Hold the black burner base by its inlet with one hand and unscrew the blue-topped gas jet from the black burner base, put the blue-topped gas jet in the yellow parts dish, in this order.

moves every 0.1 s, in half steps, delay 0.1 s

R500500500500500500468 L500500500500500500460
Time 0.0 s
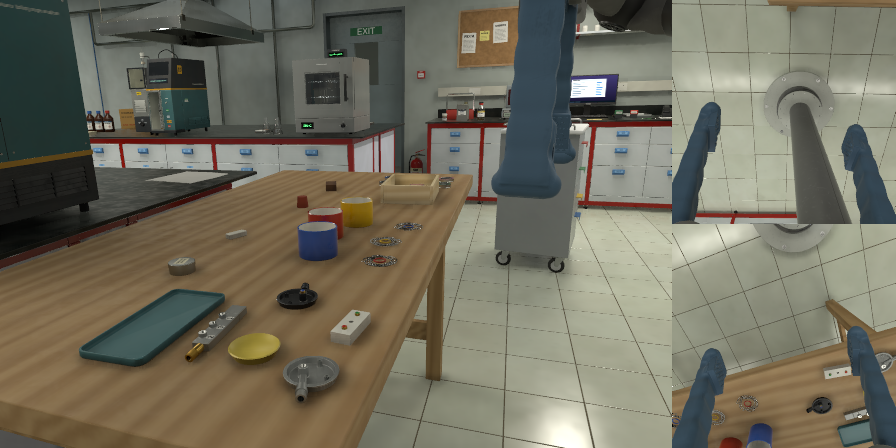C515 R566514401500600500453500412124e618466464 L535515332500600500547500588124e513472254

R500500500500528500500 L492504510500500500460
R500500500500574500500 L484508526500498500460
R500500500500616500500 L470516548500496500500
R500500500500638500500e488532501 L461522566
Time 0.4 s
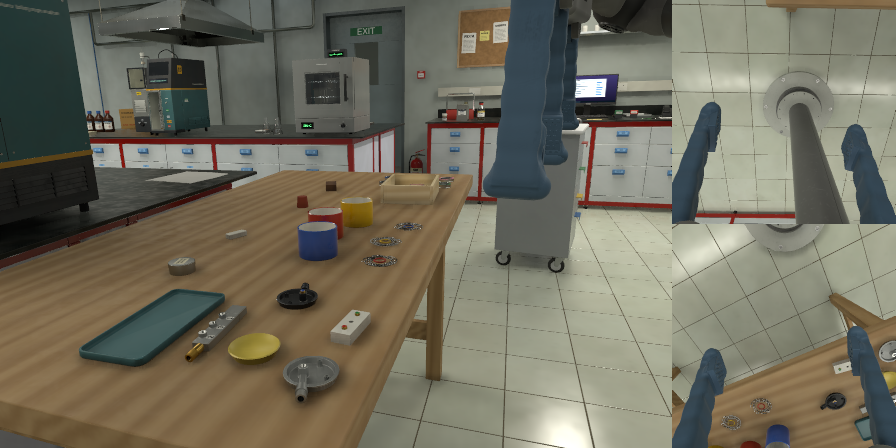C515 R566514401500600500429500430115e618468464 L533516335500600500546500589105e513472257

R486506507492624503500 L453528579501496502460
R464514518483592507500 L447532585501496502460
R435526533473562514500 L445534589501496502460
R411534544468542517500 L443536590501496502475
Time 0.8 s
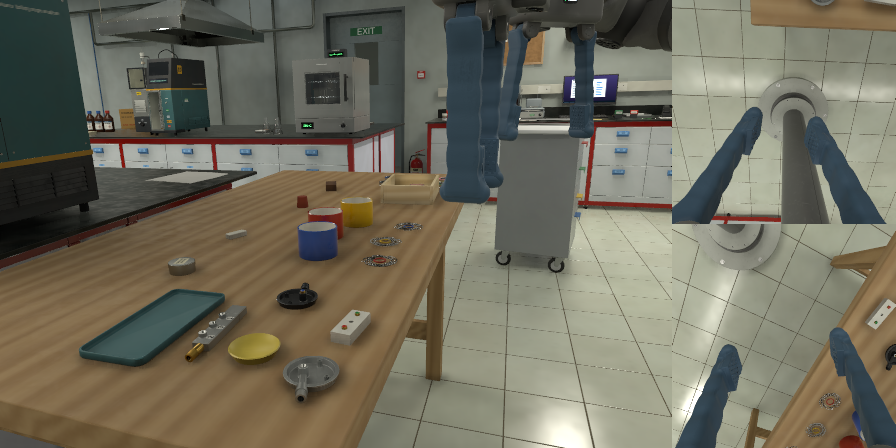C515 R561516403496600494402495480092e618476466 L525521348500600500544500590028e510473267

R397542552466534518500 L445536592501496502500
R389548555466532518500 L445538592501494502500
R388552556466530518500 L445540589e496524578
R386556557465530517500 L445542589503496501500
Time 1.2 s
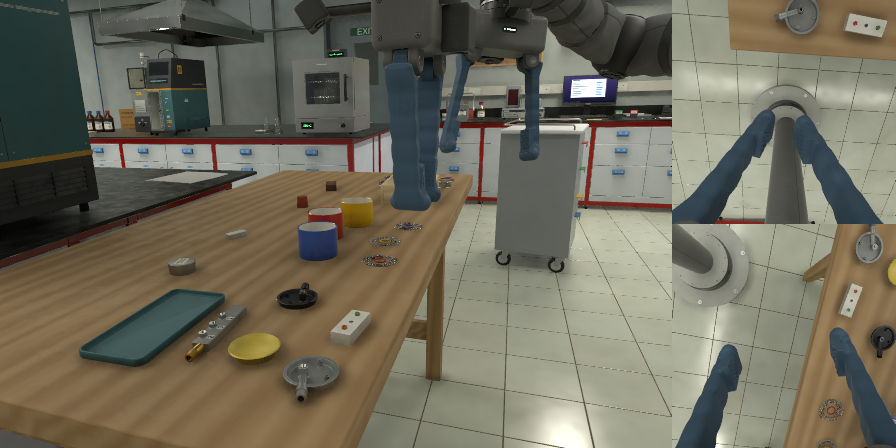C515 R545523411484596477401484501092e621488468 L516526362500600499542501591020e509475280

R387558559464530515500e501590494 L445544589503496501500
R389560557461530515500 L447546588
R391564556461530515500 L446548586502496503500
R394568554460530513500 L447550585502496503500
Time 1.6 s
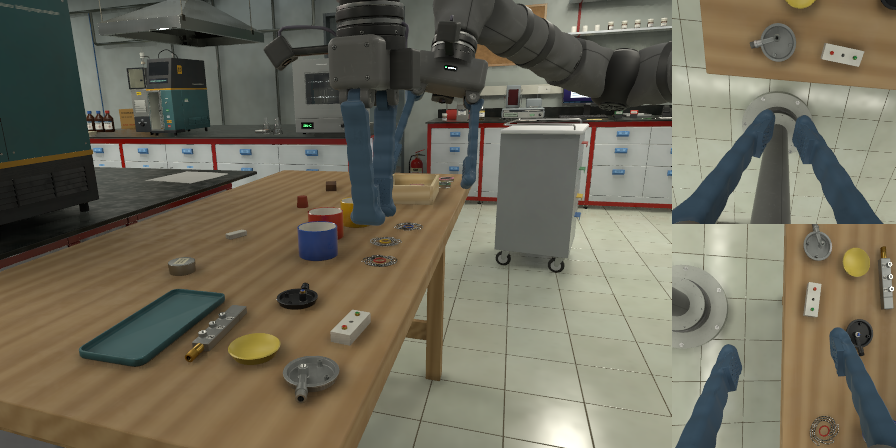C515 R527532420473588461404480521092e621502466 L508533376501600500540500592020e510479293

R394572551462528512500 L447552585502494503500
R397576552461528510500 L449556584
R399580548458526510500 L449558581501496502500
R404584547457524508500 L451560577501496502500
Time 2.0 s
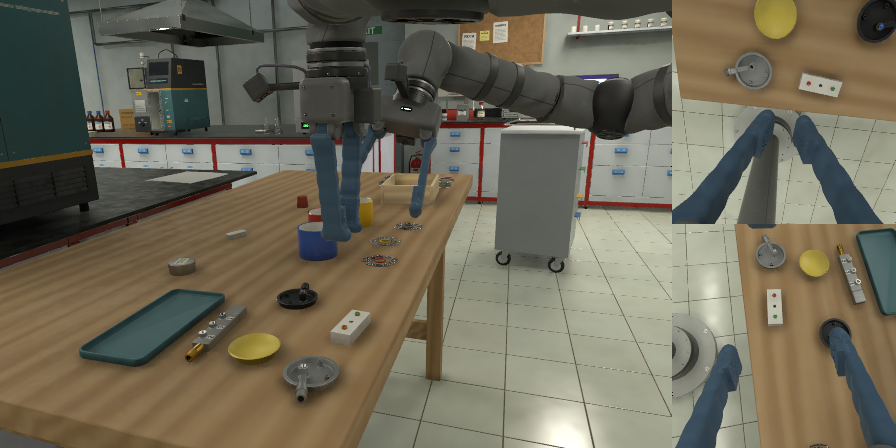C515 R511544428463577448409483539092e616513461 L499542389500600500537500593020e513482307

R411584544457524508500 L457558571501496502500
R421582537457524508500 L463554562502496503500
R437574529457522505500 L469546550502496503500
R452560521456520504500 L474538540504496502500
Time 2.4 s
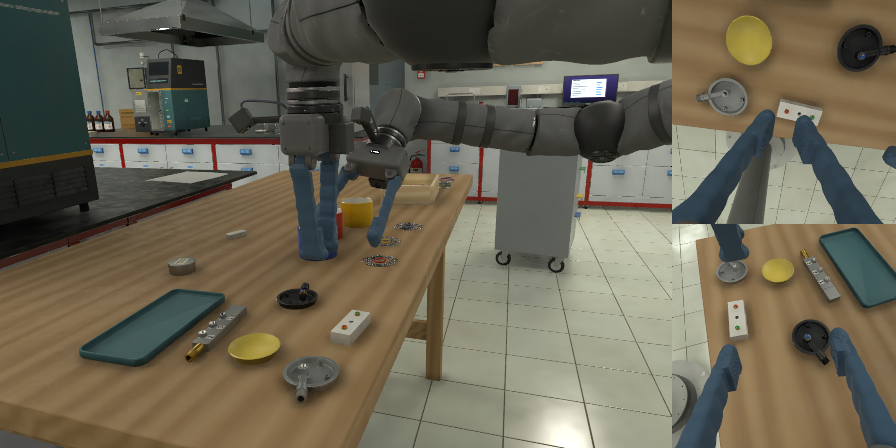C515 R498556435454562436416492553092e608520453 L493551399500600500535500594020e518487320

R466542514463516503500 L482526527503496501500
L491516516
hold
hold
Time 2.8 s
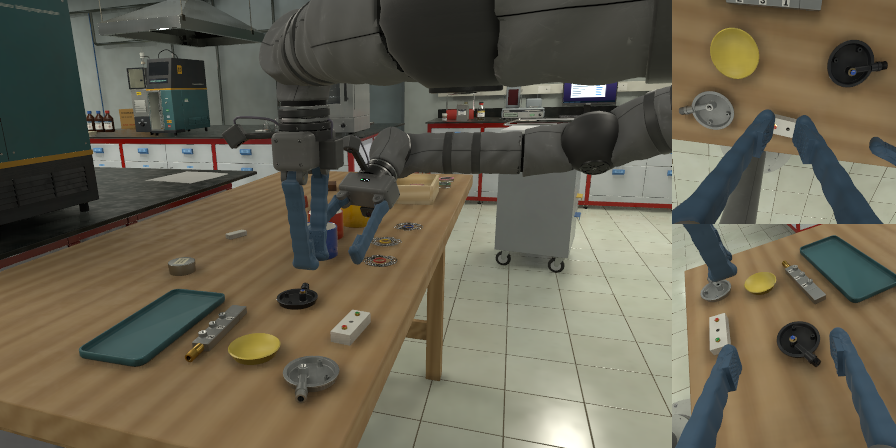C515 R494562437449550430419500559092e604523448 L491554403500600501534499594020e520489324

hold
R499500498
R498504497
R490516490500502500500
R482532481
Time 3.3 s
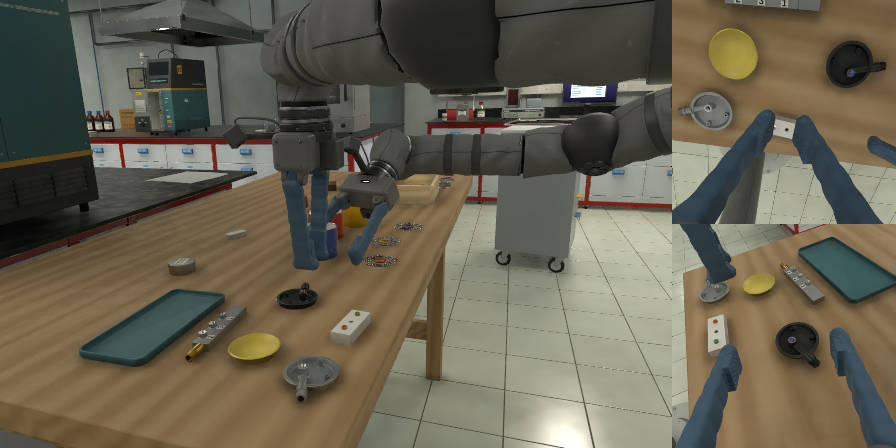C515 R494562436449550430420500559092e604523448 L491554403500600501534499594020e520489324

R476548473
R476554473500502500500
R481552476
R486544483
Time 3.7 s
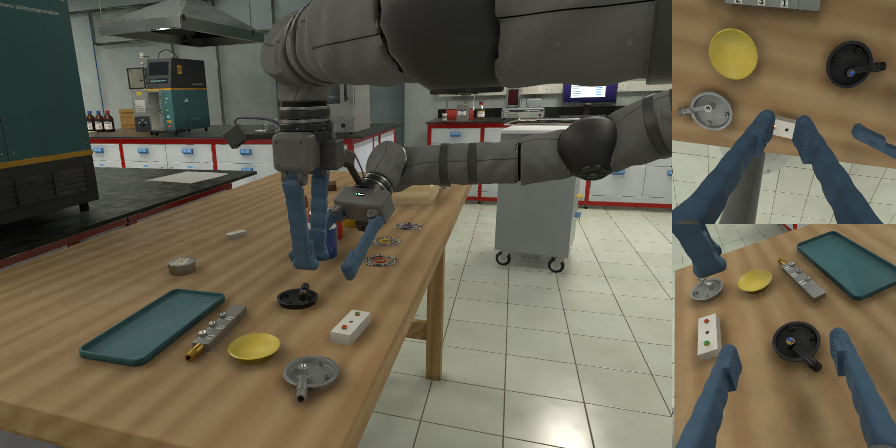C515 R491569432448550431420500560092e599525443 L491554403500600501534499594020e520489324

R490534490500502500500
R493526493
hold
hold
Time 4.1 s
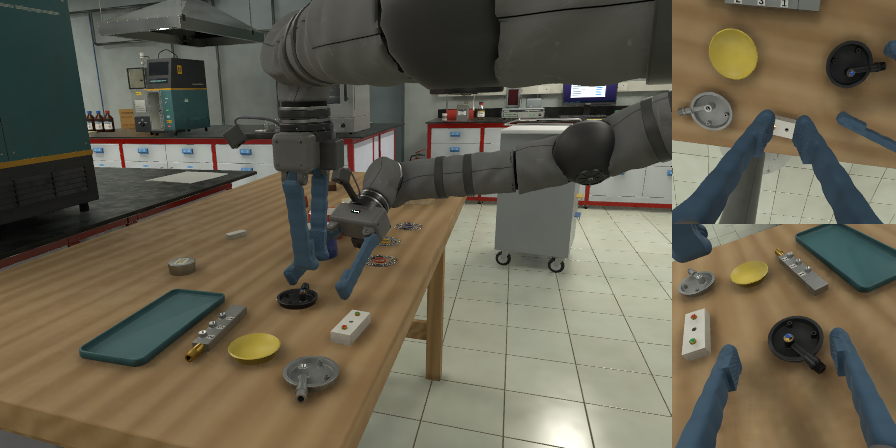C515 R489575431447550431421500561092e597525440 L491554403500600501534499594020e520489324

hold
R500500500500500500486
hold
hold
hold
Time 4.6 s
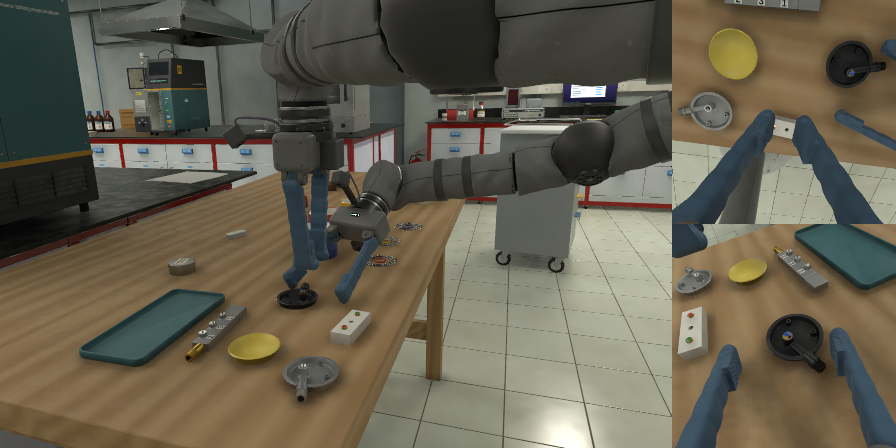C515 R489575430447550431421500561090e597525440 L491554403500600501534499594020e520489324

hold
hold
R501500502500500500483
hold
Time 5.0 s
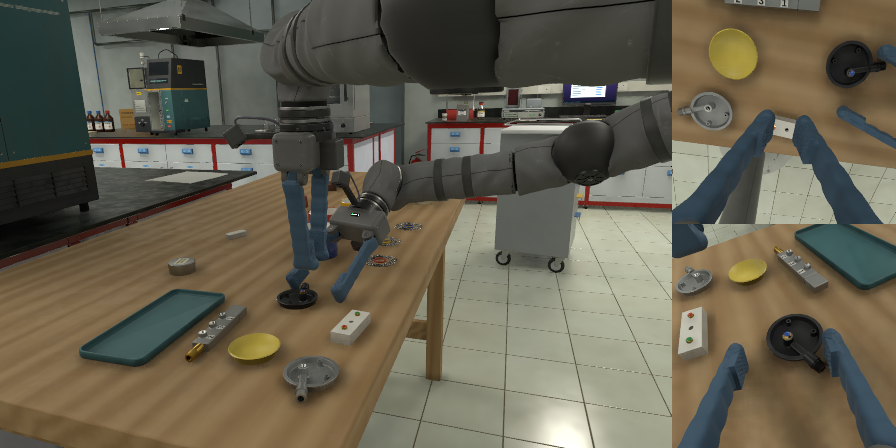C515 R489575430447550431421500561063e597525440 L491554403500600501534499594020e520489324

hold
hold
R500500500500502500483
R501502502
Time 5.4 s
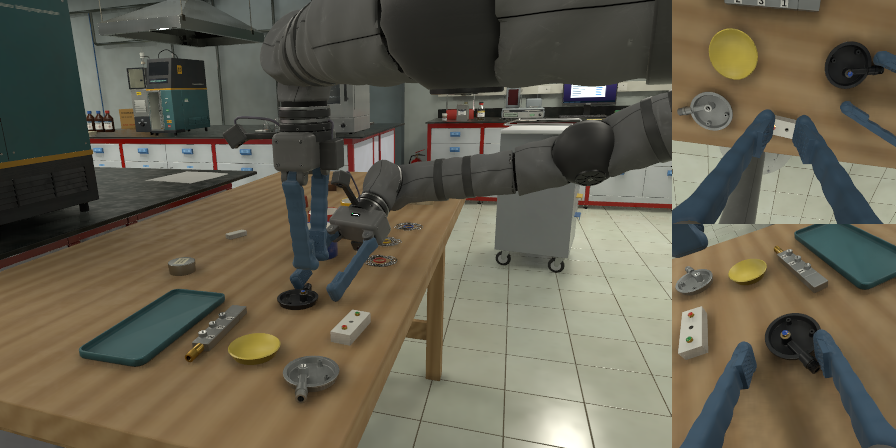C515 R489575431447550431421500561046e597526440 L491554403500600501534499594020e520489324

R501502502500500500484
R501504502
R501504502500500500489
R501506502
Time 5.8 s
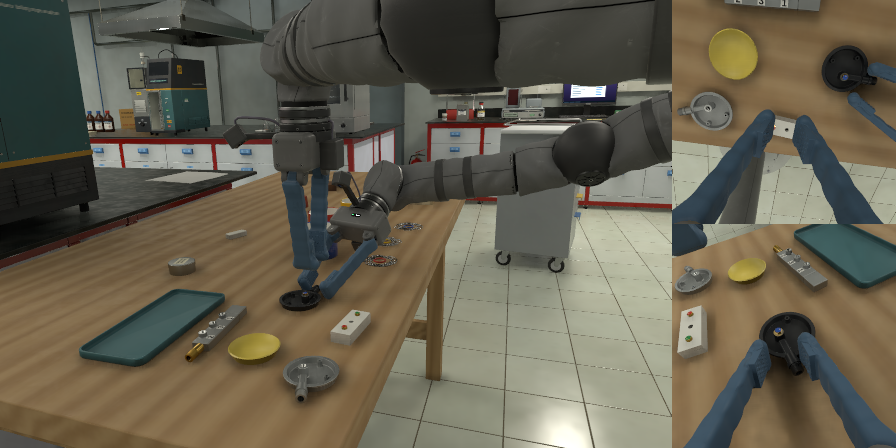C515 R489575431447550431421500561020e597526440 L491554403500600501534499594020e520489324

hold
hold
hold
R500502500500500500481
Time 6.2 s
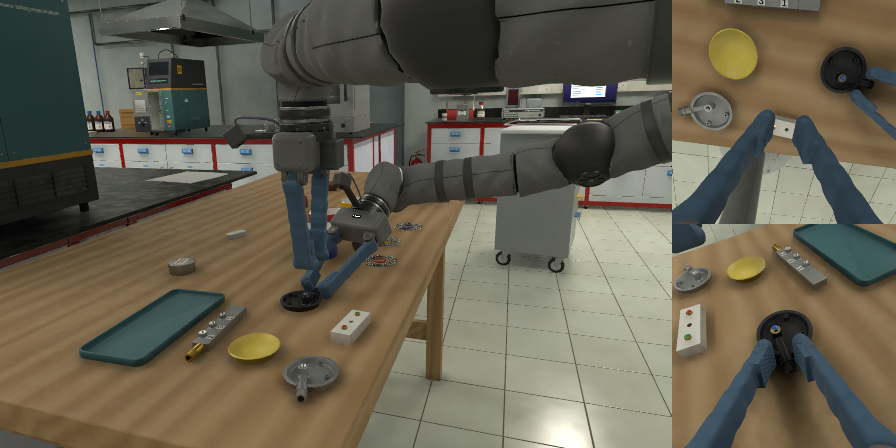C515 R489576431447550431421500561019e597526440 L491554403500600501534499594020e520489324

hold
hold
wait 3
R503492498
R507484493
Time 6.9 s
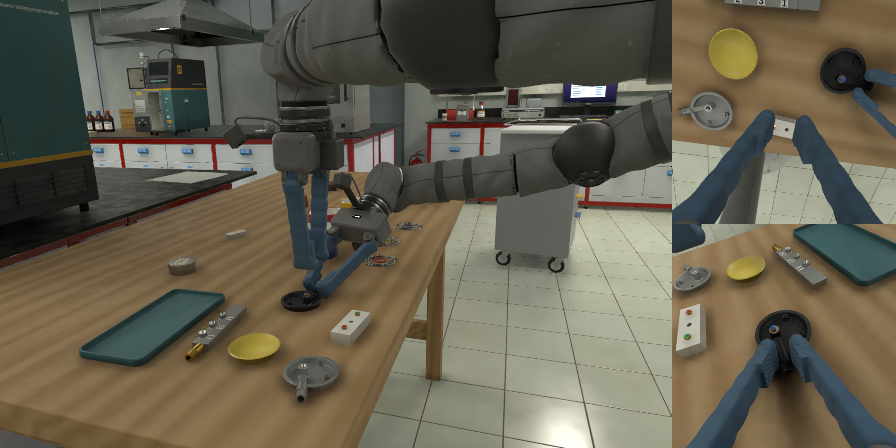C515 R489576431447550431421500561013e598526440 L491554403500600501534499594020e520489324

R519480482500496500500
R531482471500490500500 L499502503500500500488
R537490462500486500500 L500510517501500502500
R539498461500486500500e531526510 L500522534
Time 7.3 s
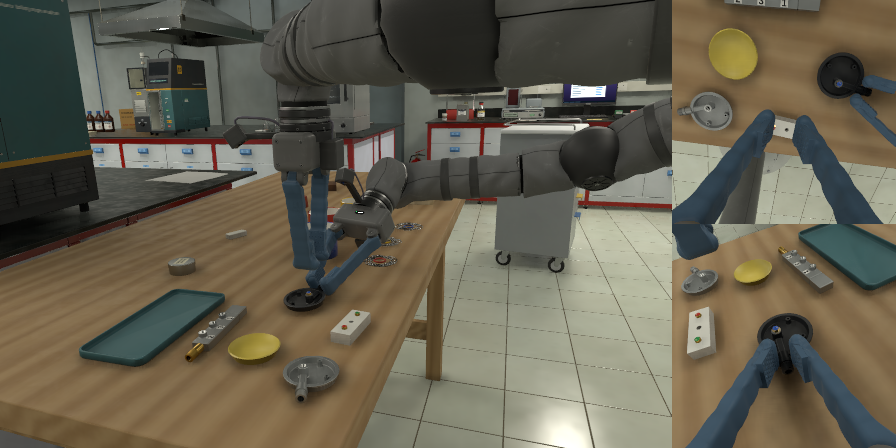C515 R492573428449550431420500559012e604529444 L491554403500600501534499594020e520489324

R532506468498486501500 L502538552
R522512480498486501500 L502550562502500503500
R512514489 L499556559
R505514494 L500558549
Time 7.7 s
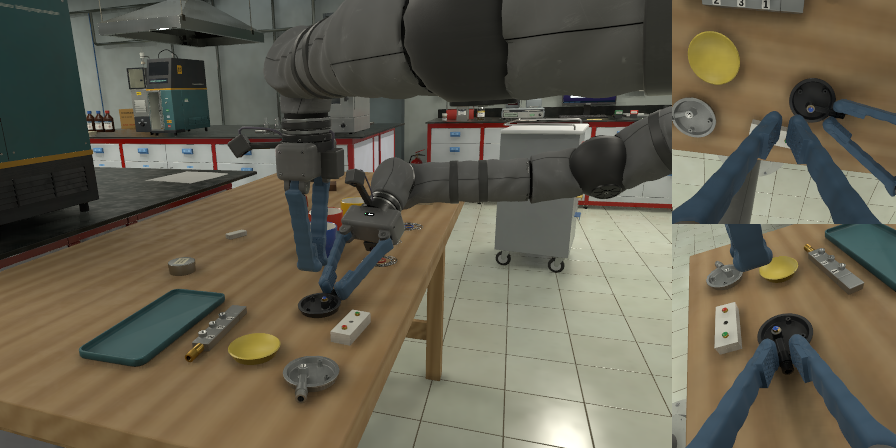C515 R497574424454550427415500553012e605532444 L491560411499600502534499594006e528492336

R502512496 L500552534503498505500
R502508499502500499510 L500546522
R500504500502500499506 L498530511
R500502500
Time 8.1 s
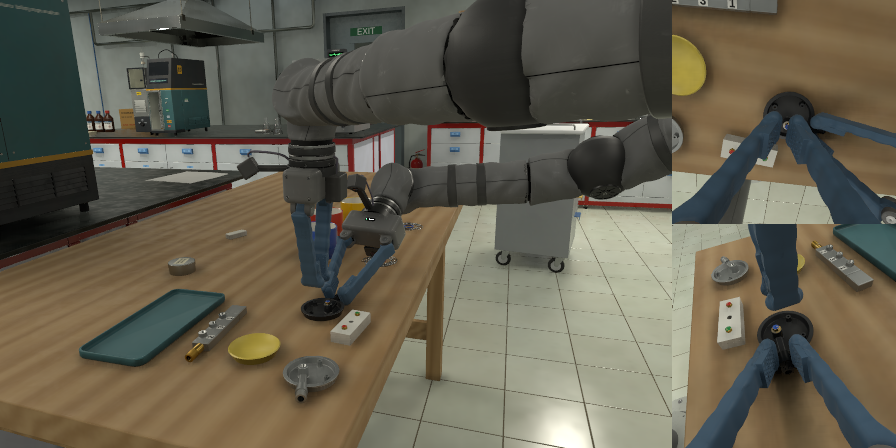C515 R497576423455549426415500552012e605532444 L491568416498600503533498594006e534497342

hold
hold
hold
hold
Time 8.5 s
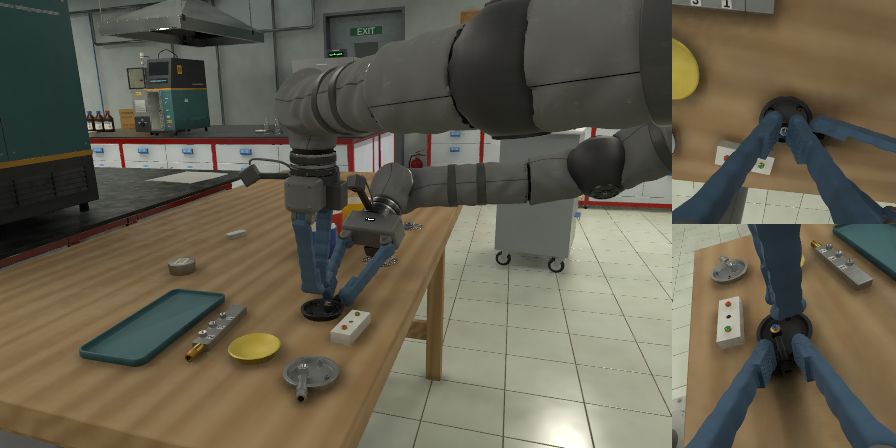C515 R497576423455550426415500552018e605532444 L491569417497600503533498594006e534497342

R502502503
R503502505
R503502508
hold
R502502506
hold
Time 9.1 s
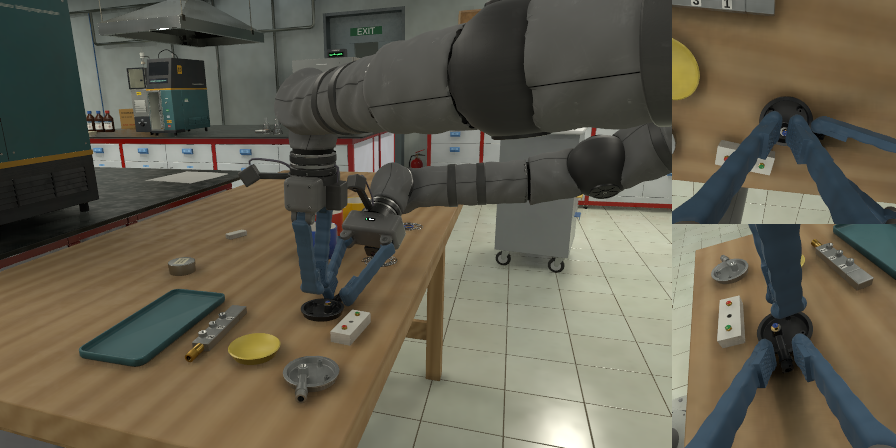C515 R498576424455550426414500552019e605531444 L491569417497600503533498594006e534497342

R501502504500500500491
R501502502500500500491
R501502502500500500482
hold
hold
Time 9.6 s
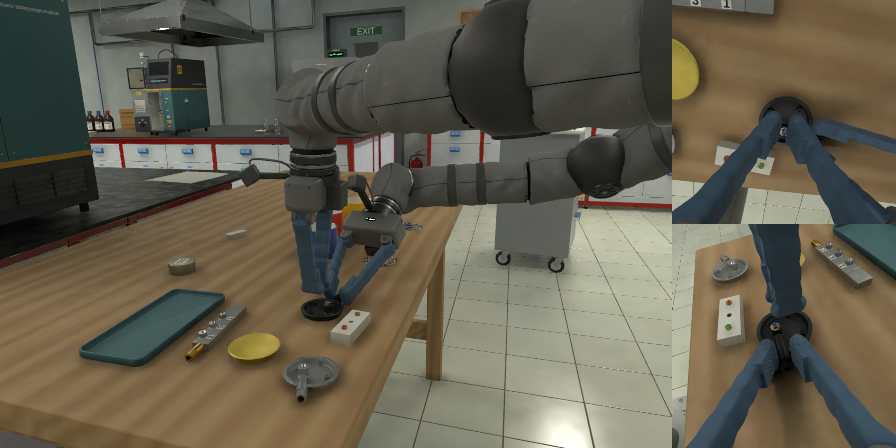C515 R498576424455549426414500552013e605531444 L491569417497600503533498594006e534497342

hold
hold
hold
L513510498499504498500
L526518499498506497500
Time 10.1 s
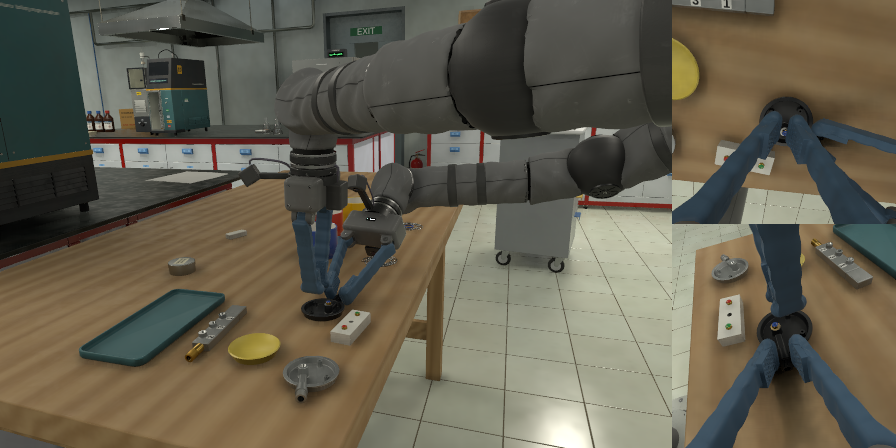C515 R498576424455550426414500552012e605531444 L491570417497600503533498594006e534497342

L529526497495508496500
L523528498495508496500
L513526498
L507522500
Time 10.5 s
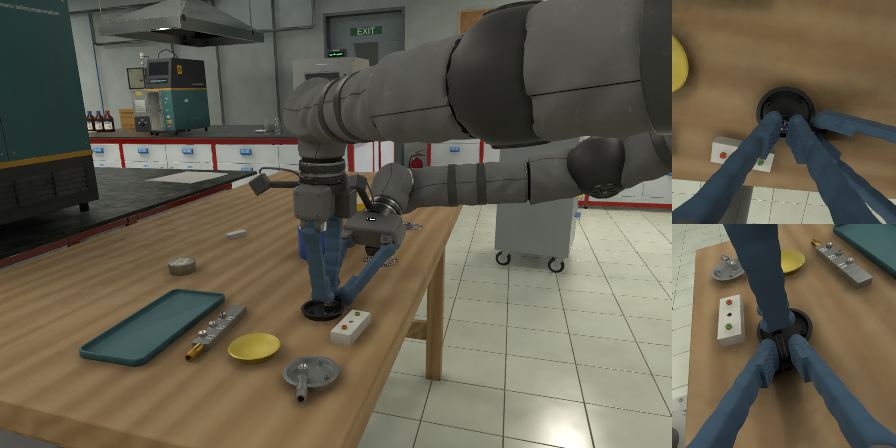C515 R498576424455550426414500552012e605531444 L495574416499600501537499593006e534499342

L503516501
L498514501
L498510501
hold
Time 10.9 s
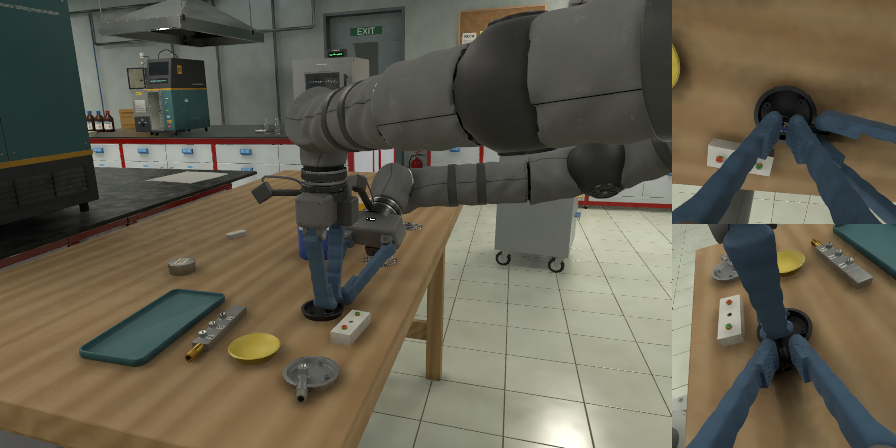C515 R498576424455550426415500552012e605531444 L495575416500600501537500593006e535500343

hold
hold
L500510500
L500512500500500500495
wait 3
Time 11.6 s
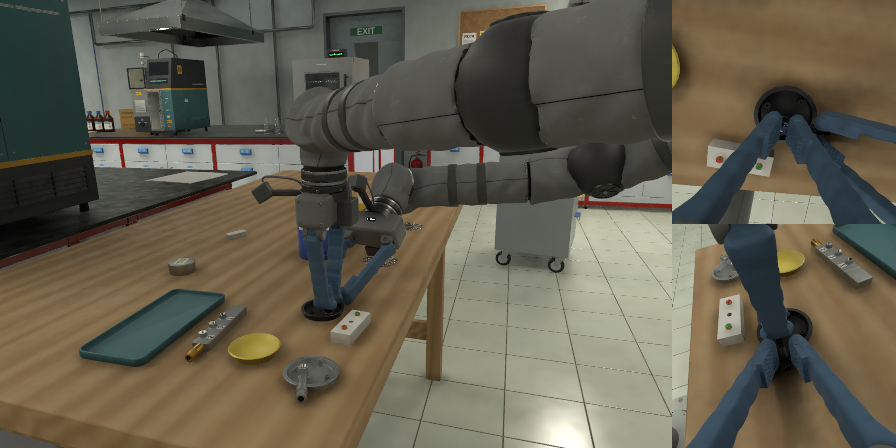C515 R498576424455550426415500552012e605532444 L495576416499600501537500593006e535500343

hold
hold
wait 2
L500512500500486500500
L500512500500470500500
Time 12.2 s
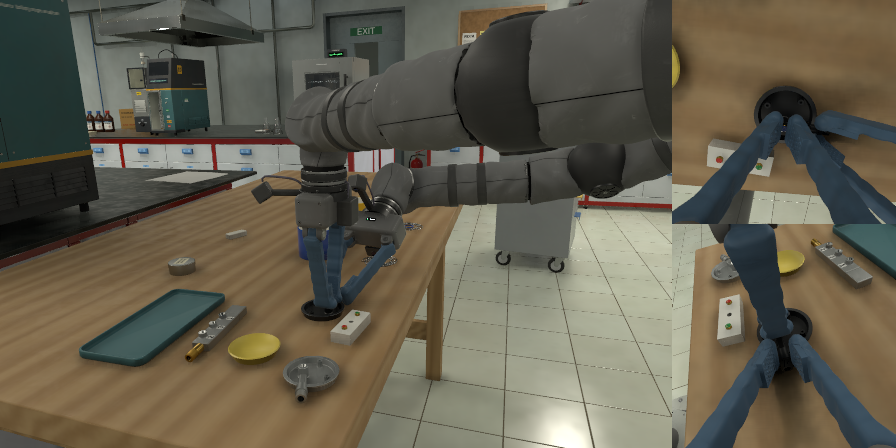C515 R498576424455550426415500552012e605532444 L495575416499600501536499593004e535500343

L500512500500448500500
L500512500500428500500
L500512500500402500500
L500512500502380499500
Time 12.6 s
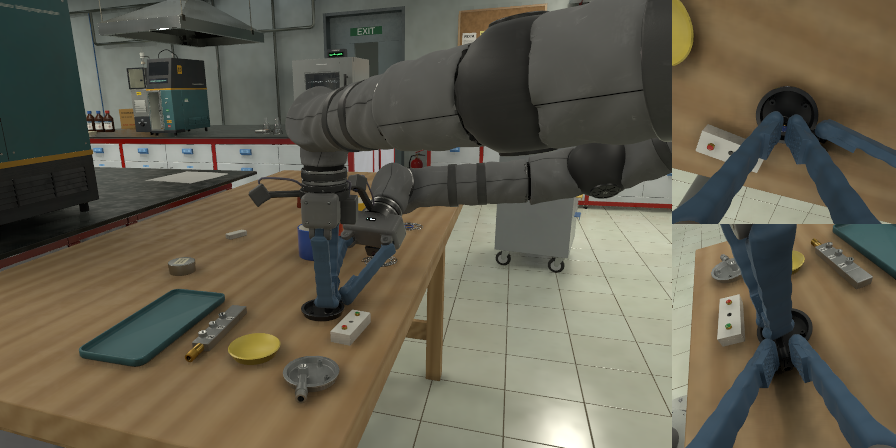C515 R498576424455550426415500552012e605531444 L495575416499600501503499600004e535500343

L500512500502366499500e504518499
L500512500502358499500
L500512500502356499500
L500512500502356499500
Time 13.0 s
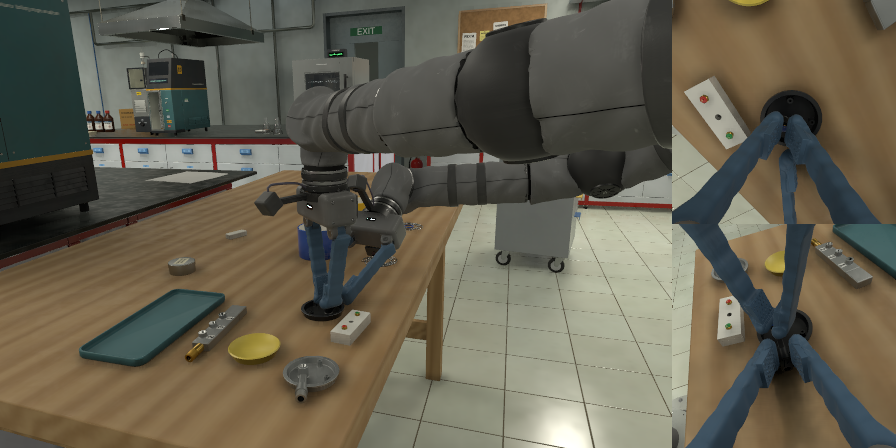C515 R498576424455550426415500552012e605531444 L495575416499600501435499576004e535502343

L500512500502356499500
L500512500502356499500
L500512500502356499500
L500512500502356499500
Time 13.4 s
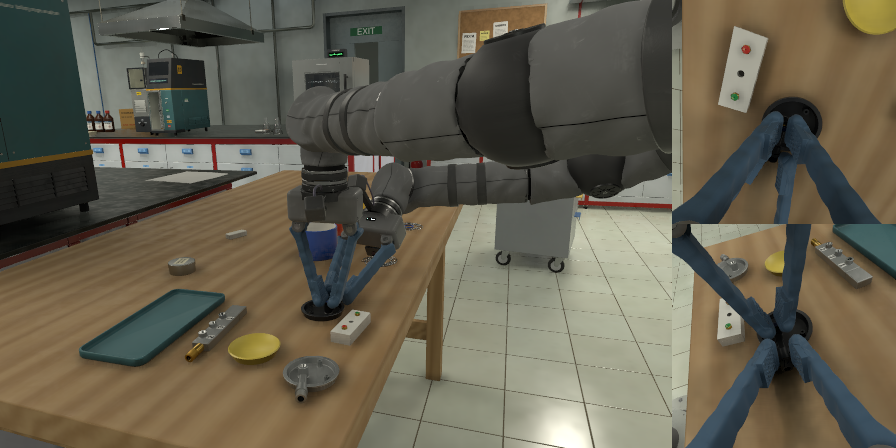C515 R498576424455550426415500552012e605531444 L495575416499600501400499508004e535502343

L500512500502356499500
L500512500502354499500
L500512500502354499500
L500512500502356499500
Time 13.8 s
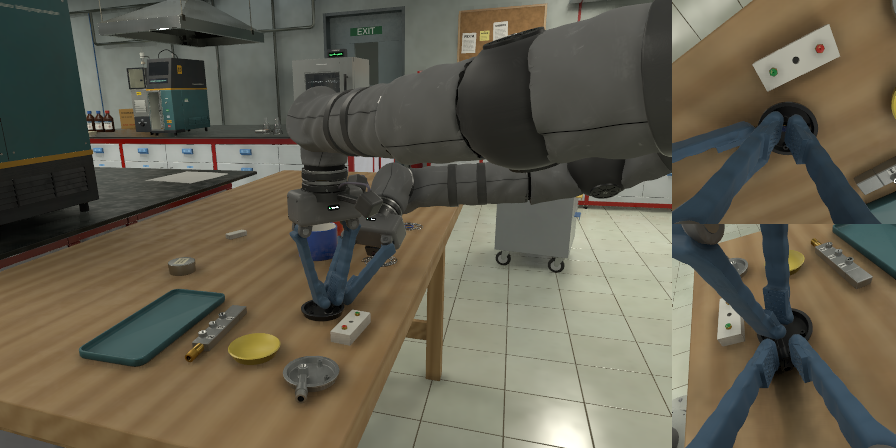C515 R498576424455550426415500552012e605531444 L495575416499600501424500435004e536503343

L500512500502356499500
L500512500502356499500
L500512500502356499500
L500512500502356499500e501500502
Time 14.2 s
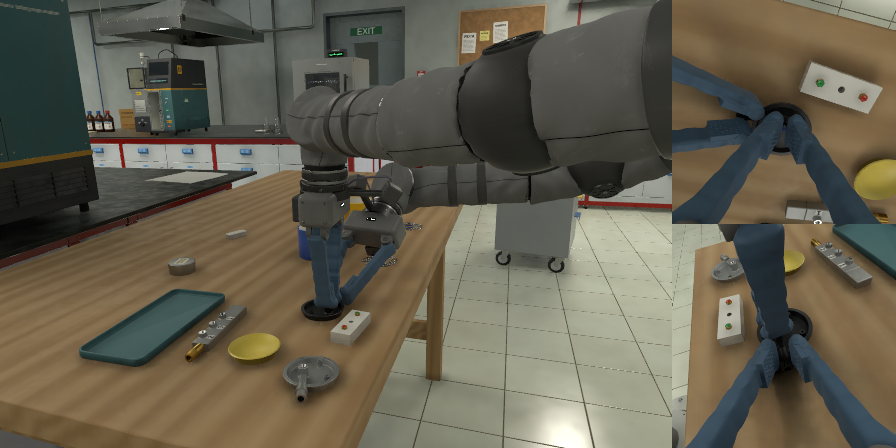C515 R498576424455550426415500552012e605532444 L495575416499600501491500400004e536504343

L500512500502356499500
L500512500502354499500
L499512498502354499500
L500512500502354499500
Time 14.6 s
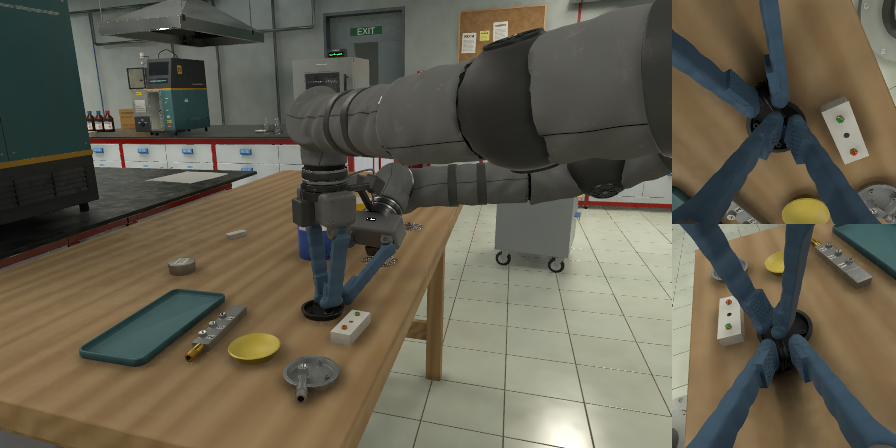C515 R498576424455550426415500552012e605532444 L495575416499600501564501423004e536503343

L499512498502356499500
L500512500502356499500
L499512498502356499500
L499512498502356499500
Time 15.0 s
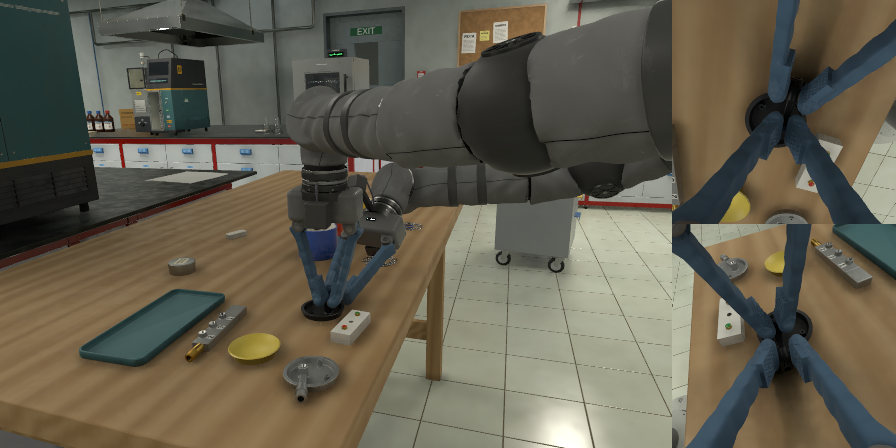C515 R498576424455550426415500552012e605532444 L495575416499600501600501491004e536504343

L499512498501356497500
L499512498501362497500
L500512500502398499500
L500512500500440500500
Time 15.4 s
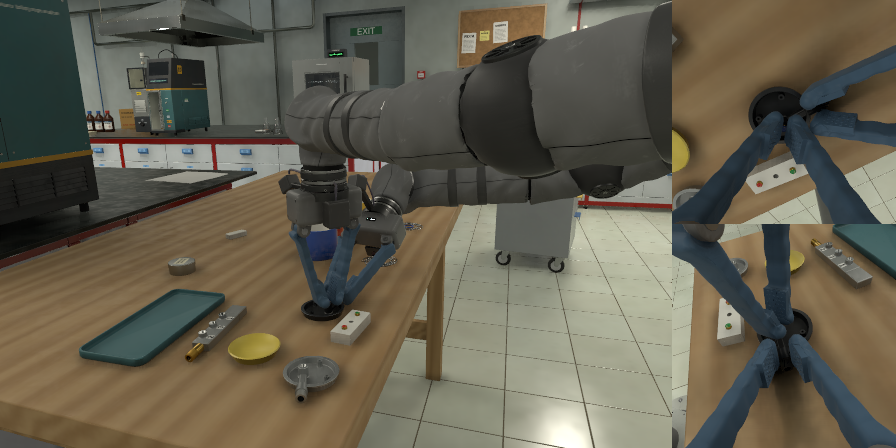C515 R498576424455550426415500552012e605531444 L495575416500600501580500560004e536504343

hold
L500512500500492500510
L500512500500498500506
hold
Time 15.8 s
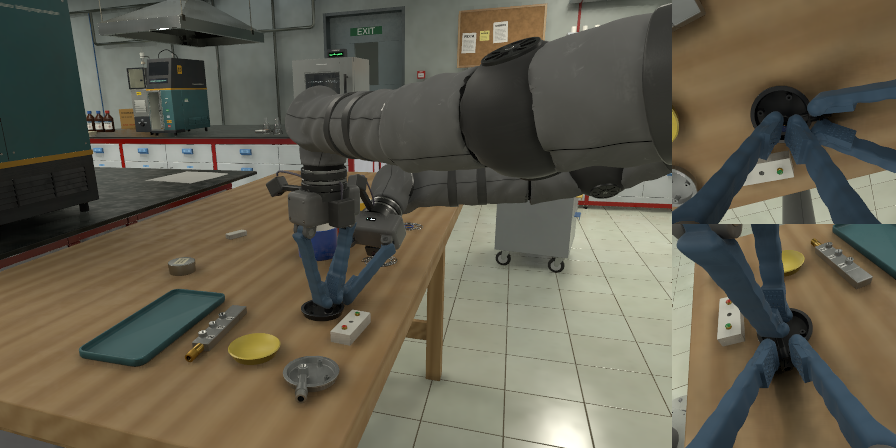C515 R498576424455550426415500552012e605531444 L495575416499600501573500568004e536505343

hold
L499510498
hold
hold
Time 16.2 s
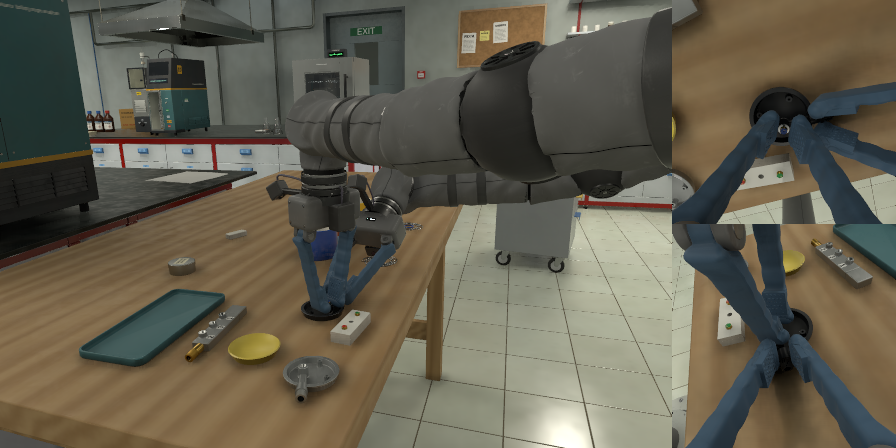C515 R498576424455550426414500552012e605531444 L495577416500600501573500568012e536505343

hold
L500490500500514500500
L500480500500536500500
L500480500498572501500
L500486500498604501500
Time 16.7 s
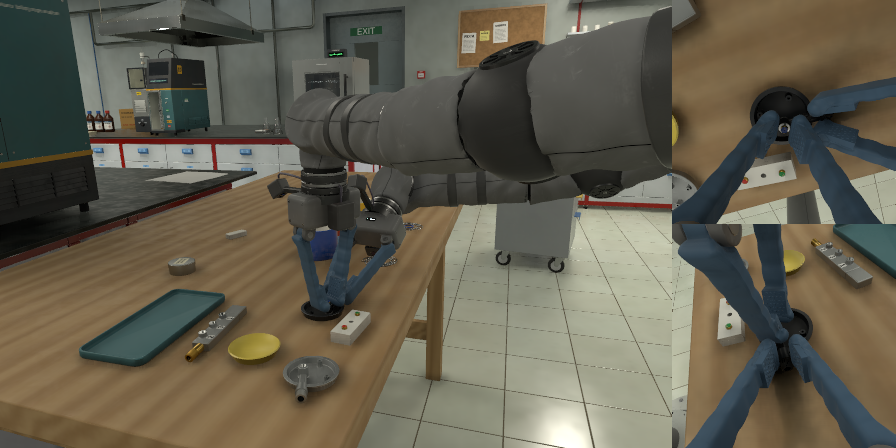C515 R498576424455550426414500552012e605531444 L495575416499600501580500560012e535504342

L500496500498626501500
L498498501498638501496
L497500499498642501500
L500500500498642501500
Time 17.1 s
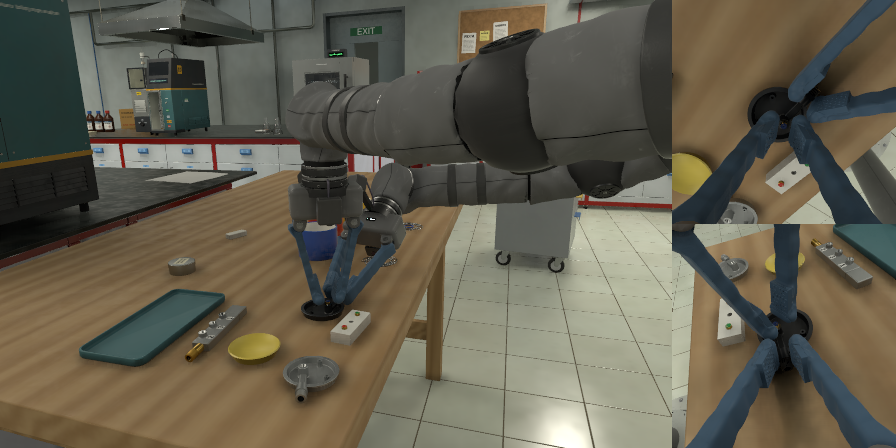C515 R498576424455550426414500552012e605531444 L495574416499600501600501497012e535502343

L500500500500642500500
L500500500500642500500
L500500500498642501500
L500500500498644501500
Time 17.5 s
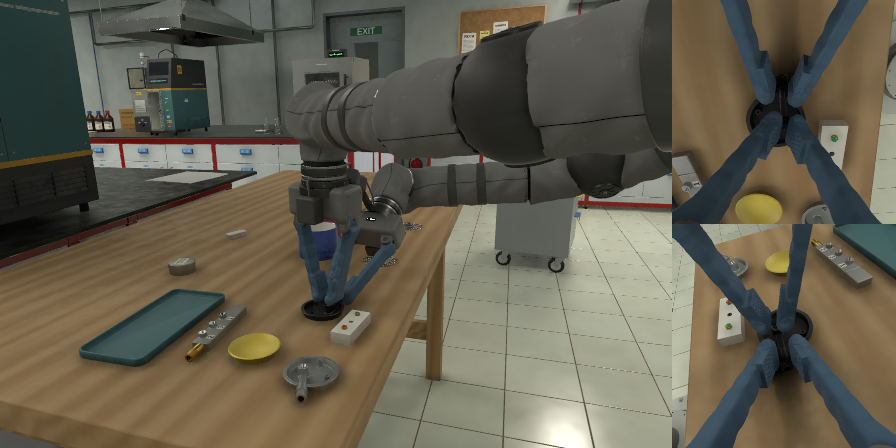C515 R498576424455550426414500552012e605531444 L495574416500600501569501428006e535501342

L500500500498644501500
L500500500498644501500
L500500500498642501500
L500500500500642500500
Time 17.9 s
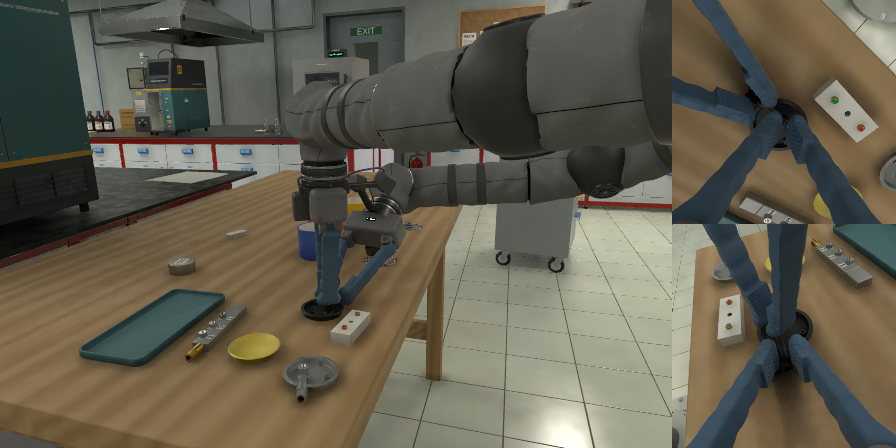C515 R498576424455550426414500552012e605531444 L495574416499600501498501400006e535500342

L498500501500642500500
L497500499500642500500
L500500500498642501500
L500500500498642501500
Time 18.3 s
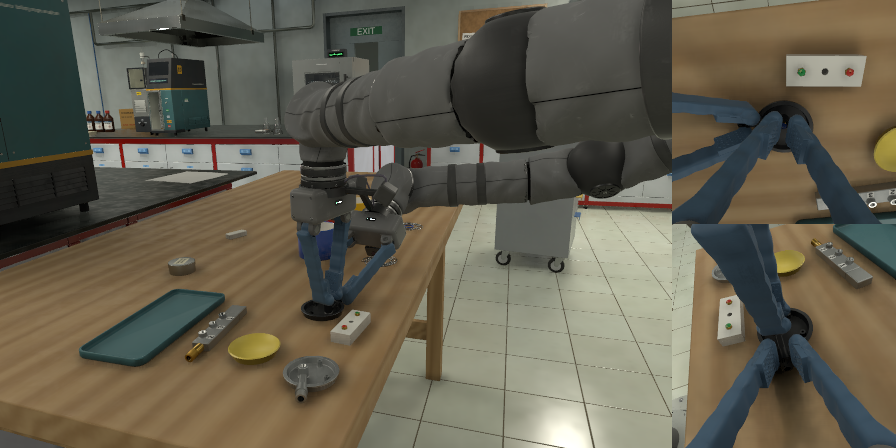C515 R498576424455550426414500552012e605531444 L495574416500600501428500430006e534499342

L500500500498644501500
L500500500500638500500
L500504500500616500500
L500508500500586500500
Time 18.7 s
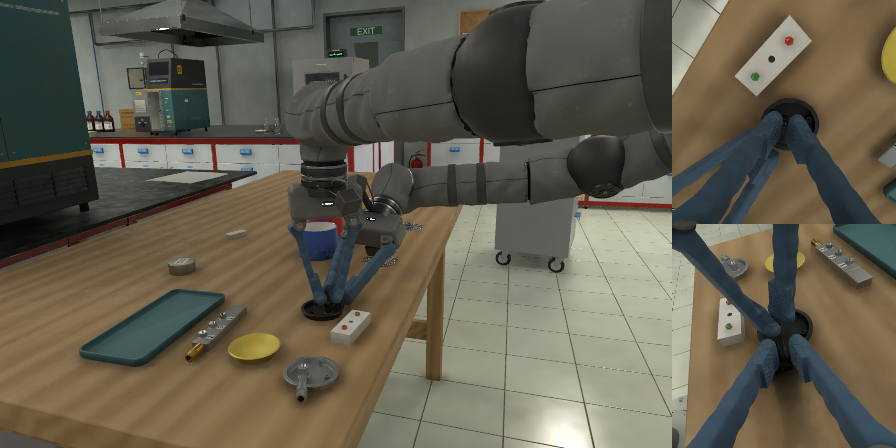C515 R498576424455550426414500552012e605531444 L495574416499600501400499500006e534498342

L500514500500550500500
L500516500
hold
L500510500500502500500
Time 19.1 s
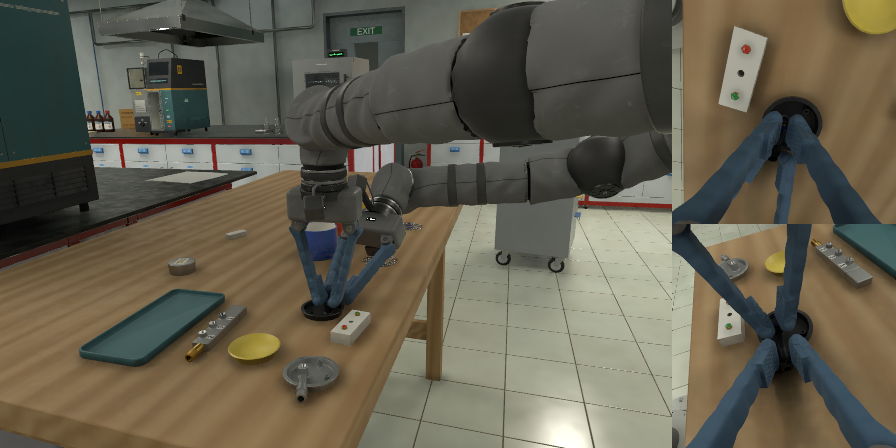C515 R498576424455550426414500552012e605531444 L495575416499600501404499529006e535499343

L500508500500500500497
hold
hold
hold
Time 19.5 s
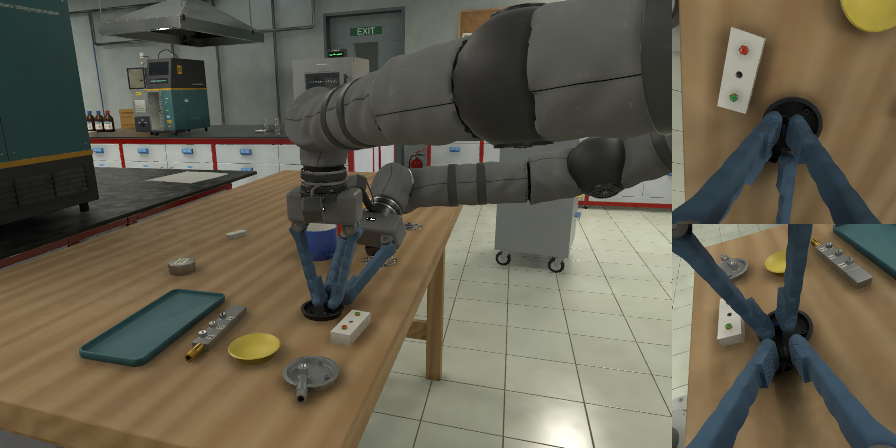C515 R498576424455550426415500552012e605531444 L495575416499600501404499529006e535499343

hold
hold
L500508500500458500500
L500508500500416500500
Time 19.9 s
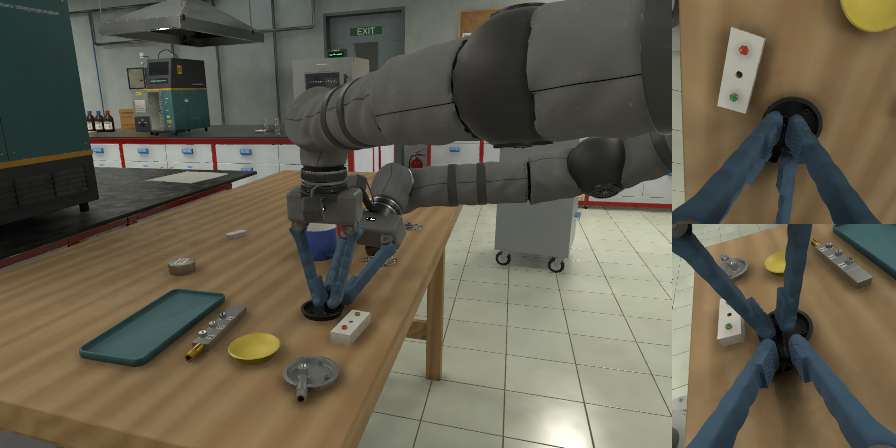C515 R498576424455550426415500552012e605531444 L495575416499600501404499529005e535499343

L500508500499380498500
L500508500501366497500
L500508500502360499500
L500508500502358499500
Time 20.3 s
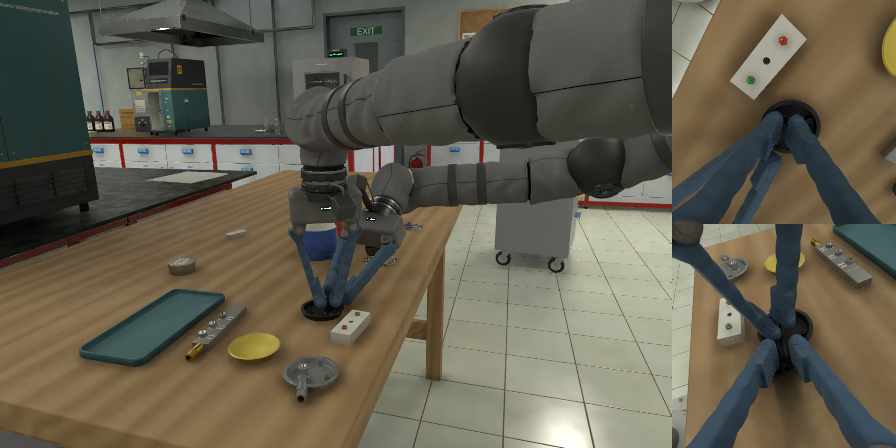C515 R498576424455550426415500552012e605531444 L495575416500600501405500470004e535499343

L500508500502358499500
L500508500502358499500e504516502
L500508500502358499500
L500508500502358499500
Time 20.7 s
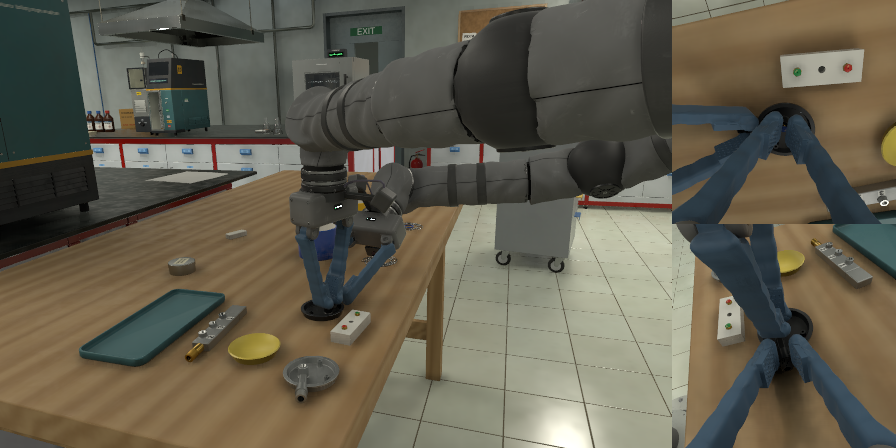C515 R498576424455550426415500552012e605531444 L495575416499600501452500412004e535500343

L500508500502358499500
L500508500501358497500
L500508500501358497500
L500508500502360499500
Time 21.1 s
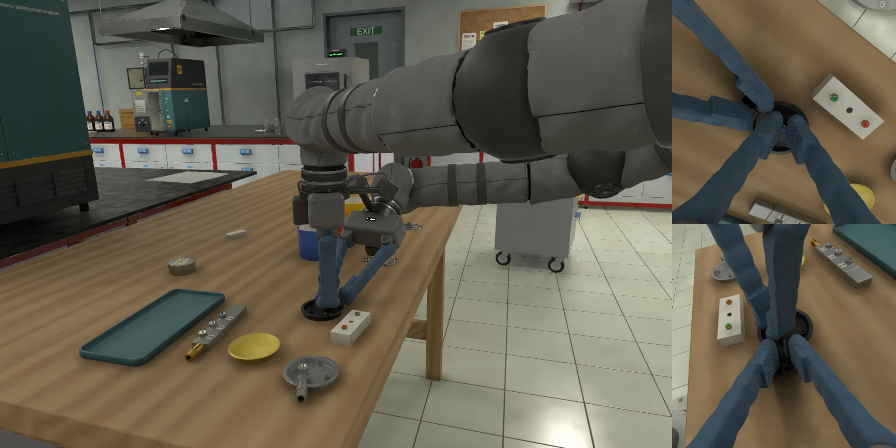C515 R498576424455550426415500552012e605531444 L495575416499600501526501403004e535501343

L500508500502360499500
L500508500500360500500
L500508500502358499500
L500508500502358499500
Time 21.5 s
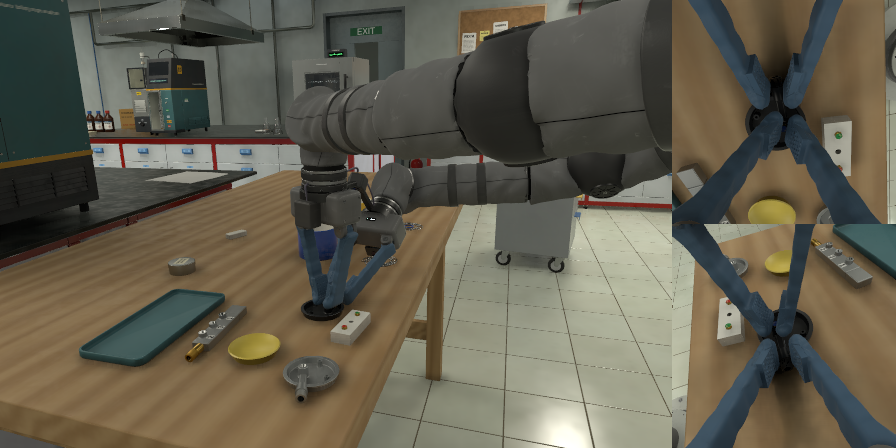C515 R498576424455550426415500552012e605531444 L495575416499600501585501448004e535502343

L500508500502358499500
L500508500501358497500
L500508500501358497500
L500508500502366499500
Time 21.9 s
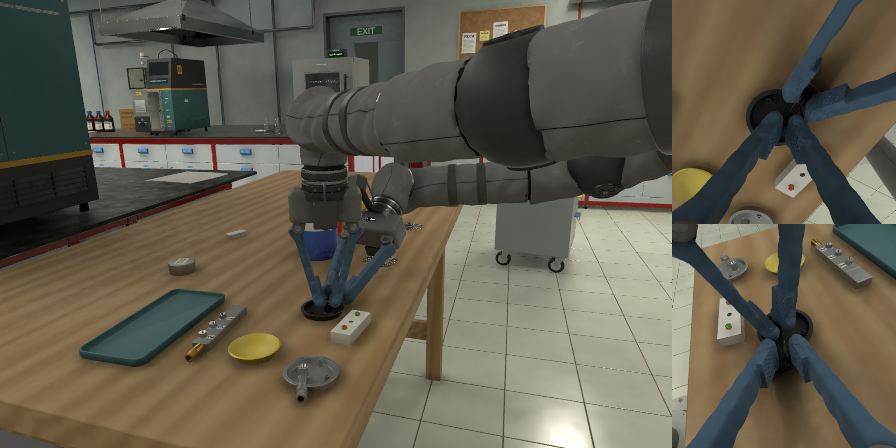C515 R498576424455550426415500552012e605531444 L495575416499600501598500521004e536502343

L500508500500400500500
L500508500500442500500
hold
L500508500500490500506
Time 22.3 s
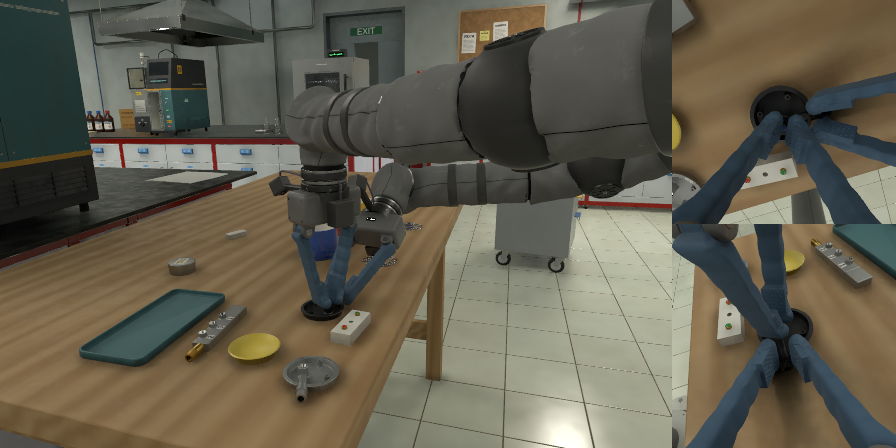C515 R498576424455550426415500552012e605531444 L495575416499600501575500566004e536503343

L500508500500496500500
hold
hold
hold
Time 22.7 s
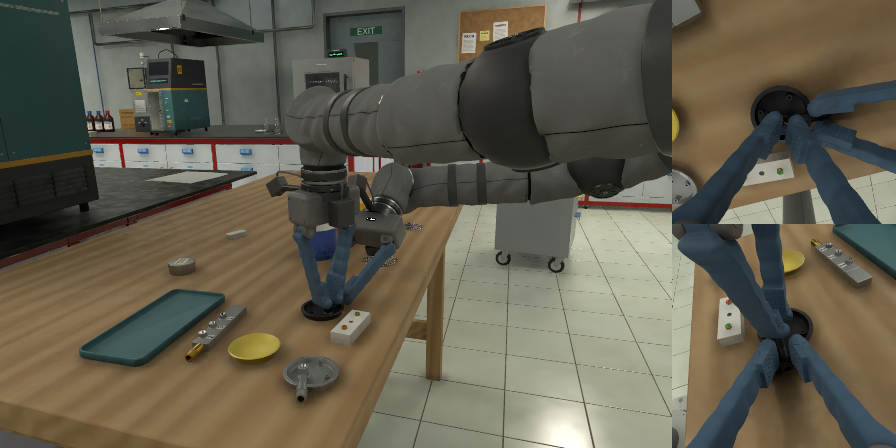C515 R498576424455550426415500552012e605531444 L495576416499600500573500568012e536503343

L500502500
hold
hold
hold
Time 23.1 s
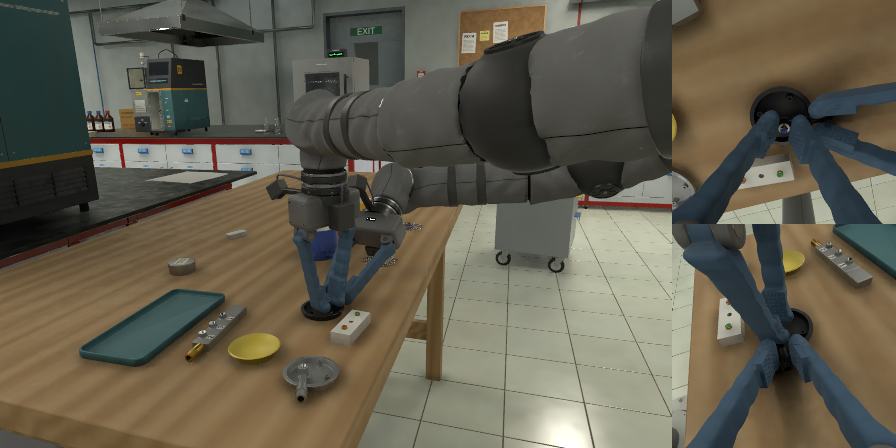C515 R498576424455550426414500552012e605531444 L495576416499600501573500568012e536503343

L500490500500516500500
L500480500500536500500
L498480501500574500500
L500486500500608500500
L500496500498634501500
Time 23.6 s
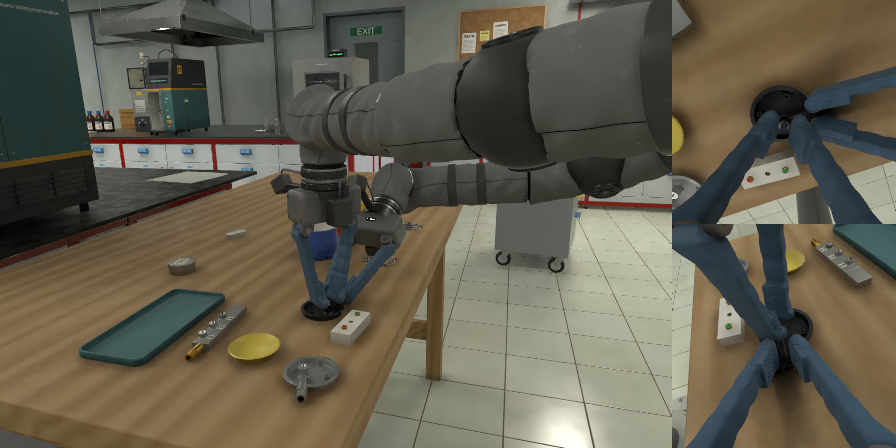C515 R498576424455550426414500552012e605531444 L495574416499600501587500549012e535502343

L500498500498646501496
L500500500498650501500
L498500501498650501500
L500500500498650501500
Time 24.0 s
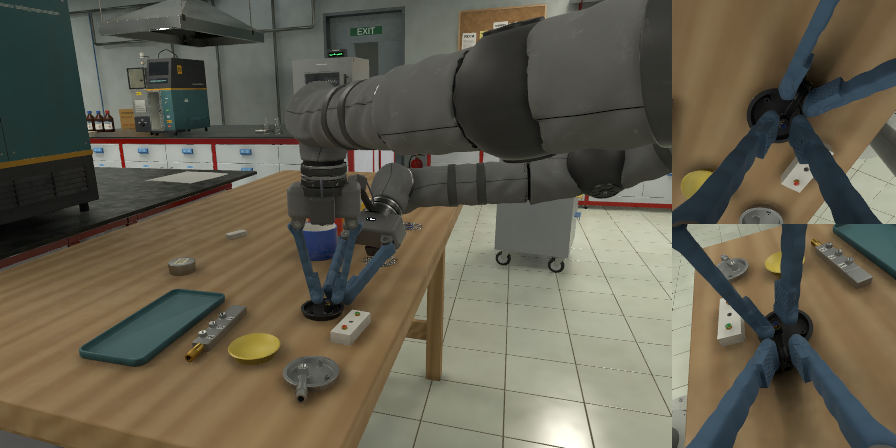C515 R498576424455550426414500552012e605531444 L495574416499600501596501473012e535500343

L500500500498650501500
L500500500500652500500e498502497
L499500498500652500500
L500500500500652500500
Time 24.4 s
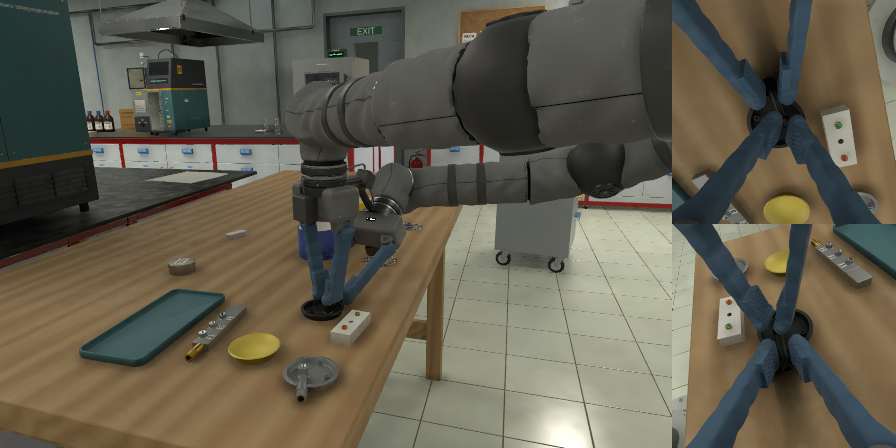C515 R498576424455550426414500552012e605531444 L495574416499600501546501411006e535500343

L500500500498650501500
L500500500498650501500
L498500501498650501500
L498500501498652501500
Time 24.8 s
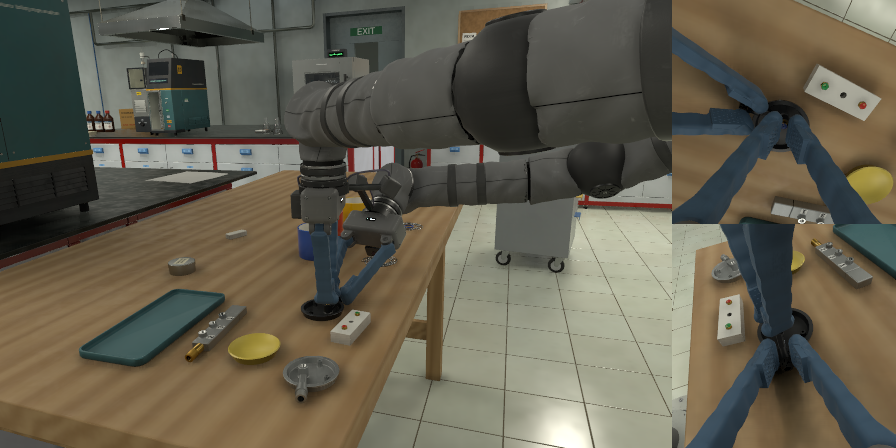C515 R498576424455550426414500552012e605531444 L495574416500600500466500406006e535499343

L498500501500652500500
L500500500500652500500
L500500500500650500500
L500500500500650500500
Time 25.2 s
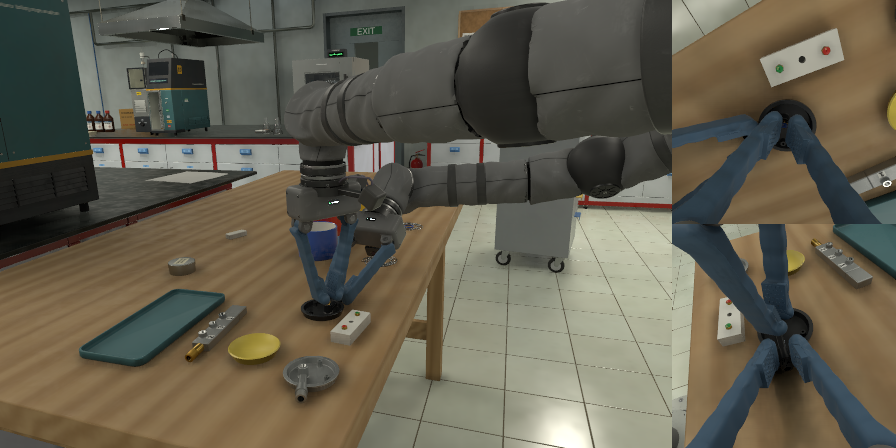C515 R498576424455550426414500552012e605531444 L495574416500600500408500462006e535498343

L500500500498650501500
L500500500498650501500
L500500500498652501500
L500500500500652500500
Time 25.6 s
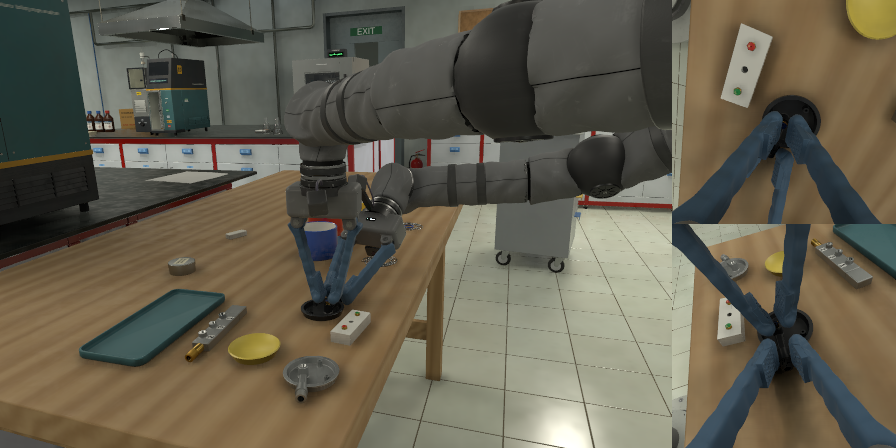C515 R498576424455550426414500552012e605531444 L495574416499600500409499541006e535497343

L500500500500646500500
L500504500500620500500
L500508500500588500500
L500514500500552500500
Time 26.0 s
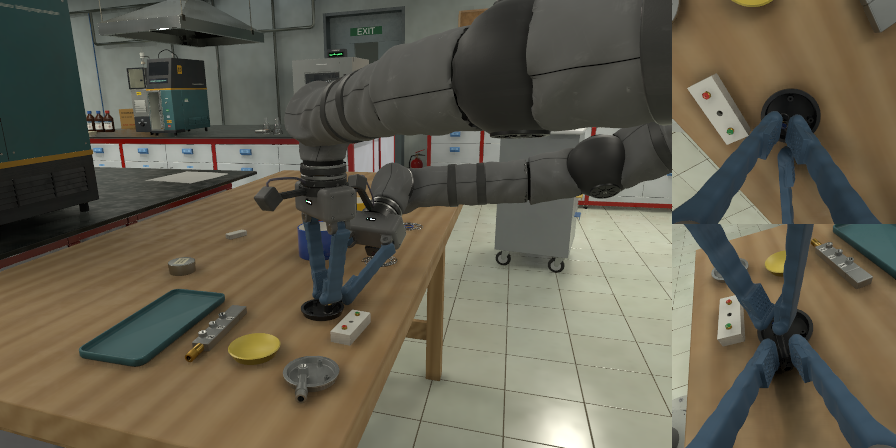C515 R498576424455550426414500552012e605531444 L495574416499600501462499593006e535497343

L500518500
hold
hold
L500510500
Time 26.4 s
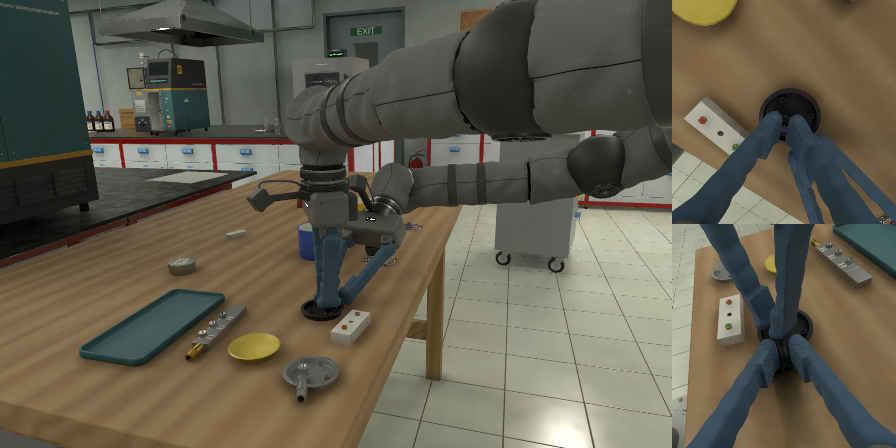C515 R498576424455550426415500552012e605531444 L495575416500600501478499597006e535498343

L500510500500500500497
hold
L500508500
L500508500500498500509
hold
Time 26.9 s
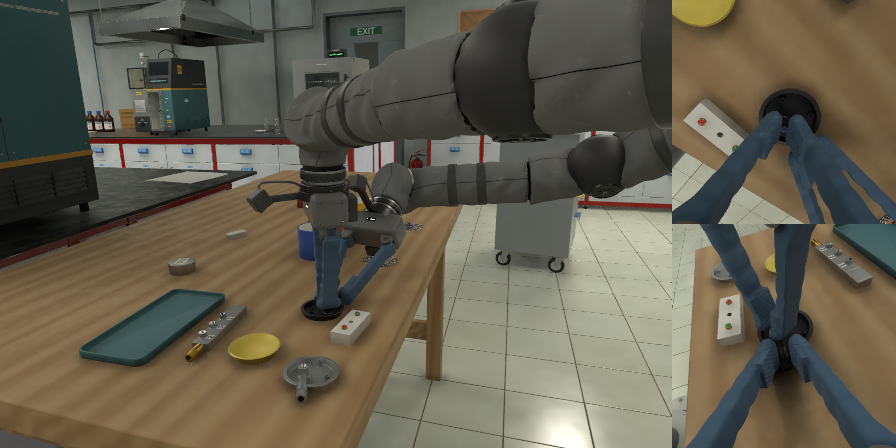C515 R498576424455550426415500552012e605531444 L495575416499600501478499598005e535498343

hold
hold
L500508500500454500500
L500508500500410500500
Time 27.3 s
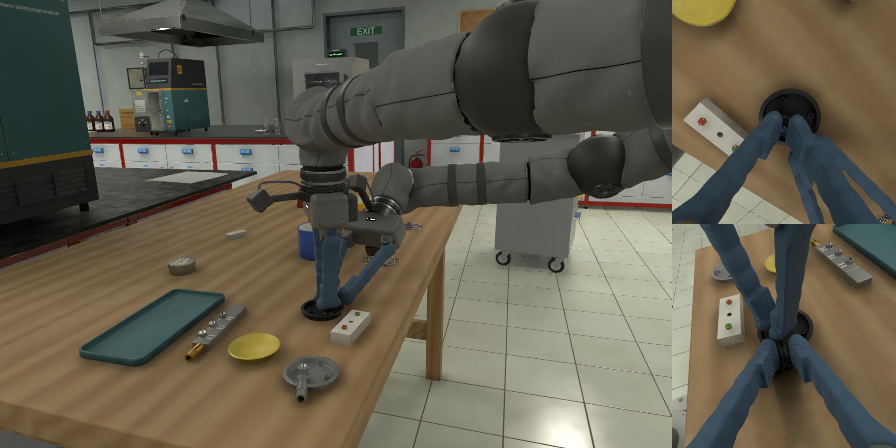C515 R498576424455550426415500552012e605531444 L495575416499600501478499597006e535498343

L500508500500372500500
L500508500502358499500
L500508500502352499500
L500508500502352499500
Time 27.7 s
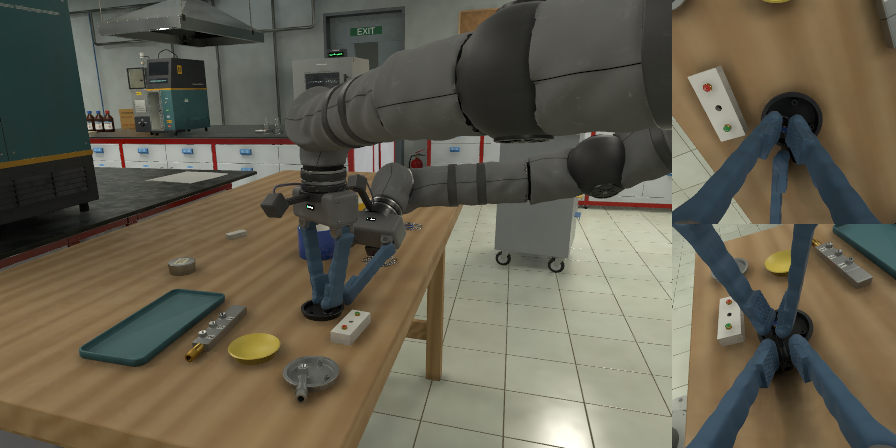C515 R498576424455550426415500552012e605531444 L495575416499600501424499565006e535498343

L500508500502350499500e503514501
L500508500502350499500
L500508500502350499500
L500508500502350499500
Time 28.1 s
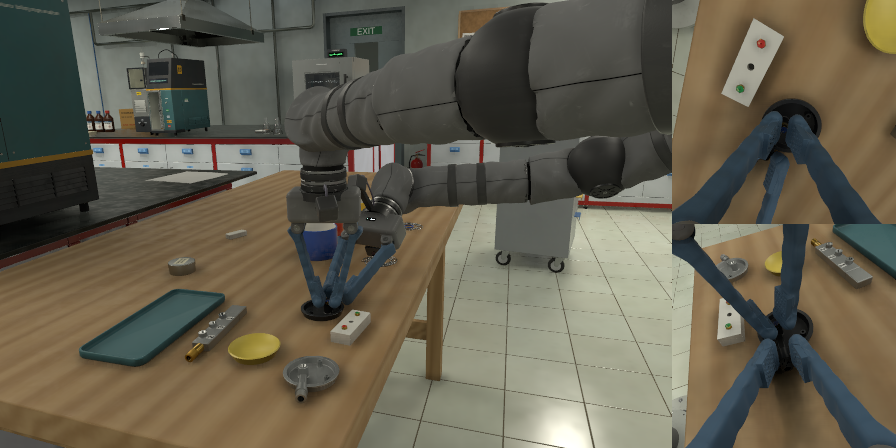C515 R498576424455550426415500552012e605531444 L495575416499600501401500490006e535499343

L500508500500350500500
L500508500500350500500
L500508500500350500500
L500508500502350499500
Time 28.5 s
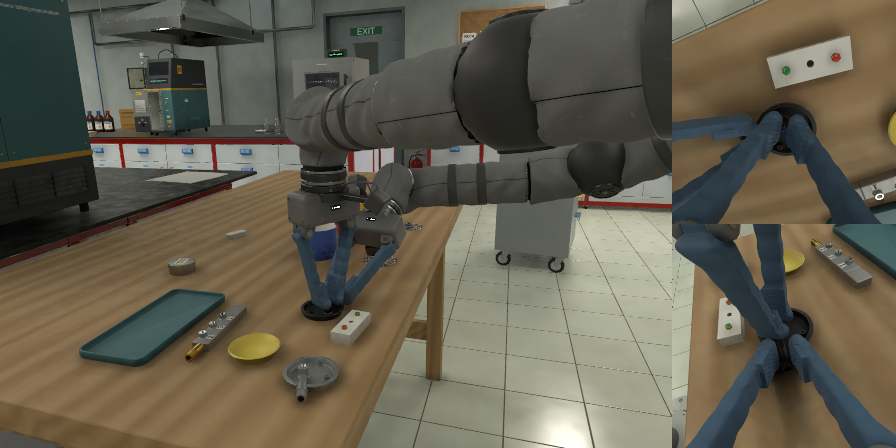C515 R498576424455550426415500552012e605531444 L495575416499600501439500421006e535500343

L500508500502350499500
L500508500502350499500
L500508500501350497500
L500508500501350497500
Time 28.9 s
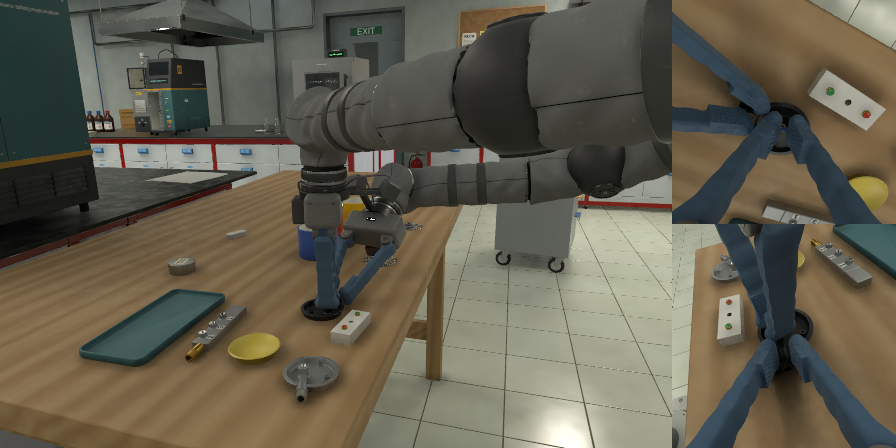C515 R498576424455550426415500552012e605531444 L495575416499600501514501401006e535501343

L500508500502350499500
L500508500500350500500
L500508500500350500500
L500508500502352499500
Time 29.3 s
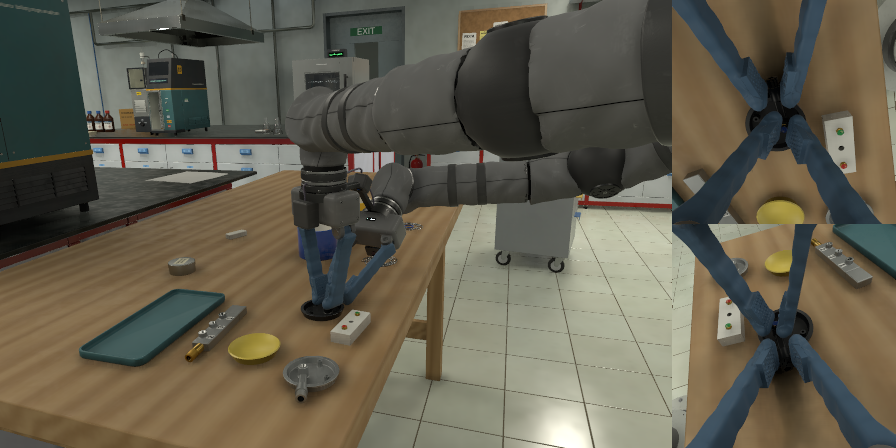C515 R498576424455550426415500552012e605531444 L495575416499600501581501442006e536501343

L500508500502350499500
L500508500502350499500e503516501
L500508500502350499500
L500508500502358499500
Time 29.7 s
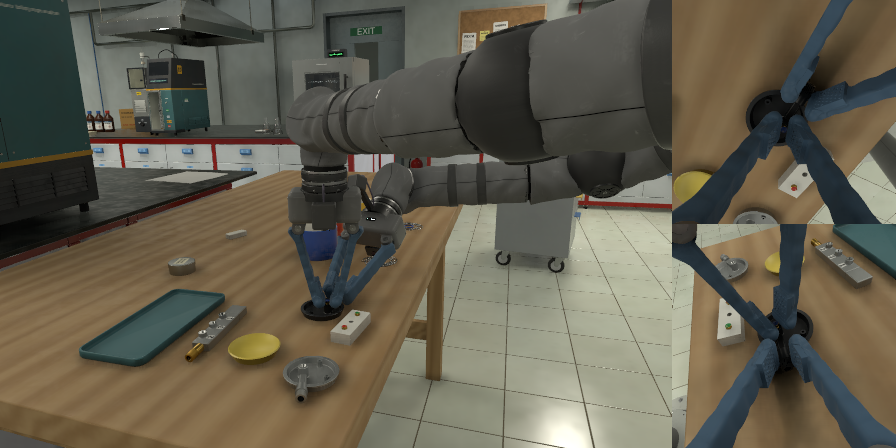C515 R498576424455550426415500552012e605531444 L495575416499600501598501518006e536502343

L500508500502396499500
L500508500502438499500
hold
L500508500500490500510
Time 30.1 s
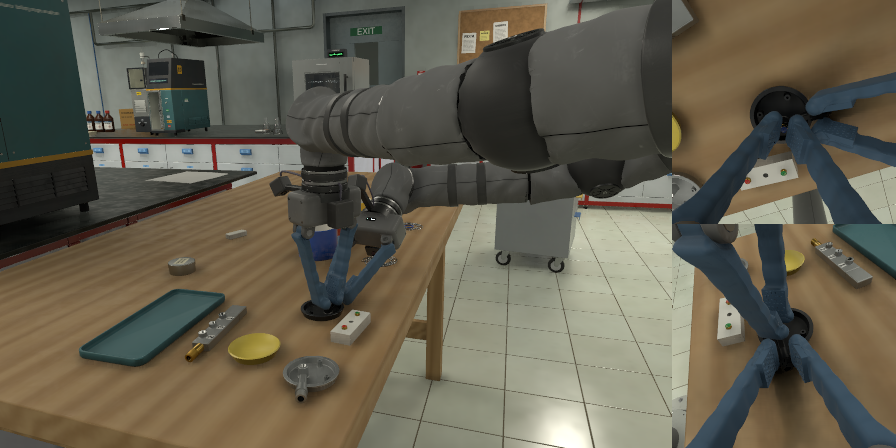C515 R498576424455550426415500552012e605531444 L495575416499600501575500566006e536503343

L500508500499496498506
hold
hold
L500500500
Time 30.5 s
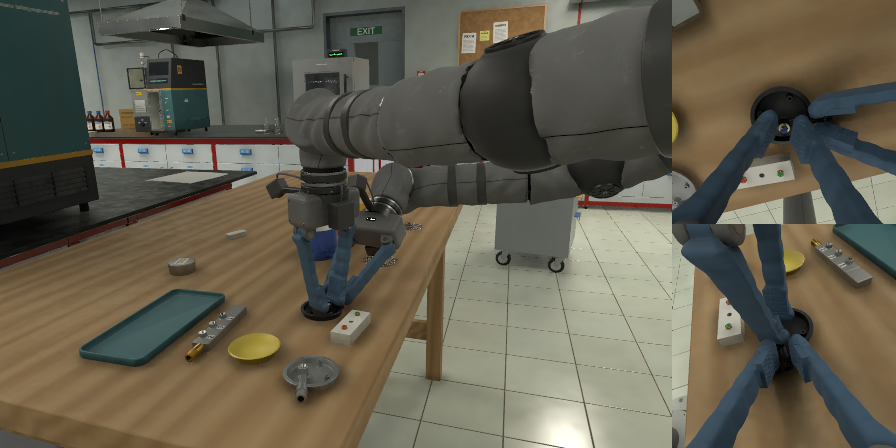C515 R498576424455550426414500552012e605531444 L495576416500600500573500568012e537503344

hold
hold
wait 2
L500488500501516502500
L500480500501536502500
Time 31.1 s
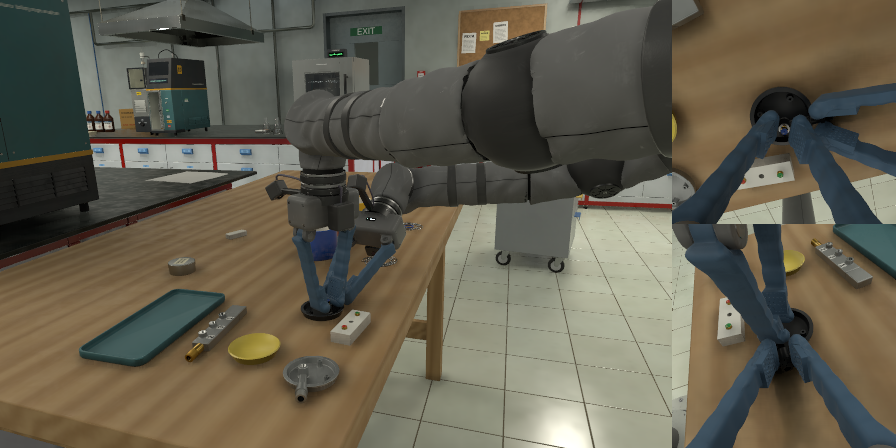C515 R498576424455550426414500552012e605531444 L495576416500600500574500567012e537503344

L498478501500574500500
L500488500500608500500
L500496500498634501500
L500500500498646501495
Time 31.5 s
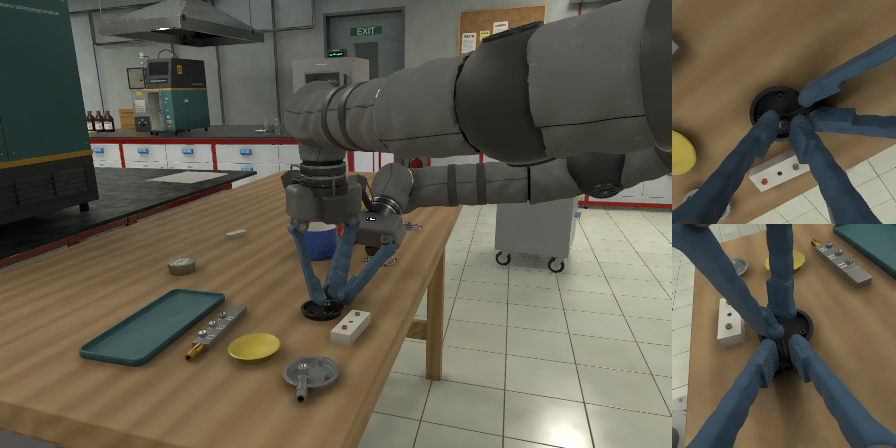C515 R498576424455550426414500552012e605531444 L495574416499600501597500524012e535502342

L500498500498650501500
L500498500498650501500
L499500498498650501500
L500500500498650501500
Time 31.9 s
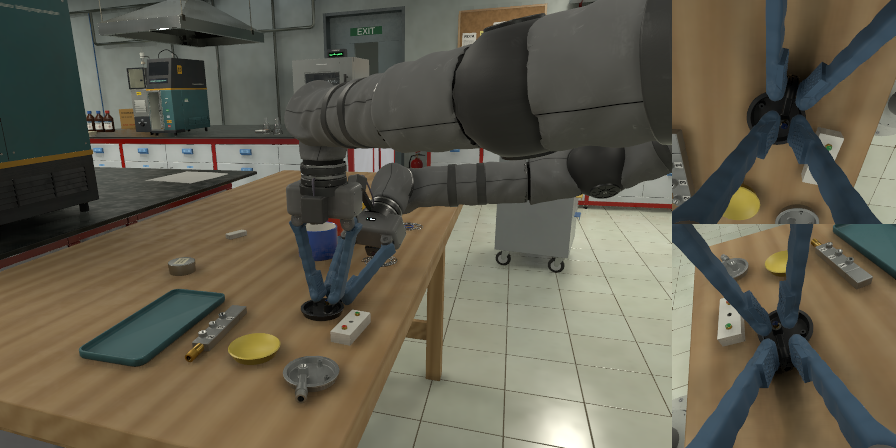C515 R498576424455550426414500552012e605531444 L495573416499600501584501445004e535500343

L500500500498650501500
L500500500498652501500
L498500501500652500500
L498500501500652500500
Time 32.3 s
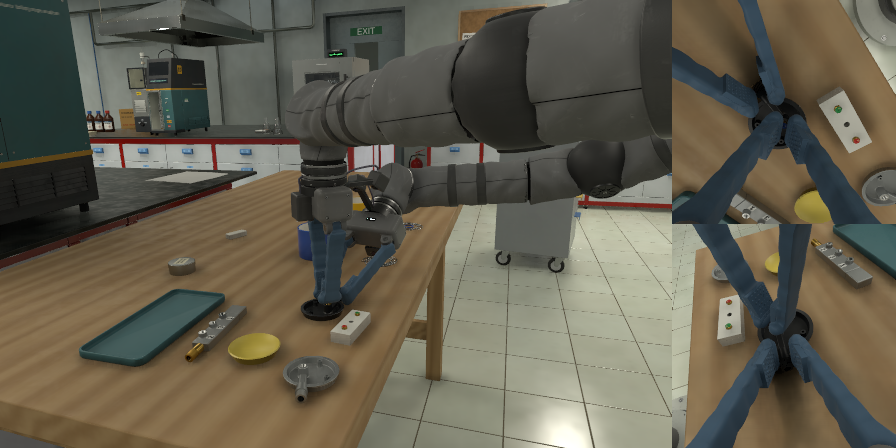C515 R498576424455550426414500552012e605531444 L495574416499600501517501401004e535499343

L500500500500650500500
L500500500498650501500
L500500500498650501500
L500500500498652501500
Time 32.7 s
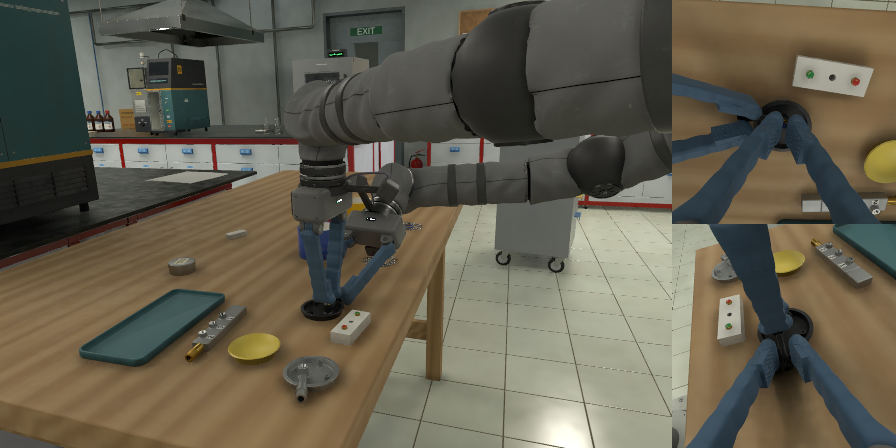C515 R498576424455550426414500552012e605531444 L495573416500600501439500421004e535498343

L500500500498652501500
L500500500500652500500
L500500500500650500500
L500500500500650500500
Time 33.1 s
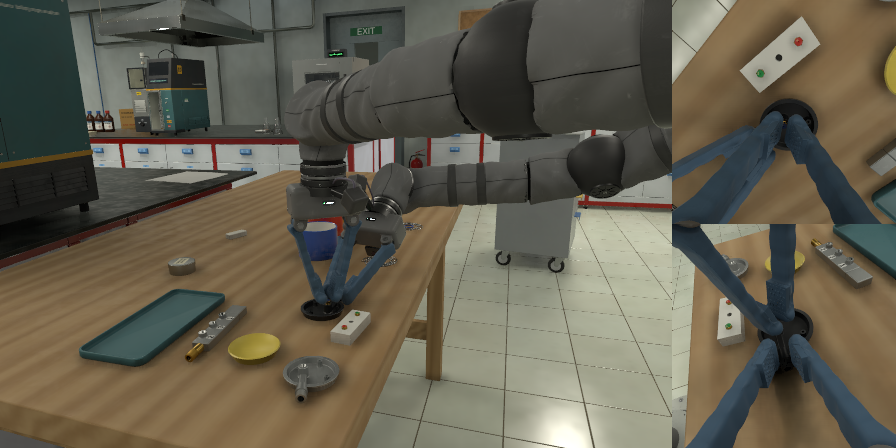C515 R498576424455550426414500552012e605531444 L495573416500600501400500491004e535497343

L500500500498650501500
L500500500498652501500e500504500
L500500500498652501500
L500502500500646500500
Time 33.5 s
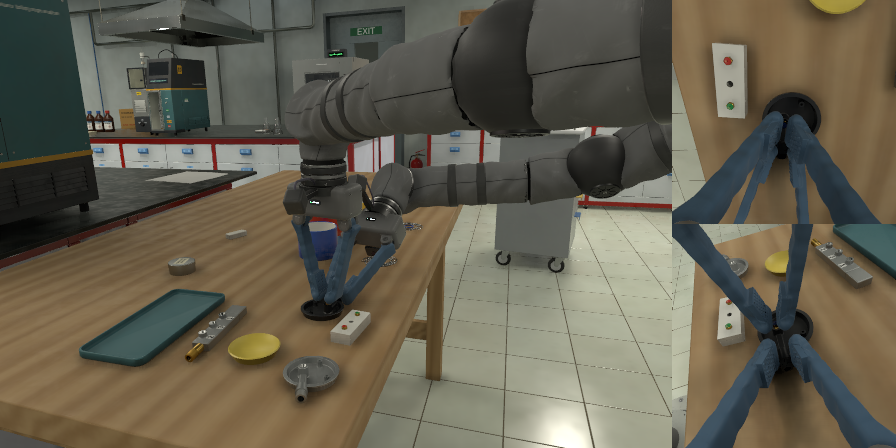C515 R498576424455550426414500552012e605531444 L495573416499600501426499568004e535497343

L498504501500620500500
L498508501500588500500
L500514500500552500500
L500518500
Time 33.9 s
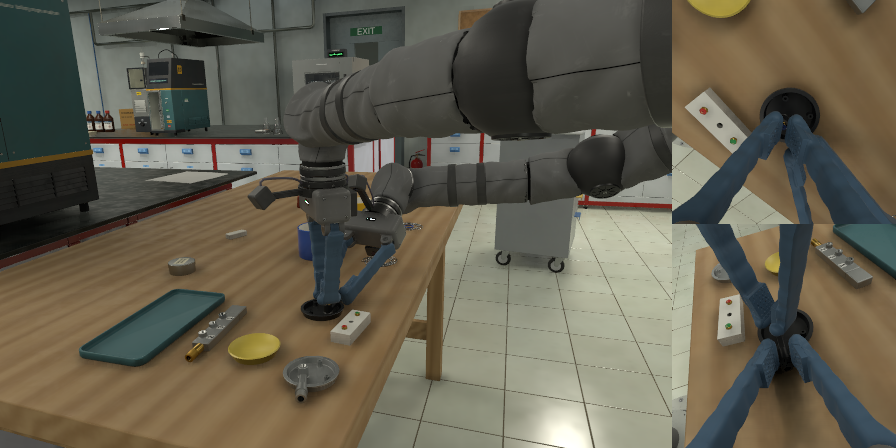C515 R498576424455550426414500552012e605531444 L495574416500600501474499596004e535498343

L500516500
L500514500
hold
hold
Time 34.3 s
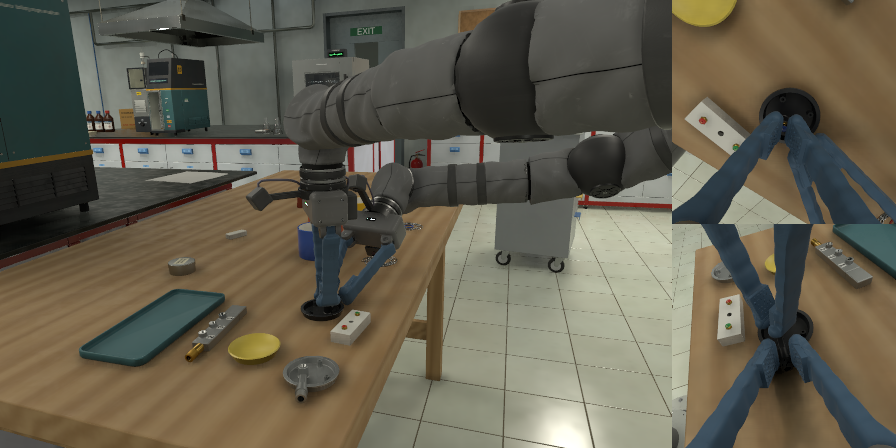C515 R498576424455550426415500552012e605531444 L495575416500600501478499598004e535498343

hold
L500514500500454500500
L500514500500410500500
L500514500500372500500
L500514500500358500500
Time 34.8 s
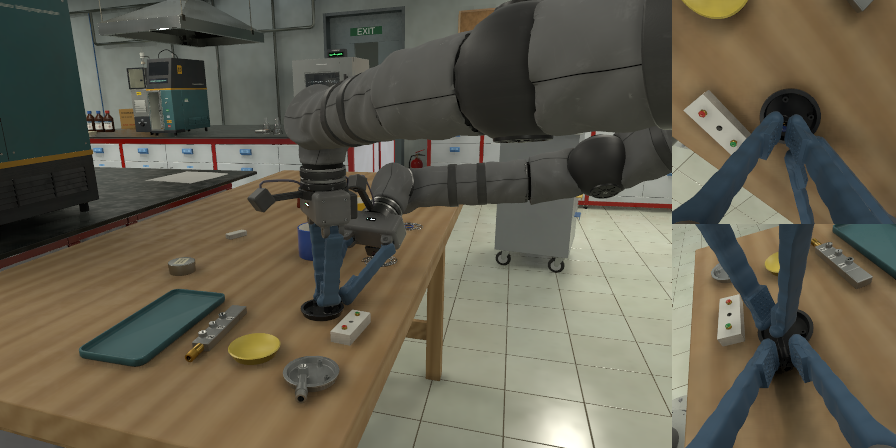C515 R498576424455550426415500552012e605531444 L495575416499600501454499589004e535498343

L500514500502352499500
L500514500502350499500
L500514500502350499500
L500514500502350499500
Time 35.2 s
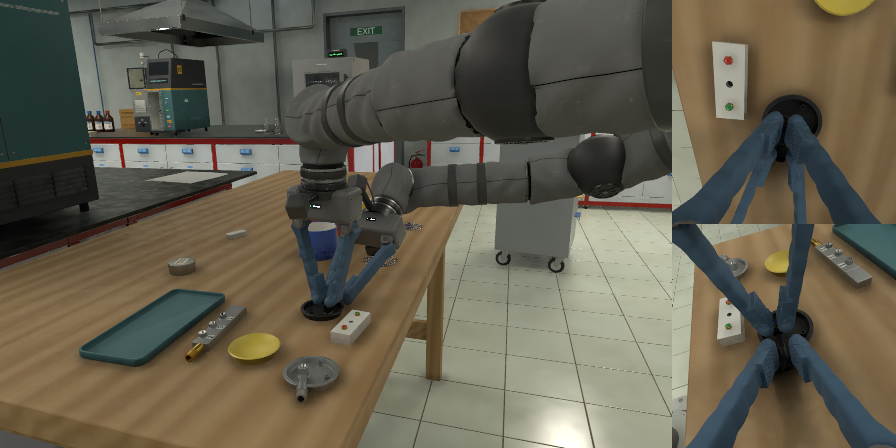C515 R498576424455550426415500552012e605531444 L495575416499600501404499530004e535498343

L500514500502350499500
L500514500502350499500
L500514500502350499500
L500514500502350499500
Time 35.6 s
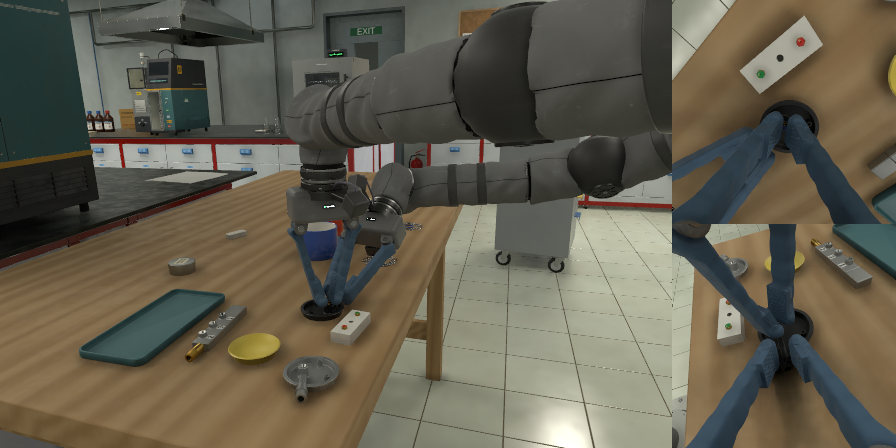C515 R498576424455550426415500552012e605532444 L495575416499600501413500452004e535499343

L500512500501350497500
L500512500499350498500
L500512500499350498500
L500512500500350500500
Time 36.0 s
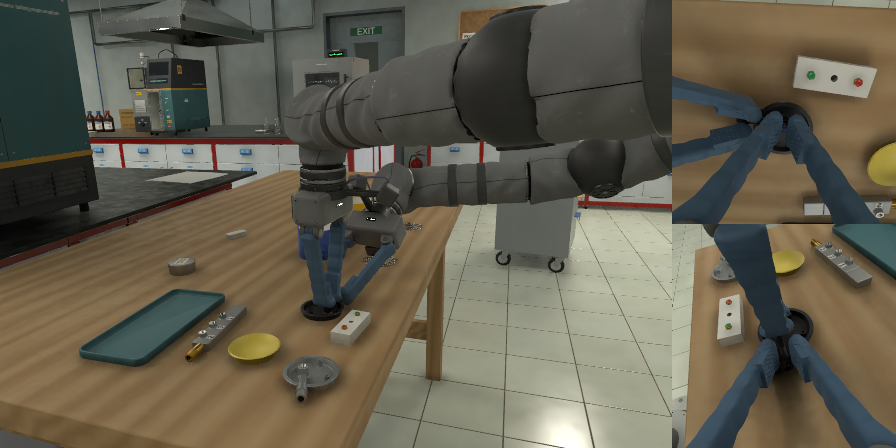C515 R498576424455550426415500552012e605531444 L495575416500600501474501403005e536499344

L500512500500350500500
L500512500502350499500
L500512500502350499500e503518501
L500510500502352499500
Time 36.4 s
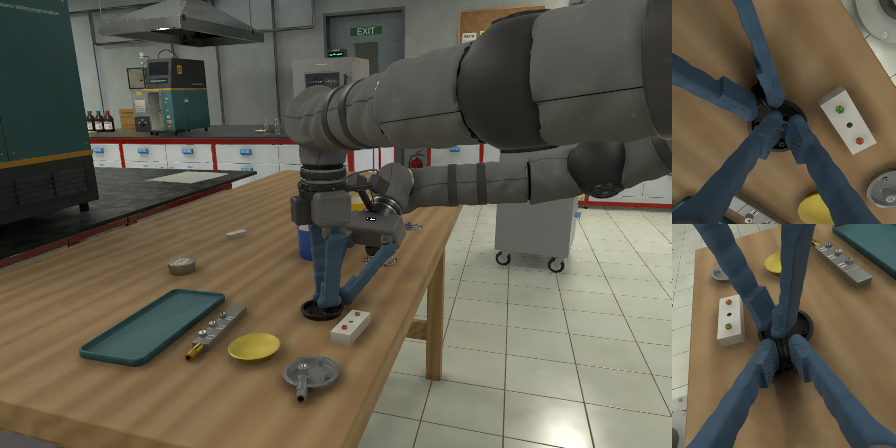C515 R498576424455550426415500552012e605531444 L495575416499600501552501415005e535500343

L500510500502352499500
L500510500502350499500
L500510500502350499500
L500510500501350497500
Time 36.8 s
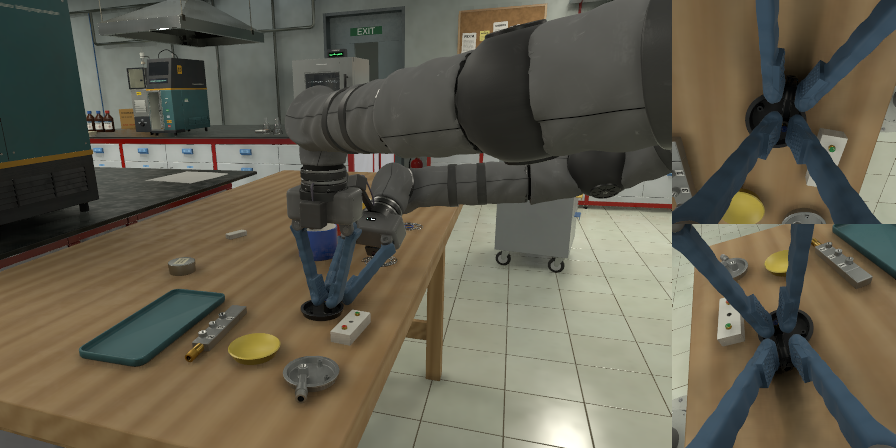C515 R498576424455550426415500552012e605531444 L495575416499600501598501478006e535502343

L500510500501350497500
L500510500501358497500
L500510500500394500500
L500510500500438500500
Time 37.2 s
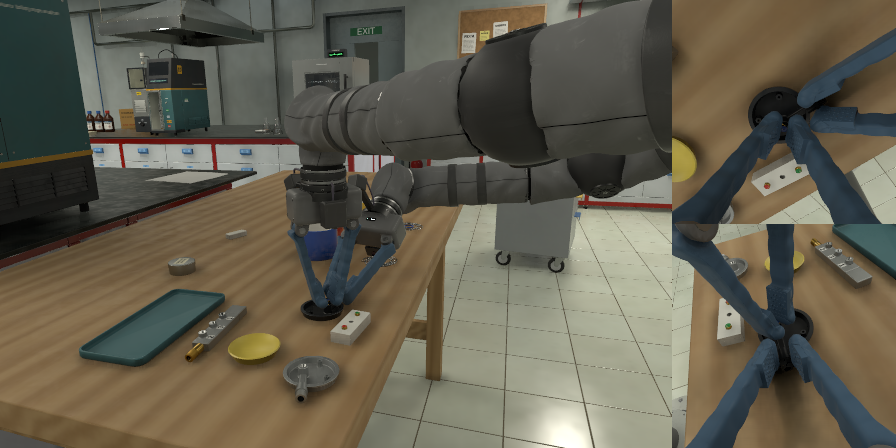C515 R498576424455550426415500552012e605531444 L495575416500600501584500554006e536502344

hold
L500510500500490500506
hold
hold
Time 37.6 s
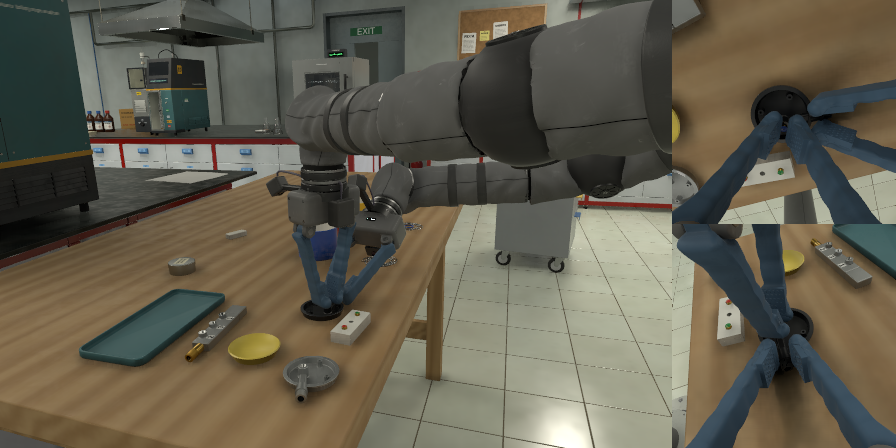C515 R498576424455550426415500552012e605531444 L495575416499600500574500568006e536502344

hold
hold
hold
L500492500500516500500
L500482500500536500500
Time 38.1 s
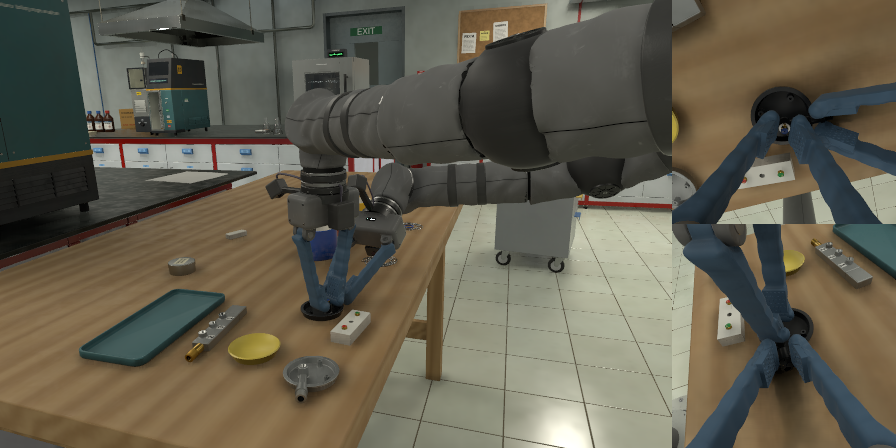C515 R498576424455550426414500552012e605531444 L495576416499600500574500567012e536503344

L500480500500574500500
L500486500500608500500
L500494500500632500500
L498498501498644501496
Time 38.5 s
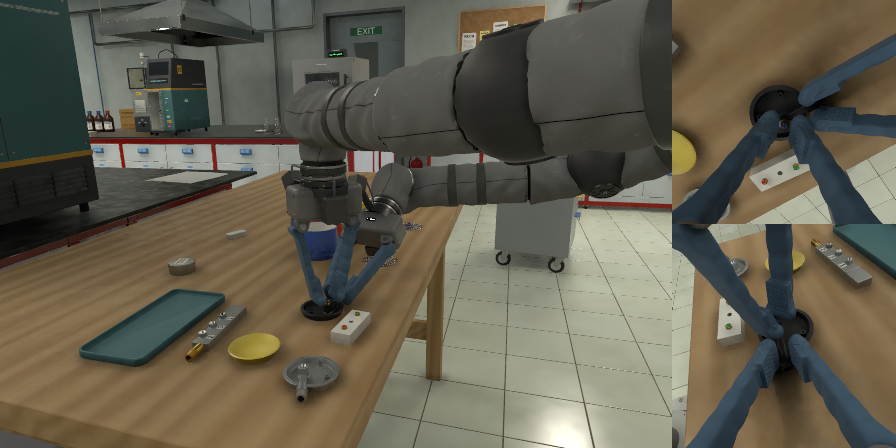C515 R498576424455550426414500552012e605531444 L495574416499600501597500524012e535501343

L498498501498648501500
L500500500498650501500
L500500500498652501500
L500500500498652501500
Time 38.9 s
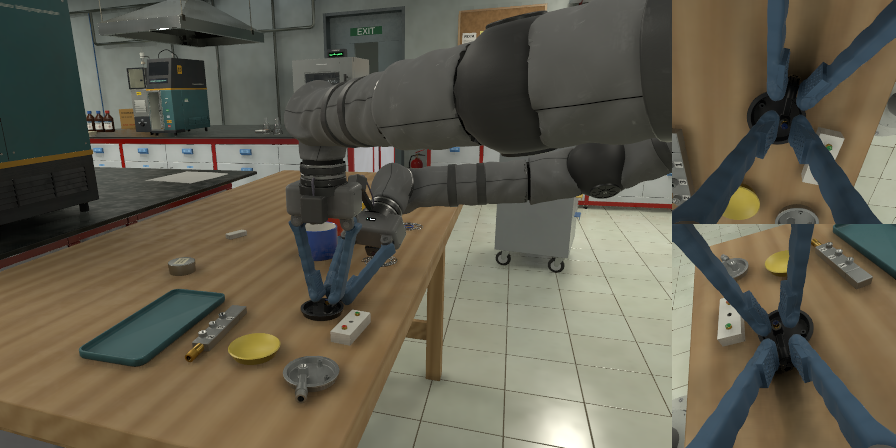C515 R498576424455550426414500552012e605531444 L495573416499600501584501446006e535500343

L500500500500652500500
L500498500500652500500
L500500500500650500500
L500500500498650501500
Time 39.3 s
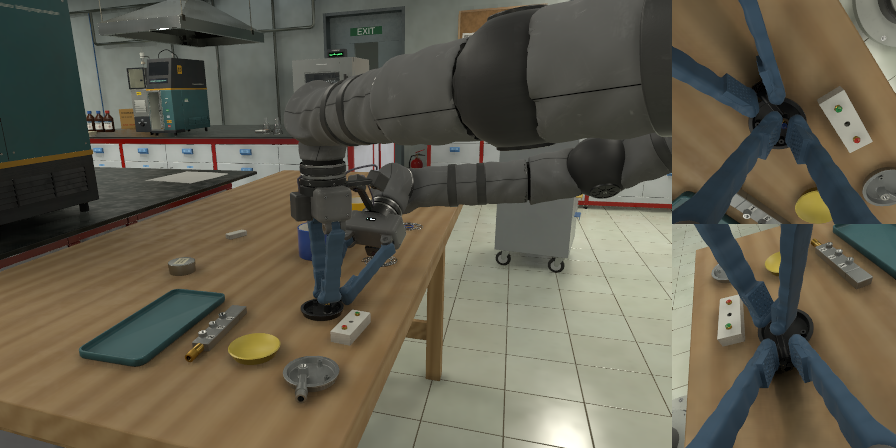C515 R498576424455550426414500552012e605531444 L495573416500600501517501401006e535499343

L500500500498650501500
L500500500498652501500
L500500500500652500500
L498500501500652500500
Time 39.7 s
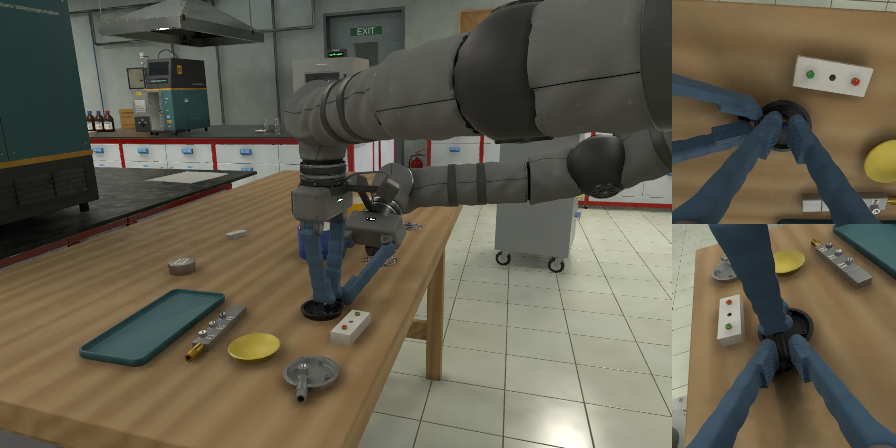C515 R498576424455550426414500552012e605531444 L495573416500600500439500421006e535498343

L498500501500650500500
L500500500498650501500
L500500500499650503500
L500500500498652501500
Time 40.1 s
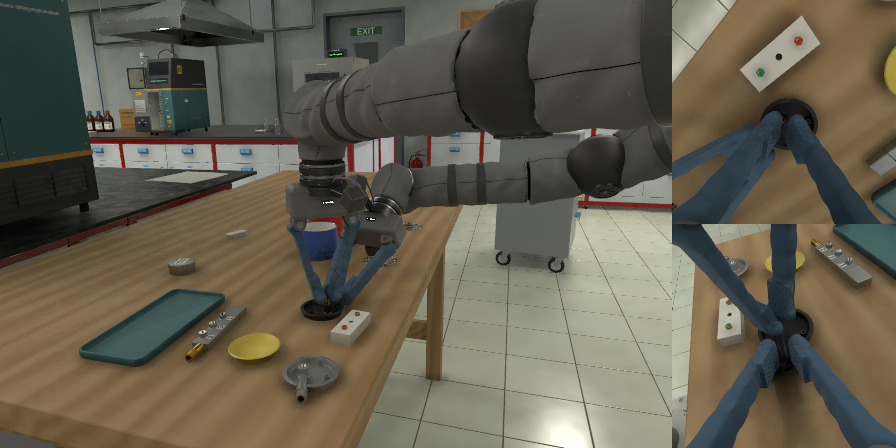C515 R498576424455550426414500552012e605531444 L495573416499600500400499491006e535497343

L500500500500652500500
L500500500500652500500
L500500500500650500500
L499500498498646501500
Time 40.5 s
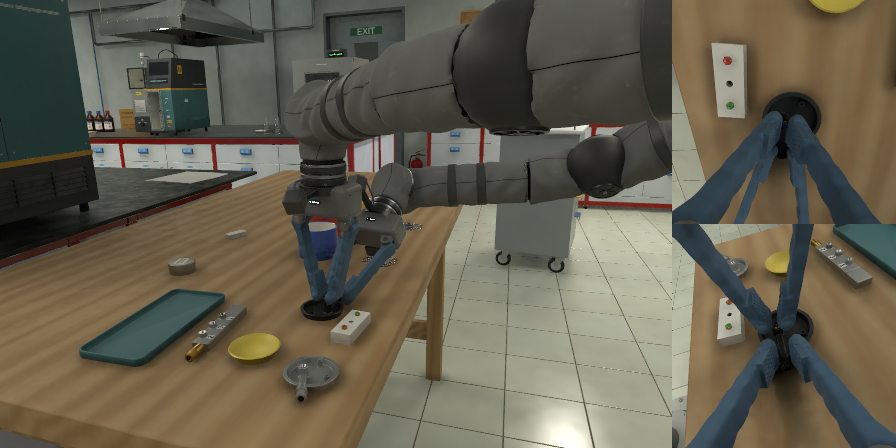C515 R498576424455550426414500552012e605531444 L495573416499600501426499568006e534496343

L500504500498620501500
L500508500498588501500
L500514500500552500500
L500520500
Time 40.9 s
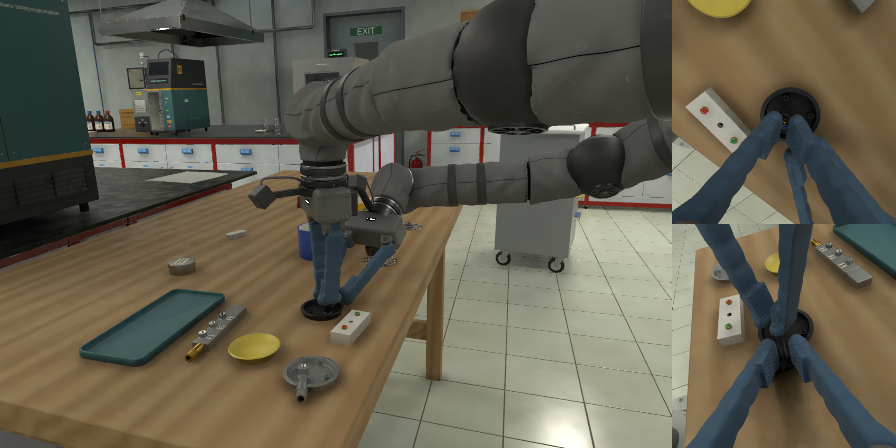C515 R498576424455550426414500552012e605531444 L495574416499600501474499596006e535496343

L500516500
hold
L500512500500500500497
hold
hold
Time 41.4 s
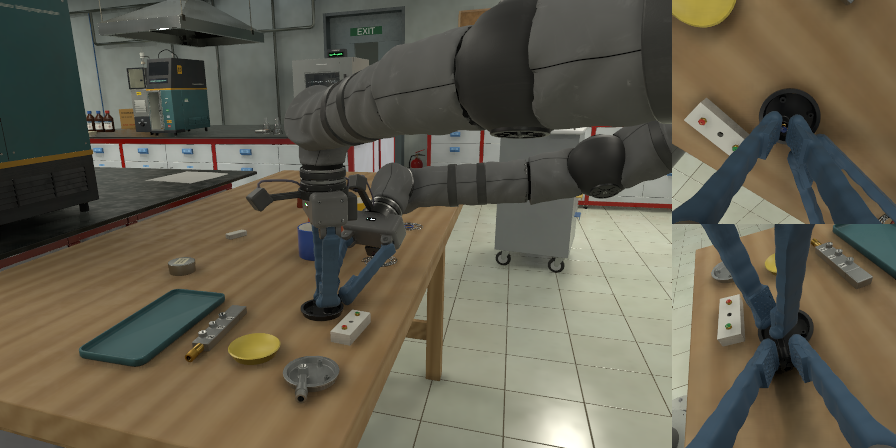C515 R498576424455550426415500552012e605531444 L495575416499600501478499598006e535497344

L500510500500498500509
hold
hold
hold
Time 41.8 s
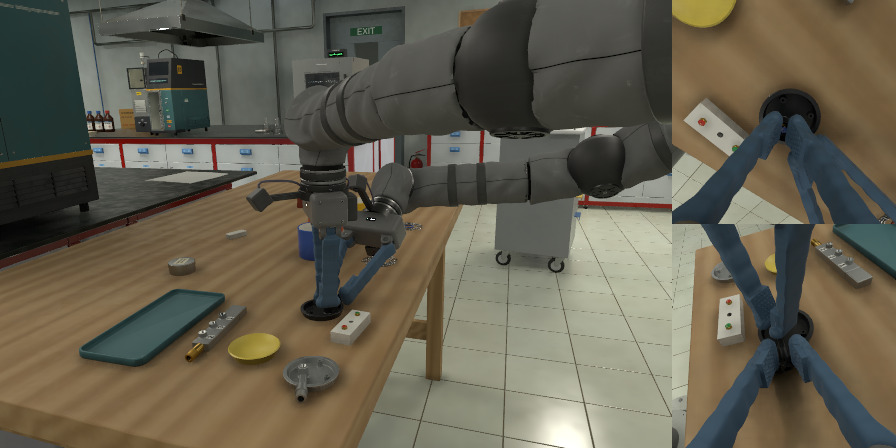C515 R498576424455550426415500552012e605531444 L495575416499600501478499598006e535497343

hold
L500510500499454498500
L500510500499410498500e505516504
L500510500502372499500
L500510500502358499500
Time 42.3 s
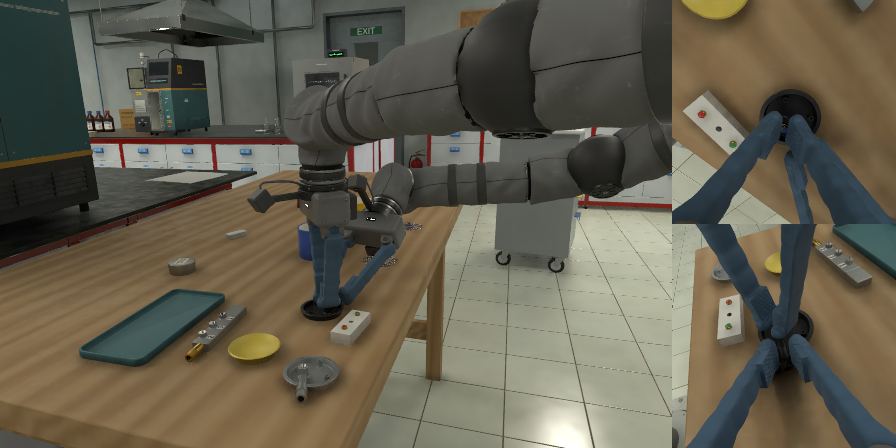C515 R498576424455550426415500552012e605531444 L495575416499600500453499588006e536498344

L500510500502352499500
L501510502502352499500
L501510502500350500500
L501510502500350500500
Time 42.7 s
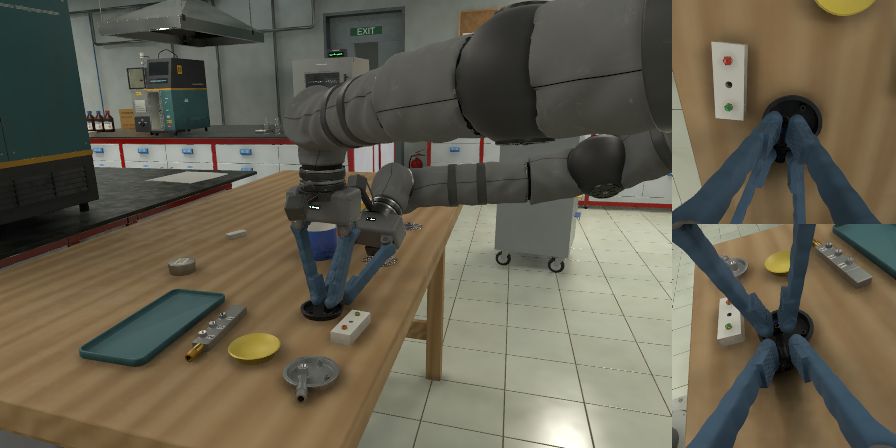C515 R498576424455550426415500552012e605531444 L495575416500600501404499529006e535499344

L500510500502350499500
L500510500502350499500
L500510500502352499500
L500510500502350499500
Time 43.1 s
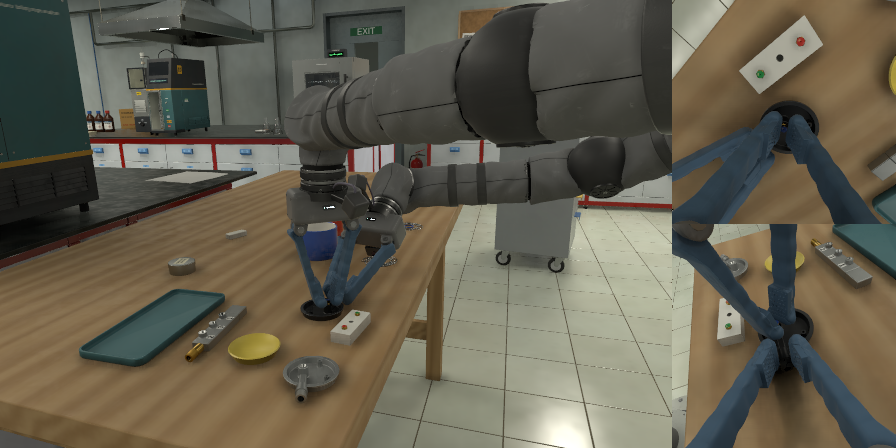C515 R498576424455550426415500552012e605531444 L495575416499600501413500451006e535499343

L500510500500350500500
L500510500500350500500
L500510500501350497500
L500510500502350499500
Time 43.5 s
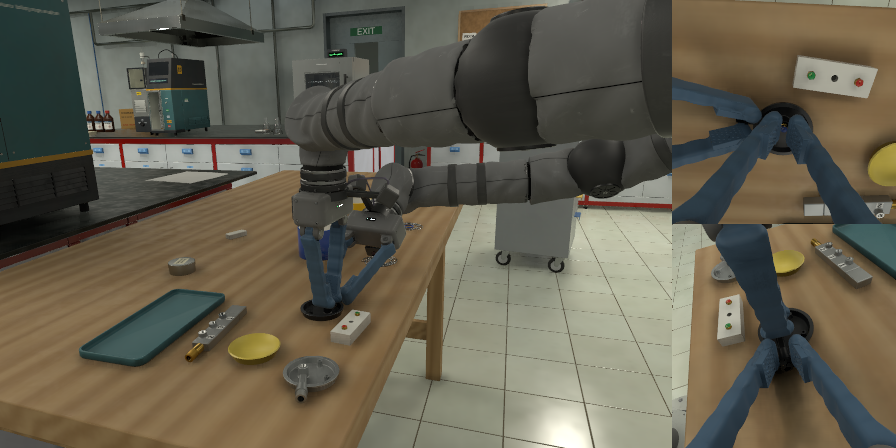C515 R498576424455550426415500552012e605531444 L495575417499600501474500403006e535500343

L500508500502350499500
L500508500500350500500
L500508500501350497500
L500508500501350497500
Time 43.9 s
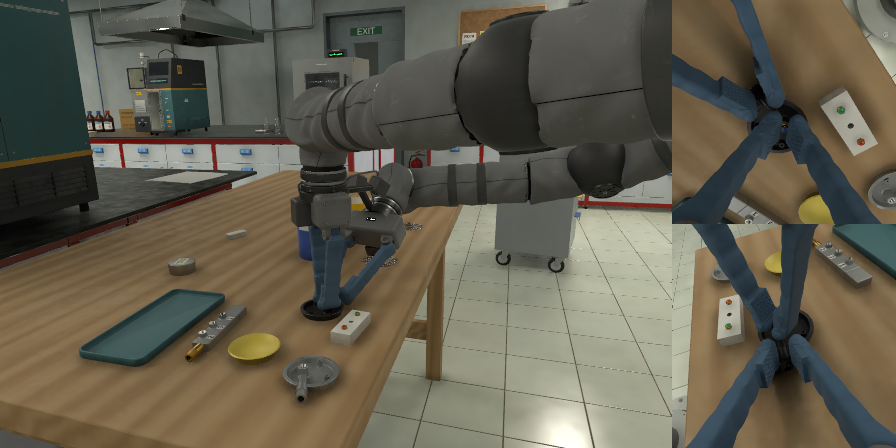C515 R498576424455550426415500552012e605531444 L495575416499600501552501415006e536500344

L501508502502350499500
L501508502502350499500
L501508502502350499500
L501508502502350499500e501516497
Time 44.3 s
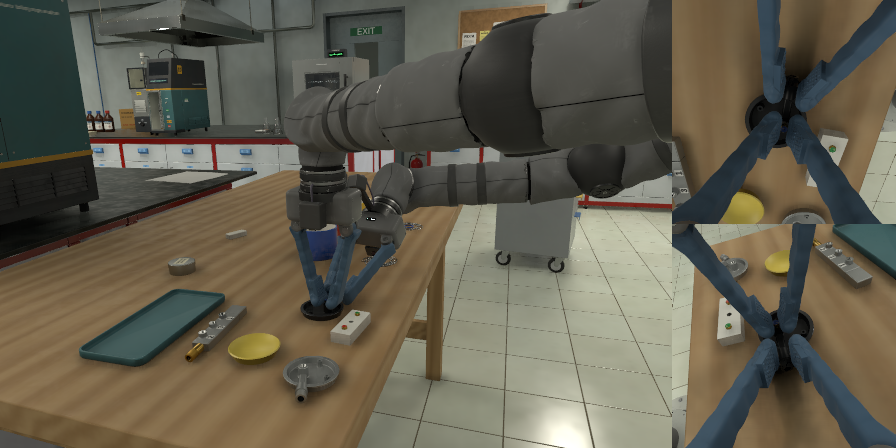C515 R498576424455550426415500552012e605531444 L495575416499600500598501479006e536501344

L500508500502352499500
L500508500502358499500
L500506500500396500500
L500506500500438500500
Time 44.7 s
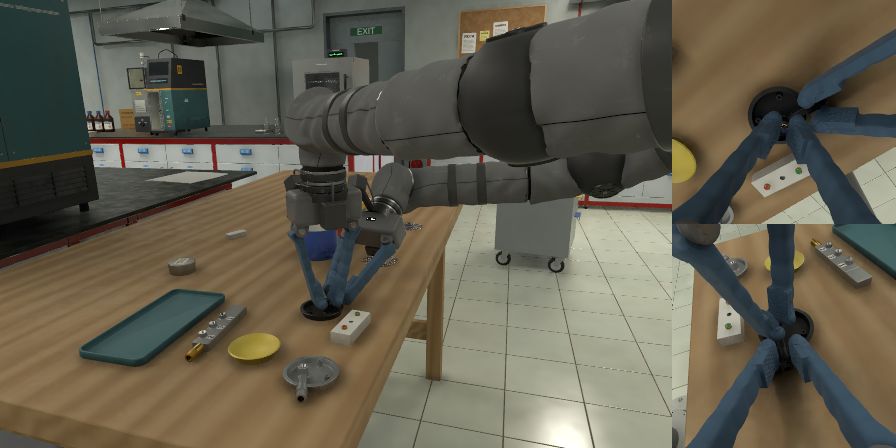C515 R498576424455550426415500552012e605531444 L495575416499600501584500554006e536502343

hold
L500506500500490500510
L500506500500496500506
hold
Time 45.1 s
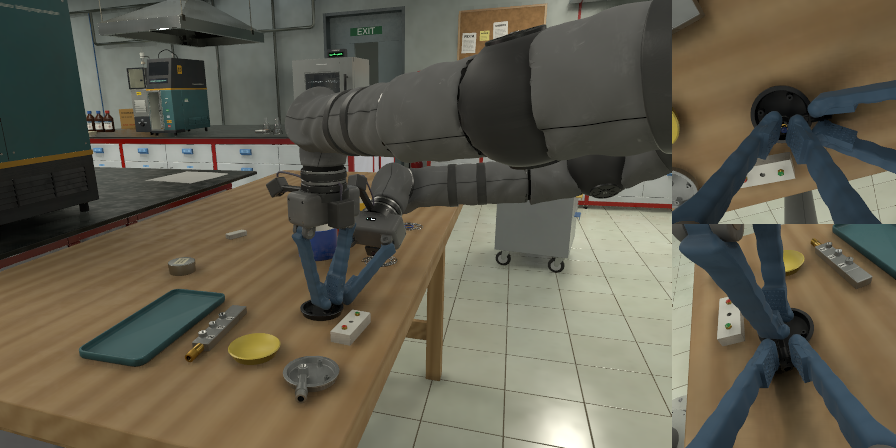C515 R498576424455550426415500552012e605531444 L495575416499600501574500567006e536502344

L500506500
hold
hold
hold
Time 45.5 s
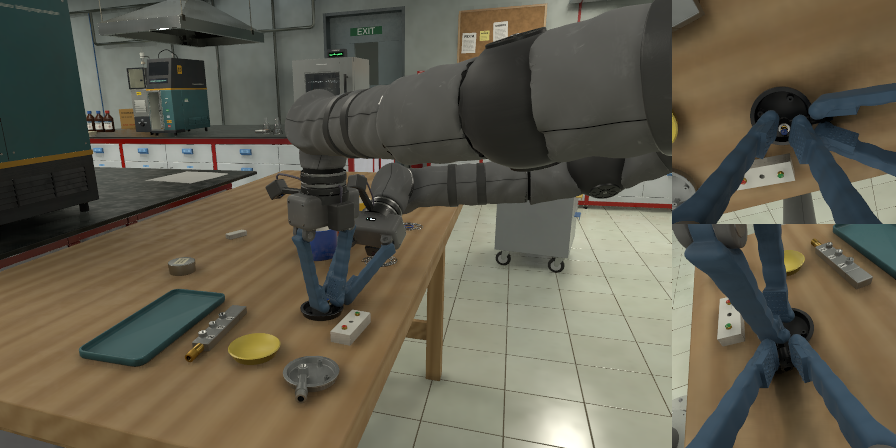C515 R498576424455550426414500552012e605531444 L495576416499600501573500568012e536503344

hold
L500496500500514500500
L500492500500536500500
L500492500500574500500
L500496500500610500500
L500498500498634501500
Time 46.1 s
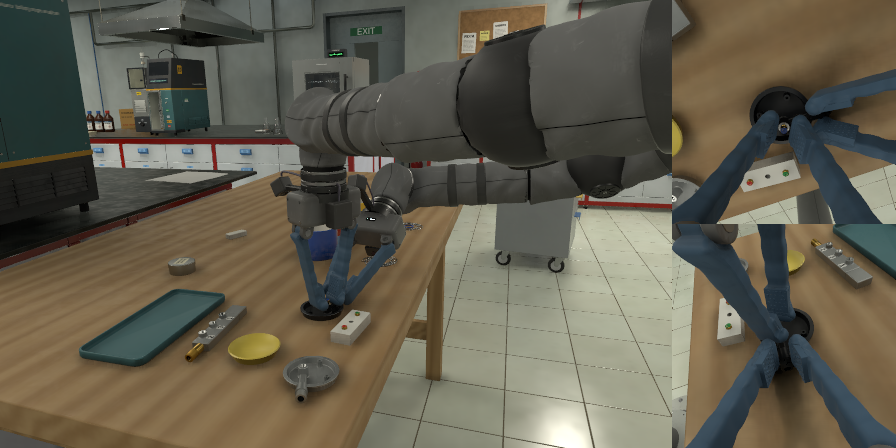C515 R498576424455550426414500552012e605531444 L495575416499600501587500549012e536502343

L498500501498646501500
L497500499498650501500
L498500501498652501500
L500500500498652501500
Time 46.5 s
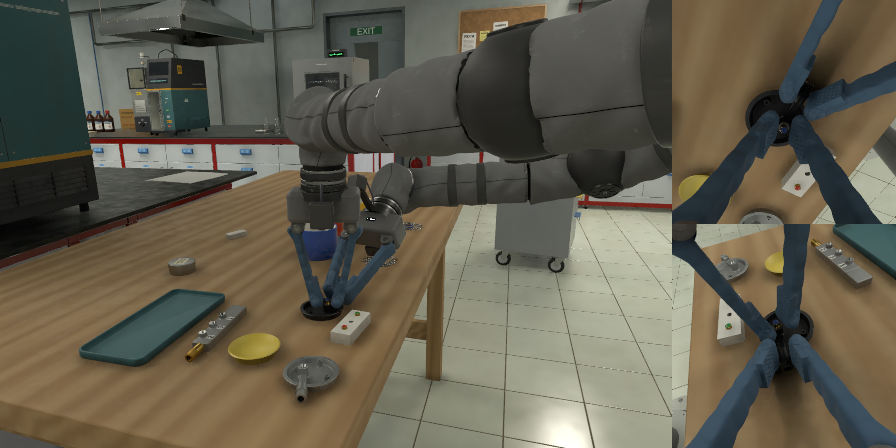C515 R498576424455550426414500552012e605531444 L495575416499600501596501473012e536501344

L500500500498652501500
L500500500498652501500
L500500500500652500500
L501500502500652500500
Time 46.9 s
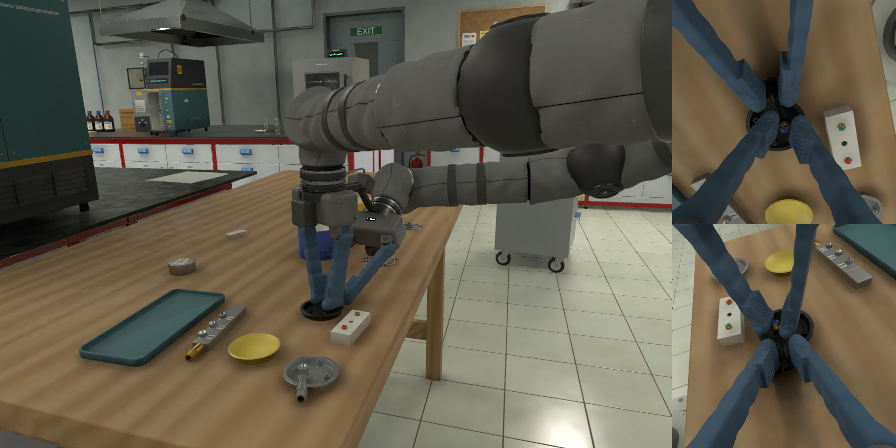C515 R498576424455550426414500552012e605531444 L495575416499600500545501411012e536500344

L500500500498652501500
L500500500498652501500
L500500500498652501500
L500500500500652500500
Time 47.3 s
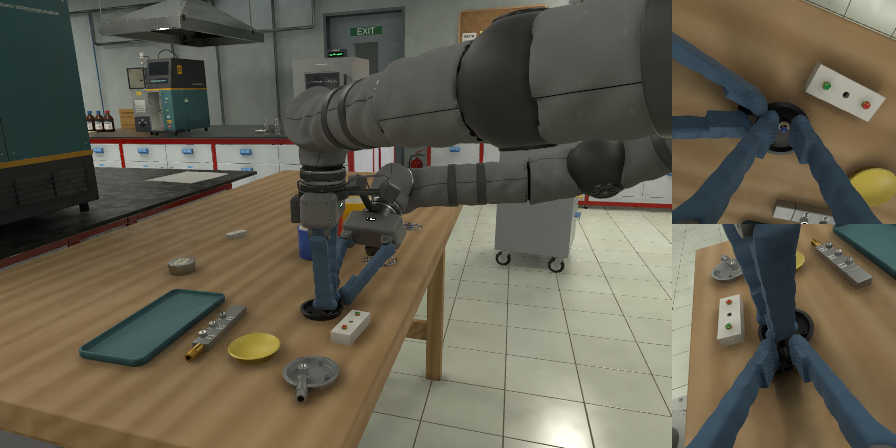C515 R498576424455550426414500552012e605531444 L495575416499600500464500407012e536499344

L500500500500652500500
L500500500500652500500
L500500500498652501500
L498500501498652501500
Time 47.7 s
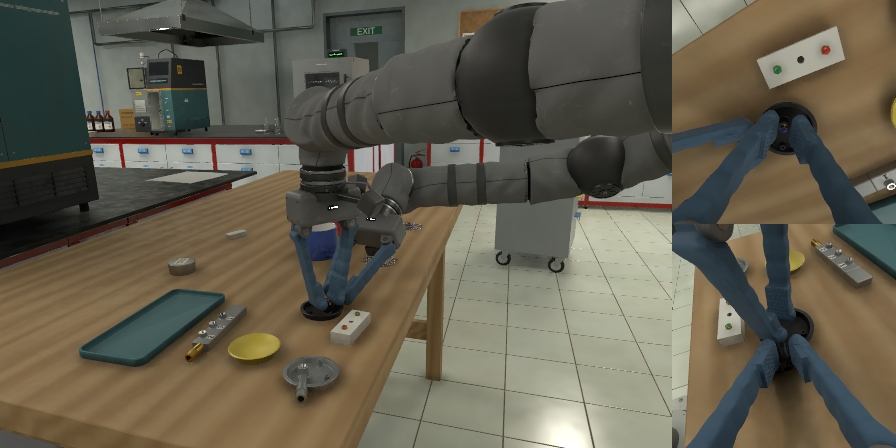C515 R498576424455550426414500552012e605531444 L495575416500600501407500463012e536498344

L500500500498652501500
L500500500500652500500
L500500500500652500500
L499500498500652500500
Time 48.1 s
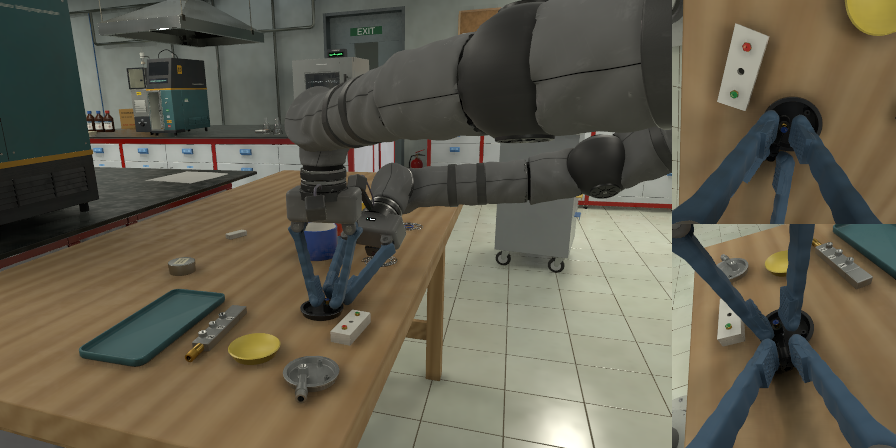C515 R498576424455550426414500552012e605531444 L495575416499600501410499544012e536498344

L500500500498646501500
L500500500498618501500
L500500500500582500500
L500500500500546500500
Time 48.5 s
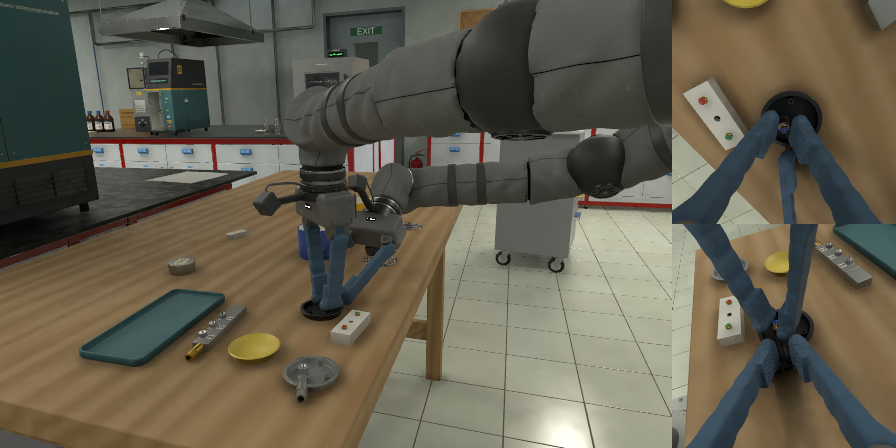C515 R498576424455550426414500552012e605531444 L495575417499600501464499593012e536497344

hold
hold
hold
hold
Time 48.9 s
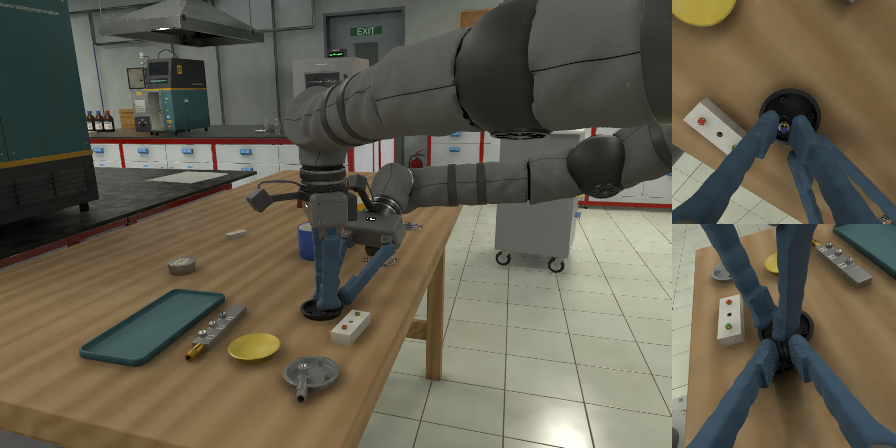C515 R498576424455550426414500552012e605531444 L495575416499600501478499598012e535497344

L500500500500500500494
hold
hold
hold
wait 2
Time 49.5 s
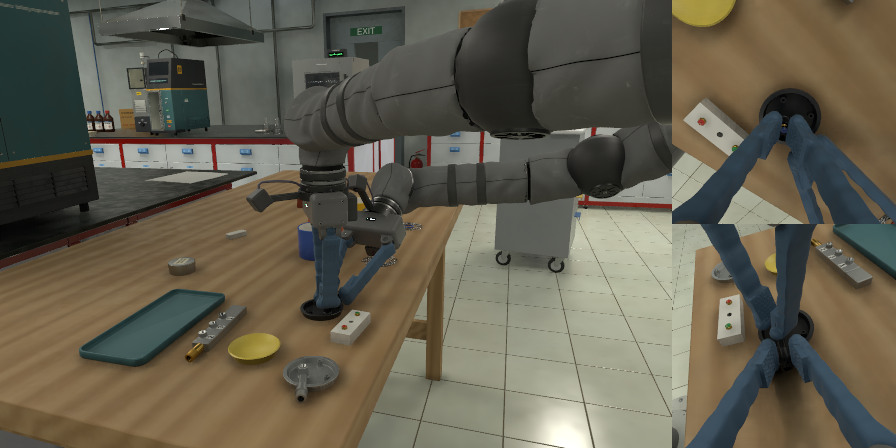C515 R498576424455550426414500552012e605531444 L495575416499600501478499598006e535497344

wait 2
L500500500500454500500
L500500500500410500500
L500500500502372499500
L500500500502360499500e502510499
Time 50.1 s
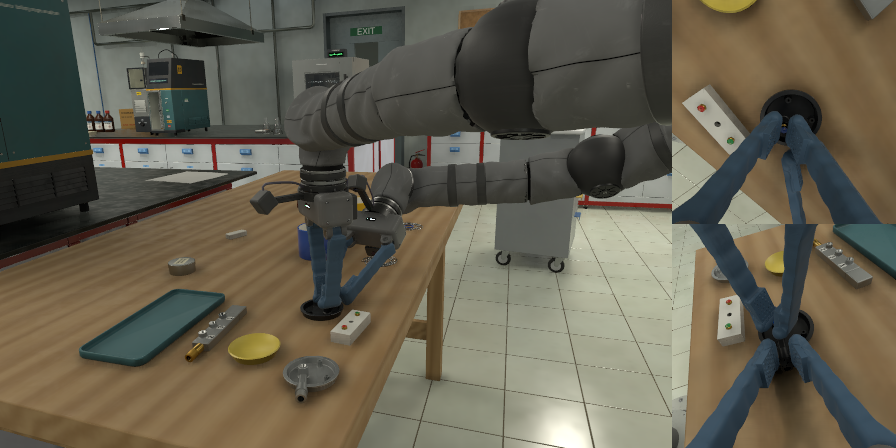C515 R498576424455550426414500552012e605531444 L495575416499600501445499583006e535497344

L500500500502354499500
L500500500502354499500
L500500500502352499500
L500500500502352499500
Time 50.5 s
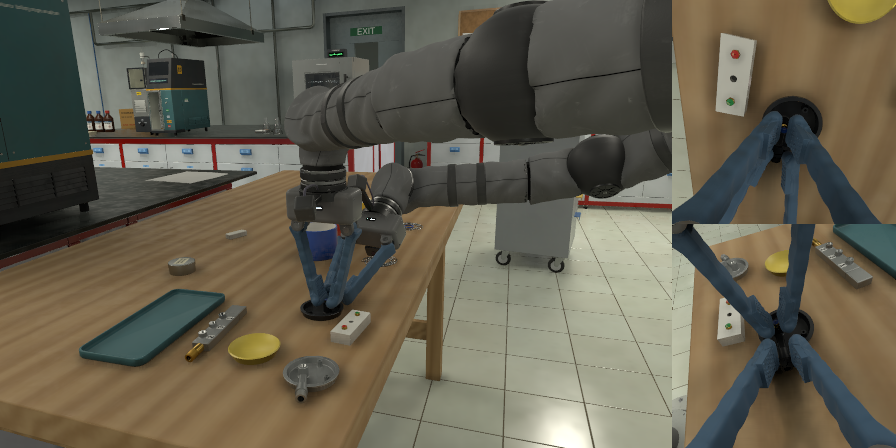C515 R498576424455550426414500552012e605531444 L495575416499600501402499519006e535499343

L498500501502352499500
L498500501502352499500
L498500501502354499500
L500500500502354499500
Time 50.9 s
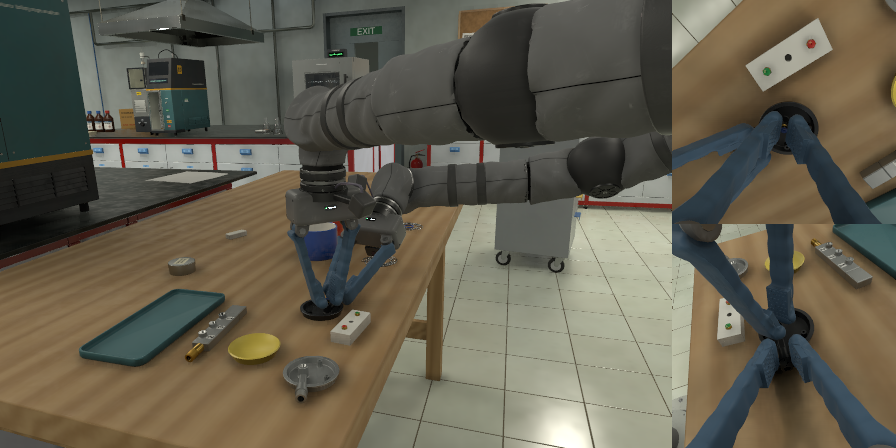C515 R498576424455550426415500552012e605531444 L495575416499600501419500442006e535499343

L500500500502354499500
L500500500502352499500
L500500500499352498500
L500500500501352497500
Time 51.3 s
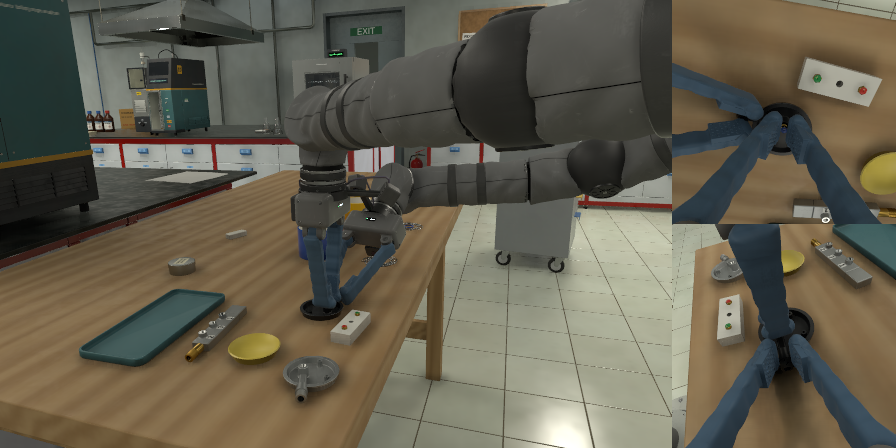C515 R498576424455550426415500552012e605531444 L495575416499600501485501401006e535499343

L500500500501352497500
L500500500502354499500
L500500500500354500500
L500500500500354500500
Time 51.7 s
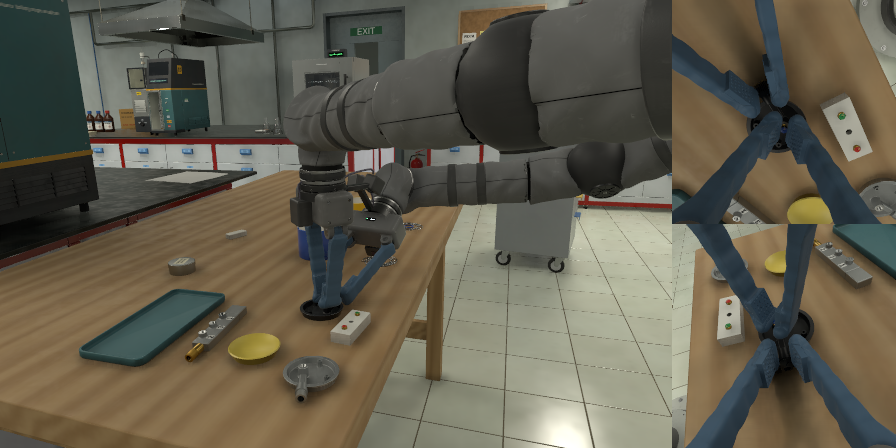C515 R498576424455550426414500552012e605531444 L495575417500600501561501421006e535500343

L500500500500352500500
L500500500502352499500
L500500500502352499500
L500500500502352499500e503512501
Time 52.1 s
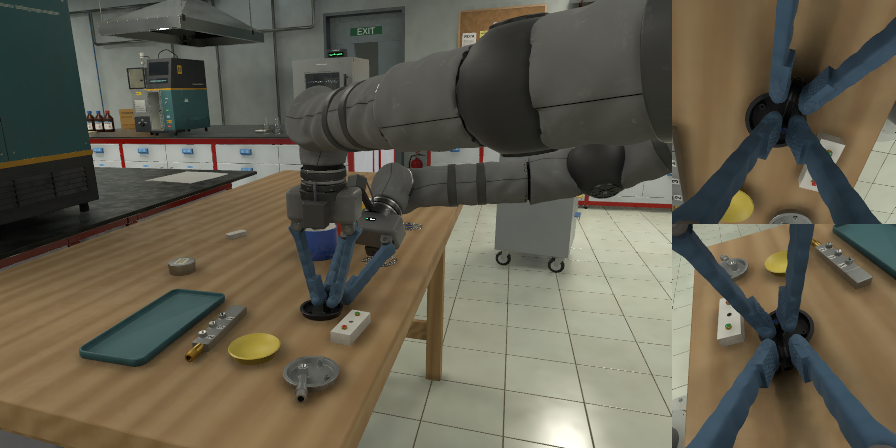C515 R498576424455550426415500552012e605531444 L495575417499600501599501489006e535500343

L500502500502352499500
L500502500502360499500
L500502500502398499500
hold
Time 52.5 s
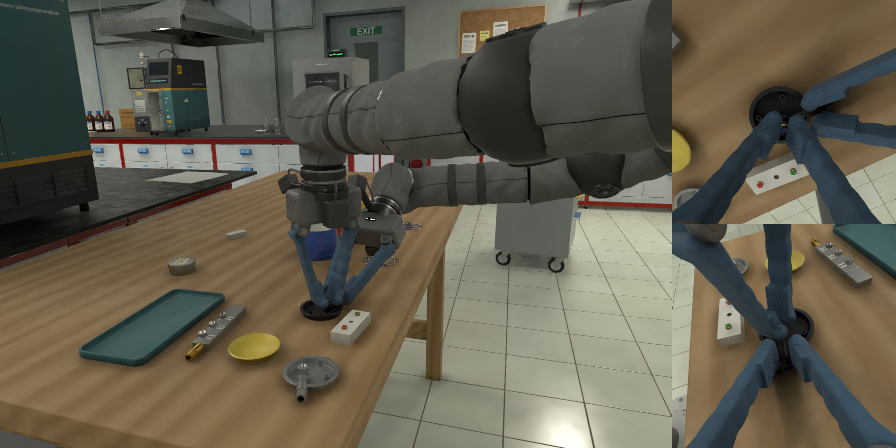C515 R498576424455550426414500552012e605531444 L495575417499600501580500560006e536502344

hold
L500502500500492500506
hold
hold
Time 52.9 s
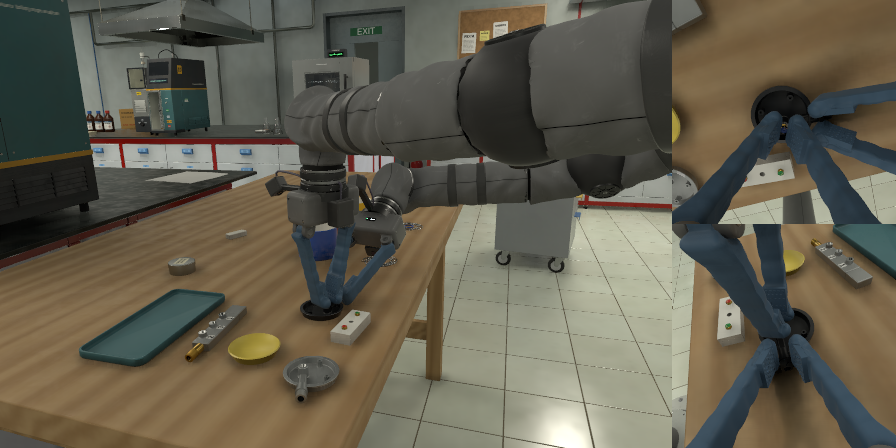C515 R498576424455550426414500552012e605531444 L495575417499600501573500568006e536502343

hold
hold
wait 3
L500498500500516500500
L500498500500536500500
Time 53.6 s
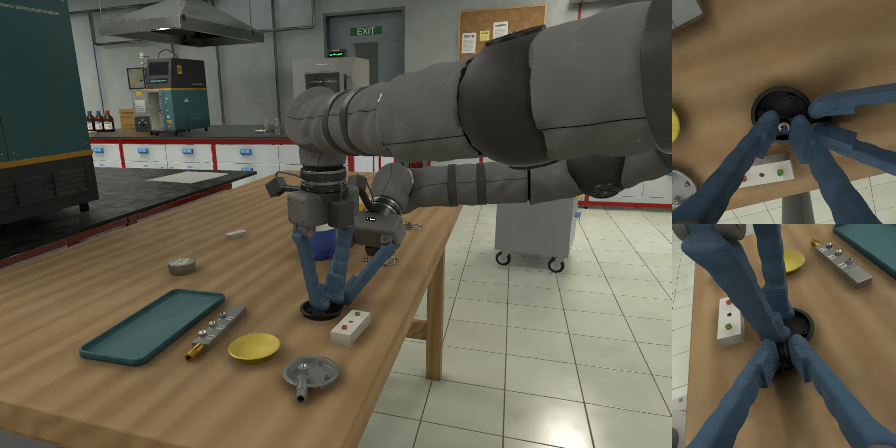C515 R498576424455550426414500552012e605531444 L495575416499600501573500568012e536502343

L500500500500576500500
L500500500500610500500
L500500500498636501500
L499500498498646501500
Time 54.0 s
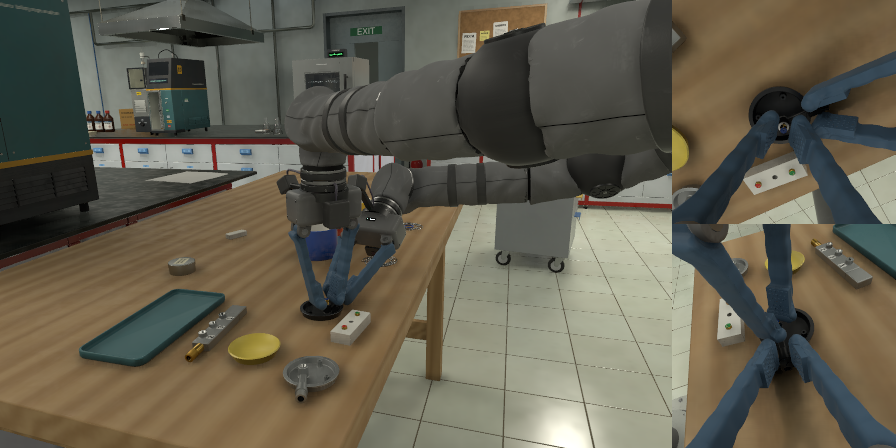C515 R498576424455550426414500552012e605531444 L495575417499600501594500533012e535502343

L499500498498650501500
L498500501498652501500
L498500501498652501500
L500500500498652501500
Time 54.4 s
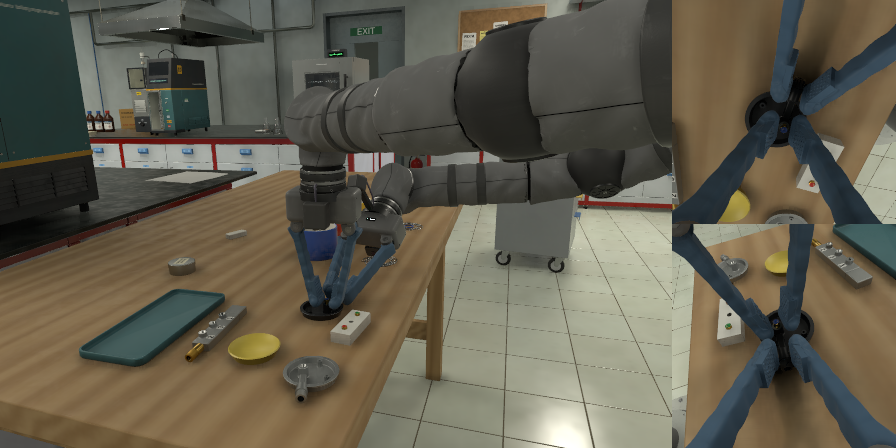C515 R498576424455550426414500552012e605531444 L495575416499600501589501454012e536501344

L500500500498652501500
L500500500498652501500
L500500500498652501500
L500500500498652501500
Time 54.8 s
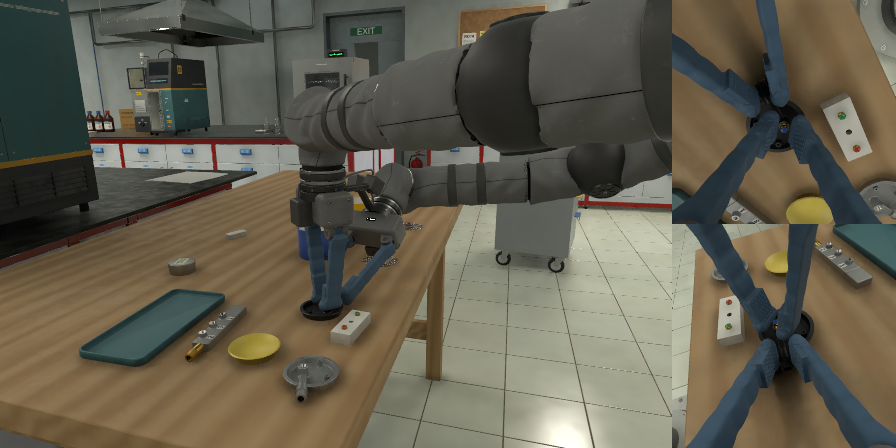C515 R498576424455550426414500552012e605531444 L495575416499600501526501403012e536500344

L500500500500652500500
L500500500500652500500
L500500500500652500500
L500500500498652501500
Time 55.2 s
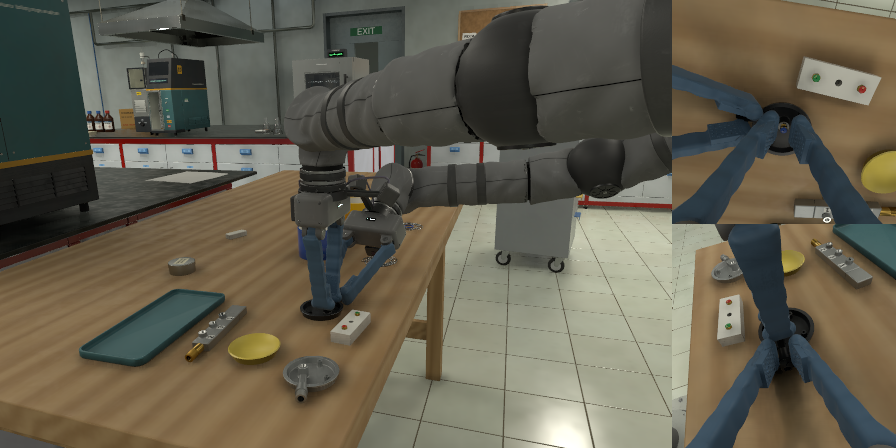C515 R498576424455550426414500552012e605531444 L495575416499600501446500416012e535499343

L498500501498652501500
L500500500498652501500
L500500500498652501500
L500500500500652500500
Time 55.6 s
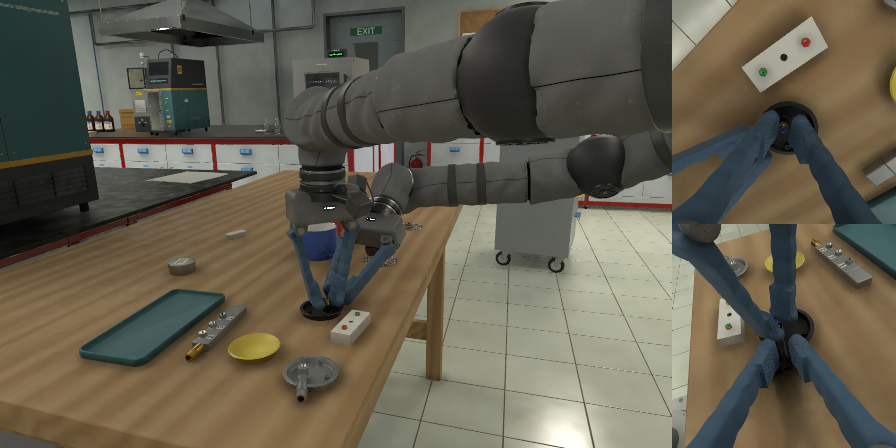C515 R498576424455550426414500552012e605531444 L495575416499600501401499483012e536498344

L500500500500652500500
L500500500500652500500
L500500500498652501500
L500500500498646501500
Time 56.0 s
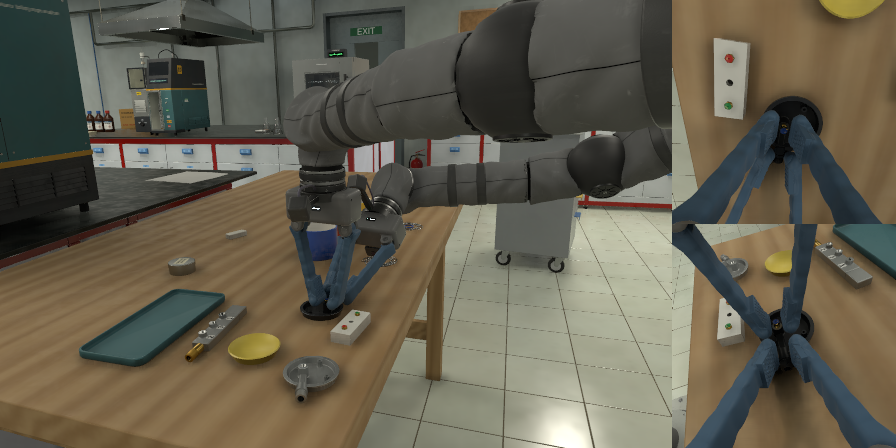C515 R498576424455550426414500552012e605531444 L495575416500600501421499562012e535498344

L500500500498618501500
L500500500500582500500
L500500500500546500500
hold
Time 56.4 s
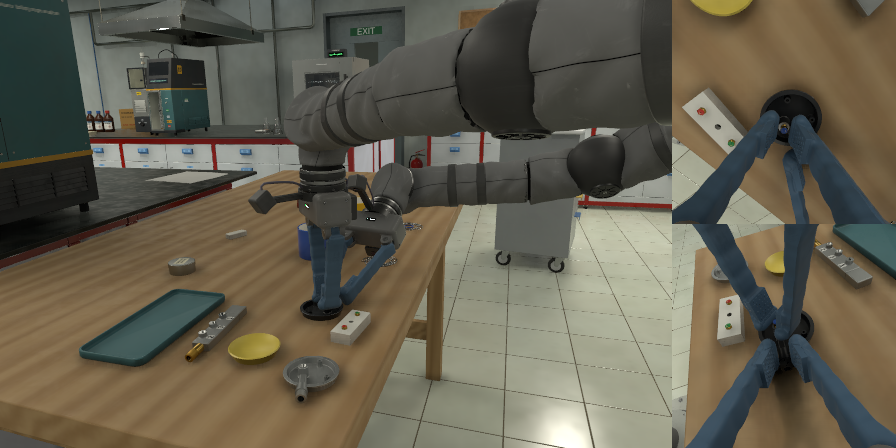C515 R498576424455550426414500552012e605531444 L495575416499600501472499596012e535497344

hold
hold
hold
L500500500500498500495
hold
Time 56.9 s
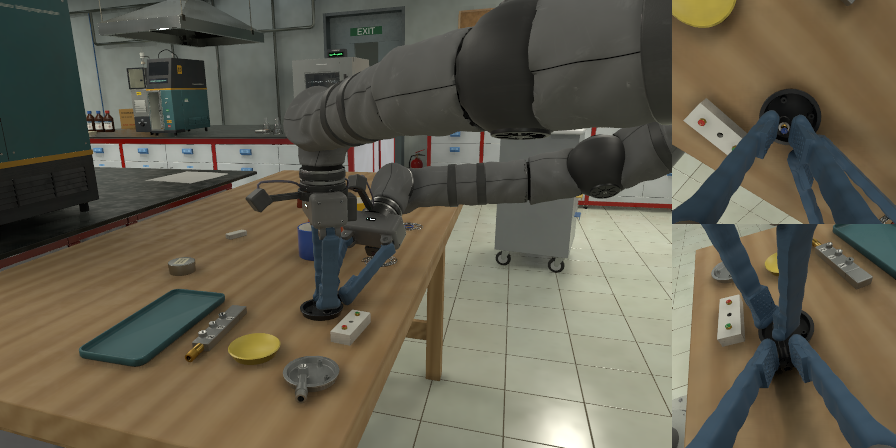C515 R498576424455550426414500552012e605531444 L495575416499600501478499597012e535497344

hold
L500500500500500500500
hold
hold
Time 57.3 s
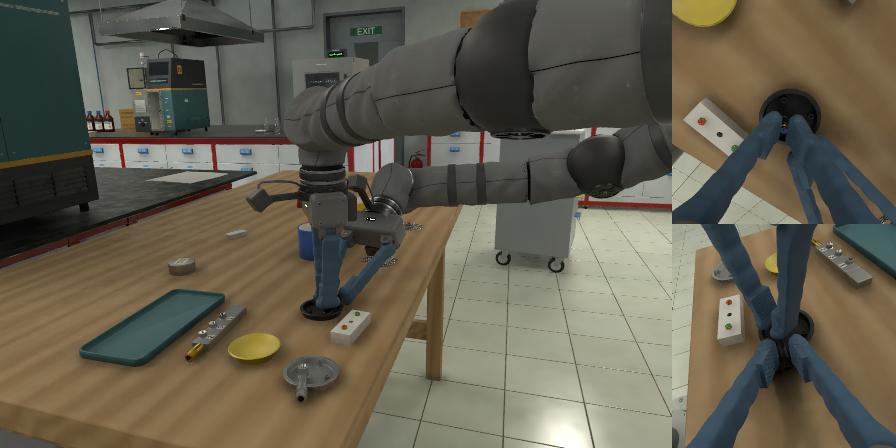C515 R498576424455550426414500552012e605531444 L495575416499600501477499597006e535497344

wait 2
L500500500500456500500
L500500500500410500500
L500500500502374499500
L500500500502360499500e502510499
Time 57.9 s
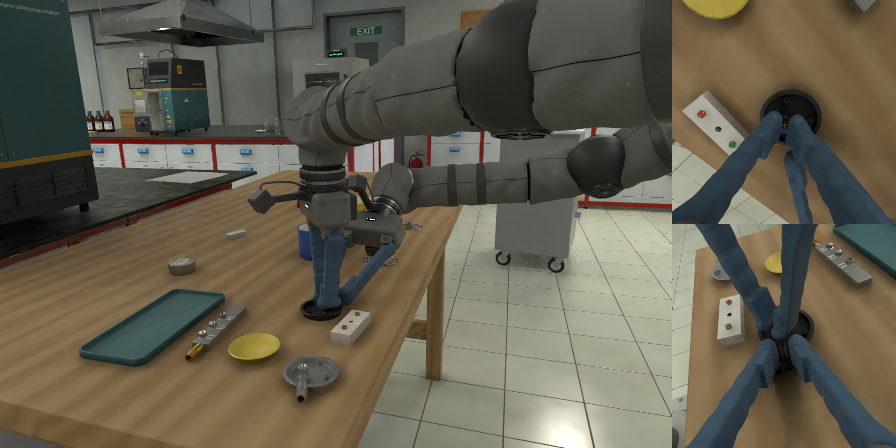C515 R498576424455550426414500552012e605531444 L495575416499600501452499588006e536497344

L500500500502356499500
L500500500502352499500
L500500500502352499500
L498500501502352499500
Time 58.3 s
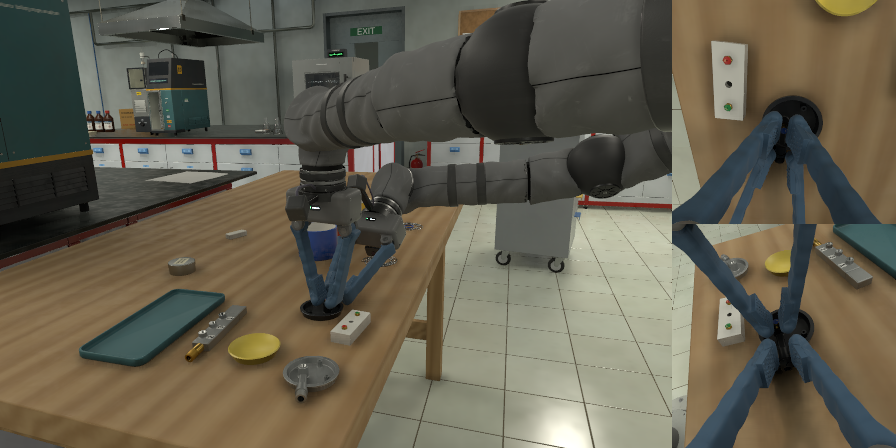C515 R498576424455550426414500552012e605531444 L495575416499600501404499528006e535499343

L498500501502352499500
L498500501502352499500
L500500500502354499500
L500500500500354500500
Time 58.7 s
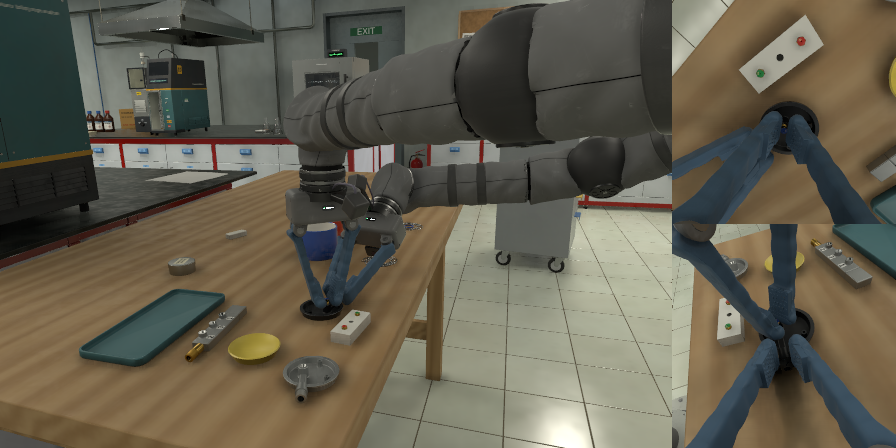C515 R498576424455550426415500552012e605531444 L495575416500600501413500450006e535499343

L500500500500354500500
L500500500502352499500
L500500500502352499500
L500500500502352499500
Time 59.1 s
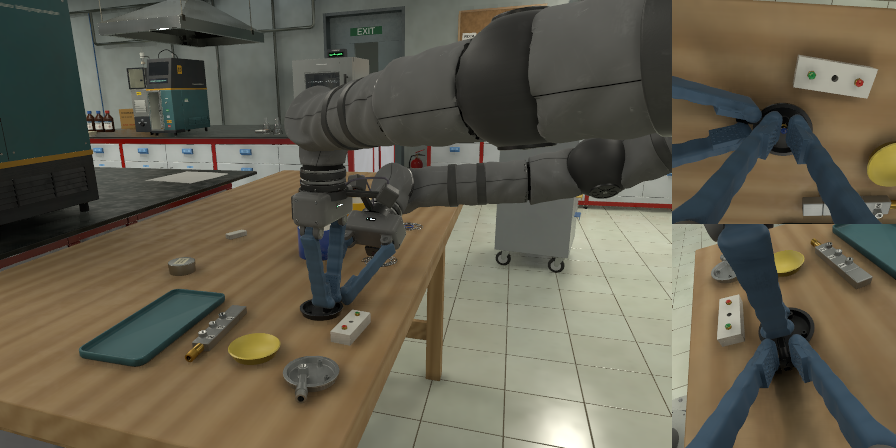C515 R498576424455550426415500552012e605531444 L495575416499600501475501403006e535499343

L500500500501352497500
L500500500501352497500
L500500500502352499500
L500500500500354500500
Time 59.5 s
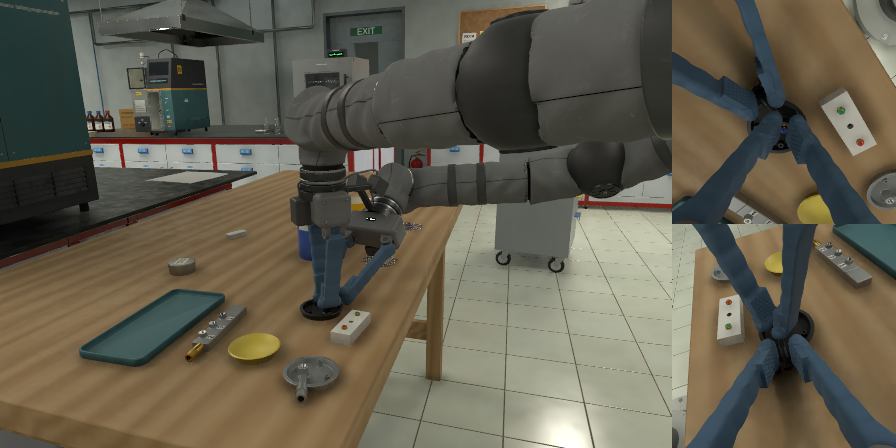C515 R498576424455550426414500552012e605531444 L495575417500600501553501415006e536500344

L499500498500354500500
L500502500502354499500
L500502500502352499500
L500502500502352499500
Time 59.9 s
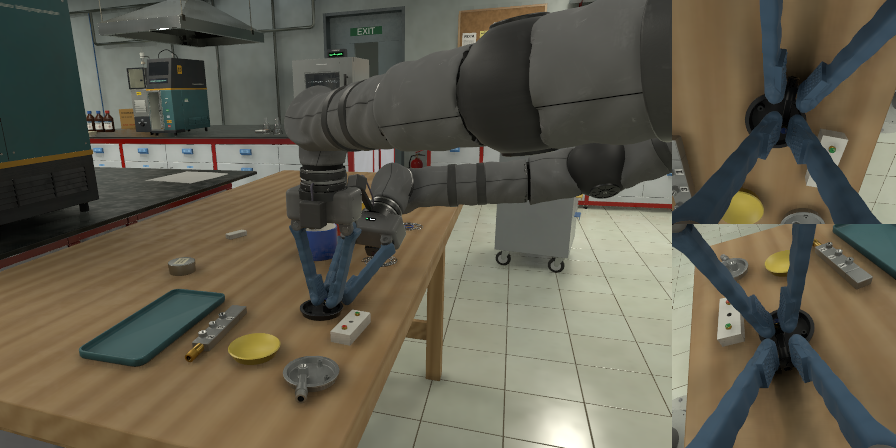C515 R498576424455550426414500552012e605531444 L495575417499600501598501479006e535500343

L500500500501352497500e505512504
L500500500502360499500
L500500500502398499500
L500500500500442500500
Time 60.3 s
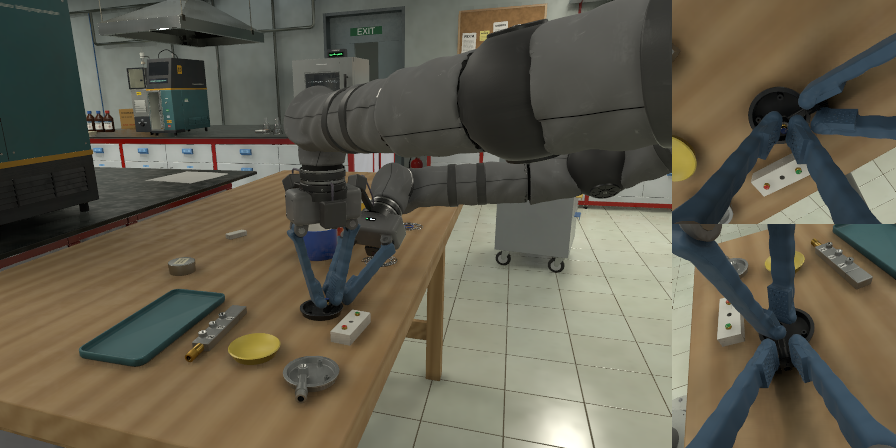C515 R498576424455550426414500552012e605531444 L495575417499600501583500555006e536502343

hold
hold
hold
hold
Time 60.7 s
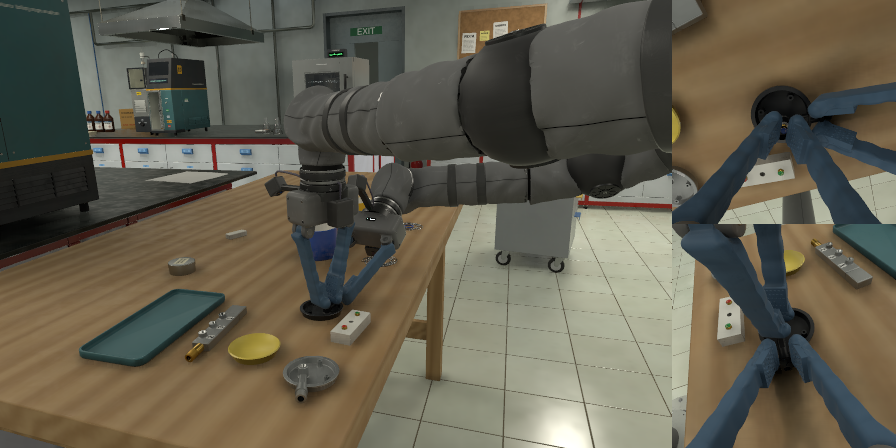C515 R498576424455550426414500552012e605531444 L495575416499600501573500568006e536502344

L500498500500500500500
L500494500
L500486500
L500480500
hold
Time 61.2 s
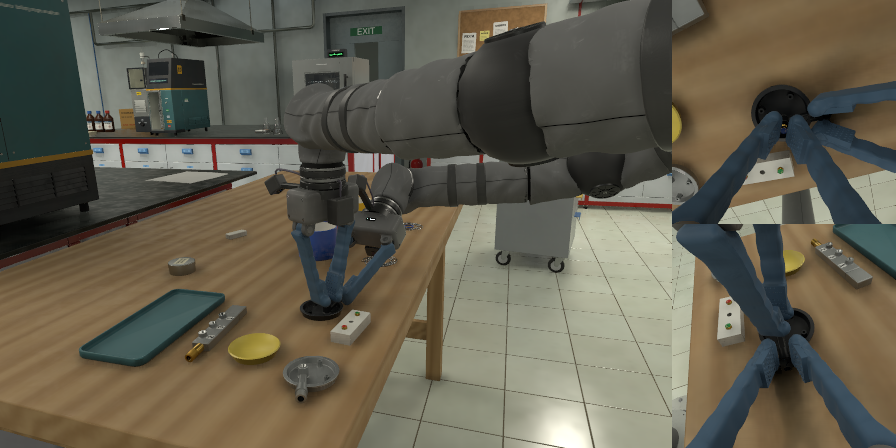C515 R498576424455550426414500552012e605531444 L495574417499600501573500568006e536501343

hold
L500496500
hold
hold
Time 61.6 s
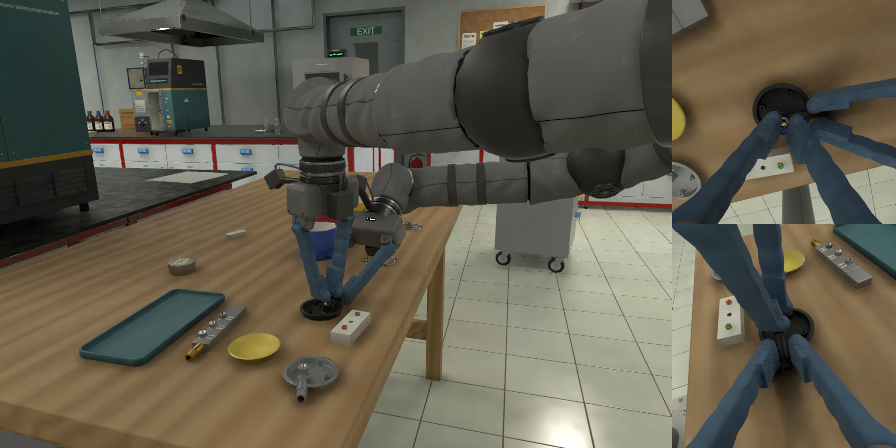C515 R498576424455550426414500552012e605531444 L495572417499600501573500568006e535501343

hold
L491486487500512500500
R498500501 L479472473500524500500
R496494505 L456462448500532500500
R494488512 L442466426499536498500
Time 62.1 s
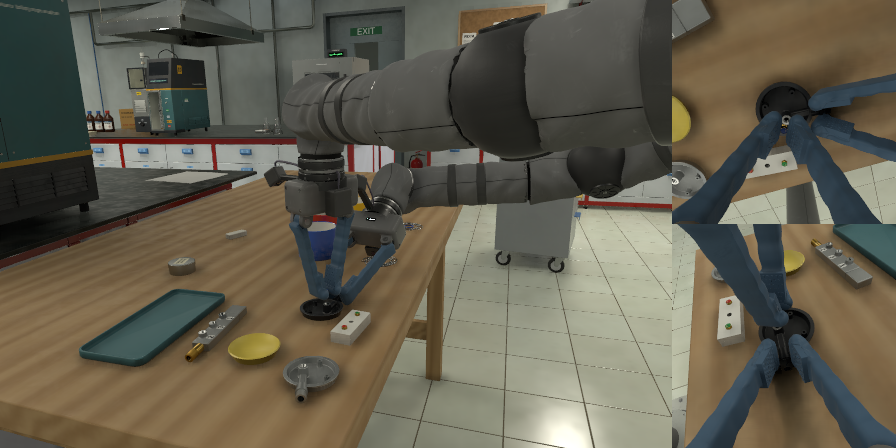C515 R498576424455550426414500552012e604531444 L493570414499600501578500563007e531499339

R490486521 L427480409499538498500
R485488527 L421492399499538498500
R486496529500502500500 L423508403499538498500
R485502525 L431522411499538498500
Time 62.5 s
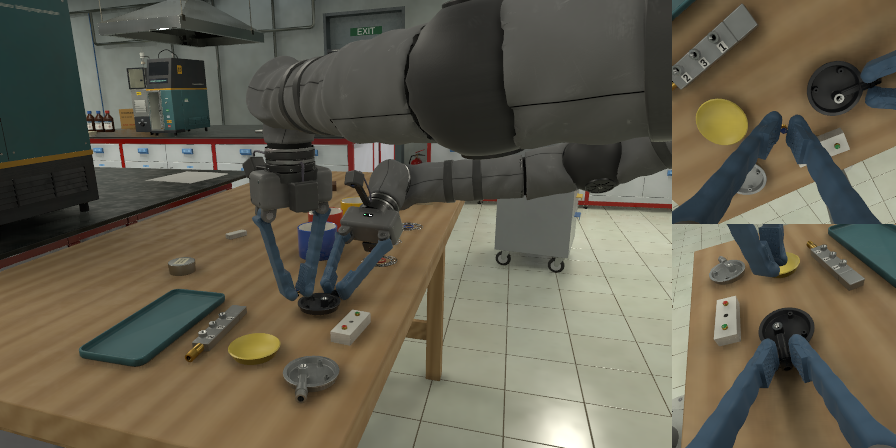C515 R496574427455550426415500552012e600527443 L482566401499600501589500546006e521498325

R491508516 L449534433499538498500
R496512508 L465538453499536498500
R498510501502500499500 L480528475500526500500
hold
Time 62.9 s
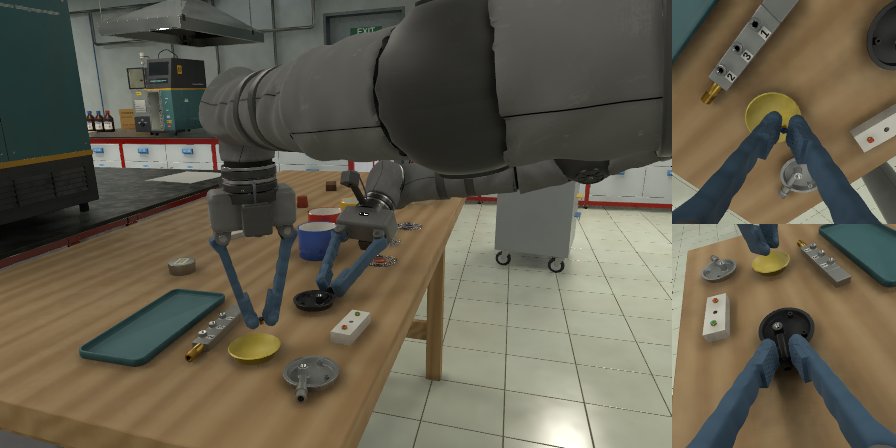C515 R495576430454550426415500553012e597525441 L474571390501600500596499527006e519500320

hold
hold
hold
R500500500500500500512 L499514498
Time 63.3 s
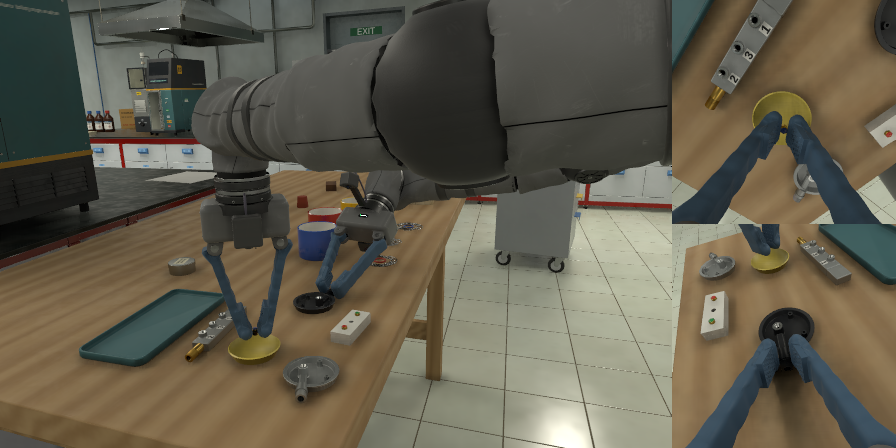C515 R495576430455550426415500553012e597525441 L473572389500600500597500523006e518501319

L498526497
L498534497
L496528498
L497518499
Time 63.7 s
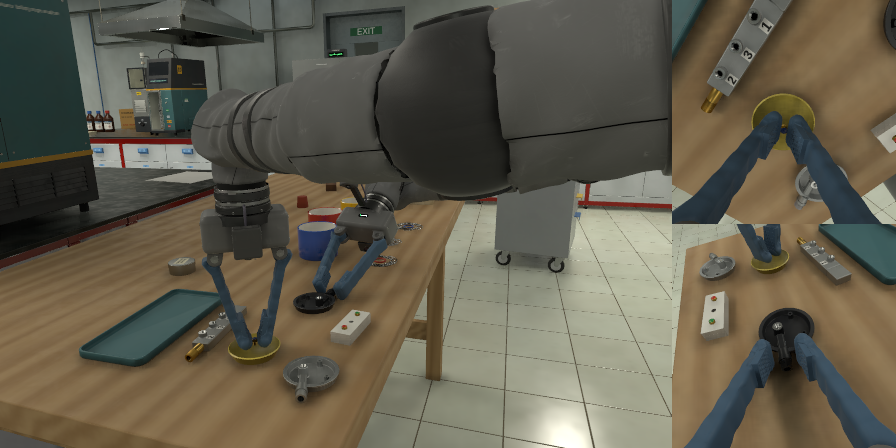C515 R495576430455550426415500553024e597525441 L473577389500600500597500523006e519503320

L500510500
hold
L500502500500500500505
hold
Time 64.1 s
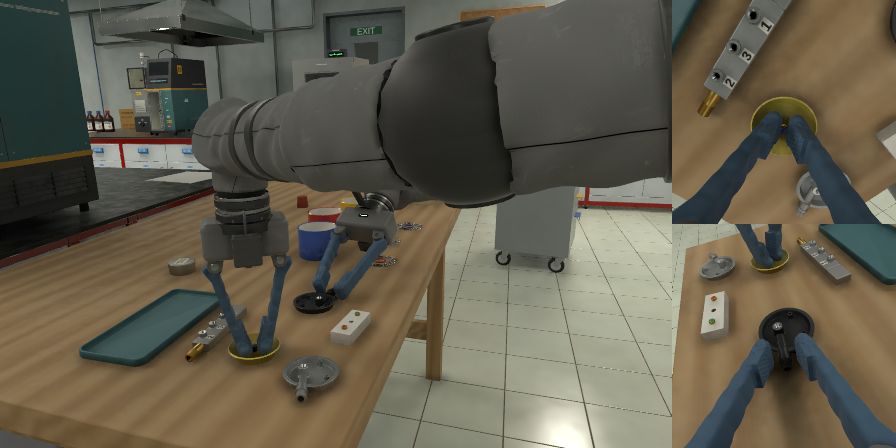C515 R495576430455550426415500553024e597525441 L472578388500600500597500523006e519504320

hold
hold
hold
hold
hold
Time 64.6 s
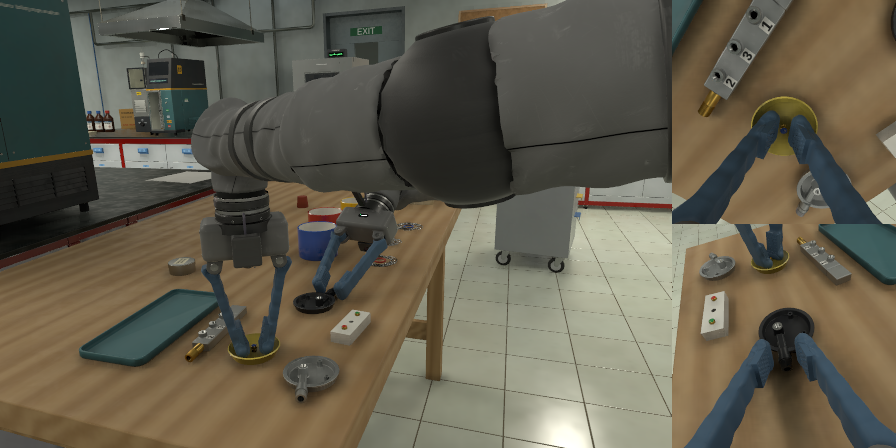C515 R495576430455550426415500553024e597525441 L472578389500600500597500523011e519504320

hold
R505482507 L500484500
R512460511 L502468499
R525428519 L505446497
R536406521500500500526 L512430492500500500539
R543398524 L519416482
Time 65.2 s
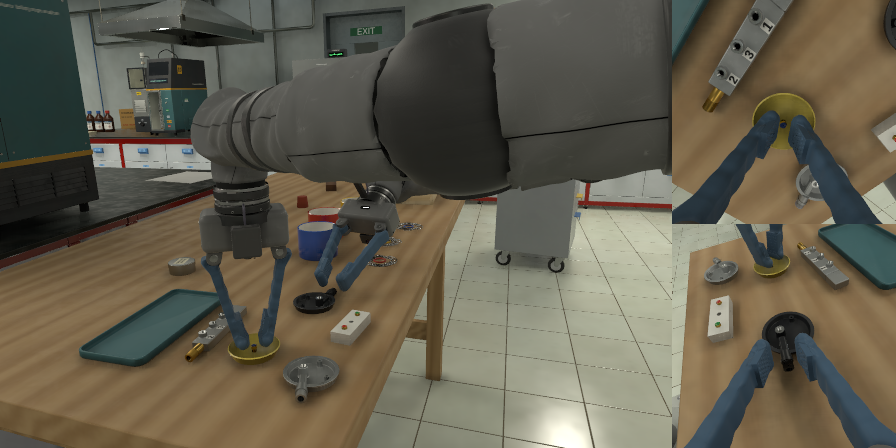C515 R497569432454550427415500553024e604525447 L473573388500600500597500523011e517500317

R545406520 L531410474
R534436513 L538418467
L538434467
L529458475
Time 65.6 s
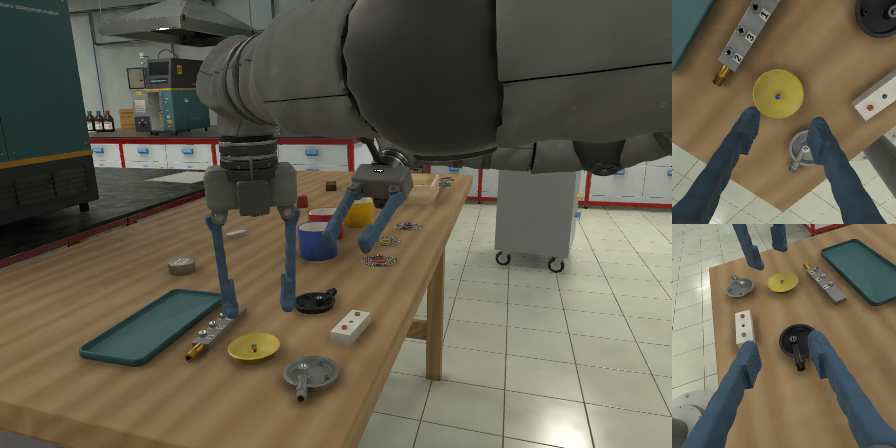C515 R503556435454551427415500553050e612524454 L477559385499600501597501523050e513494307

R502496499
hold
hold
hold
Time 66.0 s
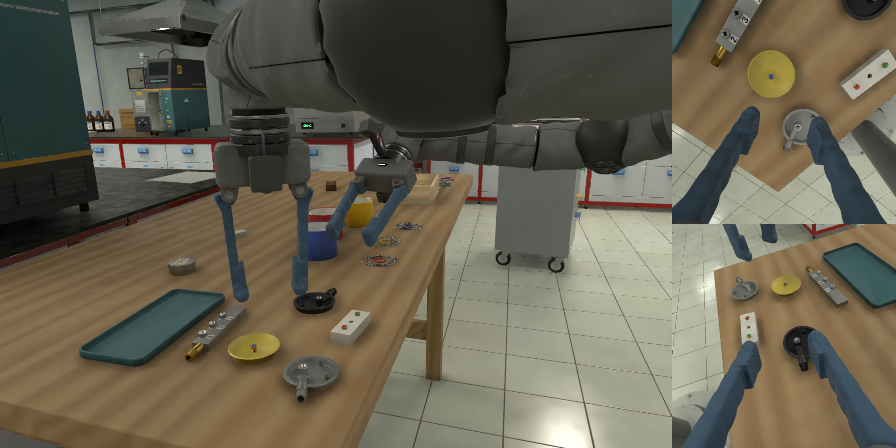C515 R504555435455550427415500553050e612524454 L480555382500600501597500523050e512492305

hold
hold
hold
hold
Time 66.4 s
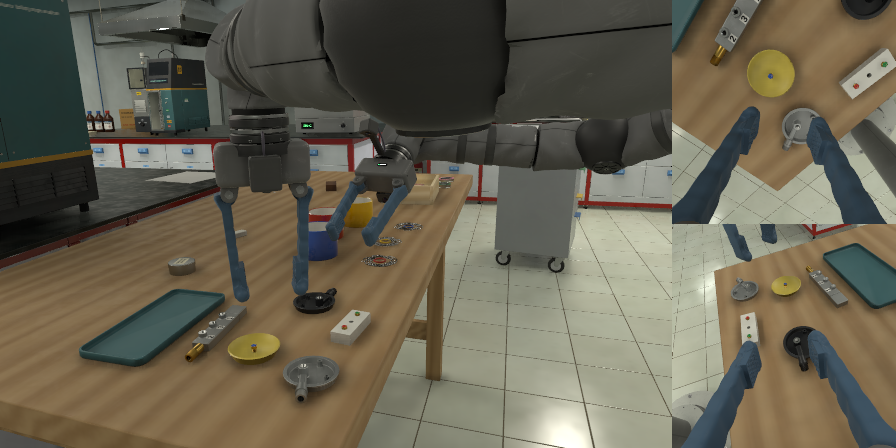C515 R504555435455550427415500553050e612524454 L480555382500600500597500523050e512492305

hold
hold
hold
hold
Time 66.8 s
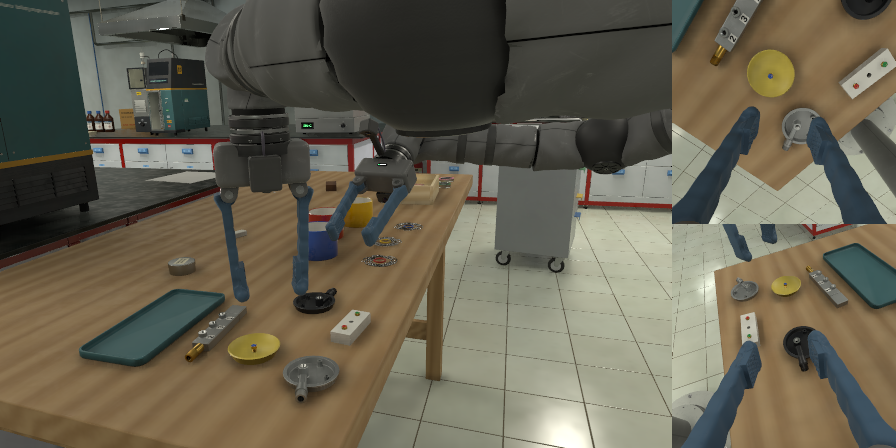C515 R504555435455550427415500553050e612524454 L480555382500600500597500523050e512492305

done
